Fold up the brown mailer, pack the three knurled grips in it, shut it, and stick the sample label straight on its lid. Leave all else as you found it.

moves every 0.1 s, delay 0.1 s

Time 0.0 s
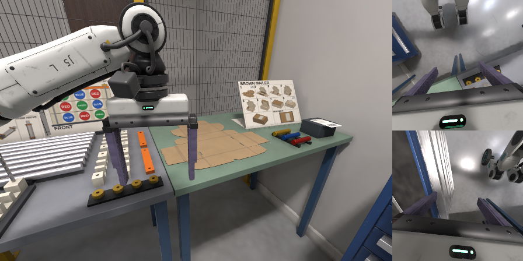C523 R633559290500600500401500487128e632515218 L480557315500600500401500487128e420520282 E493523

hold
E496510
E487536
E476567
E467589
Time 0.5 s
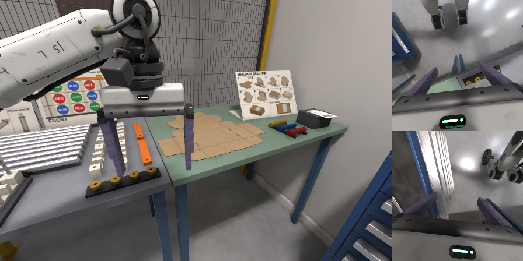C528 R631557294500600500401500484128e632513222 L477554315500600500401500484128e418518280 E491528

E466591
E474571
hold
hold
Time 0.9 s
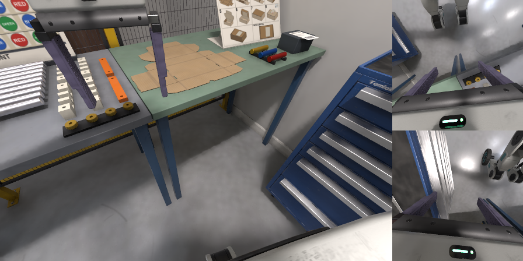C550 R620548315500600500405500470128e631504244 L465546314500600500404500471128e411509272 E483549

hold
hold
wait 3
R500499500 L500499500
R500494500e500494500 L500494500e500494500
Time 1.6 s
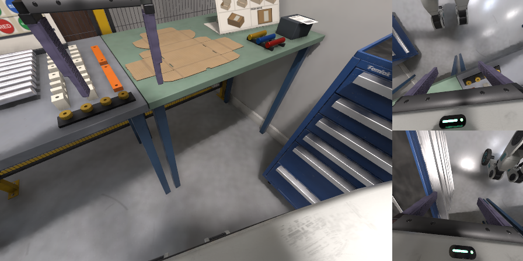C551 R620548316500600500405500470128e631504245 L465545314500600500404500470128e411508272 E483550

R500486500e500486500 L500486500e500486500
R500480500e500480500 L500480500e500480500
R500476500e500478501 L500476500e501477500
R500475500e499477501 L500475500e501476500
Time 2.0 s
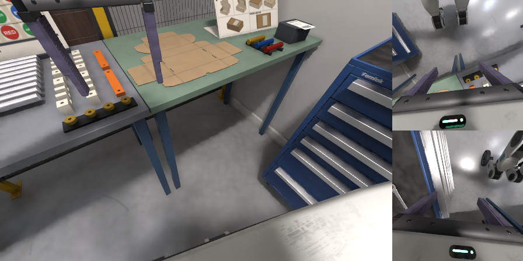C551 R620547316500600500405500470128e631503245 L465544315500600500404500470128e411508272 E483550

R500476500e499478501 L500476500e501478500
R500479500e500480500 L500479500e500480500
R500481500e500481500 L500481500e500480500
R500482500e500481500 L500482500e499481500
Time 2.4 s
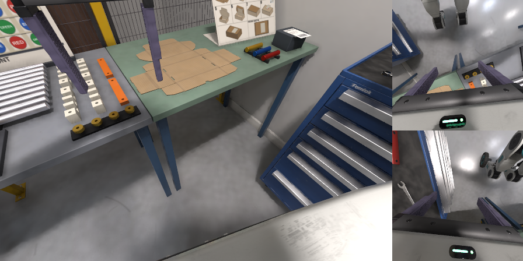C551 R620546316500600500405500470128e631503245 L465544314500600500404500470128e412507272 E483550

R500480500e500480500 L500480500e500480500
R500480500e500480500 L500479500e500480500
R500481500e500481500 L500481500e500481500
R500484500e501482499 L500484500e499483500
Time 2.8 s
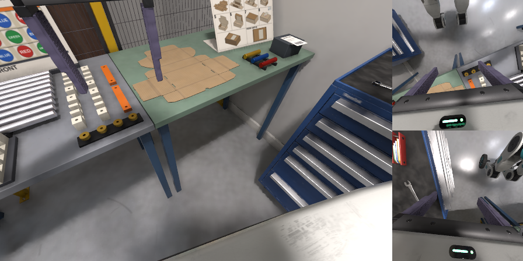C551 R620546316500600500405500470128e631504246 L465543314500600500404500470128e412508272 E483550

R500490500e501485498 L500490500e498486500
hold
L500500500
hold
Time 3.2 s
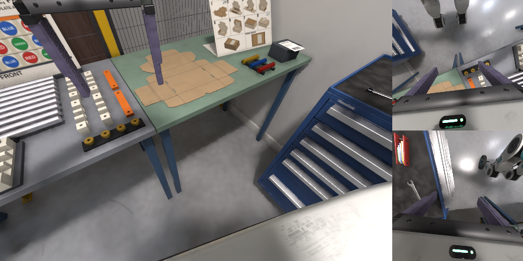C551 R620548316500600500405500470128e631503245 L465545314500600500404500470128e411508272 E483550

hold
hold
R500499500 B500500499
B500500494
B500500485
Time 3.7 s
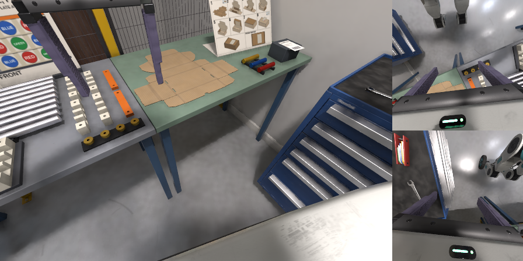C551 R620548316500600500405500470128e631503245 L465545314500600500404500470128e411508271 E483550

B500500475
R501500499 B500500466
B500500458
L501500500 B500500450
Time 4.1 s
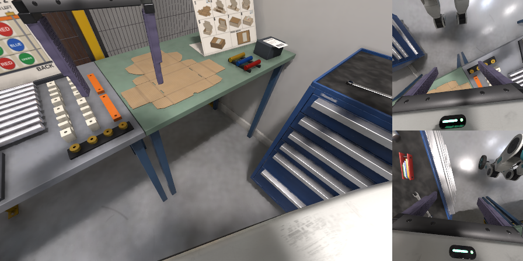C551 R620548316500600500405500470128e631503245 L465545314500600500404500470128e411508272 E483550

B500500443
R501500499 B500500437
B500500432
B500500427
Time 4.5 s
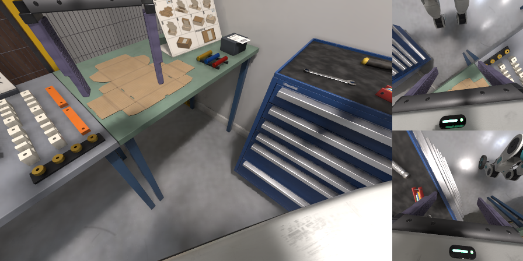C551 R620548315500600500405500470128e630503248 L465545314500600500404500470128e410508269 E483550

B500500424
B500500422
B500500422
B500500422
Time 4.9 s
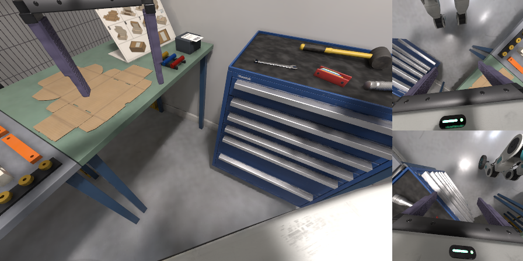C551 R620548315500600500405500470128e630504248 L465545314500600500404500470128e410508269 E483550

B500500423
B500500425
B500500429
R500500500 B500500434
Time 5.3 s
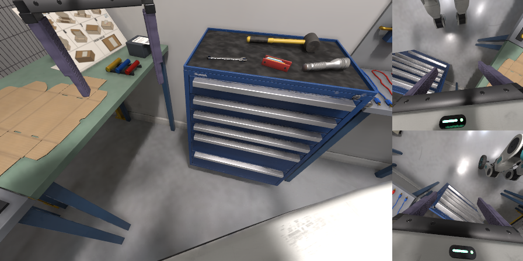C551 R620548315500600500405500470128e631504244 L465545314500600500404500470128e411508272 E483550

B500500440
B500500447
B500500454
R499500500 B500500462
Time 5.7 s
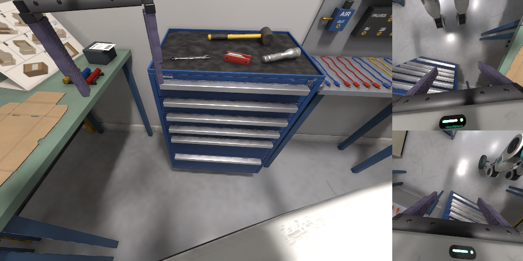C551 R620548315500600500405500470128e630504247 L465545314500600500404500470128e410508270 E483550

R499500501 B500500470
B500500479
L499500500 B500500489
R499500501
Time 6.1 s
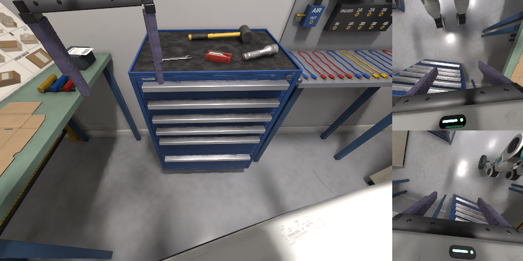C551 R620548316500600500405500470128e631504245 L465545314500600500404500470128e411508272 E483550

L499500500
hold
hold
hold
B505500500
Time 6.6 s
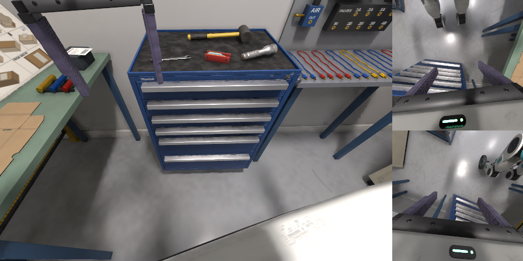C551 R620548316500600500405500470128e631504245 L465545314500600500404500470128e411508272 E483550

B514500500
B524500500
B534500500
B544500500
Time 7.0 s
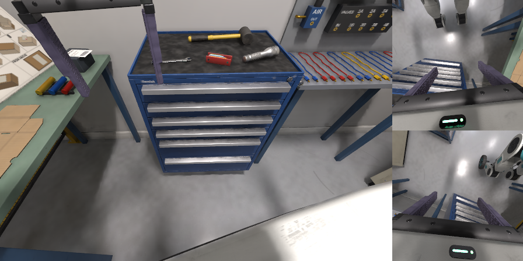C551 R620548316500600500405500470128e631504245 L465545314500600500404500470128e411508272 E483550

B551500500
B557500500
B561500499
B564500499
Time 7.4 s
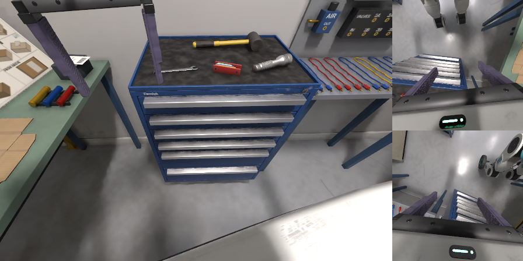C551 R620548316500600500405500470128e631504245 L465545314500600500404500470128e411508272 E483550

B565500500
B564500500
B562500500
B558500500
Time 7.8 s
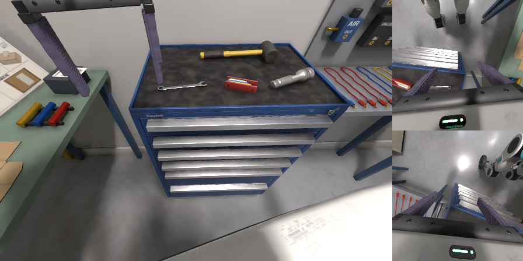C551 R620548316500600500405500470128e630503248 L465545314500600500404500470128e410508275 E483550

B553500500
B546500500
B537500500
B528500499
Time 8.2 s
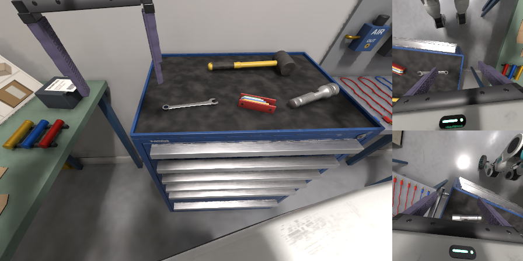C551 R620548316500600500405500470128e631503245 L465545314500600500404500470128e411508271 E483550

B518500499
B508500500
B501500503
B499500509
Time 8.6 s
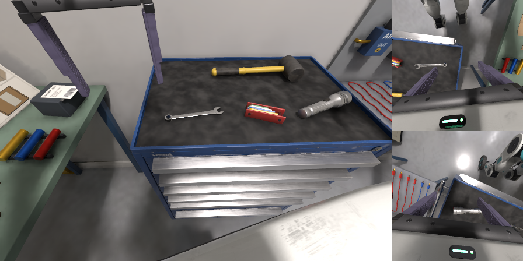C551 R620548316500600500405500470128e631503245 L465545314500600500404500470128e411508271 E483550

B500500517
B501500524
R499500501 B501500531
L499500500 B500500537
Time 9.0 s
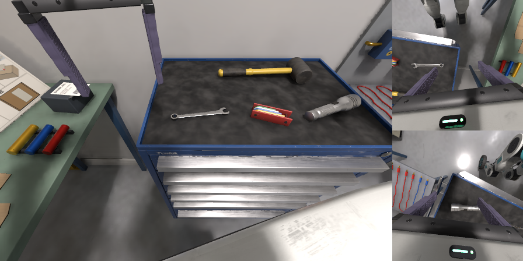C551 R620548316500600500405500470128e630503247 L465545314500600500404500470128e410508270 E483550

B500500544
R499500501 B500500550
L499500500 B500500555
B500500560
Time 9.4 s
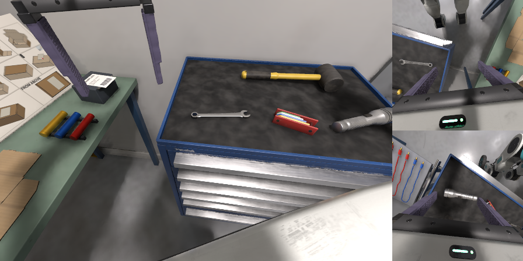C551 R619548316500600500405500470128e630503248 L465545315500600500404500470128e409508269 E483550

B500500566
B500500570
B500500573
L500500499 B500500576
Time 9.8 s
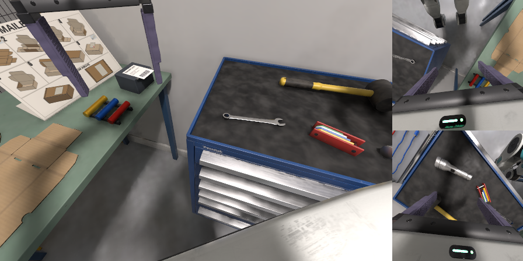C551 R619548316500600500405500470128e631503246 L464545314500600500404500470128e411508271 E483550

B500500578
B500500580
B500500581
B500500581
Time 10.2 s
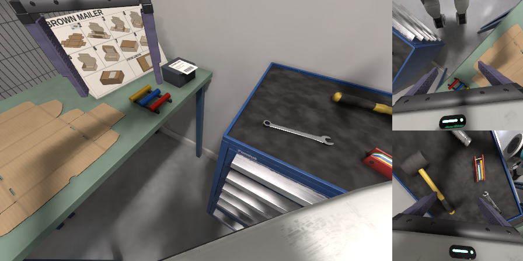C551 R619548316500600500405500470128e631503246 L464545314500600500404500470128e411508271 E483550

B500500581
B500500580
B500500578
B500500575
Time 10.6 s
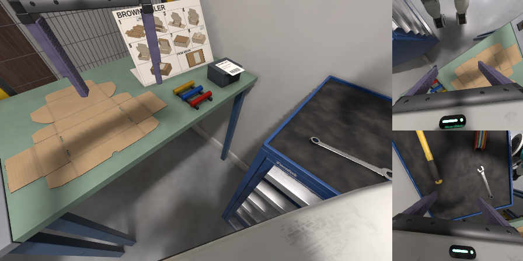C551 R619548316500600500405500470128e631503246 L464545314500600500404500470128e411508271 E483550

L500500500 B500500573
B500500569
B500500565
B500500560
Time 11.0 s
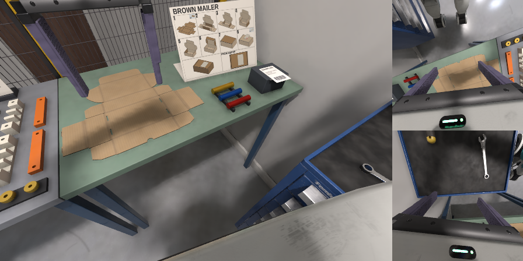C551 R619548316500600500405500470128e631503246 L464545314500600500404500470128e411508271 E483550

B500500555
B500500550
B500500544
L501500500 B500500537
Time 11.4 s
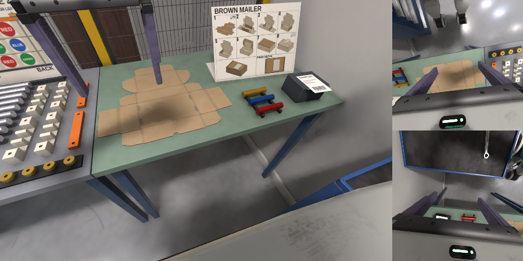C551 R619548316500600500405500470128e630503248 L464545314500600500404500470128e410508270 E483550

B500500530
R501500499 B500500523
B500500516
R501500499 L501500500 B500500508
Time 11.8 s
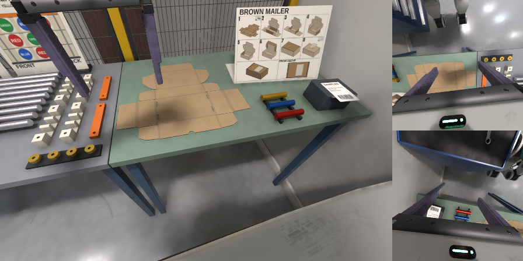C551 R620548316500600500405500470128e631503245 L465545314500600500404500470128e411508271 E483550

hold
hold
hold
hold
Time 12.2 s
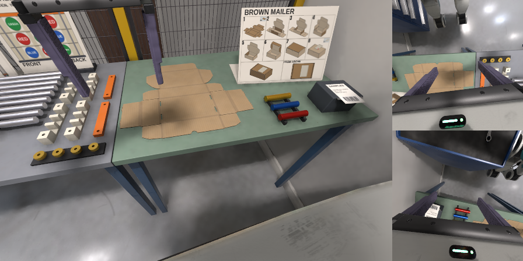C551 R620548316500600500405500470128e631504245 L465545314500600500404500470128e411508272 E483550

hold
R500500501
R499501504501499500500
R498502508503498500500
R496502513505496500500
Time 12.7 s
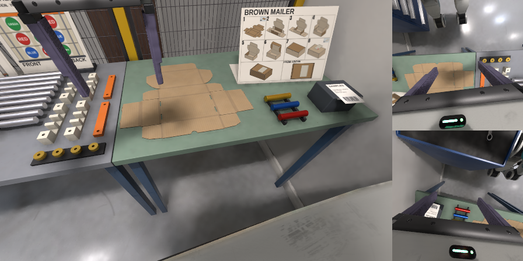C551 R619548318500600502405501468128e631504246 L465545314500600500404500470128e411508272 E483550

R495502518507495500500
R494502523509494501500e501503502
R492501527511493501500e501503502
R489500531513492501500e502506504
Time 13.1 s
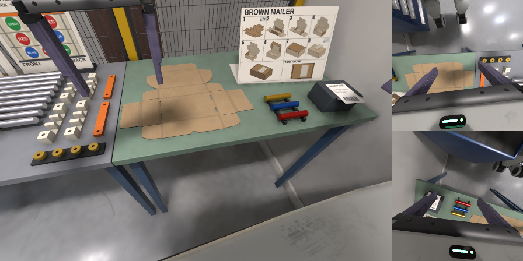C551 R617549326499599513408504461128e631505247 L465545314500600500404500470128e411508271 E483550

R486498535515490501500e503509505
R484496539516489500500e503510507
R482493542518489500500e503511507
R477489544520487500500e503512507
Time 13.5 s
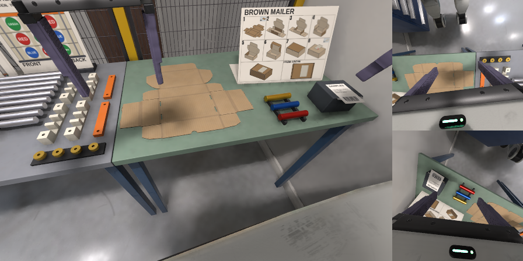C551 R609547345493592538416515448128e633510251 L465545314500600500404500470128e411508272 E483550

R473483545523486500500e503513508
R470477545524485500500e503514508
R466473544526484500500e502515510
R462470543527484500500e502517511
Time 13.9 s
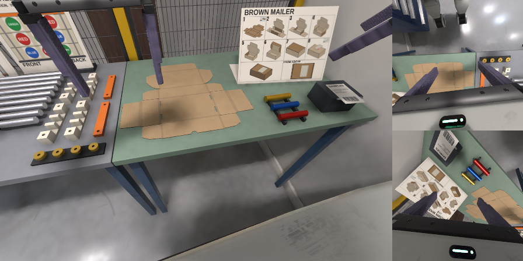C551 R598540362484577562428533439128e634515254 L465545314500600500404500470128e411508272 E483550

R459469541528484499500
R455473538529483498500
R449481535529481497500
R440491532528480496500
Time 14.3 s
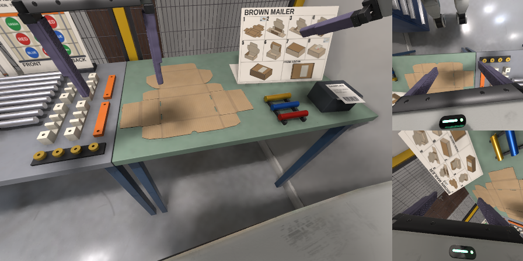C551 R579527379466546582445561443128e634523261 L465545314500600500404500470128e411508272 E483550

R429497526529479494500
R423501517530480492500e487528532 Le500500500
R430501508530483488500e488517526
R449497502530489485500e490510519
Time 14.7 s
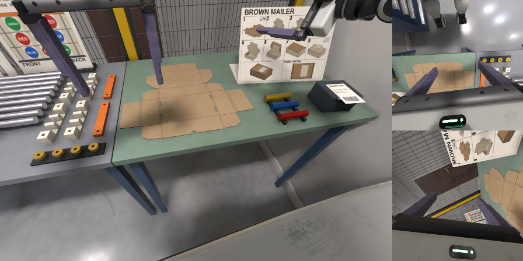C551 R545526389442512581472590466128e628538278 L465545314500600500404500470128e411508271 E483550

R474495502526495486500e495505509
R492487504525498487500e498500504
R499479504525499486500e499499502
R499475501526499486500e499500502
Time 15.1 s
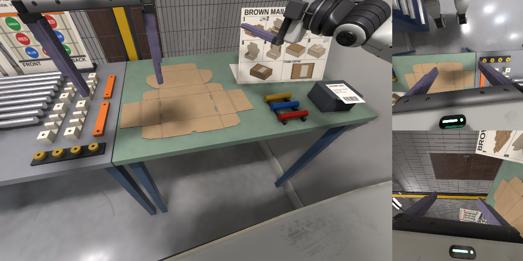C551 R538521390439495579491600500128e627539280 L465545314500600500404500471128e411508272 E483550

R497477498526498485500
R493482494525496483500
R490488491524495482500
R489496489522495481500e499499501
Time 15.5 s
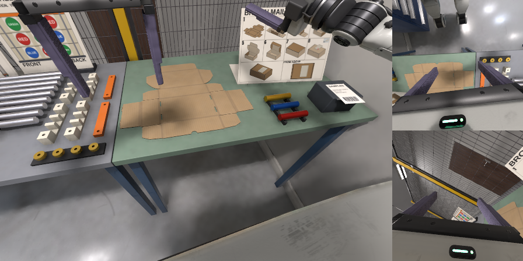C551 R535512388431480570517589543128e626538281 L465545314500600500404500470128e411508272 E483550

R487506488520494479500e499500502
R486515489518493477500e498499503
R488521490516493476500e498497504
R491529491514493475500e499498502
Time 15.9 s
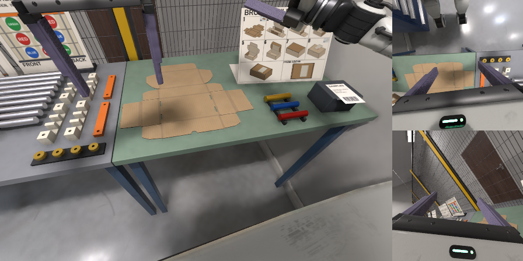C551 R530516383420485558536566566128e626538282 L465545314500600500404500471128e411508271 E483550

R493534492512493474500
R493538492511493473500
R492540490511491473500
R490542487510488472500
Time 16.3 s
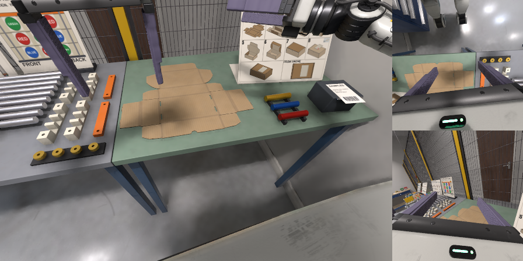C551 R526534379412513547548530582128e625536284 L465545314500600500404500470128e411508272 E483550

R489542485510487470500
R489541483510485469500
R492539483510484468500e489491515 Le500499500
R499536486509485468500e488489515
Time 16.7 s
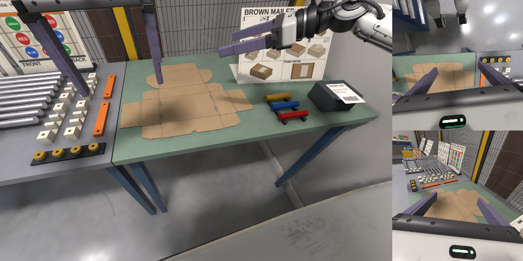C551 R522550372416543534537499593128e622535288 L465545314500600500404500470128e411508272 E483550

R506530491509487469500e487488515
R513526496508489470500e488487513
R519520500508491472500e489487511
R522514503507493473500e489487510
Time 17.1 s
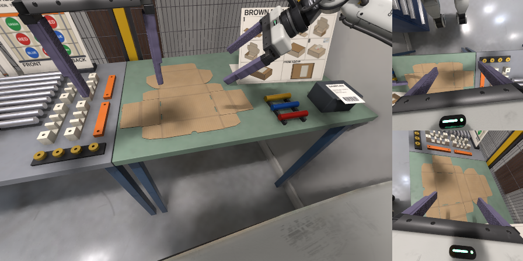C551 R527564369441576529509471595128e616529295 L465545314500600500404500470128e411508271 E483550

R524508506507495475500e489486509
R524503507506497477500
R524500507506498480500
R522497508505498482500
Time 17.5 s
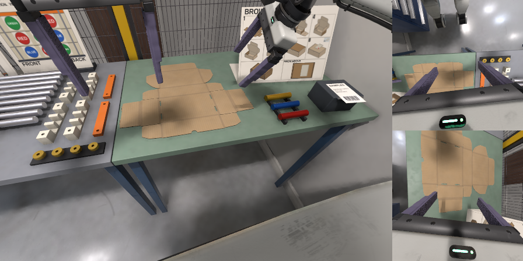C551 R538566373469589535491461592128e612523298 L465545314500600500404500470128e411508271 E483550

R519495507504499485500
R517495506504500487500
R514495505503500490500
R510495503502501493500
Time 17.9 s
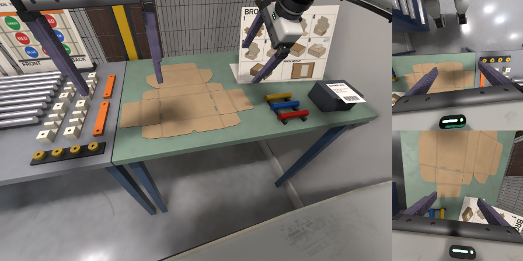C551 R546563375487591540482458589128e609520300 L465545314500600500404500470128e411508271 E483550

R507496502502501495500
hold
hold
hold
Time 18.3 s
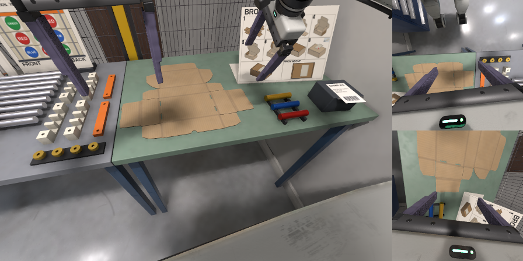C551 R547562376491591541481458589128e609519300 L465545314500600500404500470128e411508271 E483550

R496517523500500500460 L491512520504487498460e491496494
R491534545500500500460 L481523540508473496460e485494490
R489542553500500499460 L475527548509468494460e485501493
R490538550 L476527547509468494500e489510498
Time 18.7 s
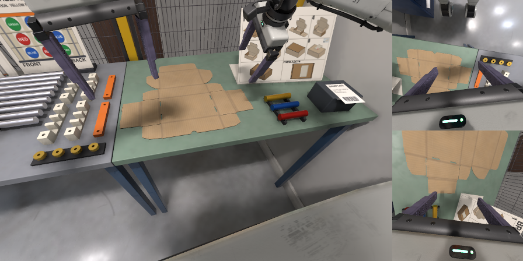C551 R545572388491591540481459589128e603521305 L460552325503600508415506447127e408507269 E483550

R494527532 L477526546509469495460
R498516514501500501460 L476526547510469495460
R500506505501500501460 L475526547510468495460
R500502501501500500460 L475526546510468495460e500519505
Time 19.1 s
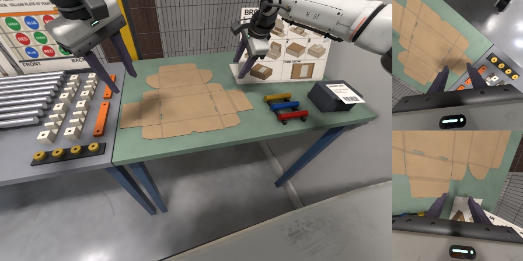C551 R542583400491591540481459589048e592526312 L448565349503597524456523413038e405514270 E483550

R500500500501500500460 L475526546510468495462e504520507
R500500501501500500472 L474526547510468495500
L475526547510468495500
L476525543510470496500
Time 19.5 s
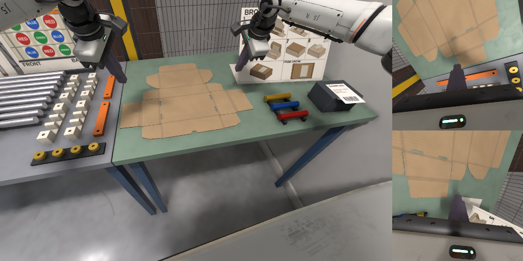C551 R542583401491591542481458588000e593526312 L436576369495593537503537407000e410522275 E483550

L485520529507482497500
L494514513503494499500
L498507504
hold
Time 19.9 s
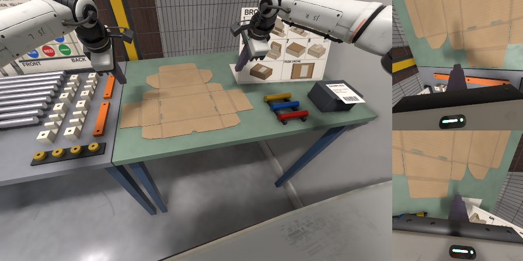C551 R542583401491591542481458588000e593526312 L432583377491591541519542411000e415526278 E483550

hold
hold
R499520504 L498521506
R498541509 L497541511
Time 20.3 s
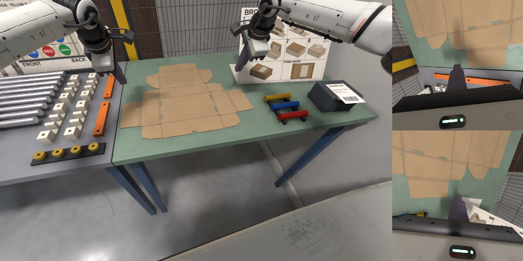C551 R542586401491590542481457588000e592527313 L432586378491591541519542411000e416528279 E483550

R498550512 L498550513
R497545510 L498545511
R499530505500501500500 L498530506
R500515502 L499515502
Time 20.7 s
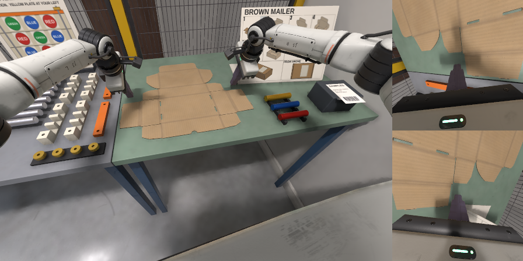C551 R541605405491591541481458589000e587535314 L431605382491591541519542411000e423538281 E483550

R500508500 L500509501
R500508500 L500509500
R500506500
L500504500
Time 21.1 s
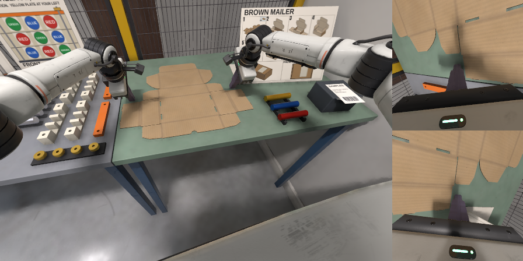C551 R541607406491591542482458589000e587537315 L431607383491590542519543412000e423540281 E483550

hold
hold
R501503495 L501502494
R503501488 L502500488
R505501478497499499500 L504500478497500499500
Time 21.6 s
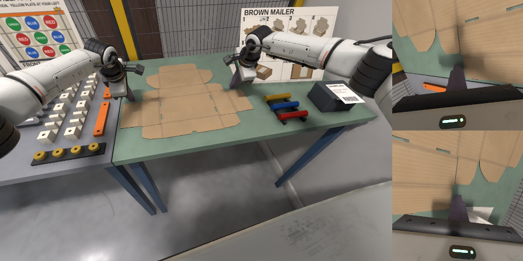C551 R541607404491590542482457588000e590536313 L431607381491590542519543412000e418539279 E483550

R506501472495499499500 L506500472494500499500
R506501470494500499500 L506501470493500499500
R506501471493500499500e514493494 L507502470494500499500
R506501471493500499500 L506501471494500498500
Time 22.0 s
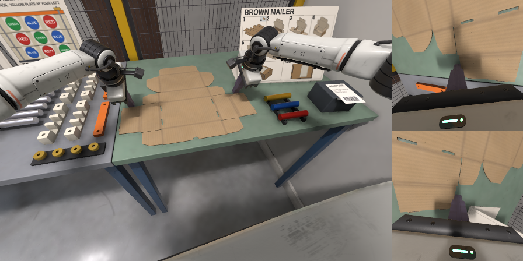C551 R544607392492593536481464591000e597534310 L434607369492593535519536409000e409536276 E483550

R506501471494500499500 L506501471494500498500
R506502471494500498500 L506501472494500499500
R506501471494500498500 L506501471493500499500
R506501471494500499500 L506501471493500498500
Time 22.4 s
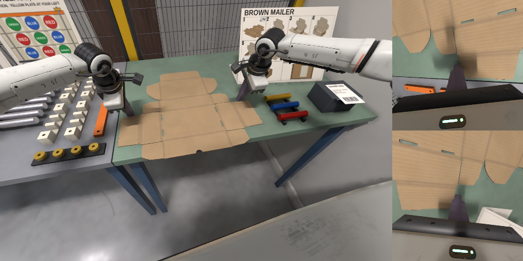C551 R546608381494596529480471594000e601533308 L436608358494596529520530407000e404536273 E483550

R506501471493500499500 L507500471494500498500
R506501471493500499500 L506500471494500499500
R506500472494500499500 L506500472494500499500
R505500477 L505500478
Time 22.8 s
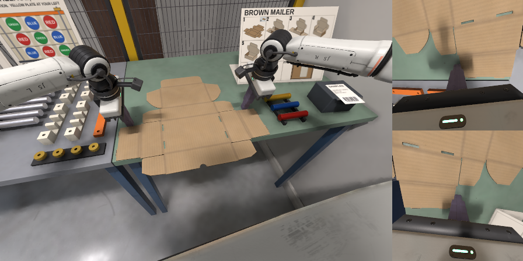C551 R549608366496598519479481596000e608533303 L439608343496598519521519404000e398534269 E483550

R503499485 L503499485
R501494495 L501494495
R499486503499500500540 L500485500499500500540
R498474507499500500540 L502473491500501499540
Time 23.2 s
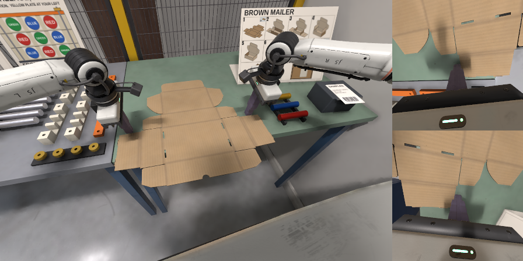C551 R551606361497598517479483596000e610532301 L440606338496598517521518404000e397533268 E483550

R497467509500500501540e494486504 L505465479502502498540
R497471507499501503540 L507471471507504494540
R498481506497502505540 L509483468512508489540
R496489505494502509540 L511494464518512483535
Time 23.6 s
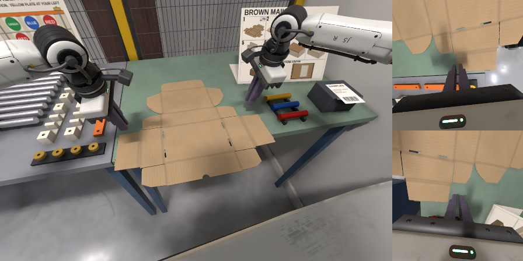C551 R550594364494599516481483597021e608528302 L442594330501597523518522404019e389528261 E483550

R494493505492504514540 L513500460523514479500e451522421
R494497504489506520540 L514502458524515478500e462524412
R494499504487506523540 L514502460522515479500e475521413
R495501505488506522528 L511502468518512483500e488511430
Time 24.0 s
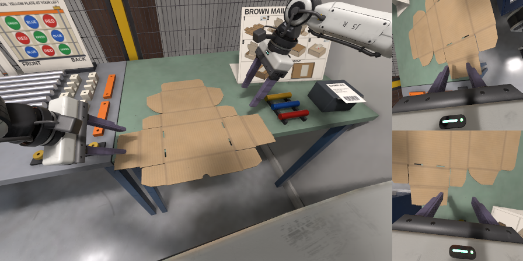C551 R548590366474597504489493599100e609529302 L448592313534580549510549413054e370536229 E483550

R495502504490505519500 L508502476514509487500
R496502503491504517500 L507503478512508488500
R496502503491504516500 L507503479511508489500
R496502503492504514500 L505504484509506492500
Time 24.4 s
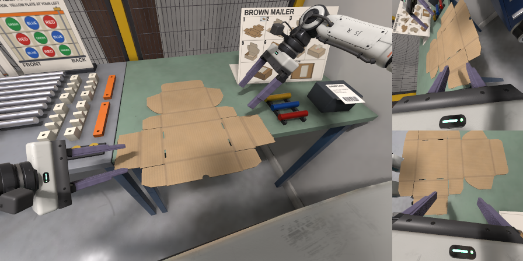C551 R545591368446584491496508600128e607535303 L452594301558557558510566426054e367540203 E483550

R496502502493504512500 L503508490507504494500
R496502502494503511500 L503510492506504495500
R497502502494503510500 L502510492505504496500
R497502502494503510500 L501511492505503496500
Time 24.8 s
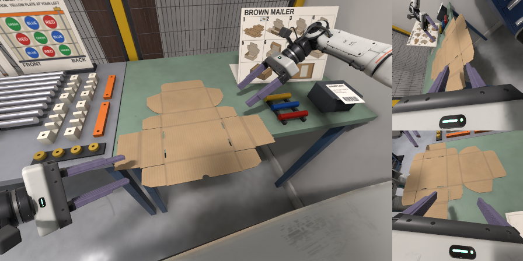C551 R543592369430570485499520598128e605540305 L453596295567543560512573433054e368541197 E483550

R495502502493503511500 L500523497504502497500
R493503502493504512500 L500537503
R488507500495503510500 L500531503e505526504
R484510498497501505500 L500513500e503513499
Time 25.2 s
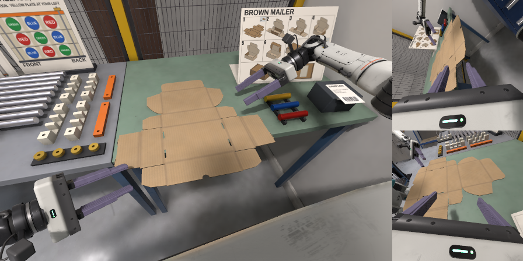C551 R541593370418555483500530595128e600545307 L453607294571537560514576437054e369549197 E483550

R487507498499500502500 Le501502500
L500500500
hold
hold
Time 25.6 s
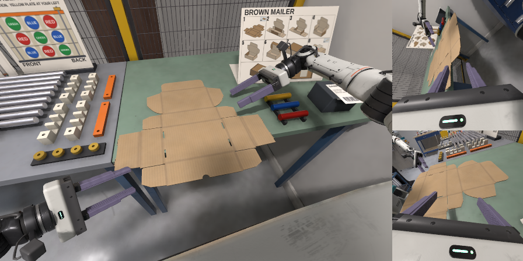C551 R536596369415550482499532595128e599548308 L453610294571537560513576437054e369552196 E483550

R500500500 L505500501
L511500502
L521500504
L530500507
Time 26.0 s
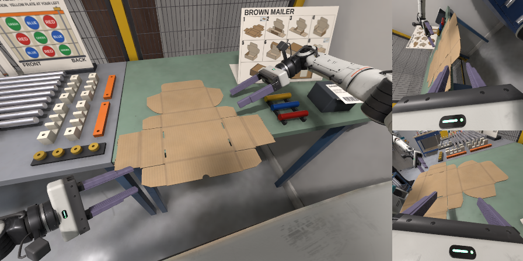C551 R536596369415550482499532595128e599548308 L456610295571537560513576437054e370553198 E483550

L534500508
L534499507
L533499506500500500500e503494546
L536500507e508496550
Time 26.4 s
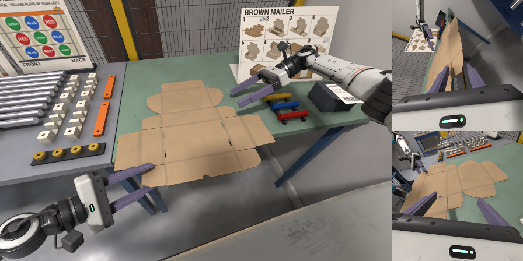C551 R536596369415550482499532595128e599548308 L470610298571537560514576437054e370554214 E483550

L540501508e514499554
L542502508e520503554
L541501508500500501473
L528496506
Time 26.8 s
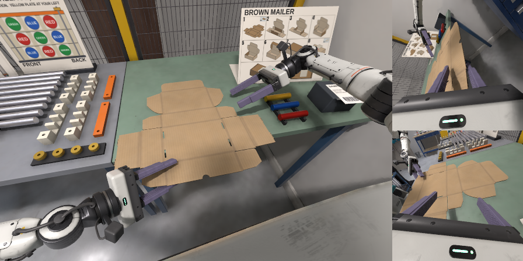C551 R536596369415550482499532595128e599548308 L488610301571537560514576437054e376554237 E483550

L510491503500500500460
L501487501500500500460
L499488500499500500490
L500494498497501500495
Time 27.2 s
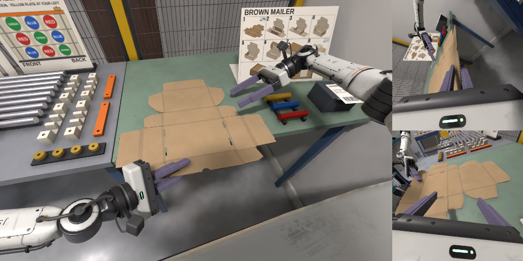C551 R536596369415550482499532595128e599548308 L495605304571535561514578439008e380552246 E483550

L500491499
L500492500
L500497500498500500500
L500498502488500498500
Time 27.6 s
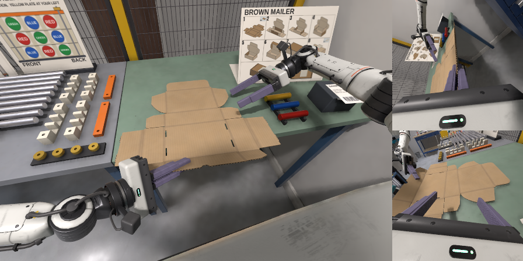C551 R536596369415550482499532595128e599548308 L495602304571537560513577438003e379548247 E483550

L500496505476500495500
L499496507470500493500
L499496507469500493500
L498496507469500493500
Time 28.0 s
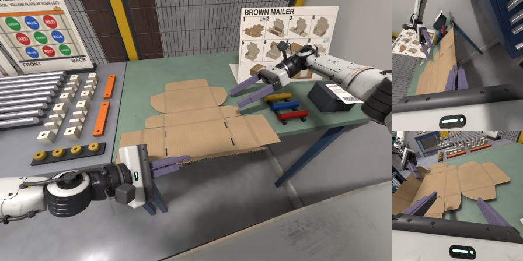C551 R536596369415550482499532595128e599548308 L494600306574550544517550415003e383528254 E483550

L498497508469499493500
L499498509469499493500
L499499509470499493500
L499499508470499493500e524493518
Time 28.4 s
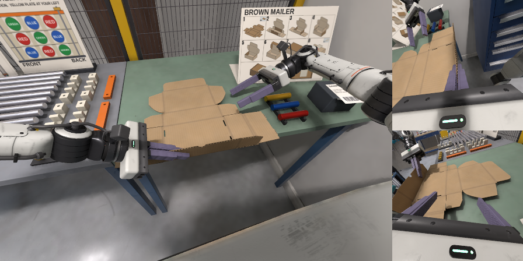C551 R536596369415550482499532595128e599548308 L493599310579558519520504402003e396511263 E483550

L499500508470499493500e517509517
L499502507470499493500e512524517
L499504506470499493500e510532516
L499504505474499493500e513528515
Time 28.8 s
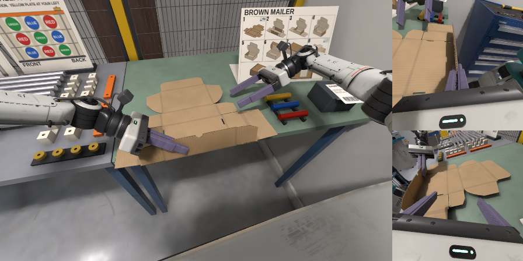C551 R536596369415550482499532595128e599548308 L493599313584554496519464409003e402515269 E483550

L499503504480499495500e513521512
L500501501494499498500
L501499498509500501500
L501496495521500504500
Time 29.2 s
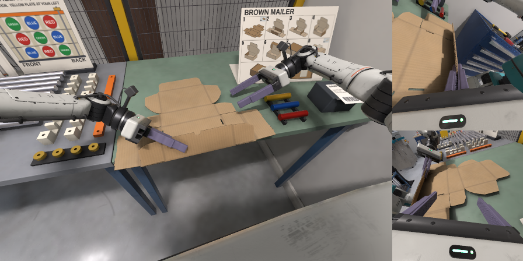C551 R536596369415550482499532595128e599548307 L493601314587547484517441421003e405522272 E483550

L501496492529500505500
L502497491531500505500
L502499491531501506500
L502500492531501506500
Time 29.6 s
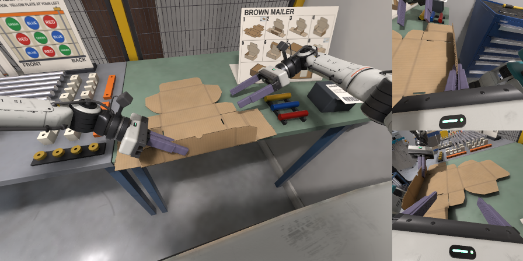C551 R536596369415550482499532595128e599548308 L493599311583556504521476405003e396516265 E483550

L502501492531501506500
L502502491531501506500
L502503491531501506500
L501505494526500504500e485534489
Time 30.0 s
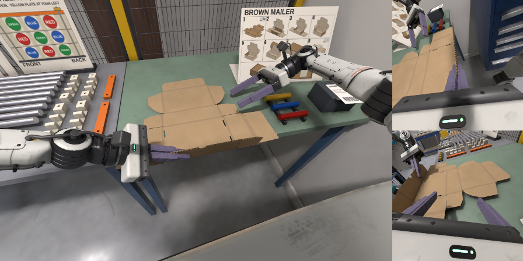C551 R536596369415550482499532595128e599548308 L494600307576556532520526406003e387520257 E483550

L501508496520500503500e488536491
L500510497518500503500
L501510497517500503500
L501511498517500502500
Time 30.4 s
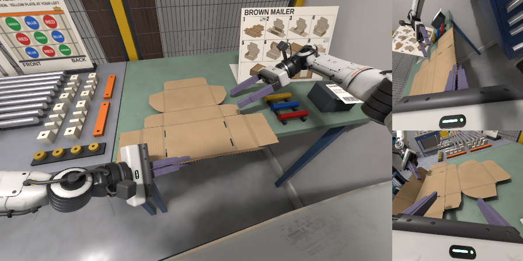C551 R536596369415550482499532595128e599548308 L494603305572546552515562423003e383536254 E483550

L501511498516500501500
L500508499510500500500
L500504500503500499500
hold
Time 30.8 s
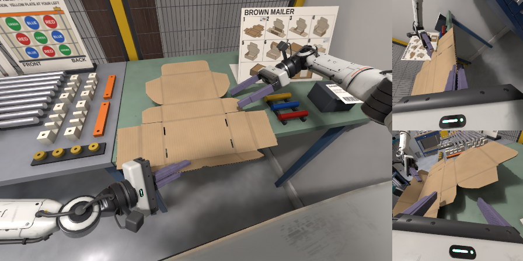C551 R536596369415550482499532595128e599548308 L495606304570537561513577438003e382546251 E483550

hold
R488505498502500500500
R476510495504499501500
R466509493504499501500
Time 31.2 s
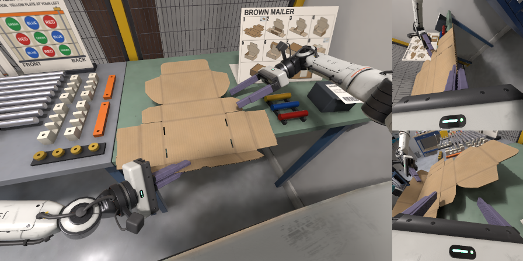C551 R534597369415550482499531595128e599549307 L495606304570537561512577438003e382546251 E483550

R460505493
R459502493
R463502493501500500500 L500501500498500498500
R476504496505498501500e496500503 L500499501494500497500
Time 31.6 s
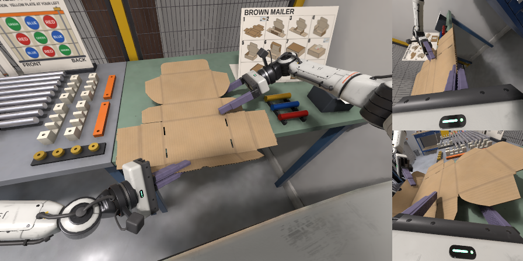C551 R518599365415550483498528596128e599551307 L495606304570537561512577438003e382546251 E483550

R488505499509495502500 L500495501489500496500
R493506501511494502500 L500493501487501496500
R493506500511494502500 L501493501487501496500
R493506500511494502500 L502493501488502497500
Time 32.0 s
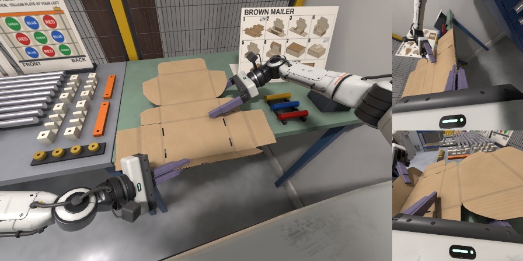C551 R510601365415550484490514598128e597552308 L494604305571544555517566426003e382537253 E483550

R493507500511494501500 L501493502489502497500
R492507501511494501500 L501492502489502497500
R493506500511494501480 L501493502489502497500
R497505495 L502495501494503498500
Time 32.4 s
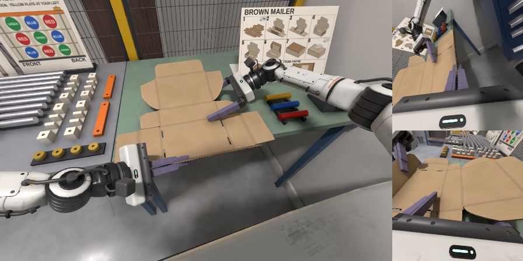C551 R507604365415549484481499598128e595554308 L494601306573550547520550416002e384528254 E483550

R500503490503498500460
R501503487501499499462
R501503487501499499463
R502504487
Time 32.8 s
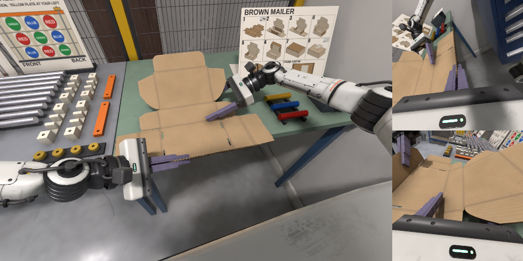C551 R507604361415549484479496598079e599554306 L494601306574551544519546414003e383528254 E483550

R503504489501500499477 L502499500
R502505487500500499500
R503504489500501499490
R502505487500500499490
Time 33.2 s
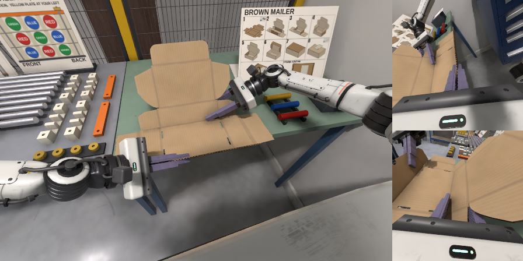C551 R508604357415549484479496598048e602554304 L494601306574551544519547414003e384528254 E483550

R502506487499500499490
R501504488497500499470
R501502491495500498467
R501501496496501499500
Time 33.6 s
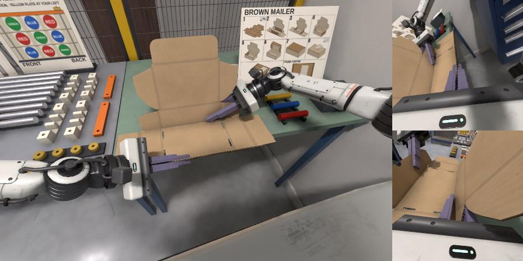C551 R509605351415550481478500598004e605553302 L494600306574551544518547414003e384527255 E483550

R500501499498501499500
R500501499498501499500
L500500500500500500537
R500500500499501500500
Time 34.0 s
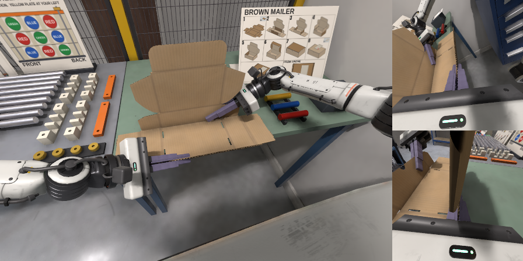C551 R509605351416550479478504598003e604553303 L494600306575550543518547414003e384527254 E483550

hold
hold
hold
hold
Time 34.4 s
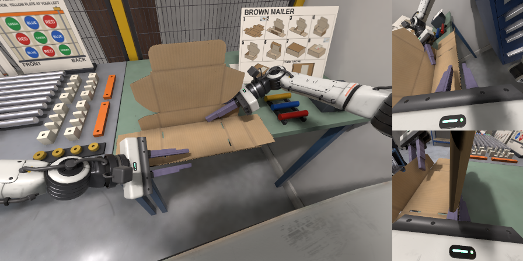C551 R509605351416550479479505598003e604553303 L494600306575550543518547414040e384527254 E483550

hold
R500502500
R500503500
R500504500
L497498499
L484490492
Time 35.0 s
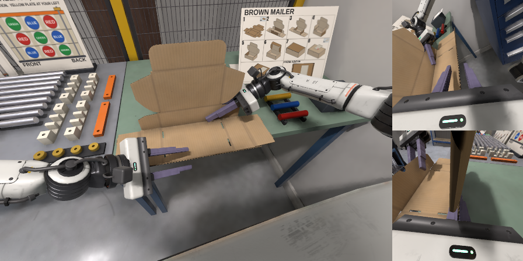C551 R509605351416550479479505598003e604553303 L494600306575550544518547414040e384528255 E483550

L470481484
L464477483499500500500
L464478487497499501500
L464481497495498501500
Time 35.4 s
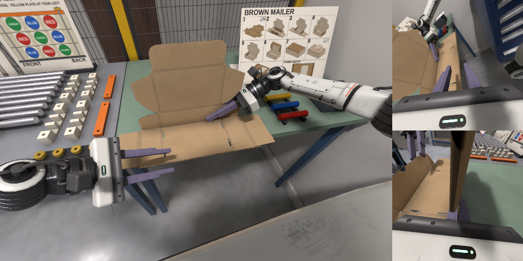C551 R509605351416550479479505598003e604553303 L479591299574551544519546413040e375517236 E483550

L464484507493498501500
L463487517490497502500e504472485
L462488525488495503500e507477494
L462490529487494503500e508483502
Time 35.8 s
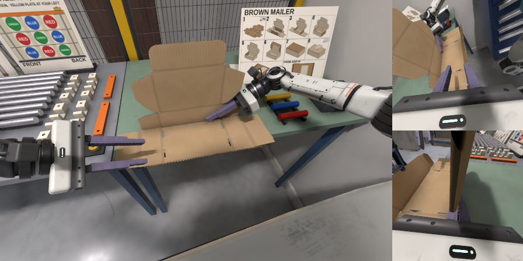C551 R509605351416550479479505598003e604553303 L463584305570559540523534409040e375506228 E483550

L463491530487494503500e507490507
L466493532487495503500e505498513
L470498533488495503460e505506520
L477504536490495502500e506512526
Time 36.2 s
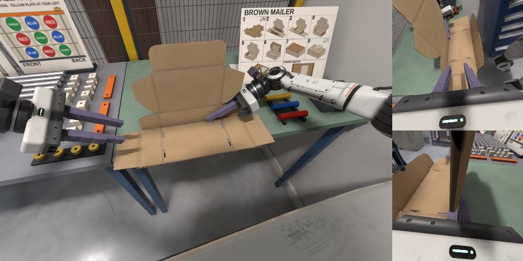C551 R509605351416550479479505598003e604553303 L449581317566568533529518406040e377504231 E483550

L484509539491495502500e508518532
L489514542492496502500e511522536
L493518544493496502500
L495520545494496502500
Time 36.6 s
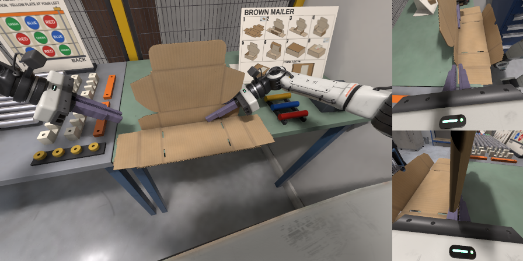C551 R509605351416550479479505598003e604553303 L442586334562574527534506406000e381511245 E483550

L496518542495497501500
L497511526497498501500
hold
hold
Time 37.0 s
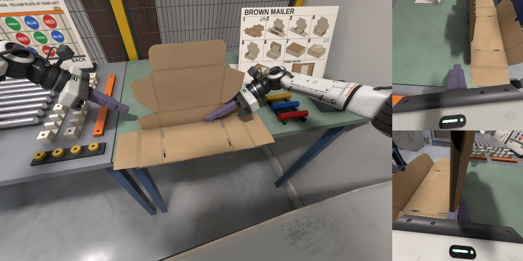C551 R509605351416550479479505598003e604553303 L441592348560577523537499407000e391519261 E483550

L500500501
L503502501
L515508502
L528514502
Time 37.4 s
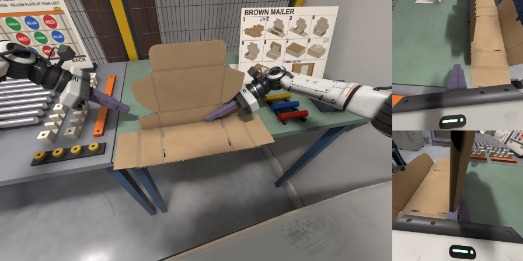C551 R509605351416550480479505598003e605553303 L444593349560577524537500407000e392519262 E483550

L535517502500501500500
L532515500
L517509486500498500500e498491496
L503504471500495501500e485480481
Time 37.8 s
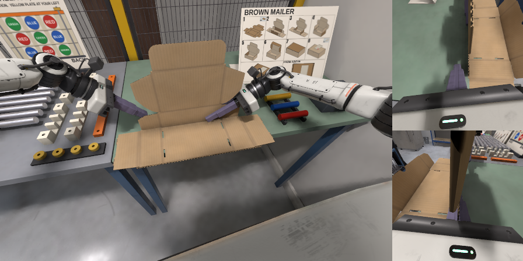C551 R509605351416550479479505598003e604553302 L456600346559577524538500407000e395519264 E483550

L500500469500491501500e483478477
L505500474499488501500e489480481
L511500479499487501500e498478488
L516500481498488501500e509473496
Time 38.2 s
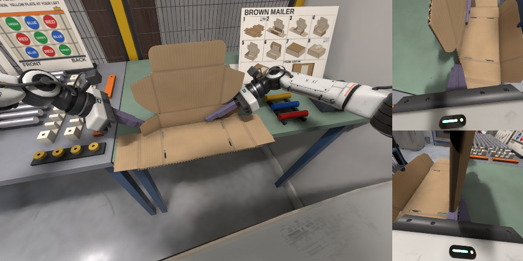C551 R509605350416550478478505597003e604553303 L458599335553578534553501415000e390509256 E483550

L521500484498488501500e523466504
L522500488498488502500e535463509
L517500494498491501500
L512501499499494500500
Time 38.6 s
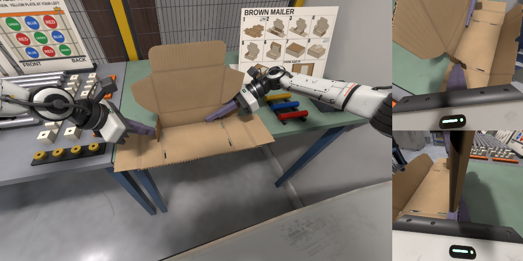C551 R509605350416550478478505597003e604553303 L466599329545579541567500426000e402495259 E483550

L510501501499495500500e517491506
L510500502499495501500e514494505
L510500501499496501500e514494505
L511500502499495500500e515495505
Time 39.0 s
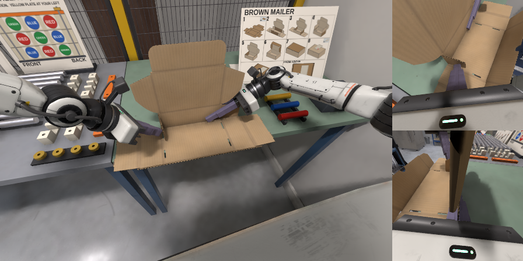C551 R509605351416550479478505597003e604553303 L470599330542580543572500430000e408492261 E483550

L512500504499494500500e513498506
L512501506500494500500e501508506
L511501508500493500500e493514507
L511500510499492500500e494516508
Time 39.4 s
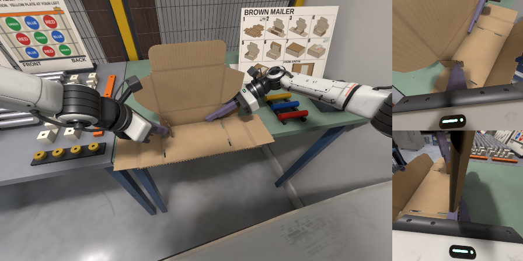C551 R509605351416550479479505598003e604553303 L476600332537581546578500438000e412493264 E483550

L512499514499490501500e499517511
L512500517499489501500e504518513
L509500518499491500500e503517511
L506500515500495500500e500515508
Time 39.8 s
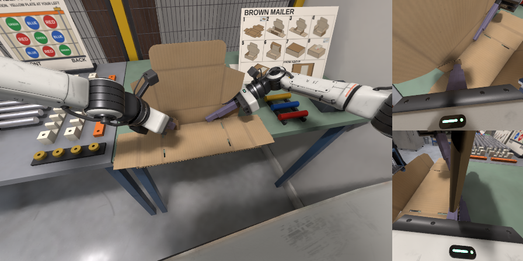C551 R509605351416550480479505598003e604553303 L481599338528582550587500450000e412501269 E483550

L502500509500498500500e497513505
L501492501500500500540
L502473490500500500540
L502461479499502501540
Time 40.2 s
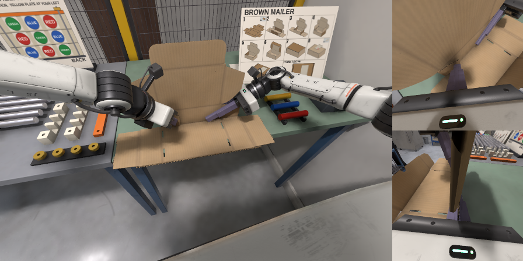C551 R509605351416550480480505598003e605553302 L482594338527582550588500452000e411500268 E483550

L499467471497507504540
L496480464495513507540
L492492457492518510540
L489499454490520512540
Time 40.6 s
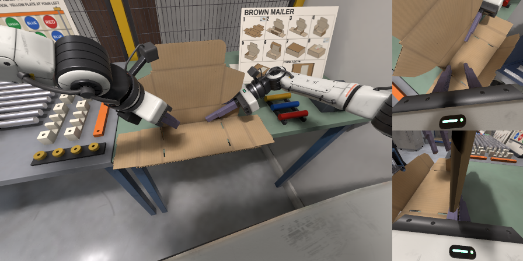C551 R509605351416550480480505598003e605553303 L480584326527587542580504440050e406494261 E483550

L489502453490520513530
L489502453490521512500
L488502453490521512500e497495493
L487503453490520513500
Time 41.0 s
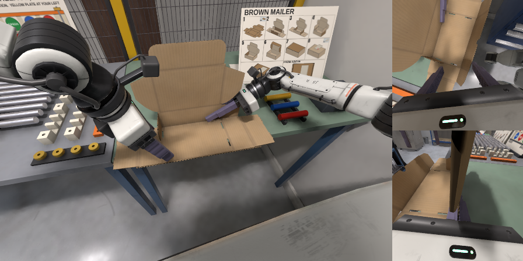C551 R509605351416550480479505598003e604553303 L475584305520596522557507418090e401493256 E483550

L487503453490521513500
L488505455490520512500
L489513462491517510500
L491524472493513508500
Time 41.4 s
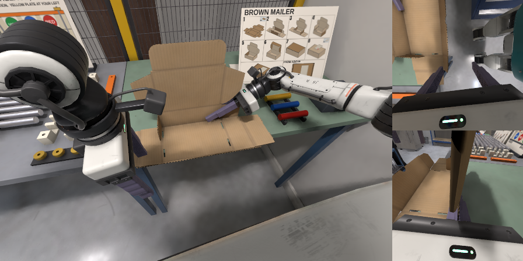C551 R509605351416550480479505598003e605553303 L470585285506600505529503404090e402490255 E483550

L495539485496507505500
L498540499e511513518
L496522514e505509510
L494505525
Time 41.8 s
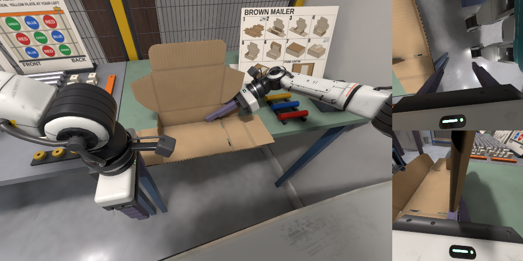C551 R509605351416550480480505598003e605553303 L468600282500600500520500402090e406495262 E483550

L494500528
L495501528
L498501524
L502500520
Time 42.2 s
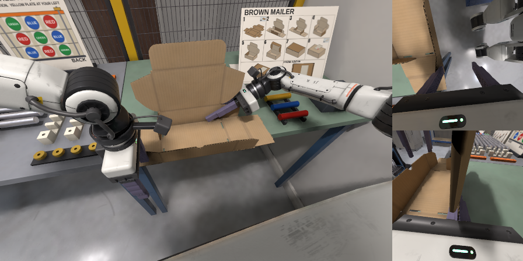C551 R509605351416550480480505598003e605553302 L465600294500600500520500402090e405499264 E483550

L506500520
L509500520
L513500518
L516500516
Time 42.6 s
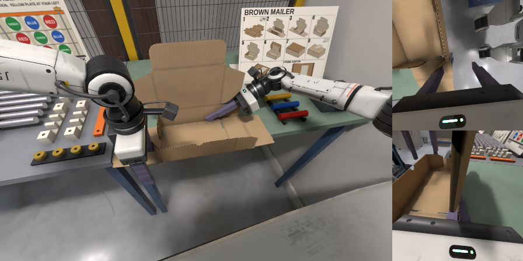C551 R509605351416550481481505598003e605553302 L469600302500600499520499402090e410502268 E483550

L518500513
L523500510
L533501509e530501513
L535501508500500500460
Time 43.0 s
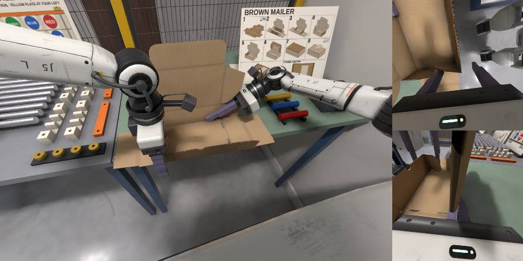C551 R509605351416550480480505598003e605553303 L480600307500600500520500402090e420503274 E483550

L520500504500500500460
L505500501501500499460
hold
L499501499500500500460
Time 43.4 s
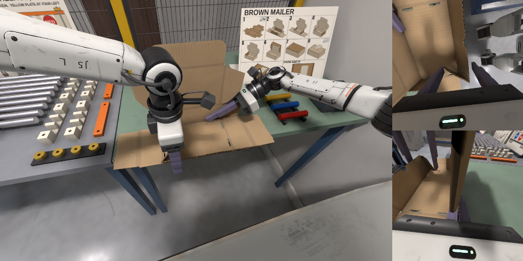C551 R509605351416551479479505598003e605553303 L486600308501600501520501402076e425503275 E483550

L498501499499500501490
L499500501499500501489
hold
hold
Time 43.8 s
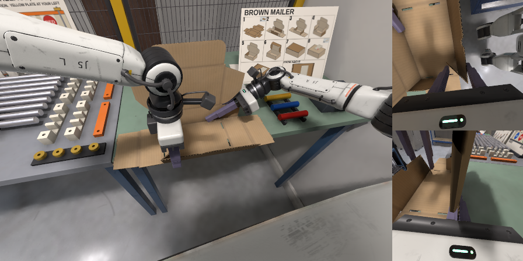C551 R509605351416550480479505598003e604553303 L485600308500600500520500402057e425503275 E483550

hold
hold
hold
L500501501500500500490
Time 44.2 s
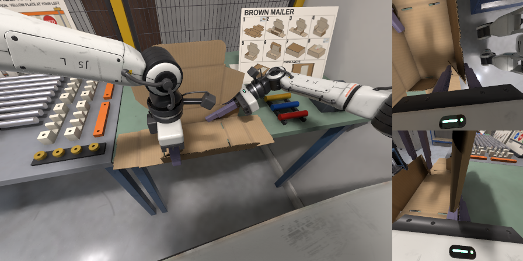C551 R509605351416550480479505598003e604553303 L485600307500600500520500402040e425503275 E483550

L500501500500500500490
L500501500500500500490
L500500501500500500485
hold
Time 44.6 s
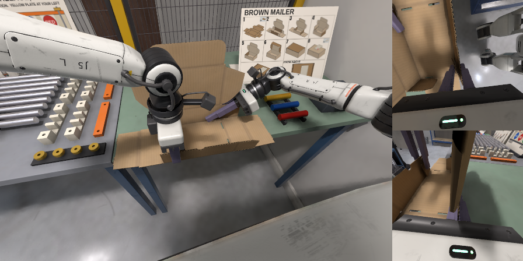C551 R509605351416550480480505598003e605553303 L485601307500600500520500402015e425503275 E483550

hold
L500500500500500500497
hold
hold
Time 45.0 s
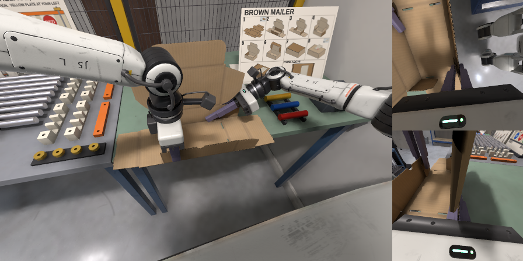C551 R509605351416550480479505598003e604553303 L485600308500600501520501402014e425503275 E483550

hold
L500501500499500500540
L500501500499500500540
L500500500499500500540
L500500500500500500532
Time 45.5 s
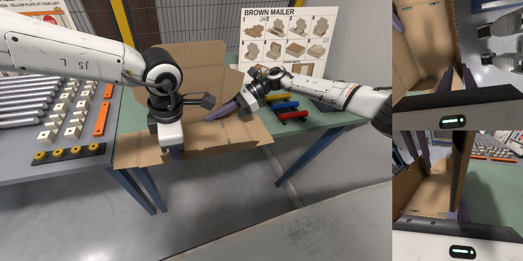C551 R509605351416550480479505598003e604553303 L485601307500600500520500402050e425503275 E483550

hold
hold
hold
hold
hold
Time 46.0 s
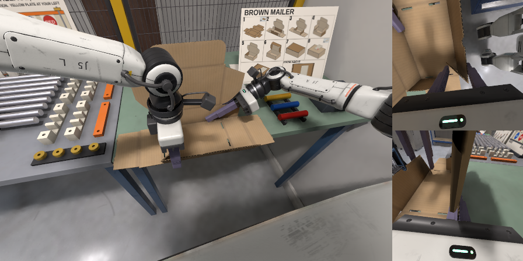C551 R509605351416550480479505598003e604553303 L485601307500600500520500402058e425503275 E483550

hold
L500495500499500500510
L501481498
L501469496
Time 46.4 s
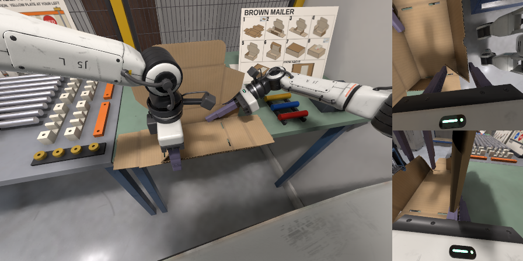C551 R509605351416550480479505598003e604553303 L485600307500600500520500402070e424503275 E483550

L501465494
L501470495
L501485497500501500500
hold
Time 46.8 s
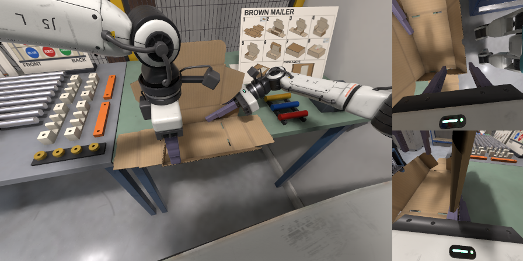C551 R509605351416550480479505598003e604553303 L486585305500600500520500402070e422496271 E483550

hold
hold
hold
hold
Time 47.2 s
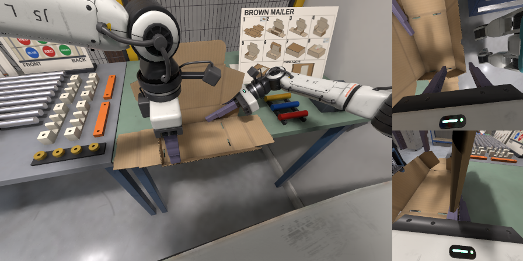C551 R509605351416550480479505598003e604553303 L486585305500600500519500402070e422496271 E483550

L500501501
hold
hold
L489499489501490492540
L477497477503481484540e443494468
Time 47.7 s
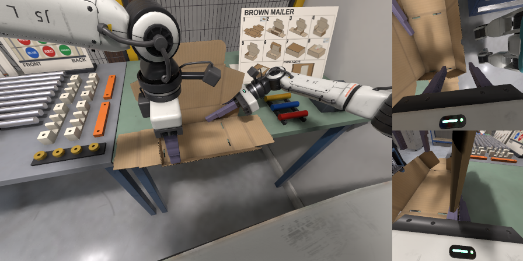C551 R508605351416550479479505598003e604553302 L484585303504600501525500403070e417496268 E483550

L472495472504479482540
L475495473503479482540
L475496474502479481540
L472497474502479481524
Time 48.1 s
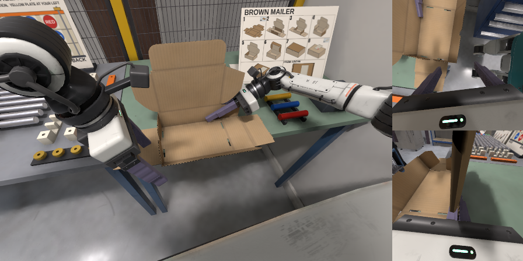C551 R509605351416550479479505598003e604553303 L474583292527596511551495414110e396495253 E483550

L470504480502480483500
L470513488502482484500
L469525498502484486500e469550447
L467535506501486488500e479555456
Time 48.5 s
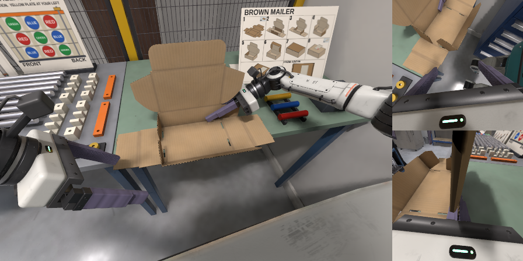C551 R509605351416550480479505598003e604553303 L459588285548583528573480434128e370515220 E483550

L467543512501487489500e488547464
L472546515502487491500e495535477
L493544517501491495500
L514539519500496498500
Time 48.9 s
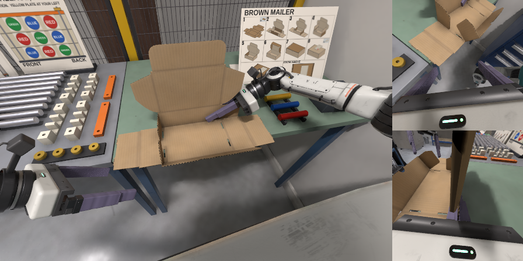C551 R509605351416550480479505598003e605553303 L449608291554575538579470447128e367531212 E483550

Re500501500 L522523515e504511535
L519504507
L509485502501500500500
L501473501500500501500
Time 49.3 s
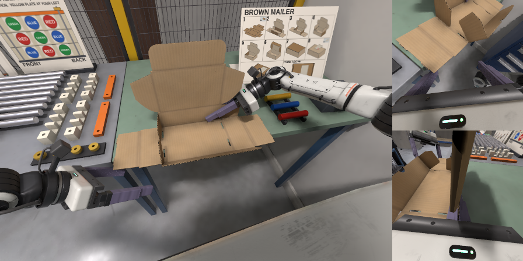C551 R509605351416550479479505598003e604553303 L456611295554575539580470448128e368534221 E483550

L501469503498499508500
L505472505495499516500
L508477511492498524500
L511480516491497530500e542460581
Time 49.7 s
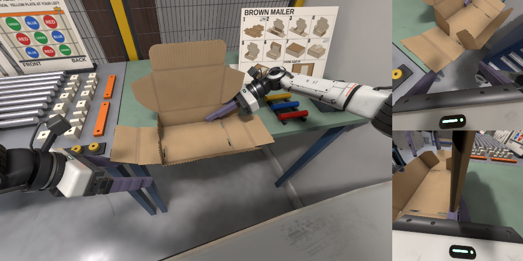C551 R509605351416550480479505598003e604553303 L457600296539585535585481451128e370527227 E483550

L514482519491497532500e557470584
L517485518491497531500e570478577
L519488518491498531500e581478565
L521490519491499530500
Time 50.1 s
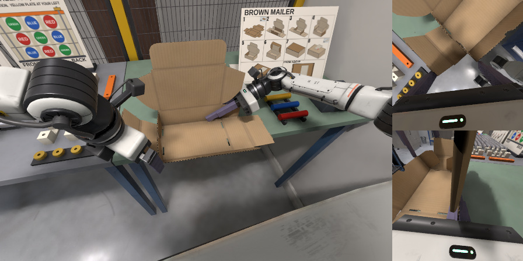C551 R509605352415550482482505598003e605553302 L462592303493597523589517457128e393513261 E483550

L528495522494499520500
L534500524
L535502520
L535500514
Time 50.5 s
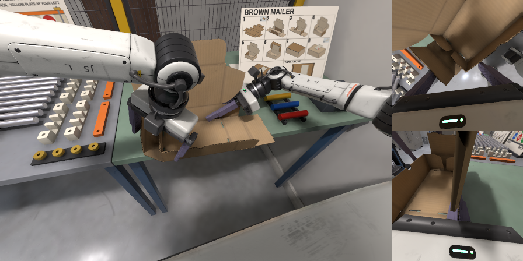C551 R509605352416550481481505598003e605553303 L474590312469594515583534456128e424509277 E483550

L536501510
L535502508
L533502509498503495500
L531503511495506490500e507516505
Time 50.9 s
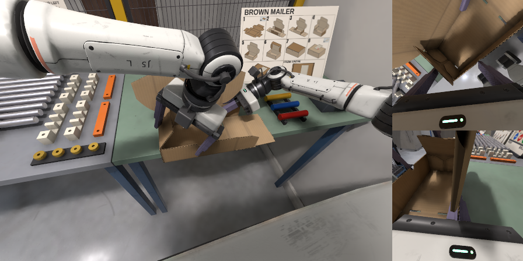C551 R509605351416550480479505598003e604553303 L490590317471595515583532455128e440512281 E483550

L525509511493508489500
L519517510492509490500
L510521508493510491500
L500522506493511492500
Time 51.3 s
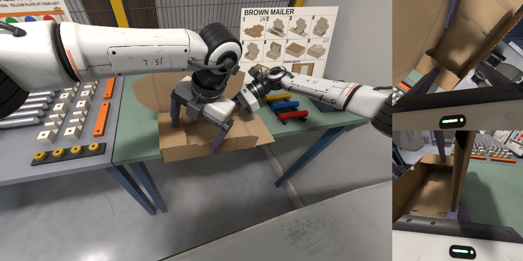C551 R509605351416550480479505598003e604553303 L498595320485599507581516443128e442519283 E483550

L489522506491515494500
L481521505489519496500
L478518503491517498500
L478514501496511500500
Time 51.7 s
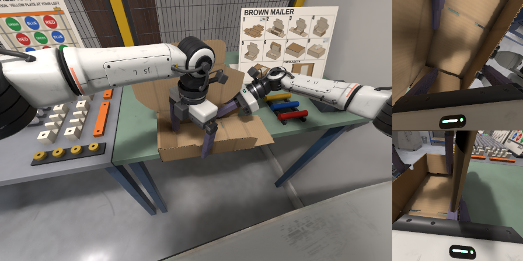C551 R509605351416550481481504598003e605553302 L493604322493600494563500423128e436528284 E483550

L484508500499505501500
hold
hold
L492501503500501501500
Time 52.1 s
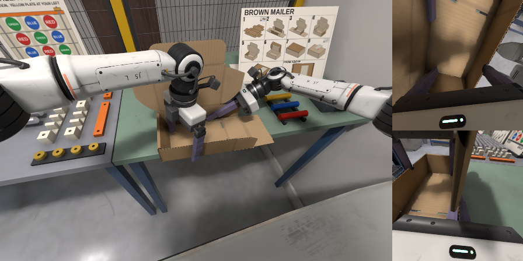C551 R509605351416550481481505598003e605553302 L489606322492600494560500420127e433529283 E483550

L487500506500503501500
L485499504
L485498501
L484498500499499502500
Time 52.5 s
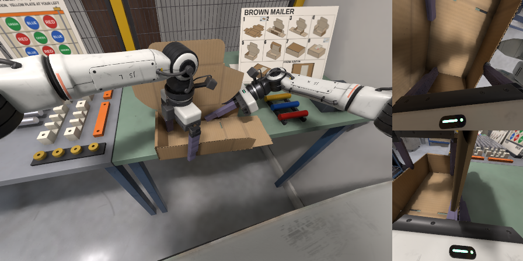C551 R508605351415550483483504598003e605553302 L486605322493600494556499417127e430529283 E483550

L483498499
L482498499
L481498499
L482500499
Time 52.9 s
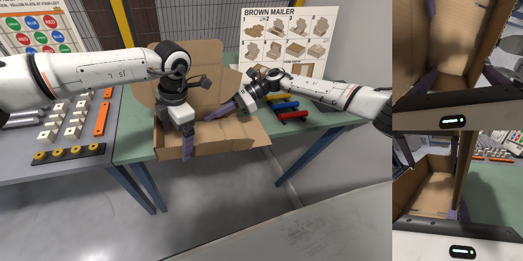C551 R507605351415550482482505598003e605553302 L483604322493600494554499416127e428528282 E483550

L482502498499496504500
L481503497
L481504497
L482507498
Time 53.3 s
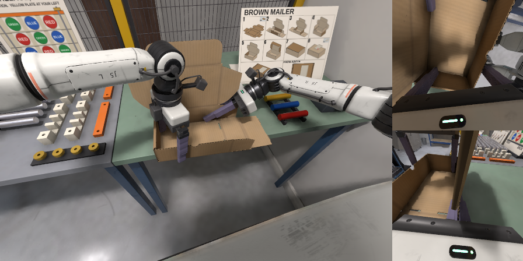C551 R506605351415550481482505598003e604553303 L480604320493600495552500415126e423528281 E483550

L485510499
L490510500498493503500
L495510501
L500509501
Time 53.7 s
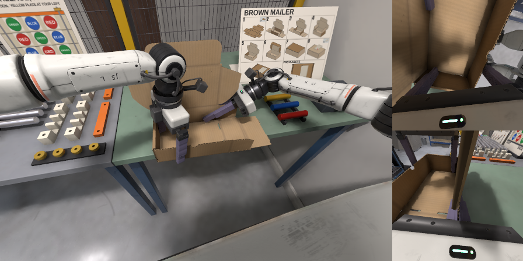C551 R507605351415550482482505598003e605553303 L480605321490599496553502415126e426528282 E483550

L504506501
L509501502499495498500
L514496503501496496500
L518492504502498495500
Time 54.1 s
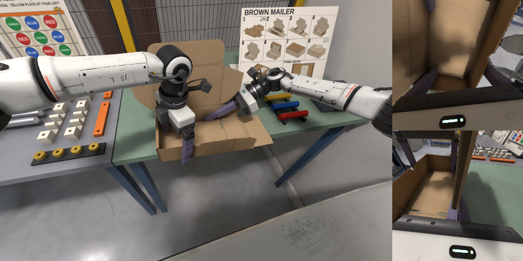C551 R509605351415550480480505598003e605553302 L484605321493600496556501417128e428529282 E483550

L519492504502499495500
L512495503
L504498501501499499500
hold
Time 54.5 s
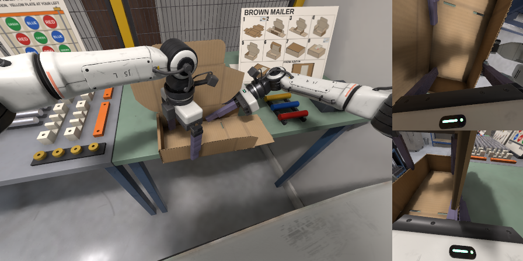C551 R509605351416550480479505598003e604553303 L489603322497600498556500417128e429528282 E483550

hold
L498485499500499499500
L495470498501498499500
L493465497501498499500
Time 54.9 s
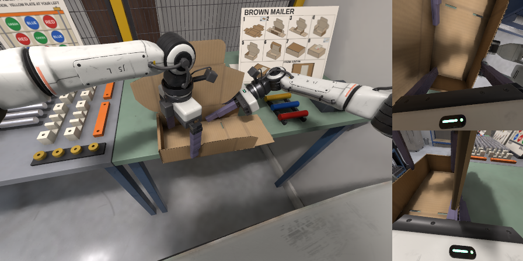C551 R509605351416550480479505598003e604553303 L489598322498600499558500418128e428527282 E483550

L492469497500499498500
L484481495
L478494495500500500500
L485503497
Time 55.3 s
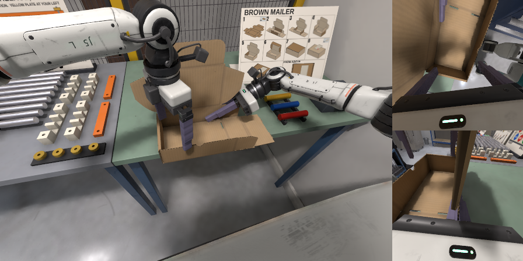C551 R509605351416550480479505598003e604553303 L483587320500600500559500419128e421520279 E483550

L495507499
L499509500
L500507501
L500495501
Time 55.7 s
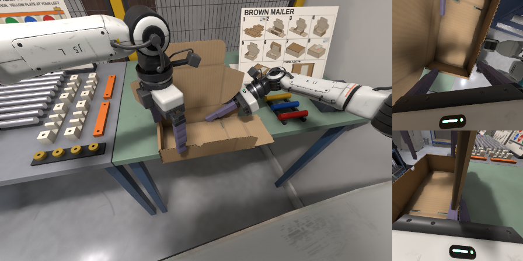C551 R509605351416550480479505598003e604553303 L480590320500600500559500419128e418522278 E483550

L502485502501500498460
L511486509506501490460
L519494517511503482460
L523499521514504479500
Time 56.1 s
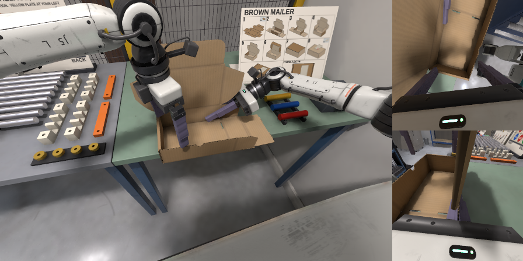C551 R509605351416550480479505598003e604553303 L485585324514599509557499418125e413522276 E483550

L524500522515503478460
L522504519513503479467
L518510516511503483500
L513518511508502488500
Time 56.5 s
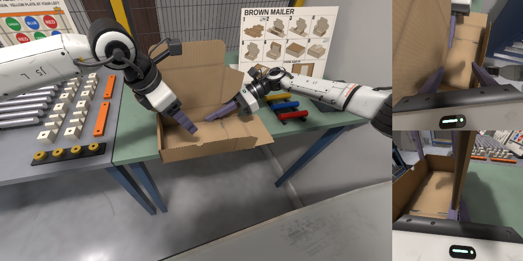C551 R509605351416550480479505598003e605553303 L494587332543586526553500415069e403533272 E483550

L508526506505501492500
L503536503
L501540501e500518498
L501530500
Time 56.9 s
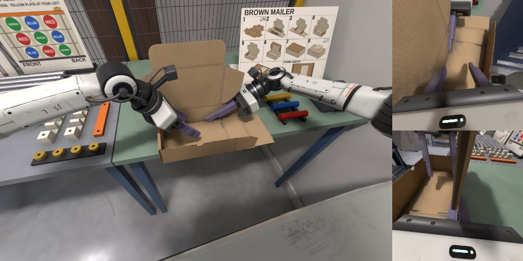C551 R509605351416550480479505598003e604553303 L496602334549582529552500414070e402543271 E483550

L500517500
L499512500
R501503500501500499537 L500511500
L500510500
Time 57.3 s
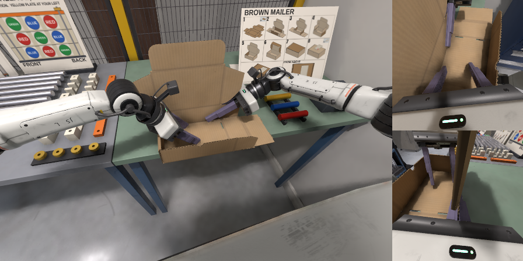C551 R509605351416550480479505598003e604553303 L496606334550581530552500414069e402545271 E483550

R501502500
R501501500
R502499500
R513493501500501499500
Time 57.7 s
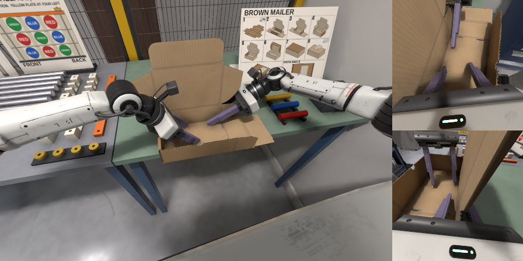C551 R509605351416551480479504598040e605553303 L496606334550581530552500414069e402546271 E483550

R526489503501502497500
R535490506502505491500
R539493508503508484500 L500510500
R541495510504510480500
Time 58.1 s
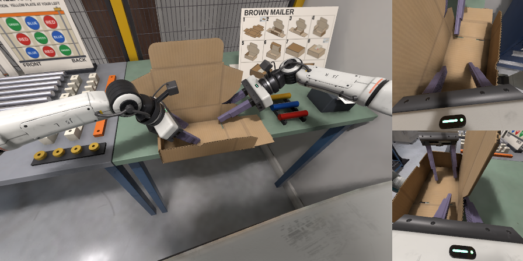C551 R521601352421559486486504599040e611548299 L496606334550581530552500414069e402546271 E483550

R538497507504511479500
R525499493503510486500
R511501479501509495500
R502502476499511498500
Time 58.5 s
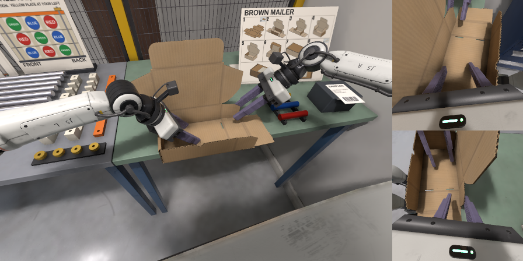C551 R535599350437577503504499600040e622539288 L496606334550581530552500414069e402546271 E483550

R497502478499512498500
R492501480499512499500
R488501482499512499500
R483501484499512498500
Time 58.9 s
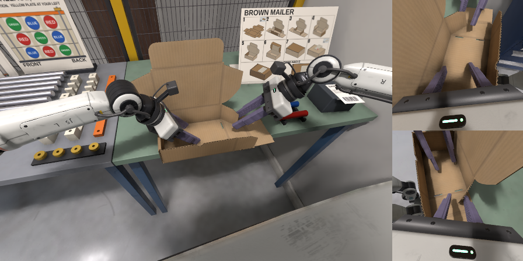C551 R532600341440579515523499597040e627537280 L496606334550581530552500414069e402546271 E483550

R481501487499511499500
R488501493499507500500
hold
hold
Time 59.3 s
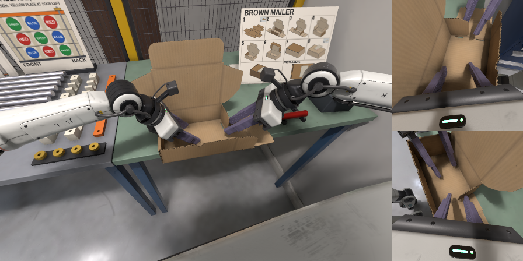C551 R527600337443580521534499594040e627537281 L496606334550581530552500414069e402546271 E483550

hold
hold
hold
R500501502
hold
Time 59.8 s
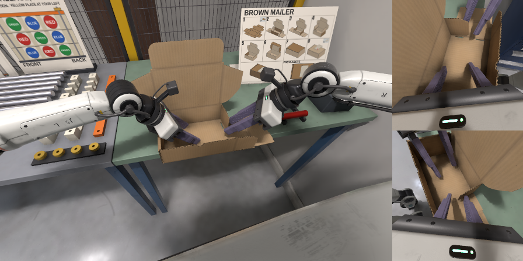C551 R527600337443580521534500594040e627537281 L496606334550581530552500414069e402546271 E483550

hold
hold
R488501499499505499500
R477502498499511498500e489500519
R473501501499512498500e483500525
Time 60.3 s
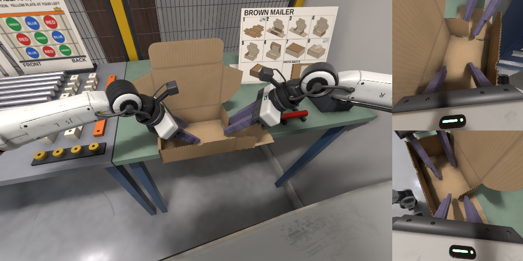C551 R525600337444580522537500593040e626538282 L496606334550581530552500414069e401546271 E483550

R474500505499512499500e481501526
R476500510500513499500
R479501514500513499500
R483501516499510499500
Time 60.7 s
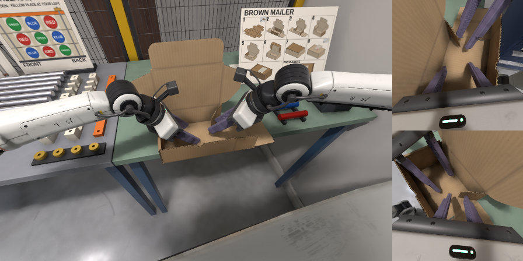C551 R513600338451582531554500584039e618538294 L496606334550581530552500414069e402546271 E483550

R487501516499506500500
R493500511
R498497503500500500461
R501480494
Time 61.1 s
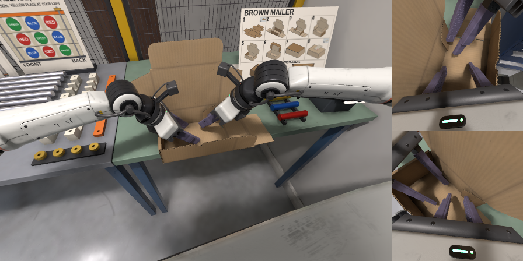C551 R508600344456582535563500578039e610539301 L496606334550581531552500415069e402546271 E483550

R504461486501498500500
R510464482501491499500
R516477480502484497500
R522488478502477496500
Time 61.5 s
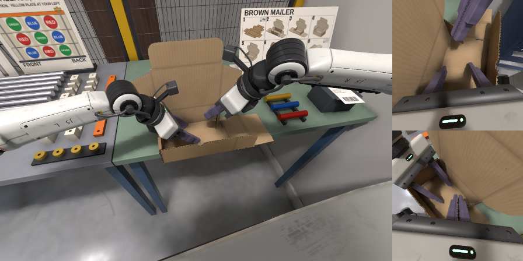C551 R511586337454582533555498583000e616534296 L496606334550581531552500415069e402546271 E483550

R527495477502472495500
R528498478503471495500
R527500479503471495500
R526501480503472495500
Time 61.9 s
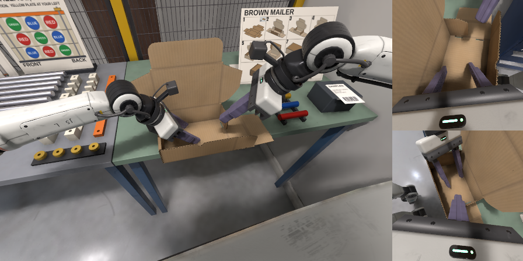C551 R522583327450585518517490598000e625534284 L496606334550581531552500415069e402546271 E483550

R527501480502472495500
R529502479502471495500
R530504479503471495500
R526511482503475495500
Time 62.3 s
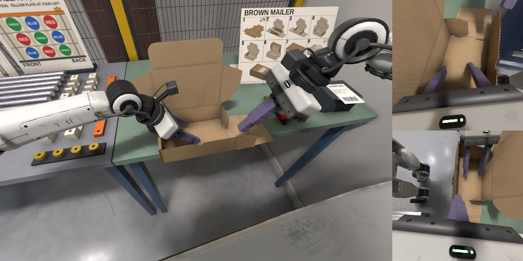C551 R533583319452588502478486597000e629534278 L496606334550581531552500415069e402546271 E483550

R520520486502480496500
R512534492501488497500
R506542500500495498500
R504529513
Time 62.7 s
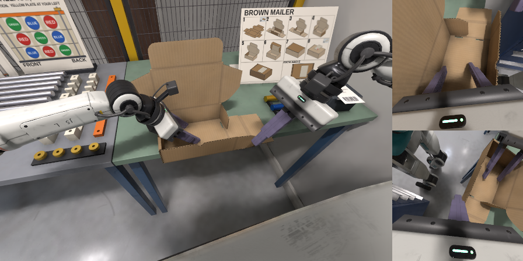C551 R542592313458590493450484585000e631534273 L496606334550581531552500415069e402546271 E483550

R503510526
R499501529
R494500526e490500521
R490501523e488499521
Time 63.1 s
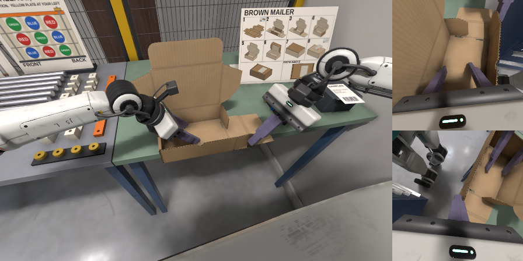C551 R542600322459591491449485584000e627536281 L496606334550581531552500415069e402546271 E483550

R486501521
R481501517
R477500512
R474500506
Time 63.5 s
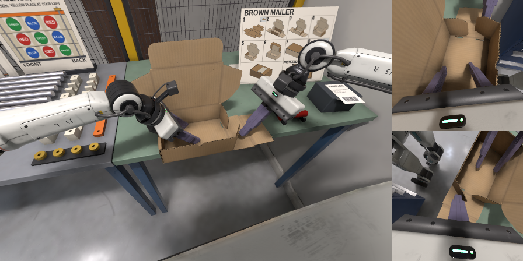C551 R535600330459591491449485584000e621536290 L496606334550581531552500415069e402546271 E483550

R473501501
R476501496
R479501492
R482501487
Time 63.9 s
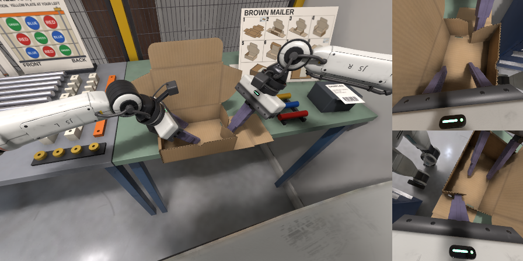C551 R525600330459591492449485584000e616537295 L496606334550581531552500415069e402546271 E483550

R484500484
R488500482
R492501483e502495499
R497501489e501495499
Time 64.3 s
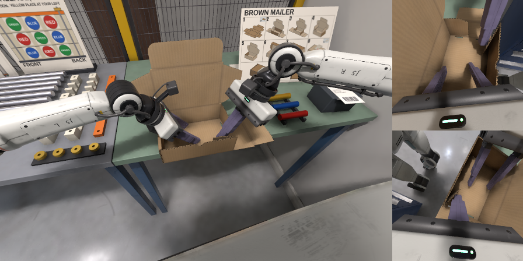C551 R518600323459591492449484584000e614537297 L496606334550581531552500415069e402546271 E483550

R499500496e501500499
R500501499
hold
R500501499
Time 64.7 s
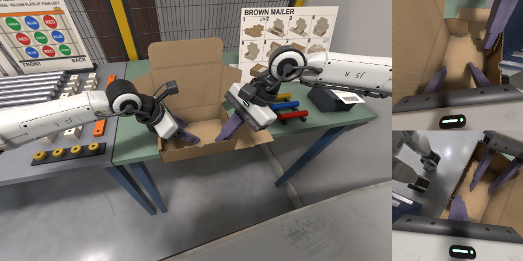C551 R517600320459591492449484585000e615536297 L496606334550581531552500415069e402546271 E483550

hold
R500497500
R500477506500499500500
R503458512501498501500
R519465512505495503500
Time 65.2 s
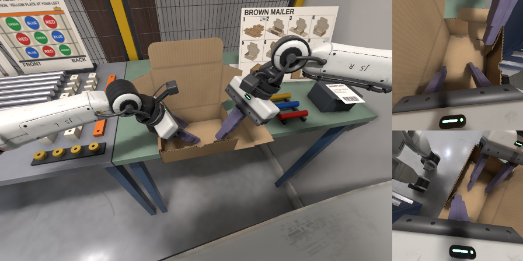C551 R517592322459591493448483584000e615535297 L496606334550581530552500415069e402546270 E483550

R537483508509491504500
R551497504513488506500
R557505501515487507500
R560508499516486507500
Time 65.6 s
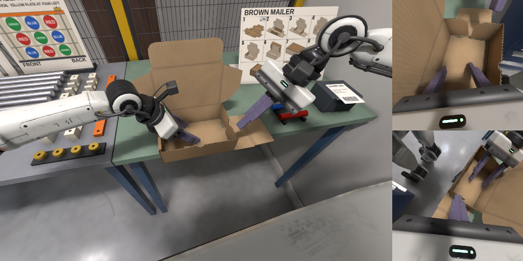C551 R538586325451587502438463569000e630534276 L496606334550581530552500415069e402546270 E483550

R560508499516486507500
R560508499516486507500e515499439
R559510500516486506500e508502449
R550516502514488506500e504504468
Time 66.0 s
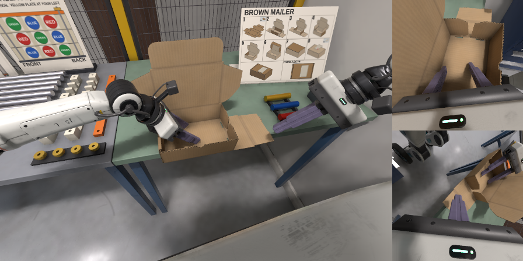C551 R562589324441580511432444547000e636533253 L496606334550581531552500415069e402546271 E483550

R538526506510490504500
R519541511506494502500
R499553514
R482553514501499499500
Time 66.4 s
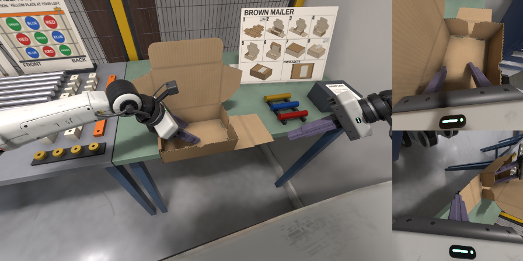C551 R575603327434574514431434530000e637534246 L496606334550581530552500415069e402546271 E483550

R471545510
R472527504
R478506499
R490486499
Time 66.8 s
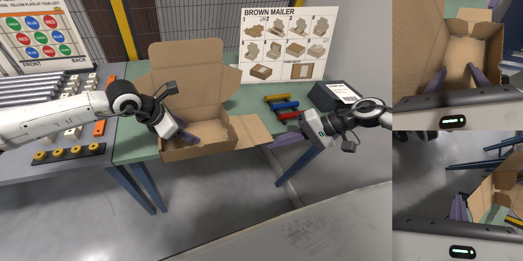C551 R564619330435575513431434529000e635535259 L496606334550581530552500415069e402546270 E483550

R499472501500500499500
R499465503498500497500
R496465505497500495500
R490466508497500494500
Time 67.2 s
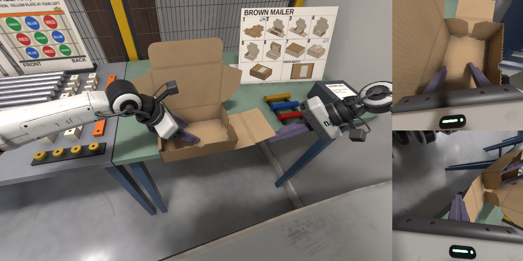C551 R563604331439578512428438531000e636534257 L496606334550581531552500415070e402546271 E483550

R483468510497500493500
R478470511496499493500
R474473510496499493500
R471477510497501491500
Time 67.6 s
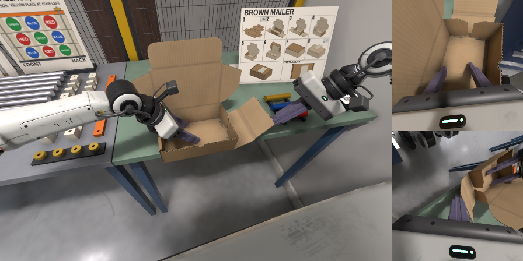C551 R556592334446584508422447533000e634534264 L496606335550581531552500415070e402546271 E483550

R469481508497501488500
R467487507497501487500e475491548 Le502502501
R466492505497501487500e470486547
R468496501497501487500e468488543
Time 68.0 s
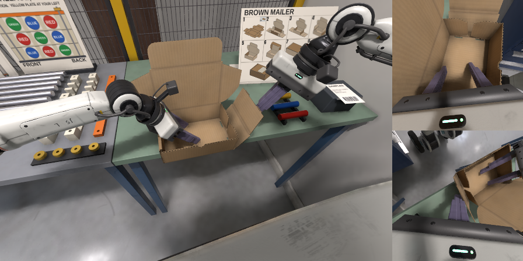C551 R540584337465594505413466537000e622530288 L496606335550581531552500415070e402546271 E483550

R469500497497501487500e466490539
R465502496498500489500
R462503497498500493500
R464506497498500497500
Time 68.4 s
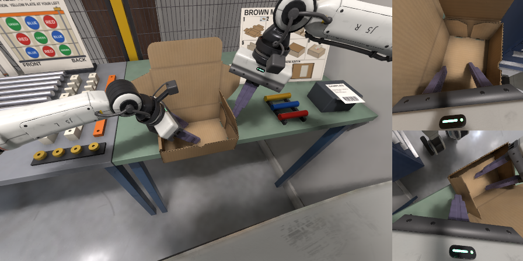C551 R526585335482598501409483539000e606526304 L496606335550581531552500415070e402546271 E483550

R467510496498500500500
R473518496497500500500
R479524497497499500500
R487527500498499497500
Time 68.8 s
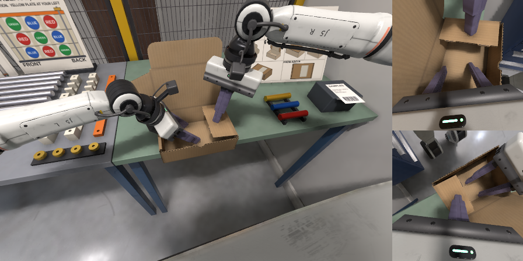C551 R514590333484599498409486539000e597527310 L496606335550581531552500415070e402546271 E483550

R492530503500500493500
R498536506502500488500e473504512
R506534508503500484500e471500511
R511520506503500487500
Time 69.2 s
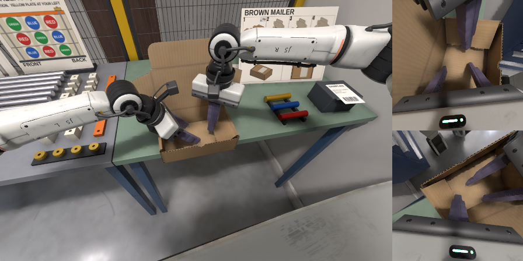C551 R513603335503600500408503539000e584528316 L497606334550581531552500415069e402546271 E483550

R512511504502500491500
R509506503501500495500
hold
hold
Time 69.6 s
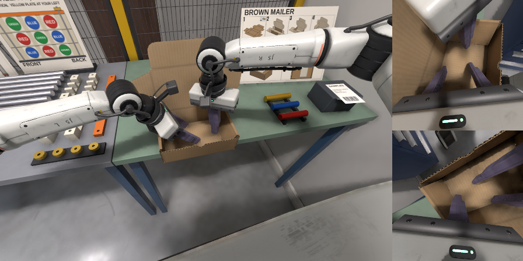C551 R517606336512599502409510539000e581528317 L496606334550581531552500415069e402546271 E483550

hold
R505500503500498500500 L499514498
R510499505 L499518498
R511498506500499500500
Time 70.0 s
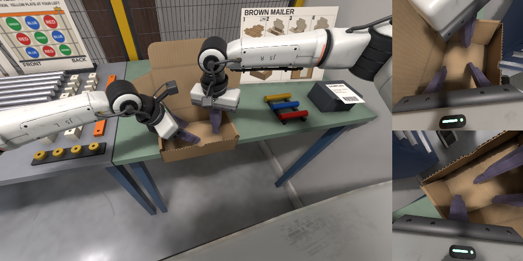C551 R518605337512599502408510537000e583528317 L497606335551580531552500415069e402546271 E483550

R511499506500499499500 L499518498
R512499505
R513500505
R513500505
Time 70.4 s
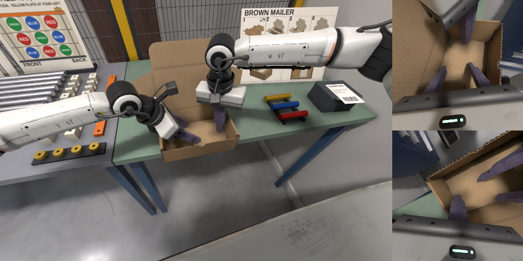C551 R521604338511599503407510536000e585528316 L497606335551580531552500415069e402546271 E483550

R513500505
R514501505
R515501505501501497500
R515502506
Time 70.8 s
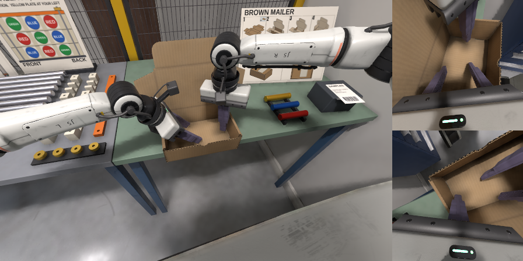C551 R524604338512599502407510536000e588528315 L498606335552580531552500415070e402546271 E483550

R515503506
R514506505
R511508504 L492519497
R507509503
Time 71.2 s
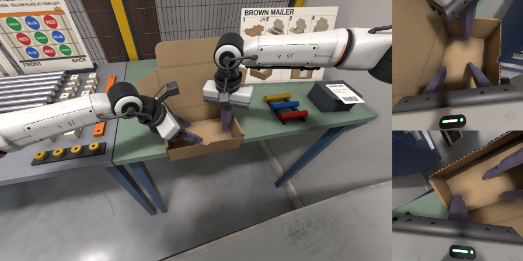C551 R526605339512599503407510536000e589528314 L498606335552579532552500414070e402547271 E483550

R504509502 L492518497
R500508501 L492515497
R494506500 L492512497
R488501498499500502500 L492511497
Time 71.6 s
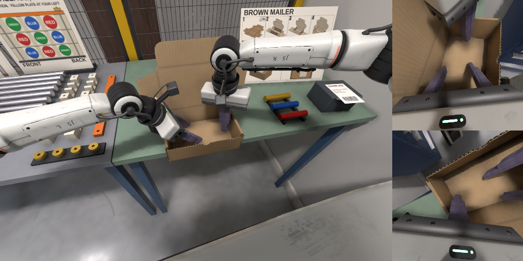C551 R525606339514599503408512537000e586529315 L498606335552580531552500414070e401546270 E483550

R482495496499500505500
R480492496498500507500
R482493497498500507500
R489496498
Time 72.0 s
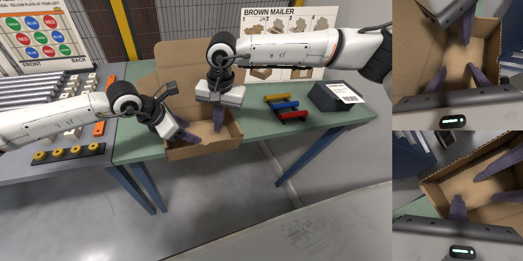C551 R517603337505600501407504537000e585529315 L497606334551580531552500414070e402546270 E483550

hold
hold
hold
R505485503500501501500
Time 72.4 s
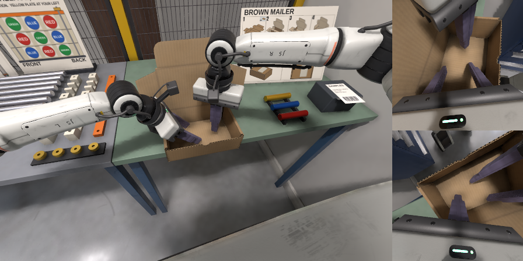C551 R516603337504600501407503537000e585529315 L497606334551580531552500414070e402546270 E483550

R511470504499501502500
R514465504499500502500
R516469504499500502500
R522481506e518490490
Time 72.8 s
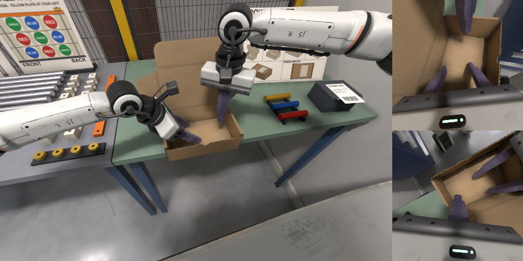C551 R521590338501600500407501537000e590525313 L497606334551580531552500414070e402546270 E483550

R527495507e520496489
R518504504
R506508502
R500509501
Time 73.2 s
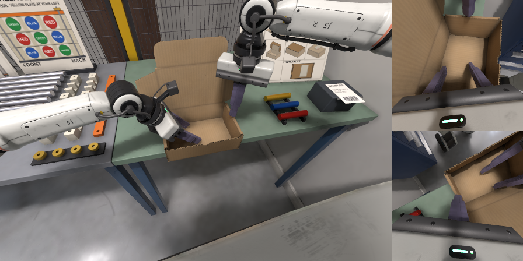C551 R530589340500600500407500538000e598524309 L497606334551580531552500414070e402546270 E483550

R499507501
R499497501500501500500
R502486501500501500540 L495510498
R515474504500501500540 L495508498
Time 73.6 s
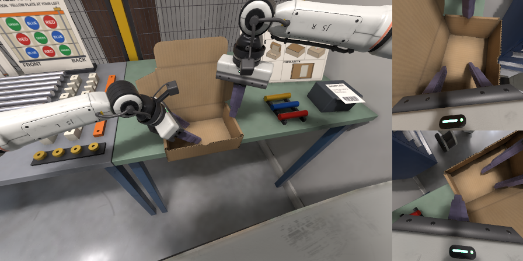C551 R530587340500600500408500538000e598523309 L497606334551580531552500414070e402546270 E483550

R531470508500503500540 L494505500
R544477511500511500540 L492505509498499502500
R551488513500520500540 L488505519499498501500
R554496514500526500540 L487505523499498501500
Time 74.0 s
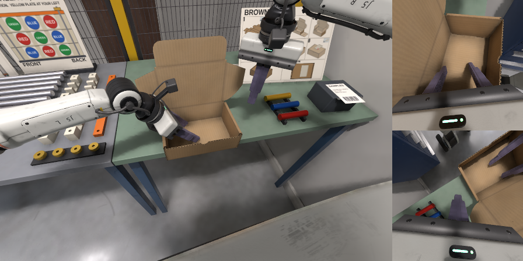C551 R548577344500600500416500554000e609522301 L495606338550581531553500415069e402546271 E483550

R556501514499529499540 L487505524499498501500
R556503514499530499540e520502480 L488505524499498501500
R555504514500530499530 L489505523499498501500
R555506515501529499500 L492505514
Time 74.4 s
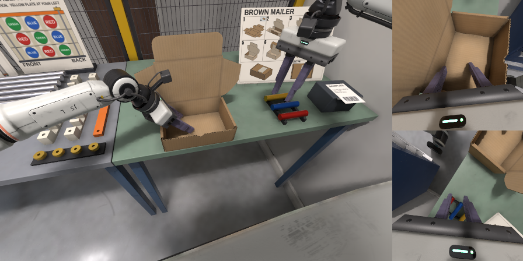C551 R573577351500600500448500586044e618524292 L490606348549582531554500416069e405546273 E483550

R553512514500528499500 L496502505
R536523509500520499500 L495487500
R518530504500509499500 L492469496500499500500
R506520501501503499500 L481457487
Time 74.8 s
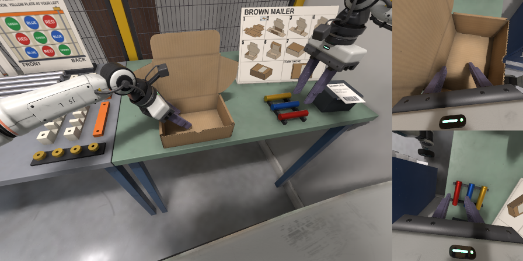C551 R589584354500600499475501597044e622527288 L488602348548582532555500417070e405545272 E483550

R501507500 L468457480
R499501500 L461463478500503498500
L459470480501506496500
L456478482502508494500
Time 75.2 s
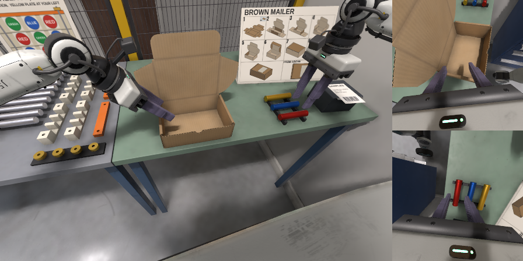C551 R590588355500600500477500597044e622529287 L472583339551580532552500415070e389537261 E483550

L454482483503511492474
L452484483503512491500
L451486484503513491500
L451487484504513491500
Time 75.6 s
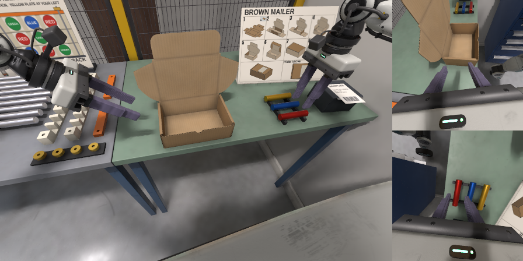C551 R590588355500600500477500597044e623529287 L453576333564572527539499408055e380541249 E483550

L454487485504512491500e490503482
L472492491502508495500
L491497497
hold
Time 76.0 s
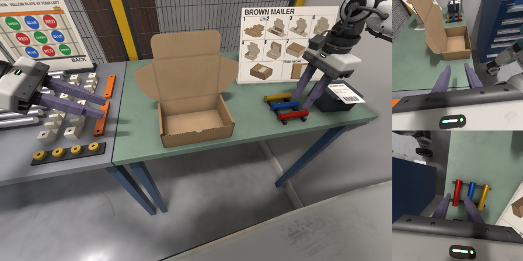C551 R590588355500600500477500597044e623529287 L438571328574564520526500403044e375542241 E483550

hold
hold
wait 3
R500500499
hold
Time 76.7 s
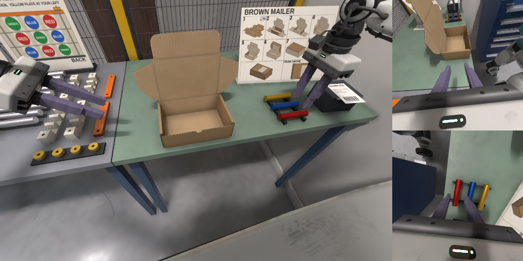C551 R590588355500600500477500597044e622529287 L438571328574564520526500403044e376542241 E483550

hold
hold
R503514500500501500500
R505528500500502500500
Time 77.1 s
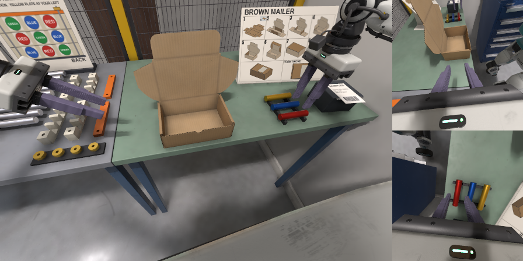C551 R590588355500600500477500597044e623529287 L438571328574564520526500403044e376542242 E483550

R504533499
R502531499
R501524500 L500500500
R500515500
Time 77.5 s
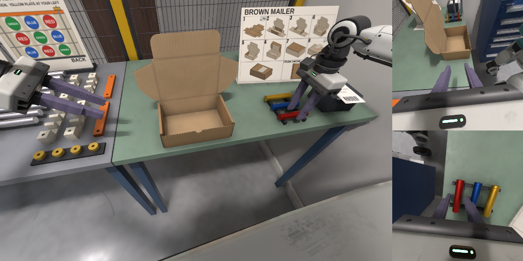C551 R592602354500600500478500598044e623532286 L438571328574564520526500403044e376542242 E483550

R500507500
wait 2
R500500500500500500460
R500500500500500500460
R500500500500500500460
hold
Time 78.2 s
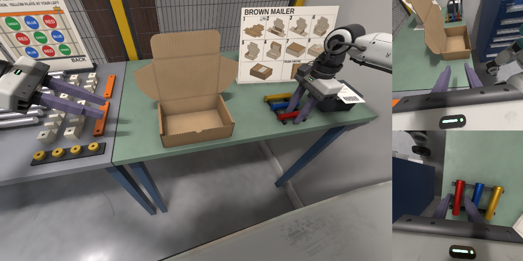C551 R592605354500600500478500598044e623533286 L438571328574564520526500403044e376542242 E483550

hold
R500500500500500500476
hold
hold
R499471500
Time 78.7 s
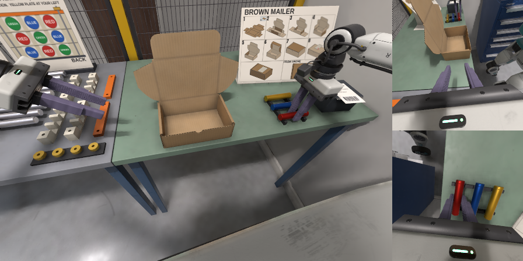C551 R592605354500600500478500598024e623533286 L438571328574564520526500403044e376542242 E483550

R496444500e498487502
R484444499e495484505
R470460498501500500500
R453478498502500500500
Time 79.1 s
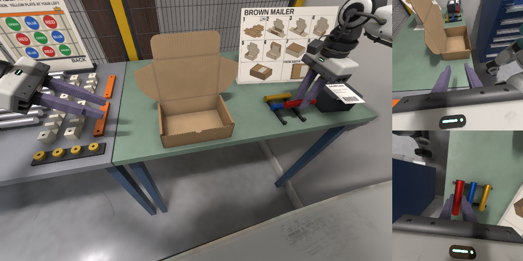C551 R587586354500600501478499598024e622527288 L438571328574564520526500403044e375542242 E483550

R440492497502500501500
R433499496503500501500
R431501496503501501500
R431500497503501501500
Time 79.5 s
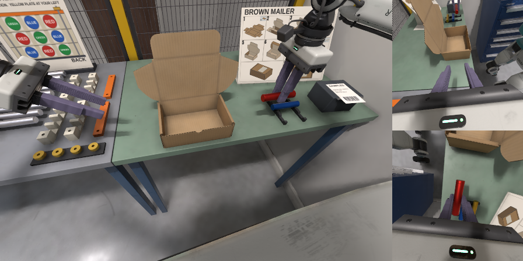C551 R560582352500600505479495598024e612524299 L438571328574565520526500403044e376542242 E483550

R431500497503500502500e464489527
R431501497503500502500
R432501497504500501500
R432501498504500501500
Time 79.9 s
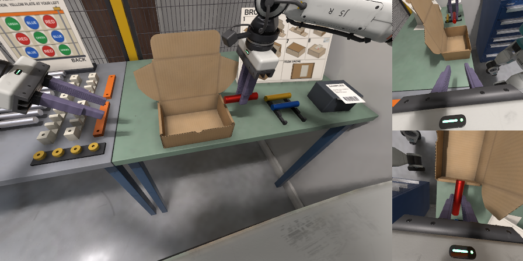C551 R529583351499600509480491597024e593521311 L438571328574565520526500403044e376542242 E483550

R436500499503500502500 L500500500500500499500
R461499500502500501500
R488499500
hold
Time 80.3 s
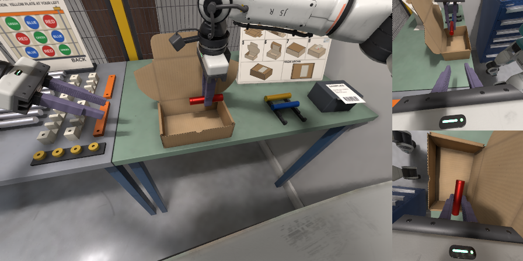C551 R508583350499599513480487597024e580520316 L438572328574564520526500403044e376542241 E483550

R502500501
R500503501
R500518501
R501536500
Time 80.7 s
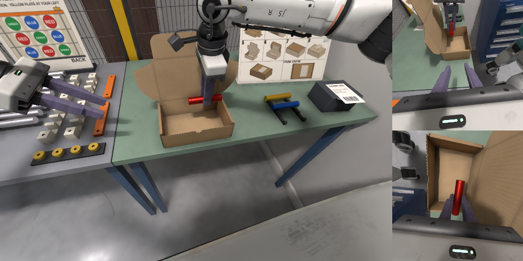C551 R507584350498599513480486597024e580521316 L438572328574564520526500403044e376542241 E483550

R502546500e502517502
R501545500
R500532500
R500518499501499500515
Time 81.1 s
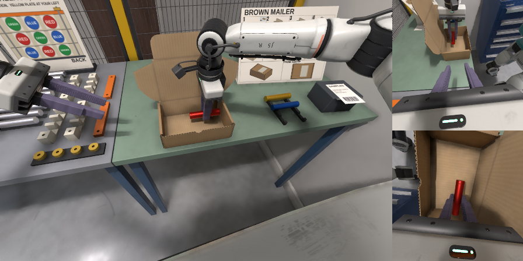C551 R508604350498599513480487597024e580529317 L438572328574564520526500403044e376543241 E483550

R500507500501499500513
hold
hold
hold
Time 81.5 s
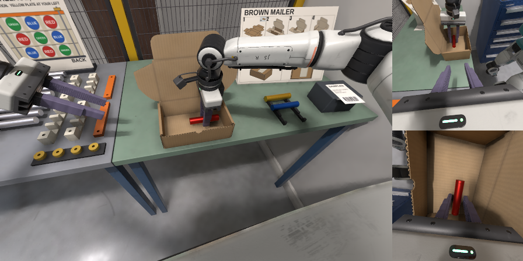C551 R507607350498599514479486597039e580530317 L438572328574564520526500403044e376543241 E483550

hold
hold
hold
R500472500
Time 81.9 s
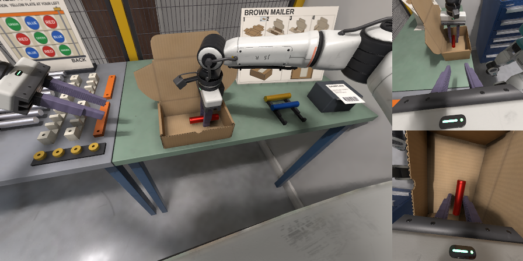C551 R508607350498599514479486597037e580530317 L438572328574564520526500403044e376543241 E483550

R502444500
R513443500499500501500
R528459501498500500507
R546479502497500499500
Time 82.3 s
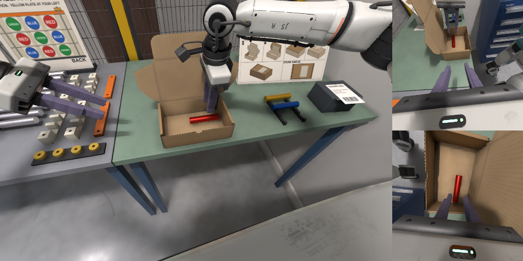C551 R512587350497599513479487597037e583523315 L438572328574564520526500403044e376543242 E483550

R560493503497500499500e543500480
R565501506497499499500e544505477
R566503511496499499500e537507478
R565505516496500499500e529508481
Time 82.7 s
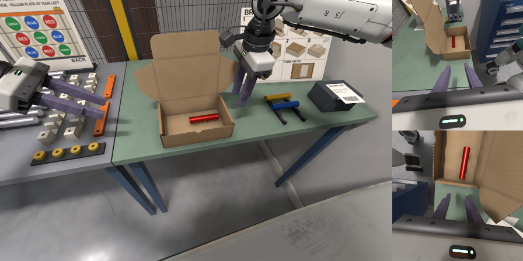C551 R542584354498600508478492597044e604523305 L438571328574564520526500403044e375543242 E483550

R564506519497500499500e523507483
R564507520497499499500e517504486
R564506520497499498500
R564505520497500498500
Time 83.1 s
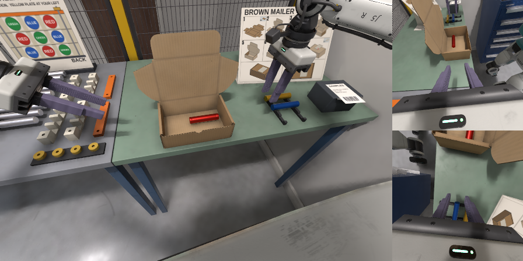C551 R571586362499600503477497597044e613525298 L438571328574564520526500403044e375542241 E483550

R560506519497500499500
R537504512
hold
hold
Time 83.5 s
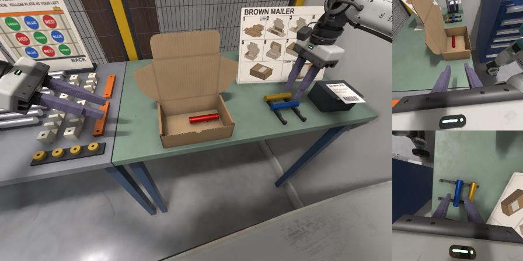C551 R587588367499600499477500597044e613527297 L438571328574564520526500403044e375542241 E483550

hold
R500500501
hold
hold
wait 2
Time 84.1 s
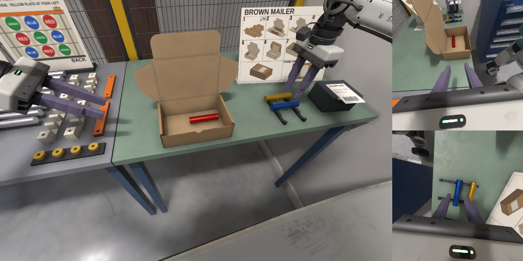C551 R587588368500600500477500597044e613527297 L438571328574564520526500403044e376542241 E483550

R499500500
hold
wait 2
R502514500500501500500
R504528500500502499500
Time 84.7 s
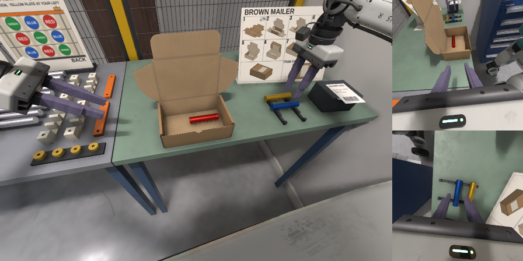C551 R587588368500600500477500597044e613527297 L438571328574564520526500403044e376542241 E483550

R504533500
R502531500
R501524500
R500515500
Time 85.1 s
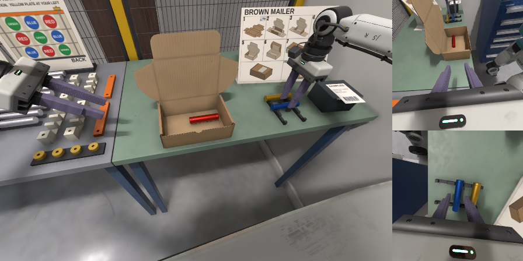C551 R588602368501600500478501598044e614531297 L438571328574564520526500403044e376542241 E483550

R500507500
hold
hold
R500500500500500501460
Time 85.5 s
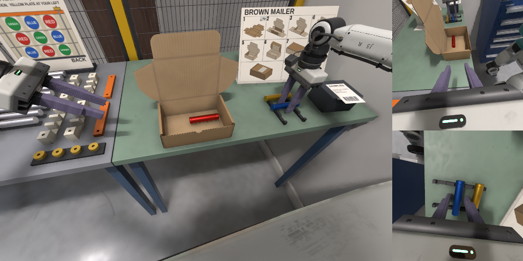C551 R588605368501600500478500598044e614532297 L438571328574564520526500403044e376542241 E483550

R500500500500500500460
R500500500500500500460
hold
hold
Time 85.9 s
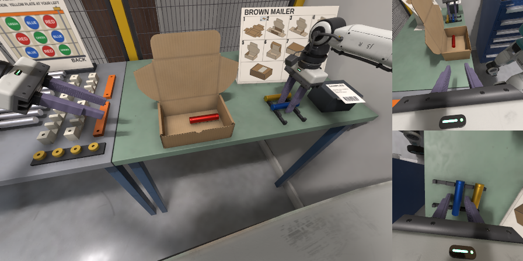C551 R588605368500600500478500598034e614532297 L438571328574564520526500403044e376542241 E483550

R500500500500500500476
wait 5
R499470500
R496442499
R483443495e497480500
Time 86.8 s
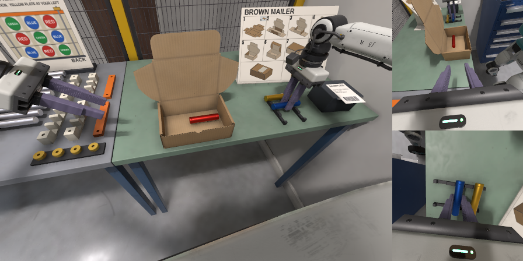C551 R588600368500600500478500598024e614531297 L438572328574564520526500403044e375542241 E483550

R468460490
R452479485
R439493481500500500500
R433499479
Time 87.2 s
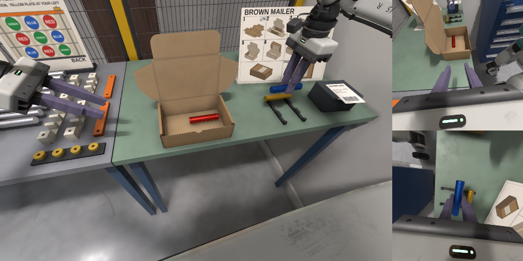C551 R571582362501600500479500598024e610524300 L438572328574564520526500403044e375542241 E483550

R432500478500500501500
R432501478501500501500e475492517
R431501479
R431500481
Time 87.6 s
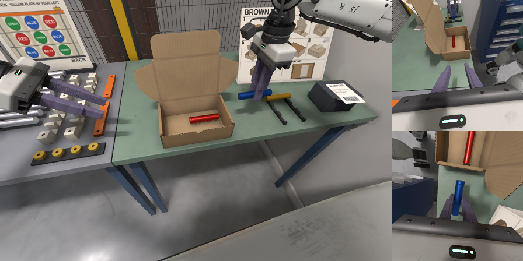C551 R541582352501600502479498598024e599521308 L438571328574564520526500403044e375542242 E483550

R431501482500500501500
R431501483501500501500
R431500484e448493515
R430500484501500501500e445493511
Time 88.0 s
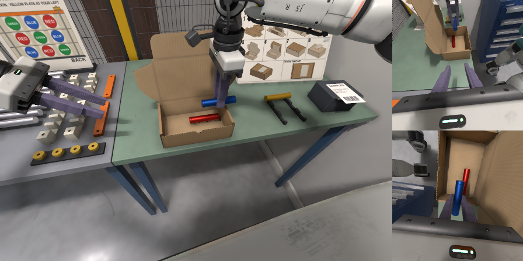C551 R514582345501600502479498598024e583520315 L438571328574564520526500403044e376542241 E483550

R435500485
R461500491
R488500497
hold
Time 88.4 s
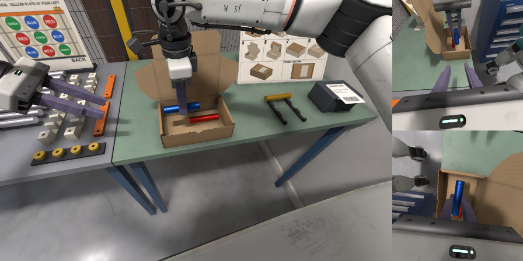C551 R489583339501600503479497598024e561518318 L438572328574564520526500403044e376542241 E483550

hold
R500499501
hold
R501509500
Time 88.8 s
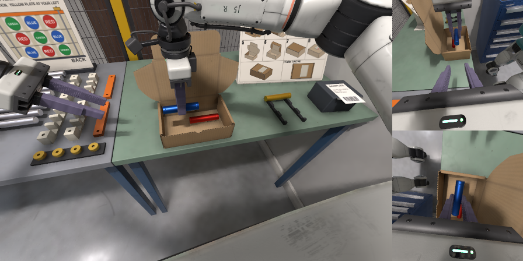C551 R488583339500600503479497598024e561518318 L438572328574564520526500403044e376542241 E483550

R500528500
R500542500
R500547499
R500540499
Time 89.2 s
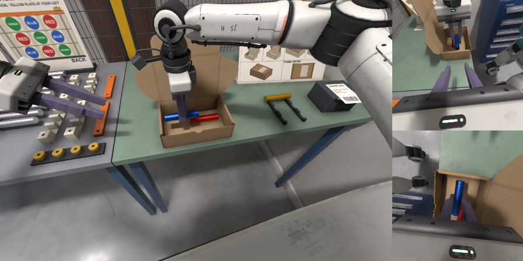C551 R488597339500600503479497598024e561526319 L438572328574564520526500403044e376542241 E483550

R500525500
R500512500501500500515
R500504500501500500513
hold
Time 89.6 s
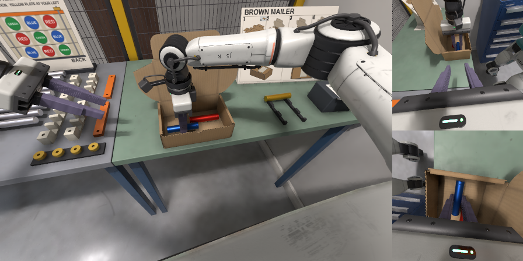C551 R488607339500600504479496598024e561530320 L438572328574564520526500403044e376542241 E483550

hold
hold
hold
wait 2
R500472500
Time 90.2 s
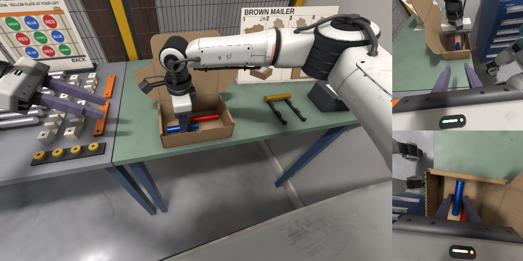C551 R488607339500600504479496598037e561530320 L438572328574564520526500403044e376542241 E483550

R502446501
R511445502499500500500
R523459505499500500507
R540477510e534488494
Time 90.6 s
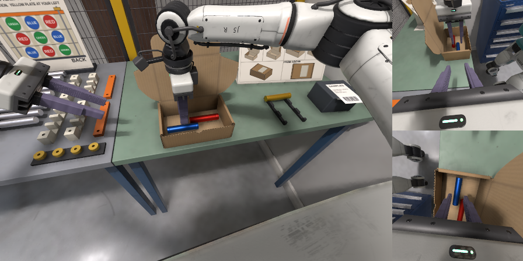C551 R490589339499600504479496598037e564522319 L438571328574564520526500403044e376543242 E483550

R554491512499499499500e545494491
R561498514
R563500515499499500500
R562501516499499500500
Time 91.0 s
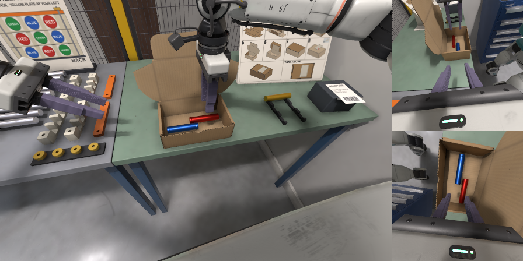C551 R516583346499600503478497597044e588520313 L438572328574564520526500403044e376543241 E483550

R561501519499499499500
R558503524499499499500
R557504529499499499500
R556505532
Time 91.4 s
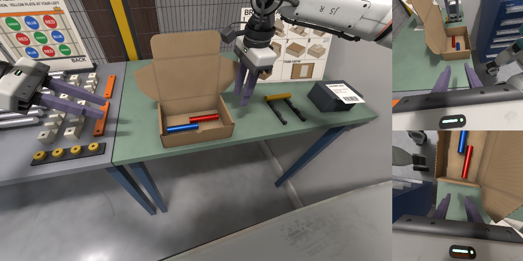C551 R542584355499600501476498597044e602524306 L438572328574564520526500403044e376543241 E483550

R555506533500499499500e509501494
R554506533500499499500
R554505534500499499500
R554506534
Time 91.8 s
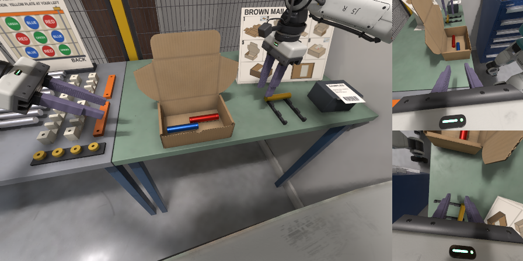C551 R564585368500600500475500597044e604524305 L438571328574564520526500403044e376542241 E483550

R550505532
R530503520
R508501507501499499500
R499499502
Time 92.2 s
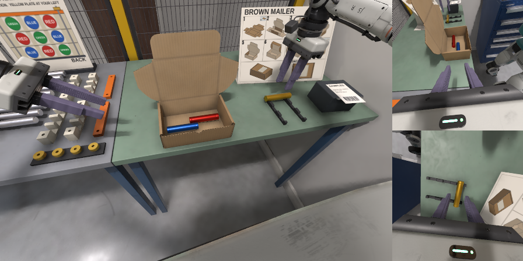C551 R584588380500600499474501597044e600526307 L438571328574564520526500403044e375542241 E483550

hold
hold
hold
R502514502500503500500
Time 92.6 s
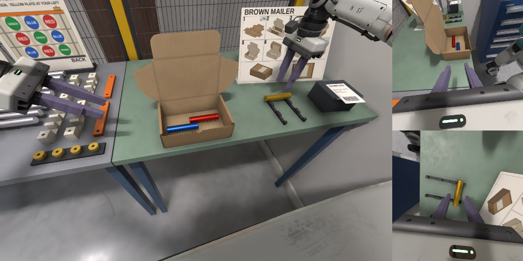C551 R584588381500600500473500596044e600526308 L438571328574564520526500403044e376542241 E483550

R505528503500505500500
R504534502
R501532501500501500500
R500524500
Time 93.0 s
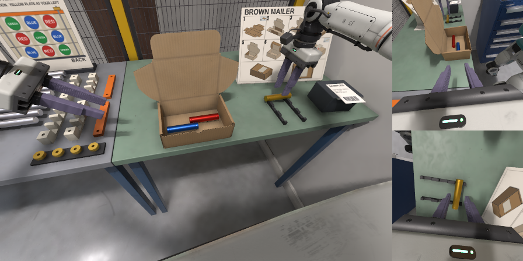C551 R585598382500600500478500597044e600530308 L438571328574564520526500403044e375542241 E483550

R500514500
R500506500
R500502500
hold
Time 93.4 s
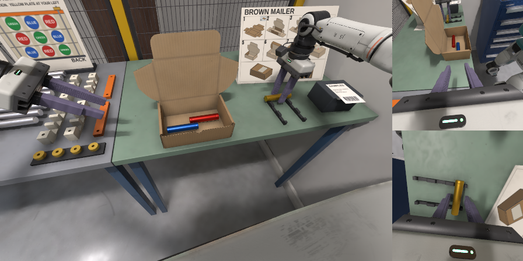C551 R585605382500600500478500598044e600533308 L438571328574564520526500403044e376542241 E483550

R500500500500500500460
R500500500500500500460
R500500500500500500460
hold
R500500499500500500468
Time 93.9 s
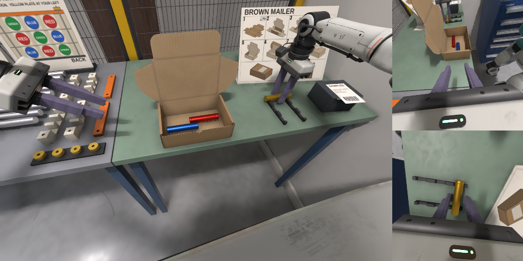C551 R586605382500600500478500598024e600533308 L438571328574564520526500403044e376542241 E483550

hold
R500500500
hold
hold
R499470500
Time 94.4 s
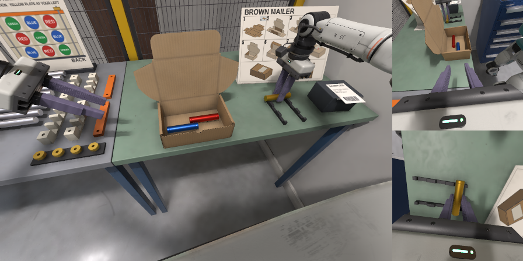C551 R586605382500600500478500598024e600533308 L438571328574564520526500403044e376542241 E483550

R496442498
R485442491
R473460483e506481493
R458480474
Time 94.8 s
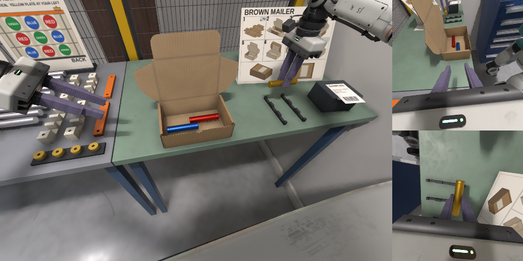C551 R579583378501600501478500598024e602524306 L438572328574564520526500403044e376543241 E483550

R445494466
R440499463
R439500463
R438501463499501501500
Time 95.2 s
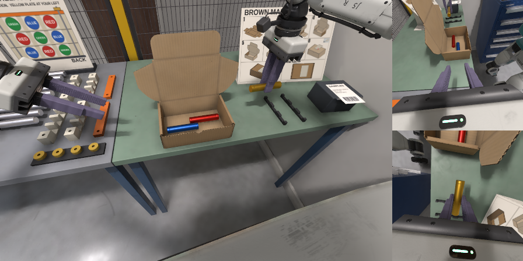C551 R554582362501600501478499598024e603523305 L438572328574564520526500403044e376543241 E483550

R438501463e484494509
R437501463e477492512
R437500465e470493515
R436501466e464494516
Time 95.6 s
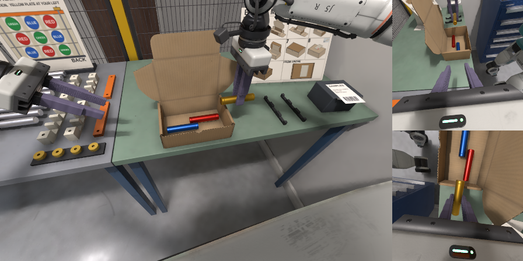C551 R526582345501600500479500598024e593520311 L438572328574564520526500403044e376543241 E483550

R441501468
R464500480
R488500494
hold
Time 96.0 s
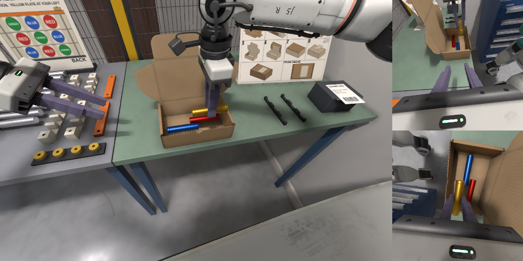C551 R510583336501600500479500598024e582519315 L438572328574564520526500403044e376543242 E483550

hold
hold
R500499500
R501509500
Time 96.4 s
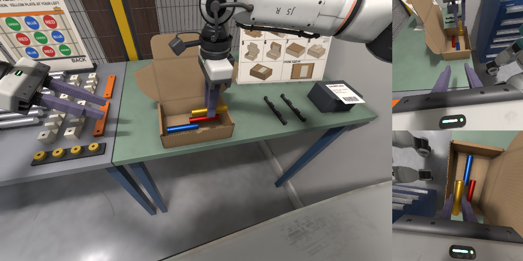C551 R510583336500600500479500598024e582519315 L438572328574564520526500403044e376543241 E483550

R501527500
R501542500
R501547500
R501540500
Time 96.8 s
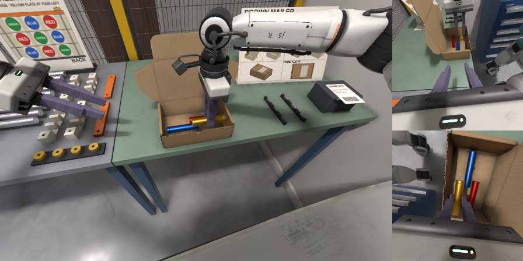C551 R510599336500600500479500598024e582527316 L438572328574564520526500403044e376543241 E483550

R500525500
R500512500500500500515
R500504500500500500513
hold
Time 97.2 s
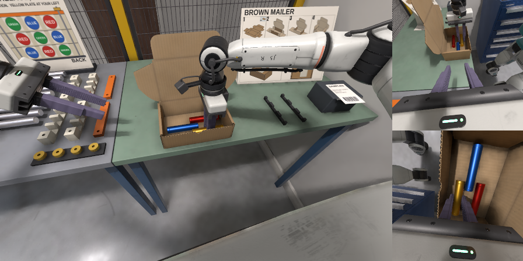C551 R510607337500600500479500598027e582530316 L438572328574564520526500403044e376543241 E483550

R500500500
hold
hold
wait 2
R500472500e502484498 L503495501490493497506
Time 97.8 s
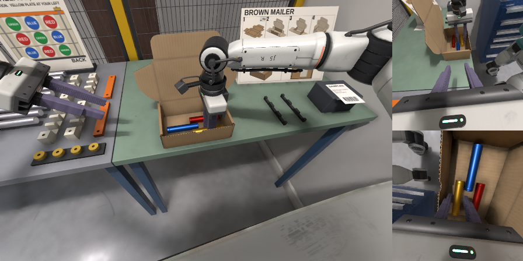C551 R510607336500600500479500598037e582530316 L438572328574564520526500403044e376543241 E483550

R501445501500500501500 L506490502480486493500
R507440504499501504500 L507488501477484491500
R515448509497502508513 L506489502477484491500
R527458516496504515500 L507489503477485491500
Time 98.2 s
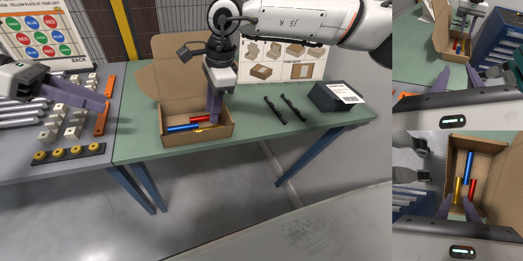C551 R513585338496600499480500598037e585522314 L440567328577561517542470415050e377541244 E483550

R537465522494505521500 L508488503477485491500
R542468525494506524500 L508487503477484492500
R541469527494506524500 L507488503476484492500
R530469533494506522500 L507488503476484491500
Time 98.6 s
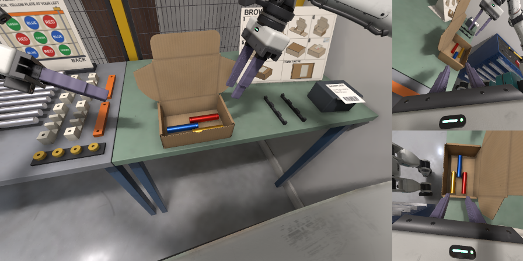C551 R531567350459591492488504599050e608525302 L444561330582555515554434448050e378538247 E483550

R516469540495505520500 L507488504476484491500
R501473545496504517500e478496517 L507490505477485492500
R489478546496503514500e463493525 L507490505479486492500
R477494534497500510500 L508490506478486492500
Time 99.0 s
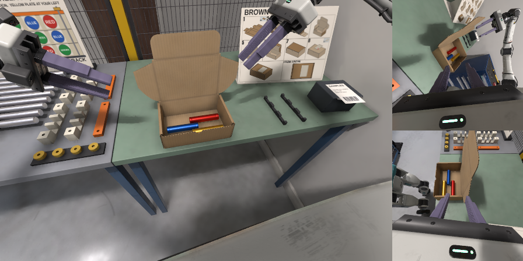C551 R534556366437577489492508599050e605525305 L447557331585551515553417484050e379537248 E483550

R468516517499496506500 L508490506477486492500
R464530504500494503500 L510489507477486492500
R464535496500493501490 L510490508477486492500
R472529493500494500500 L510490509476486491500
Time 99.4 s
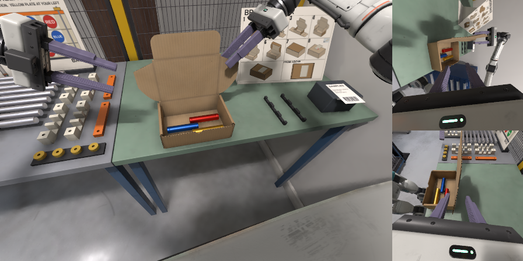C551 R519565372432571481483510598050e588530314 L451552335588545517539413530050e380534250 E483550

R482519494500496500460 L510490509476487491500
R491509497501498500460e497504501 L511491510477487492500e504491506
R497503499501499500460 L512491511477487492500
R500500500500500500500 L512491511477488492500
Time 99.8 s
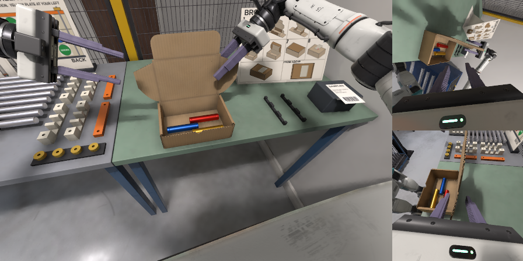C551 R514571370433571478479510597049e586532315 L456548339589540519521425562050e382532252 E483550

R501500500500500500460 L512491512476488491500
R501500497505500501500 L512491512475487491500
R502500492513501503500 L512491512476487492500
R503501488517500504500 L512491512476487492500
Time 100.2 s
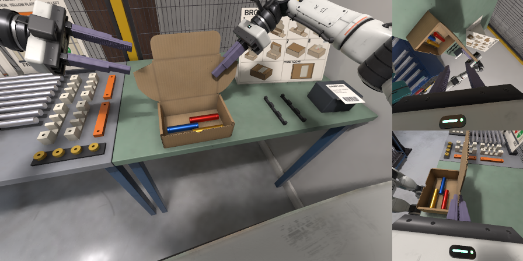C551 R514571369432571483479504598002e589533314 L461544344591536522497452588050e385529255 E483550

R504502487518500504500 L512491512476487491500
R502502491512500502500 L508494509483491493500
R501502496504499501500
L500500501499499500500
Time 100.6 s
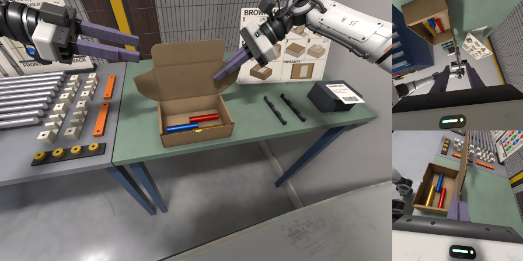C551 R515571365428570498480481596002e605535305 L465541348591533526480481596050e387527258 E483550

R500501500
hold
hold
L519508506
L537515511500500500490
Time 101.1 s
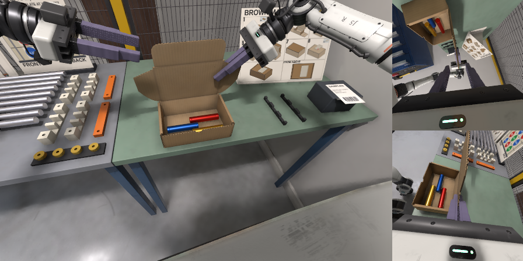C551 R515571365428570498479482596002e606535305 L465541348590534526479481596050e387526258 E483550

L542516512
L534513510500500500460
L519507506500500500460
L506502502
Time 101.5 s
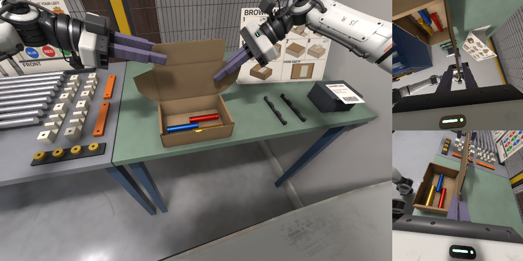C551 R515571365428570498479482596002e605535305 L483548353591534526480481596008e395529266 E483550

hold
L501501499504499501500
L501503496521499504500
L502505492538500508500
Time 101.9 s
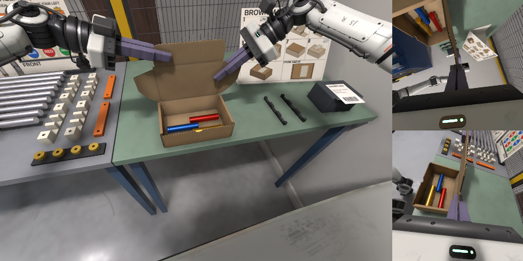C551 R515571365428570498479482596002e606535305 L483548353590533527480479596002e394529265 E483550

L502508491546500510500
R499501500500500500500 L502509492548500510500
L502511494548500510500
L502512496547500510500
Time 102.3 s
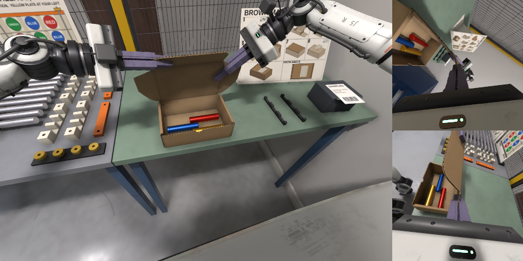C551 R515571365428570498479481596002e606535305 L484551349586519548488417555002e383545254 E483550

L502513498547501510500
L502514499548501510500
L501513501547500510500
L501513504545500510500
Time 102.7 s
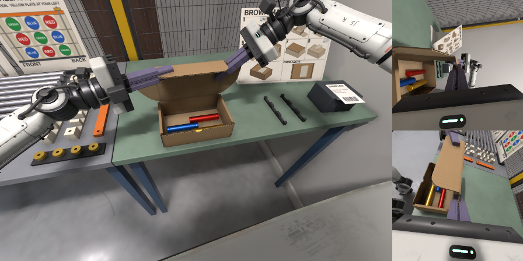C551 R515571365428570498479481596002e606535304 L484555348585498553501400494002e388568248 E483550

L501512507546500510500
R500501500 L500512508547499510500
L500510510547498509500
L500509511545498509500
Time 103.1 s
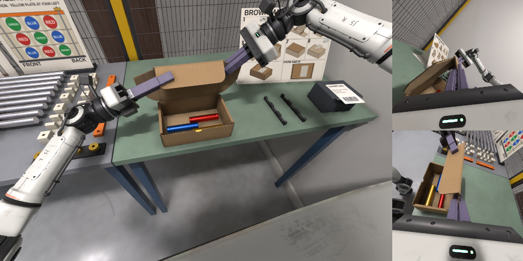C551 R515571365428570498479481596002e606535305 L483560350588476542514430431002e409589249 E483550

L500506507529499505500
L501503503508499501500
L502500498486499497500
L503498494468499493500
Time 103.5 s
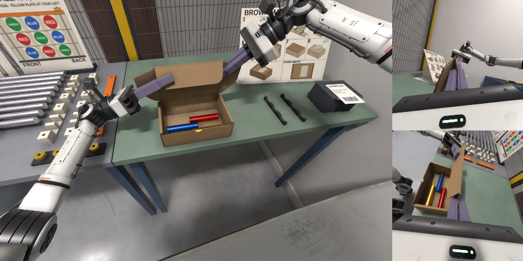C551 R515571365428570499479481596002e606535305 L483562352590469532519462409002e417589255 E483550

L503496492460499491500
L503494493459499491518e459488482
L502493495461500491500
L502493496463501492538
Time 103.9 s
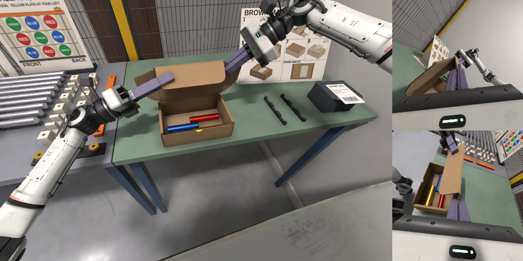C551 R516571365428570498479481596002e606535305 L484559349586479547513421441002e405587247 E483550

L502493497464501493500
L498491497467501493526
L484494490477500495500
L469497481489500498505
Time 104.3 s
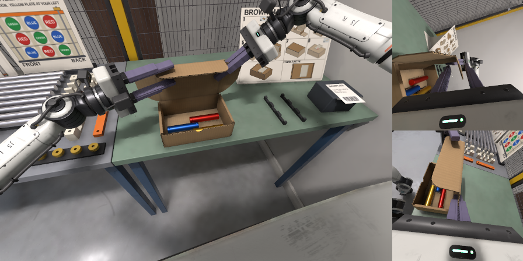C551 R515571365428570498479481596002e606535304 L483555347585498553501400495045e386566246 E483550

L463498476495500499500
R499501500 L464497477497502500525
R498501502497500499500 L470496488509509511500
R498501504494500499500 L476495500523516524500
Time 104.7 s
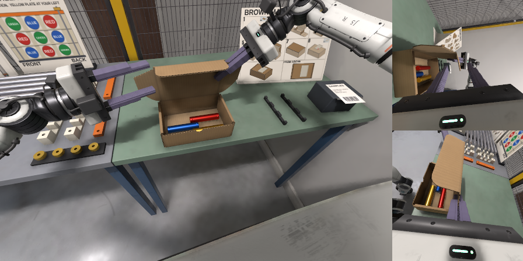C551 R515571365428570498479482596002e605535306 L468555338585503552502400502075e378563236 E483550

R498501506492500498500 L479496507529520530500
R498501506493501499514 L480497508530521531500
R499501503496501499513 L481498509529520531500
L483500510529520531500
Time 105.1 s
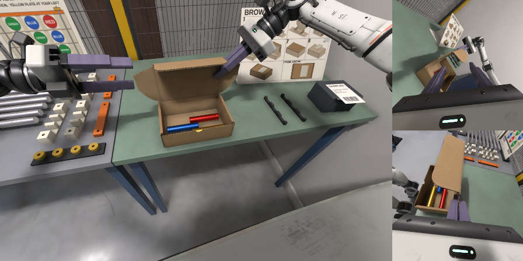C551 R515570367430571490479493597002e599534309 L458553340592526531538420454075e383554250 E483550

L486503512530520532500
L488505513530520532500
L491507515530520532500
L495510518529519531500
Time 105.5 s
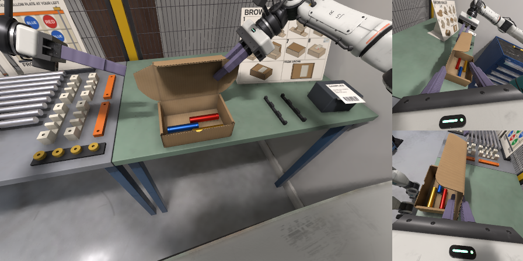C551 R515571367430571490479493598015e599534309 L452554345582552523545465418075e388544259 E483550

L506516517520513521500
L515521513510506510500
L512516507504502504500
L505505502
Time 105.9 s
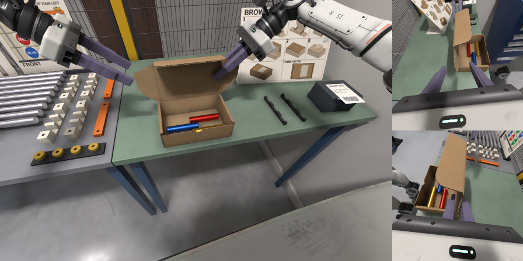C551 R515571367430571490479493598015e599534309 L455561352567570527531506405075e394540265 E483550

R500499500
hold
hold
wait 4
R509500503499504500500 L508508504499499500460
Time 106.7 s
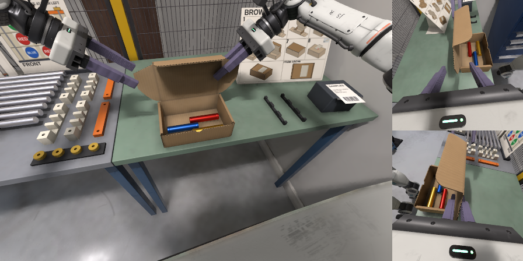C551 R515570367430571490479493598015e599534309 L455562352566570527531507405075e394540265 E483550

R518500505498507500500 L516516508498498500460
R522501505498508500500e516497490 L520520510498498500460
R519501505498511500496 L518518509499496499460
R511500502499520501500 L511512504499484499470
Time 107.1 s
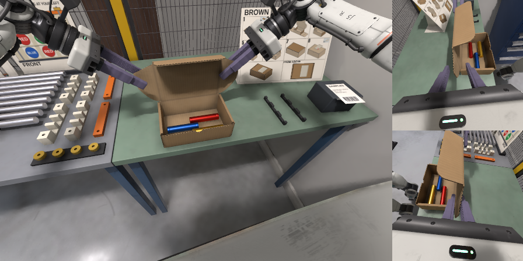C551 R521571369430571495488495599015e603534306 L461568355566570527533505406041e397542268 E483550

R503501497500529501500 L505504498500472500500
R500500494500532501500 L503499494501469499500
R499499494500531501500 L504499494501469498500
R498500495499530501500 L504500497500469498500e494497495
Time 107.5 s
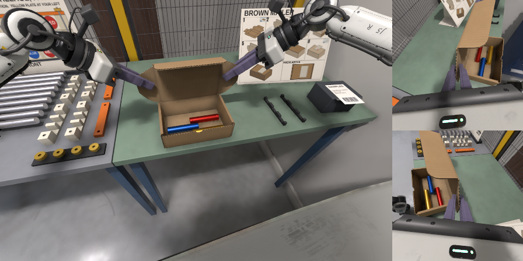C551 R524572368433570526533496594012e619533293 L465572355550570551568504427012e389544260 E483550

R496500495499530501497 L505500498500470498500e504497505
R495501495499530501503 L506500498500470498500e513497513
R496501496500530502503 L506500498500470498500
R495501497500532501500 L506500499500468498500
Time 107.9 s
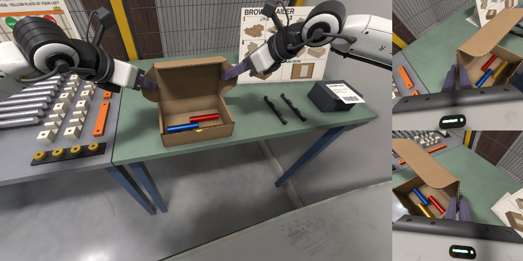C551 R522571366451569553571497570008e619531291 L467571354524568569594502465011e393542264 E483550

R495501497499534501500 L506500500500466499500
R494501499499537501500 L506500501500463499500
R494501499500540501500 L507500501499460499500e561483533
R495500499501532501500 L505500501499468499500e549478523
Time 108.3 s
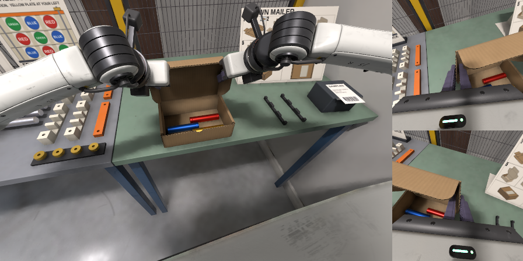C551 R520571365482568571597500524012e603529307 L469571354487568572598499518011e414538278 E483550

R498500500500516500509 L502499500500484500509e525484511
R503498498499492499500 L498497496500508501500
R509494494499467498500e555499462 L495493491499533501500
R512491492500458498518e564497448 L492491488499542501519
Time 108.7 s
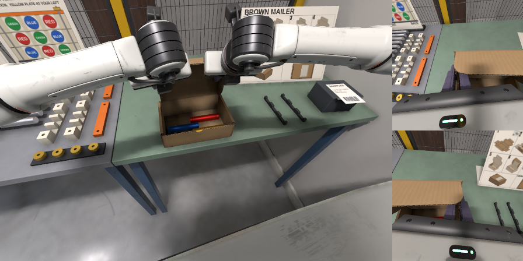C551 R520570364492568573599500510011e600529308 L470570354477568570595499532011e416534278 E483550

R511490494500463499500e547499454 L491491490500537502500
R511492499500469500500 L491493494499531502500
R513491500500471500520 L490492494499529501539
R520481494500477500500 L484482486500523500500
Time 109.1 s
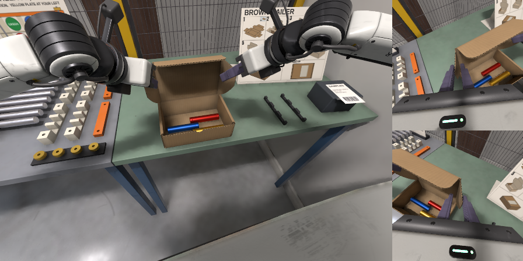C551 R526566362453569555575498566040e623529286 L466566349520569570595503470040e388535260 E483550

R526473489501482500500 L479474479501517500500
R525477494503482500500e507501487 L478477485503517501500e478488471
R521488506506480500500e505503491 L477487498505520502500
R514502522510477501500e498502503 L477501515509522503500
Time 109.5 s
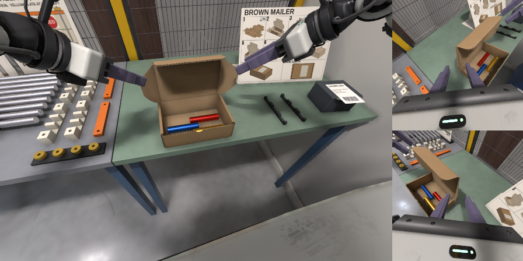C551 R536557360438567541552495585049e628531279 L457557343539566564582505444050e378533248 E483550

R509511533513476502500 L478512527513524503500
R504513538514477503500 L481513534514523503500
R500512538513480503500 L485512534513520503500
R499508525509488502500 L491508523509513503500
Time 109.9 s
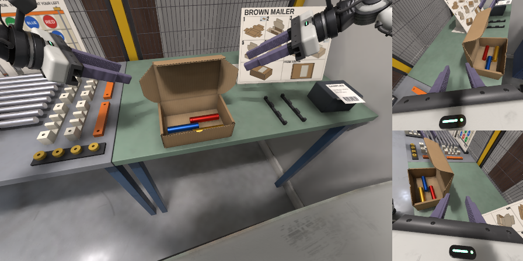C551 R540561375423558528520480596049e621532290 L447560355558557558558520421050e381542250 E483550

R499503509504496500500 L497504508
L500500500
hold
hold
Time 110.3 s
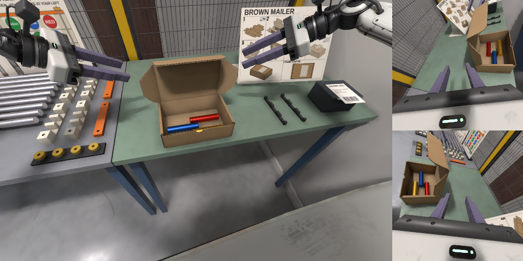C551 R539562379421556526513474596049e619533292 L446562359562555556551526418050e382544252 E483550

R501501501500500500500
R496500497500498500500 L500499499
R483499491500493500500 L500500497
R472499484501489500500 L506500497500501500500
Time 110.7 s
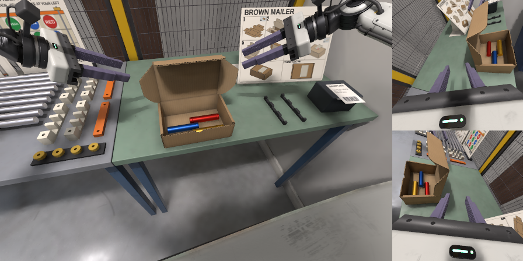C551 R538562378421556525512474596049e619533292 L446562359561555556551526418050e382544252 E483550

R468498479500486500500 L519500499500506500500
R468497478500484500500 L532499498500511500500
R467496482500483500500e479497520 L537497495500514500500
R471498483501485501500e484497514 L538496494500516500500
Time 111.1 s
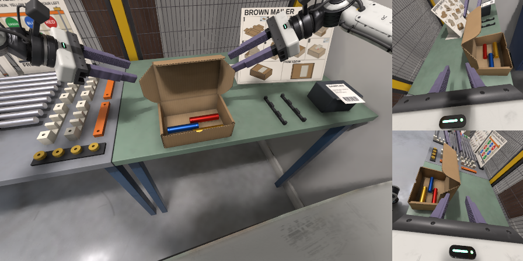C551 R525561370417556508492474596049e614533297 L454562358566555551544526414050e385544255 E483550

R487503476505492502500 L538496497500517500500
R502509471509498502500 L534498496502514500500
R507513475510501502500 L523502483506507501500
R504513481510500502500 L511508473509502502500
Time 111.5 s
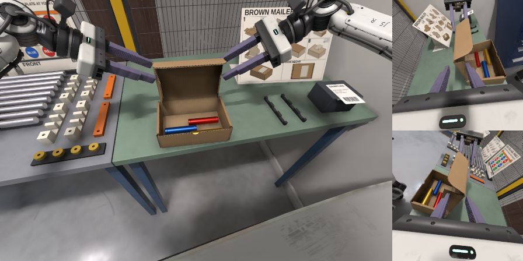C551 R519563360416554501479466592049e616534296 L470561356576555534522527406050e394544264 E483550

R502514484510500502500 L504513475510500502500
R503516486509500502500 L504514482510500501500
R503518488509500502500 L504515485509500501500
R502519490510500502500 L503516487509500502500
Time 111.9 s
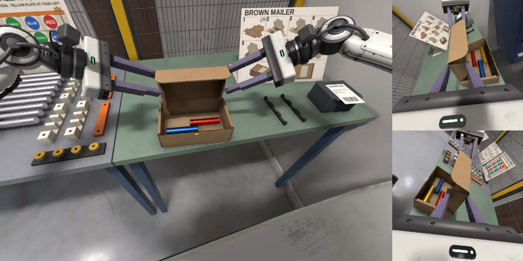C551 R521569353414550510481452586050e624536286 L473565346575552541520542411050e386550255 E483550

R502519492510500502500 L503517488510501502500
R502519493509500502500 L503518490510501502500
R502520495510500502500 L503519492509500502500
R502517497508500501500 L502519493509500502500
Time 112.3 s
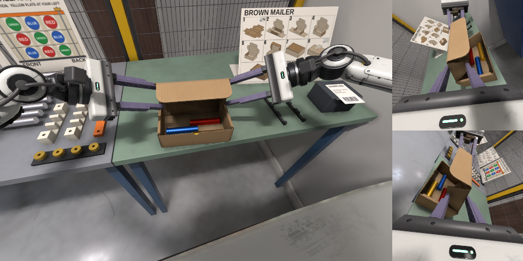C551 R522577348412544518484437576050e628537278 L474574340573547550518557420050e381556246 E483550

R501510499504500500500 L502518495510500502500
L501515496508500502500
L501510497
hold
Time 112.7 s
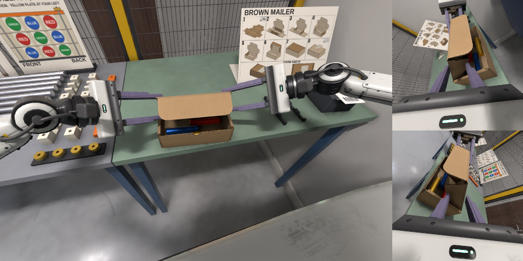C551 R522581347412543521484432572050e629538277 L475580337572542556516568428051e380560241 E483550

hold
L484494498495500502500
L469485497490499504540
L473471499480497507540
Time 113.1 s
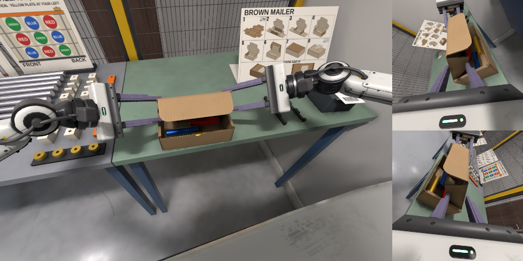C551 R522580348412543521484432572050e629538277 L470579337571546554515565425050e378556240 E483550

L485462498470496510540e509450536
L494461496467496513540e522444547
Re501500500 L501467493467496513533e532447547
L516486488471496511500
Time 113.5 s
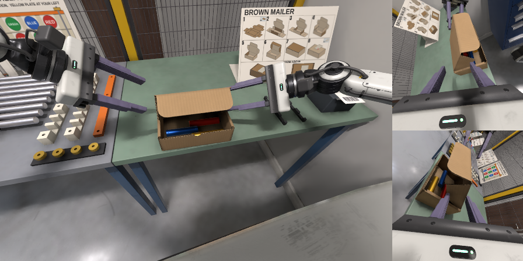C551 R522580348412543521484432572050e629538277 L464565336561571535512535407088e382539253 E483550

L532504488477497509500
L545512496485498506500
L554511505493499503500
L557510510
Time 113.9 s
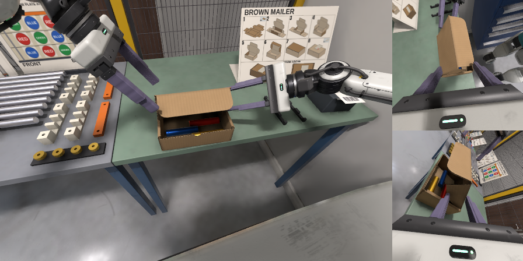C551 R522580348412543521484432572050e629537277 L480565332549587507514500401099e404527273 E483550

L554508511500500500483
L537508508496500499500
L517509505492499498500
L508509503491499498500
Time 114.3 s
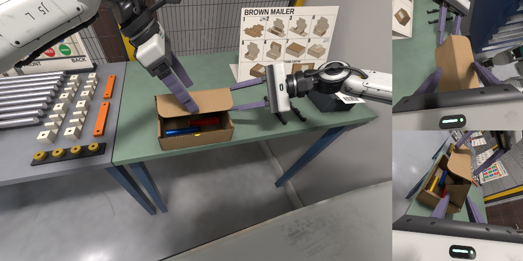C551 R522580348412543521484432572050e629537277 L498568336548588503514496401099e417527279 E483550

L508509501492500498500
L505510500501500500495
R502500500 L501511499512500502490
R513496502 L500512497516500503500
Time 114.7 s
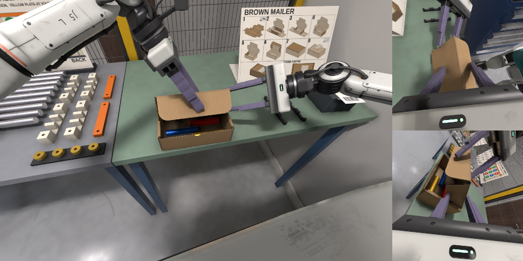C551 R522581347412543520484433572050e629537276 L502572336549587499515490402073e420530280 E483550

R526494505 L500512497516500503492
R534493505501502499500 L500511499515500502500
R538492502501503498500 L499510500513500502495
R541489500502505497500 L499508501513500502500
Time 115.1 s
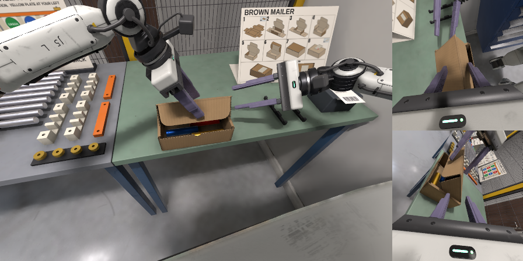C551 R532579349413543522484432572049e631536272 L502577336546587518515513402065e412531277 E483550

R543488499503506496500 L499508501512500502495
R541488498502506496500 L499509500508500501500
R539488499502506496500 L500510499
R538489499502505496500e505498475 L500510499
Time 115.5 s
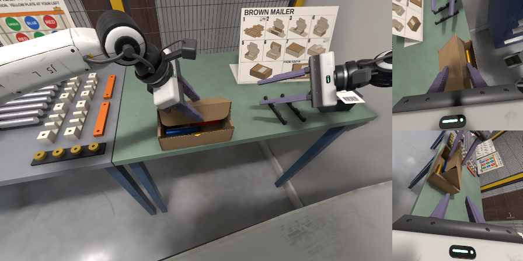C551 R551573349417547531487431571049e635531259 L502580336545583533515530406057e408532275 E483550

R538489499502505496500e503498477 L500510498
R538490499502506496500e502496478 L500510498497500500500
R538492499502506496500 L500510497496500500534
R539494499502505496500 L500508491494500500500
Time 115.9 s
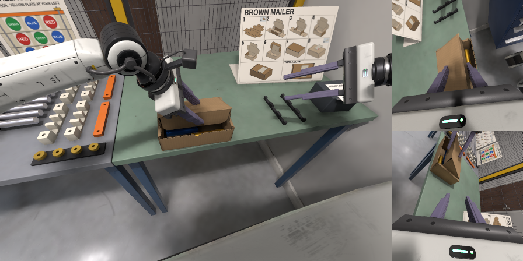C551 R568568348424551540489429569049e637530248 L502583335545583533515530406057e407533275 E483550

R539496499502505496500 L501506485491500500540
R539499500503506496500 L502504481489500499540
R540502500503506496500 L503502482490500499540
R540505500502506496500 L502502489494500499531
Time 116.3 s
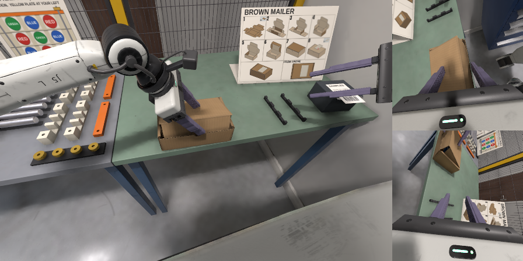C551 R588567348432554549490426567049e637528239 L503585328546586523515518403104e408534275 E483550

R540507500502506496500 L501503496
R540507500502506496500 L500507498500501500500
R540506500502506496515 L500512498502501501500
R541507500502506495500 L500514498502500501500e498502499
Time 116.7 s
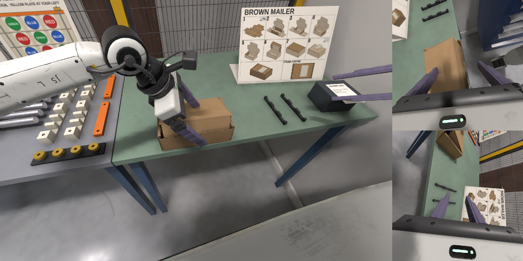C551 R604569348438555556492425566049e637528235 L503586326546586520515515402125e407535275 E483550

R541507500503506495500 L500514498502500500500e498503498
R541506500503507496500 L500514499502500500500
R541507500502507496500 L500514500502500500478
R540507500502506495500 L499509505503500501500
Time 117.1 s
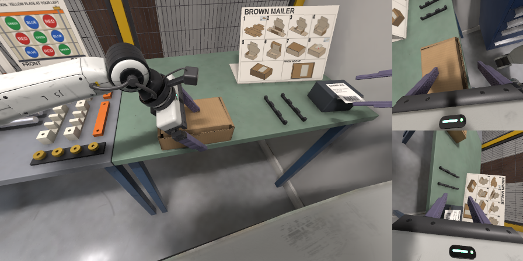C551 R622571348448557564493423563064e636528232 L503591326546585525514520403124e406536274 E483550

R537506500502505496500 L498504510504500501460
R523504500501504498500 L498502513505500501460
L499503510504500501460
L498503510504500501474
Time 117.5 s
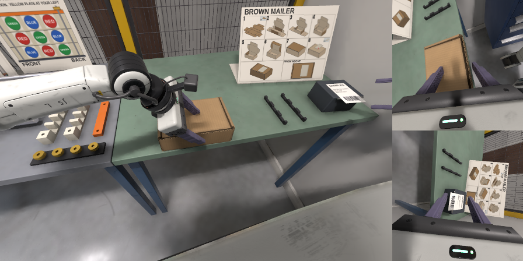C551 R637574347456557569494421561064e636529232 L503592330545583533514530406077e406537274 E483550

R500501501 L497504512504500502500
L498504509
L499502504500500501516
L499493498
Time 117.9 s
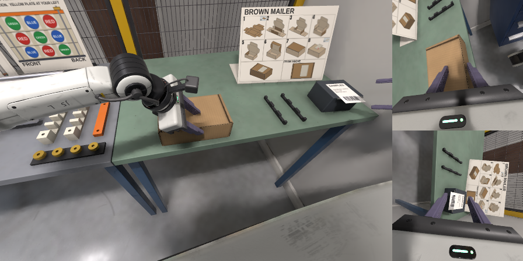C551 R637574347456557569494421561064e636529232 L502591333544582537514534407059e406536274 E483550

L499482495499499500500
L498471498495498498500
L493467504491497496500
L482473512491492493500
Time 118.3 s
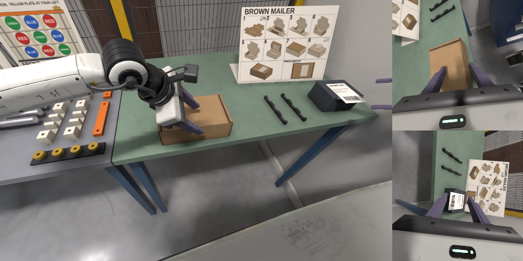C551 R637574347456557569494421561064e636529232 L502584332544583535516531406075e406533274 E483550

L470481520492487491460
L464486524492484489460
L463488526492484488460
L464489526493484489460
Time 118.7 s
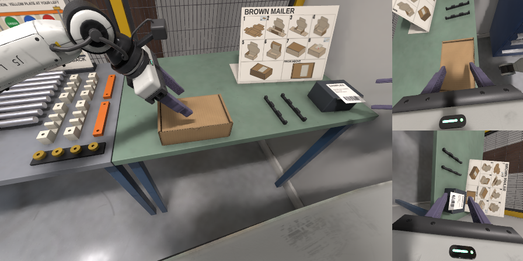C551 R637574347456557569494421561064e636529232 L488574341550580532538512409063e399533269 E483550

L466490524494484490460
L479494514496490494474
L493498505
hold
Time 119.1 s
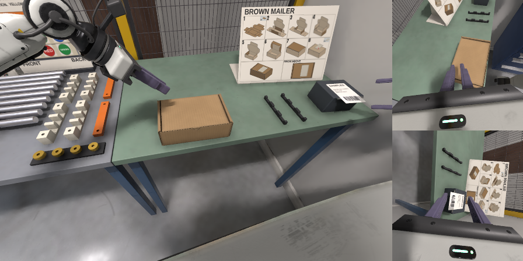C551 R637574347456557569494421561064e636529232 L476570349554577535555499416008e396534267 E483550

hold
hold
hold
R507510504504499500475
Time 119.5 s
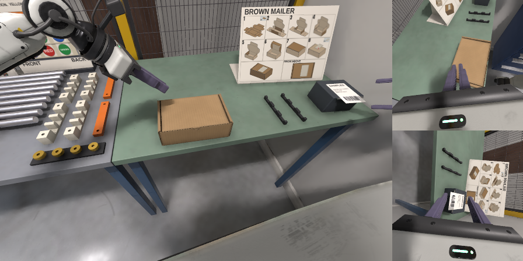C551 R637574347456557569494421562064e636529232 L476570349554577535555500416008e396534267 E483550

R512519509508499500500
R513522512509500501500
R510521513508500501500
R502518515
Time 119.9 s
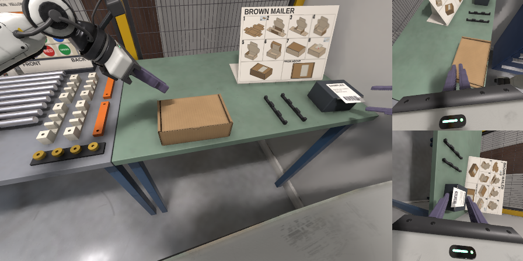C551 R642583352454548575495414551039e637537237 L476570349554577535555500416008e396534267 E483550

R495514517501500499500
R494510514
R495506509500500500500
R497503504
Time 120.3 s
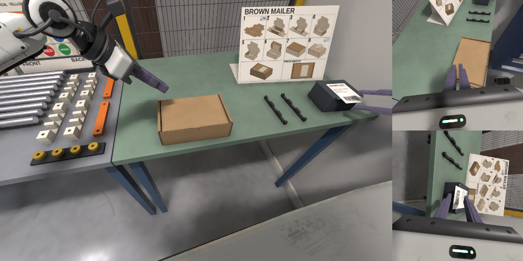C551 R640587358454547575494414550039e637538241 L476570349554577535555500416008e396534267 E483550

hold
R500500500
R501500500500500500460
hold
hold
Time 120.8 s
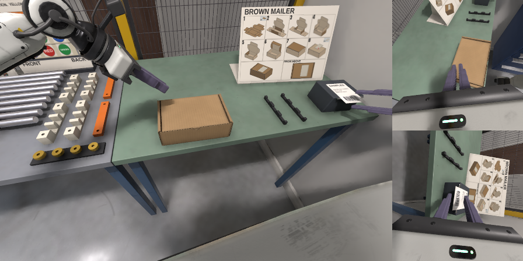C551 R640588359454547576494414550039e637538243 L476570349554577535555500416008e396534267 E483550

hold
hold
hold
hold
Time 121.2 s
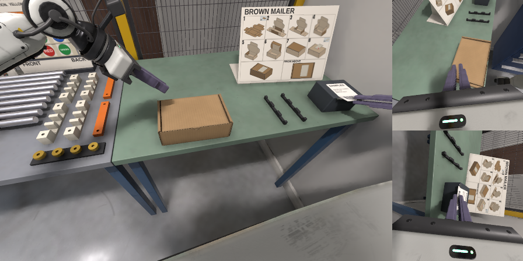C551 R640586359454546576494413549001e637538243 L476570349554577535555500416008e396534267 E483550

hold
hold
hold
R500501496495500499500
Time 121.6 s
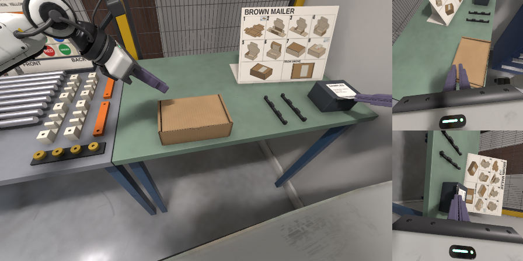C551 R640586359454545577494412548000e637538243 L477570349554577535555500416008e396534267 E483550

R500493493491500499500
R501481491489500499500
R499471494488500499500
R494465500483499498500
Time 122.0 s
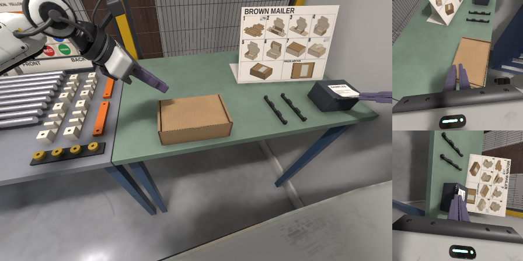C551 R640580357455555571493419559000e637532242 L476570349554577535555500416008e396534267 E483550

R487460504477499498500 L500501500
R472464509473500498500
R456472512473500497500
R446481509478500497500
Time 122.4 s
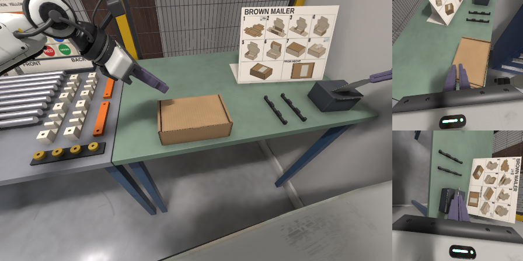C551 R631564359457578546490445583000e634530262 L476570349554577535555500416008e396534267 E483550

R441486504485500498500
R437491498493499500500
R434496494497499500500
R434498492499499500500
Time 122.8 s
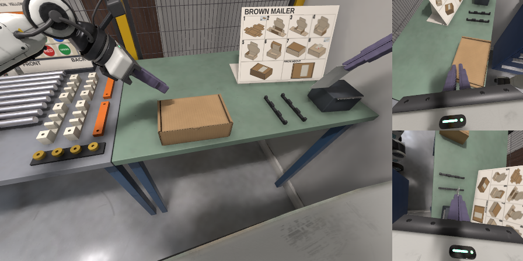C551 R608559360460586531489462592000e632532271 L476571349554577535555500416008e396534267 E483550

R434499492500498501500
R434500491e497500507
R434500491e495500512
R435501491501498502500
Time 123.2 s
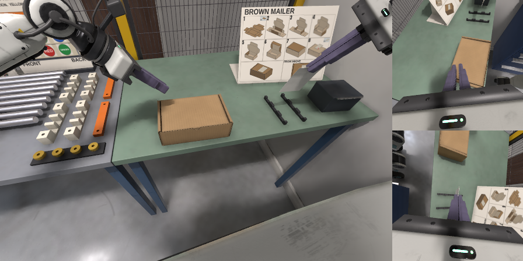C551 R579559356460587530488463592000e631533273 L476571349554577535555500416008e396534267 E483550

R435502492503498502500
R435503493505498502500
R435504493506498502500
R435506493507499501500e483501526 Le499500500
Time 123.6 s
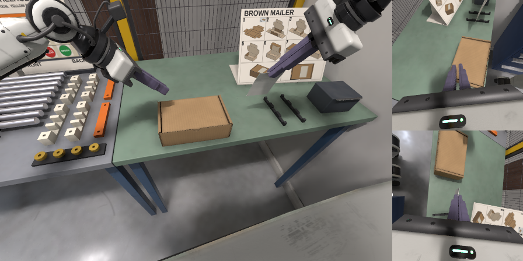C551 R547561352458584534486458589000e624538286 L476572349554577535555500416008e396535267 E483550

R436506494508499501500e478499529
R436505494508499502500
R436506493507499502500
R436506493507499502500
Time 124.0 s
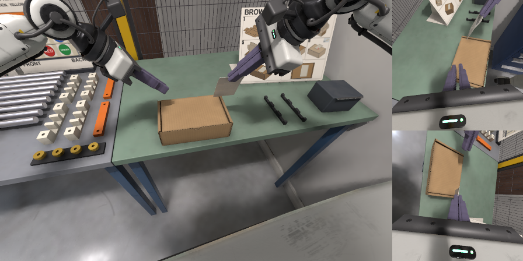C551 R518562349456579542486447584000e611538300 L476571349554577535555500416008e396534267 E483550

R439505494508499502500
R461503496
R488501498
R501500500
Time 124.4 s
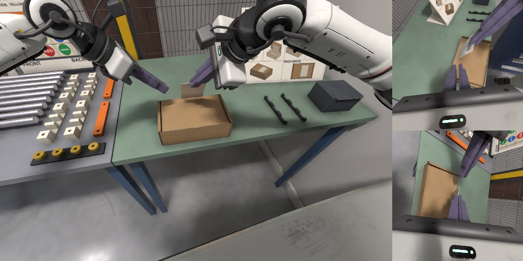C551 R497564346455575548486440579000e598540309 L476571349554577535555500416008e396534267 E483550

hold
hold
hold
hold
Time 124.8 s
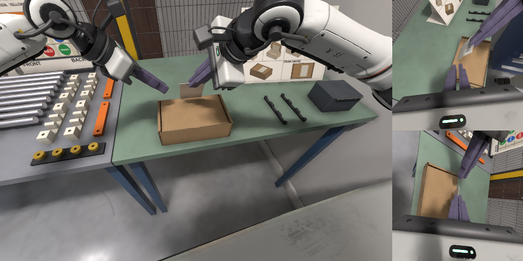C551 R497564346454575548486440579000e598540309 L476571349554577535555500416008e396534267 E483550

hold
R501501500
hold
hold
hold
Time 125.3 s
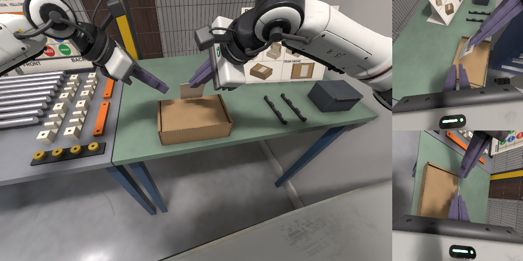C551 R497564346454575548486440579000e598540309 L476571349554577535555500416008e396534267 E483550

R501508497503500501500
R502517493506500501500 L502501501
R502519487 L511505504500499500500
R502518483 L520511508
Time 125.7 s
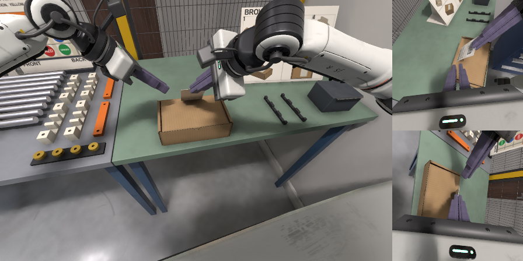C551 R498569344454572552487436576000e601543308 L477571350554577535555500417008e396534267 E483550

R503519485498500500500 L525514510500499500500
R503520488496500499500 L527515510500498500500
R502520490496500499500 L525515509
R501519491496500499500 L523514507
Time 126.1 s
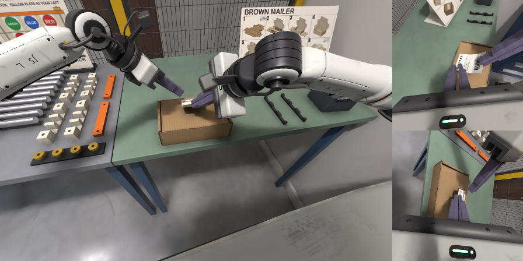C551 R499577338454574550486439578000e603546306 L489578354553577536557500418008e403536272 E483550

R501517494496500499500 L521516505
R501515496e502501498 L519517504
R501508498498500500500 L511515502
L504512500
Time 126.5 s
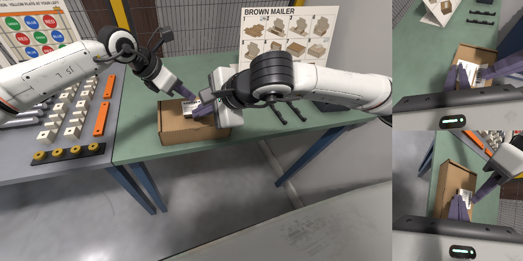C551 R499584336455576547486442580000e603548304 L497585356553577536557500418008e411539276 E483550

R500502499 L500513500
L500512500
hold
L499507500
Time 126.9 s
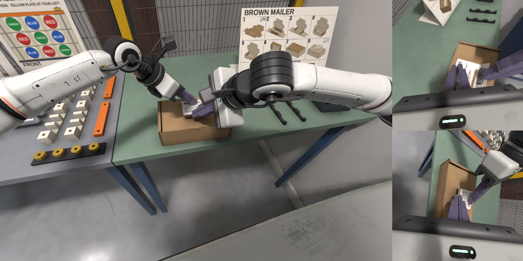C551 R499584336455576547486442580000e604548305 L498588356553576537557500418008e411542277 E483550

hold
hold
R500502499499500500514
hold
hold
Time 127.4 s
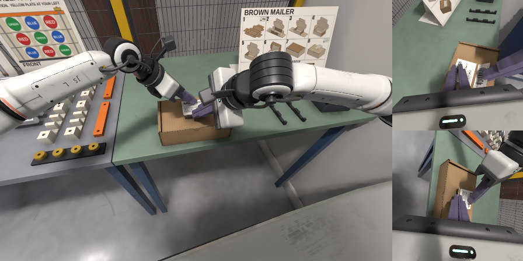C551 R499584336455576547486442580001e604548305 L498588356553576537557500418008e411542276 E483550

hold
hold
hold
hold
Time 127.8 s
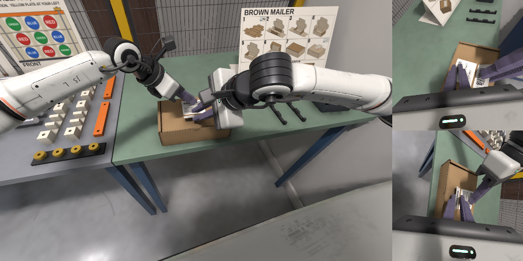C551 R499585336455576546486443581014e603548305 L498588357553576537557500418008e411542276 E483550

hold
hold
hold
R500501502
hold
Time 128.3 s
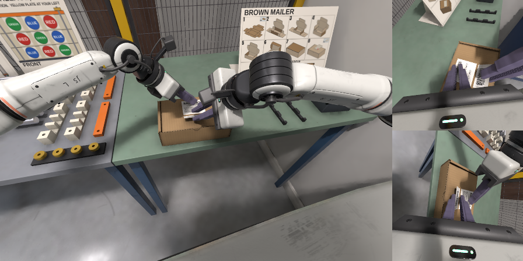C551 R499585336455576546486443581014e604548305 L498588356553576537557500418008e411542276 E483550

hold
hold
R506489494
R514478488 L500506499
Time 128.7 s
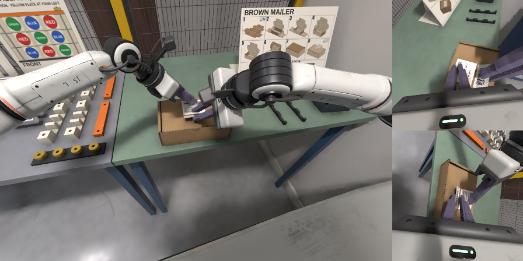C551 R500583335455576546486443581014e604547304 L498588356553576537557500418008e411542276 E483550

R522475490499499501500 L500500498
R530477496497498502500 L501493493
R542478505494497503500 L503491482
R551479512492497504500 L504495474
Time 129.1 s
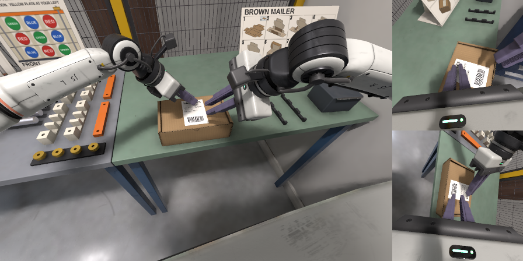C551 R514572333452577541485446583014e618540292 L498586352553577536557500418008e409540275 E483550

R552480515492497505500 L503508481
R550481516493497505500 L502515493
R548482515493497504500 L500512498e500502500
R544483513493497504500 L500506498
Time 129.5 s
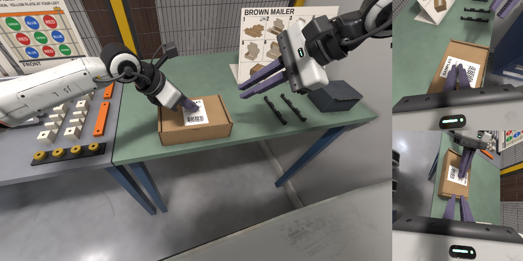C551 R537564340445577530485455588014e630534274 L499589348553576537557501418008e406541274 E483550

R527490508496498503500 L500500497
L501493492
L503491482
R499500499500500499500 L504496474
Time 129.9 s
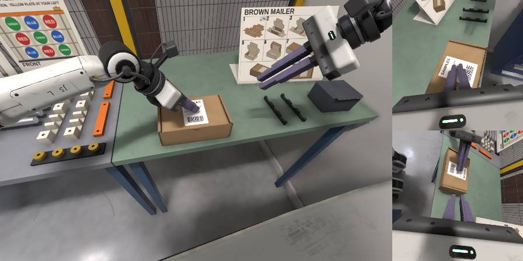C551 R544561342442577526485458589014e631533271 L500586343553577537557500418008e405539273 E483550

R500500500 L503507481
L502515493
L501512498
hold
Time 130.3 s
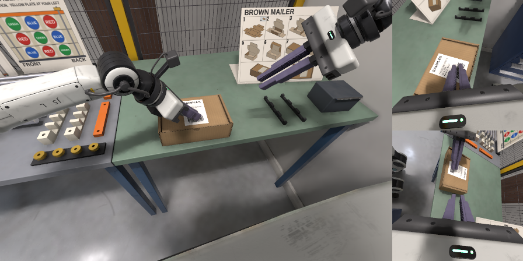C551 R544561342442577526484458589014e631533272 L501589338553576537557501418009e403540272 E483550

L500507499499500500500
hold
hold
R500501500500500500536 L497492499498500501540
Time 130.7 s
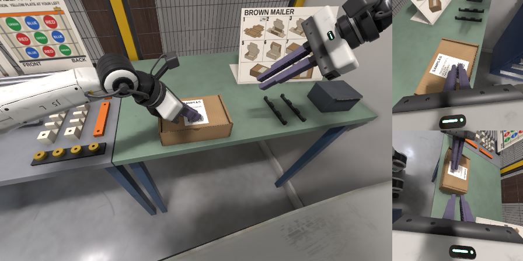C551 R544561342442577526484458589014e631533272 L501589338553576538557501418008e402540272 E483550

L492477498498500501540
L478468498500500500540
R500499500 L465471495500500500540
L458476495499500500540
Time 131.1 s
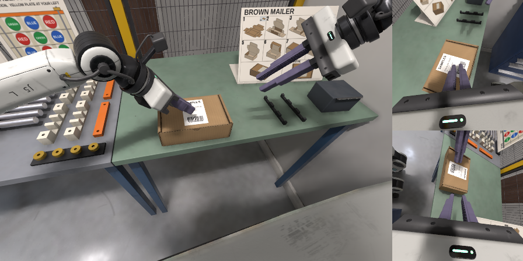C551 R543561341442577526484458589035e631533272 L494579337553576537557500418020e399536269 E483550

L457480495
L457481494
L457481494
L457481495
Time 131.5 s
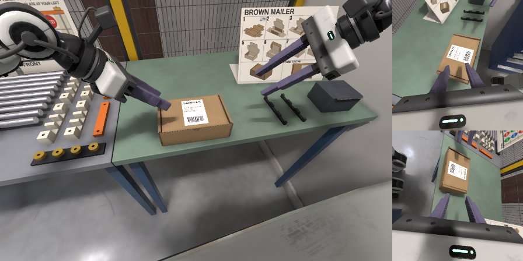C551 R544561342442577526484458589050e631533272 L475570335553576537557500418049e388533259 E483550

L460483496e483494478
L476490497e490493486
L493497499e497499496
Le500500500
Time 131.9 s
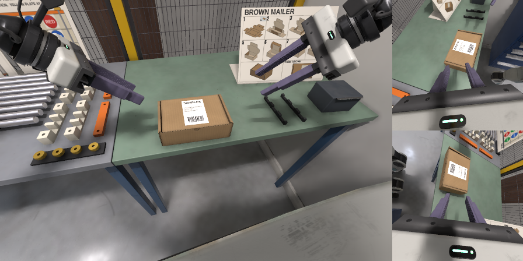C551 R544561342442577526484458589050e631533272 L461564333553577537557500418049e381531251 E483550

hold
hold
hold
hold
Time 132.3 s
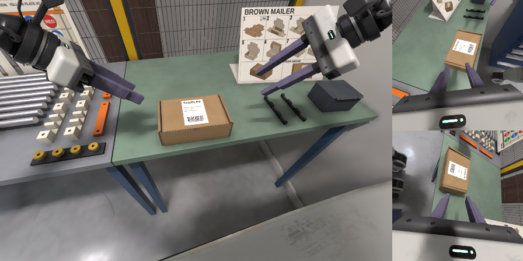C551 R544561342442577526484458589050e631533272 L461563333553577537557500418049e381531251 E483550

hold
hold
hold
hold
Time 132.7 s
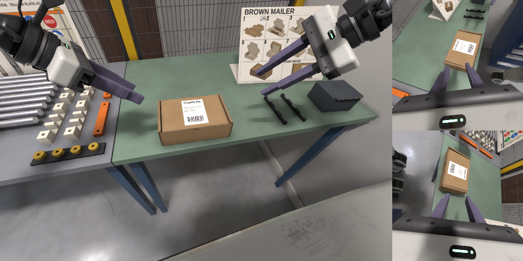C551 R544561342442577526484458589050e631533272 L461563333553577537557500418049e381531251 E483550

hold
hold
hold
hold
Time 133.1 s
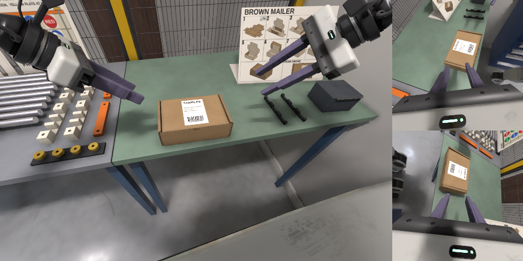C551 R544561342442577526484458589050e631533272 L461563333553577537557500418049e381531251 E483550

done
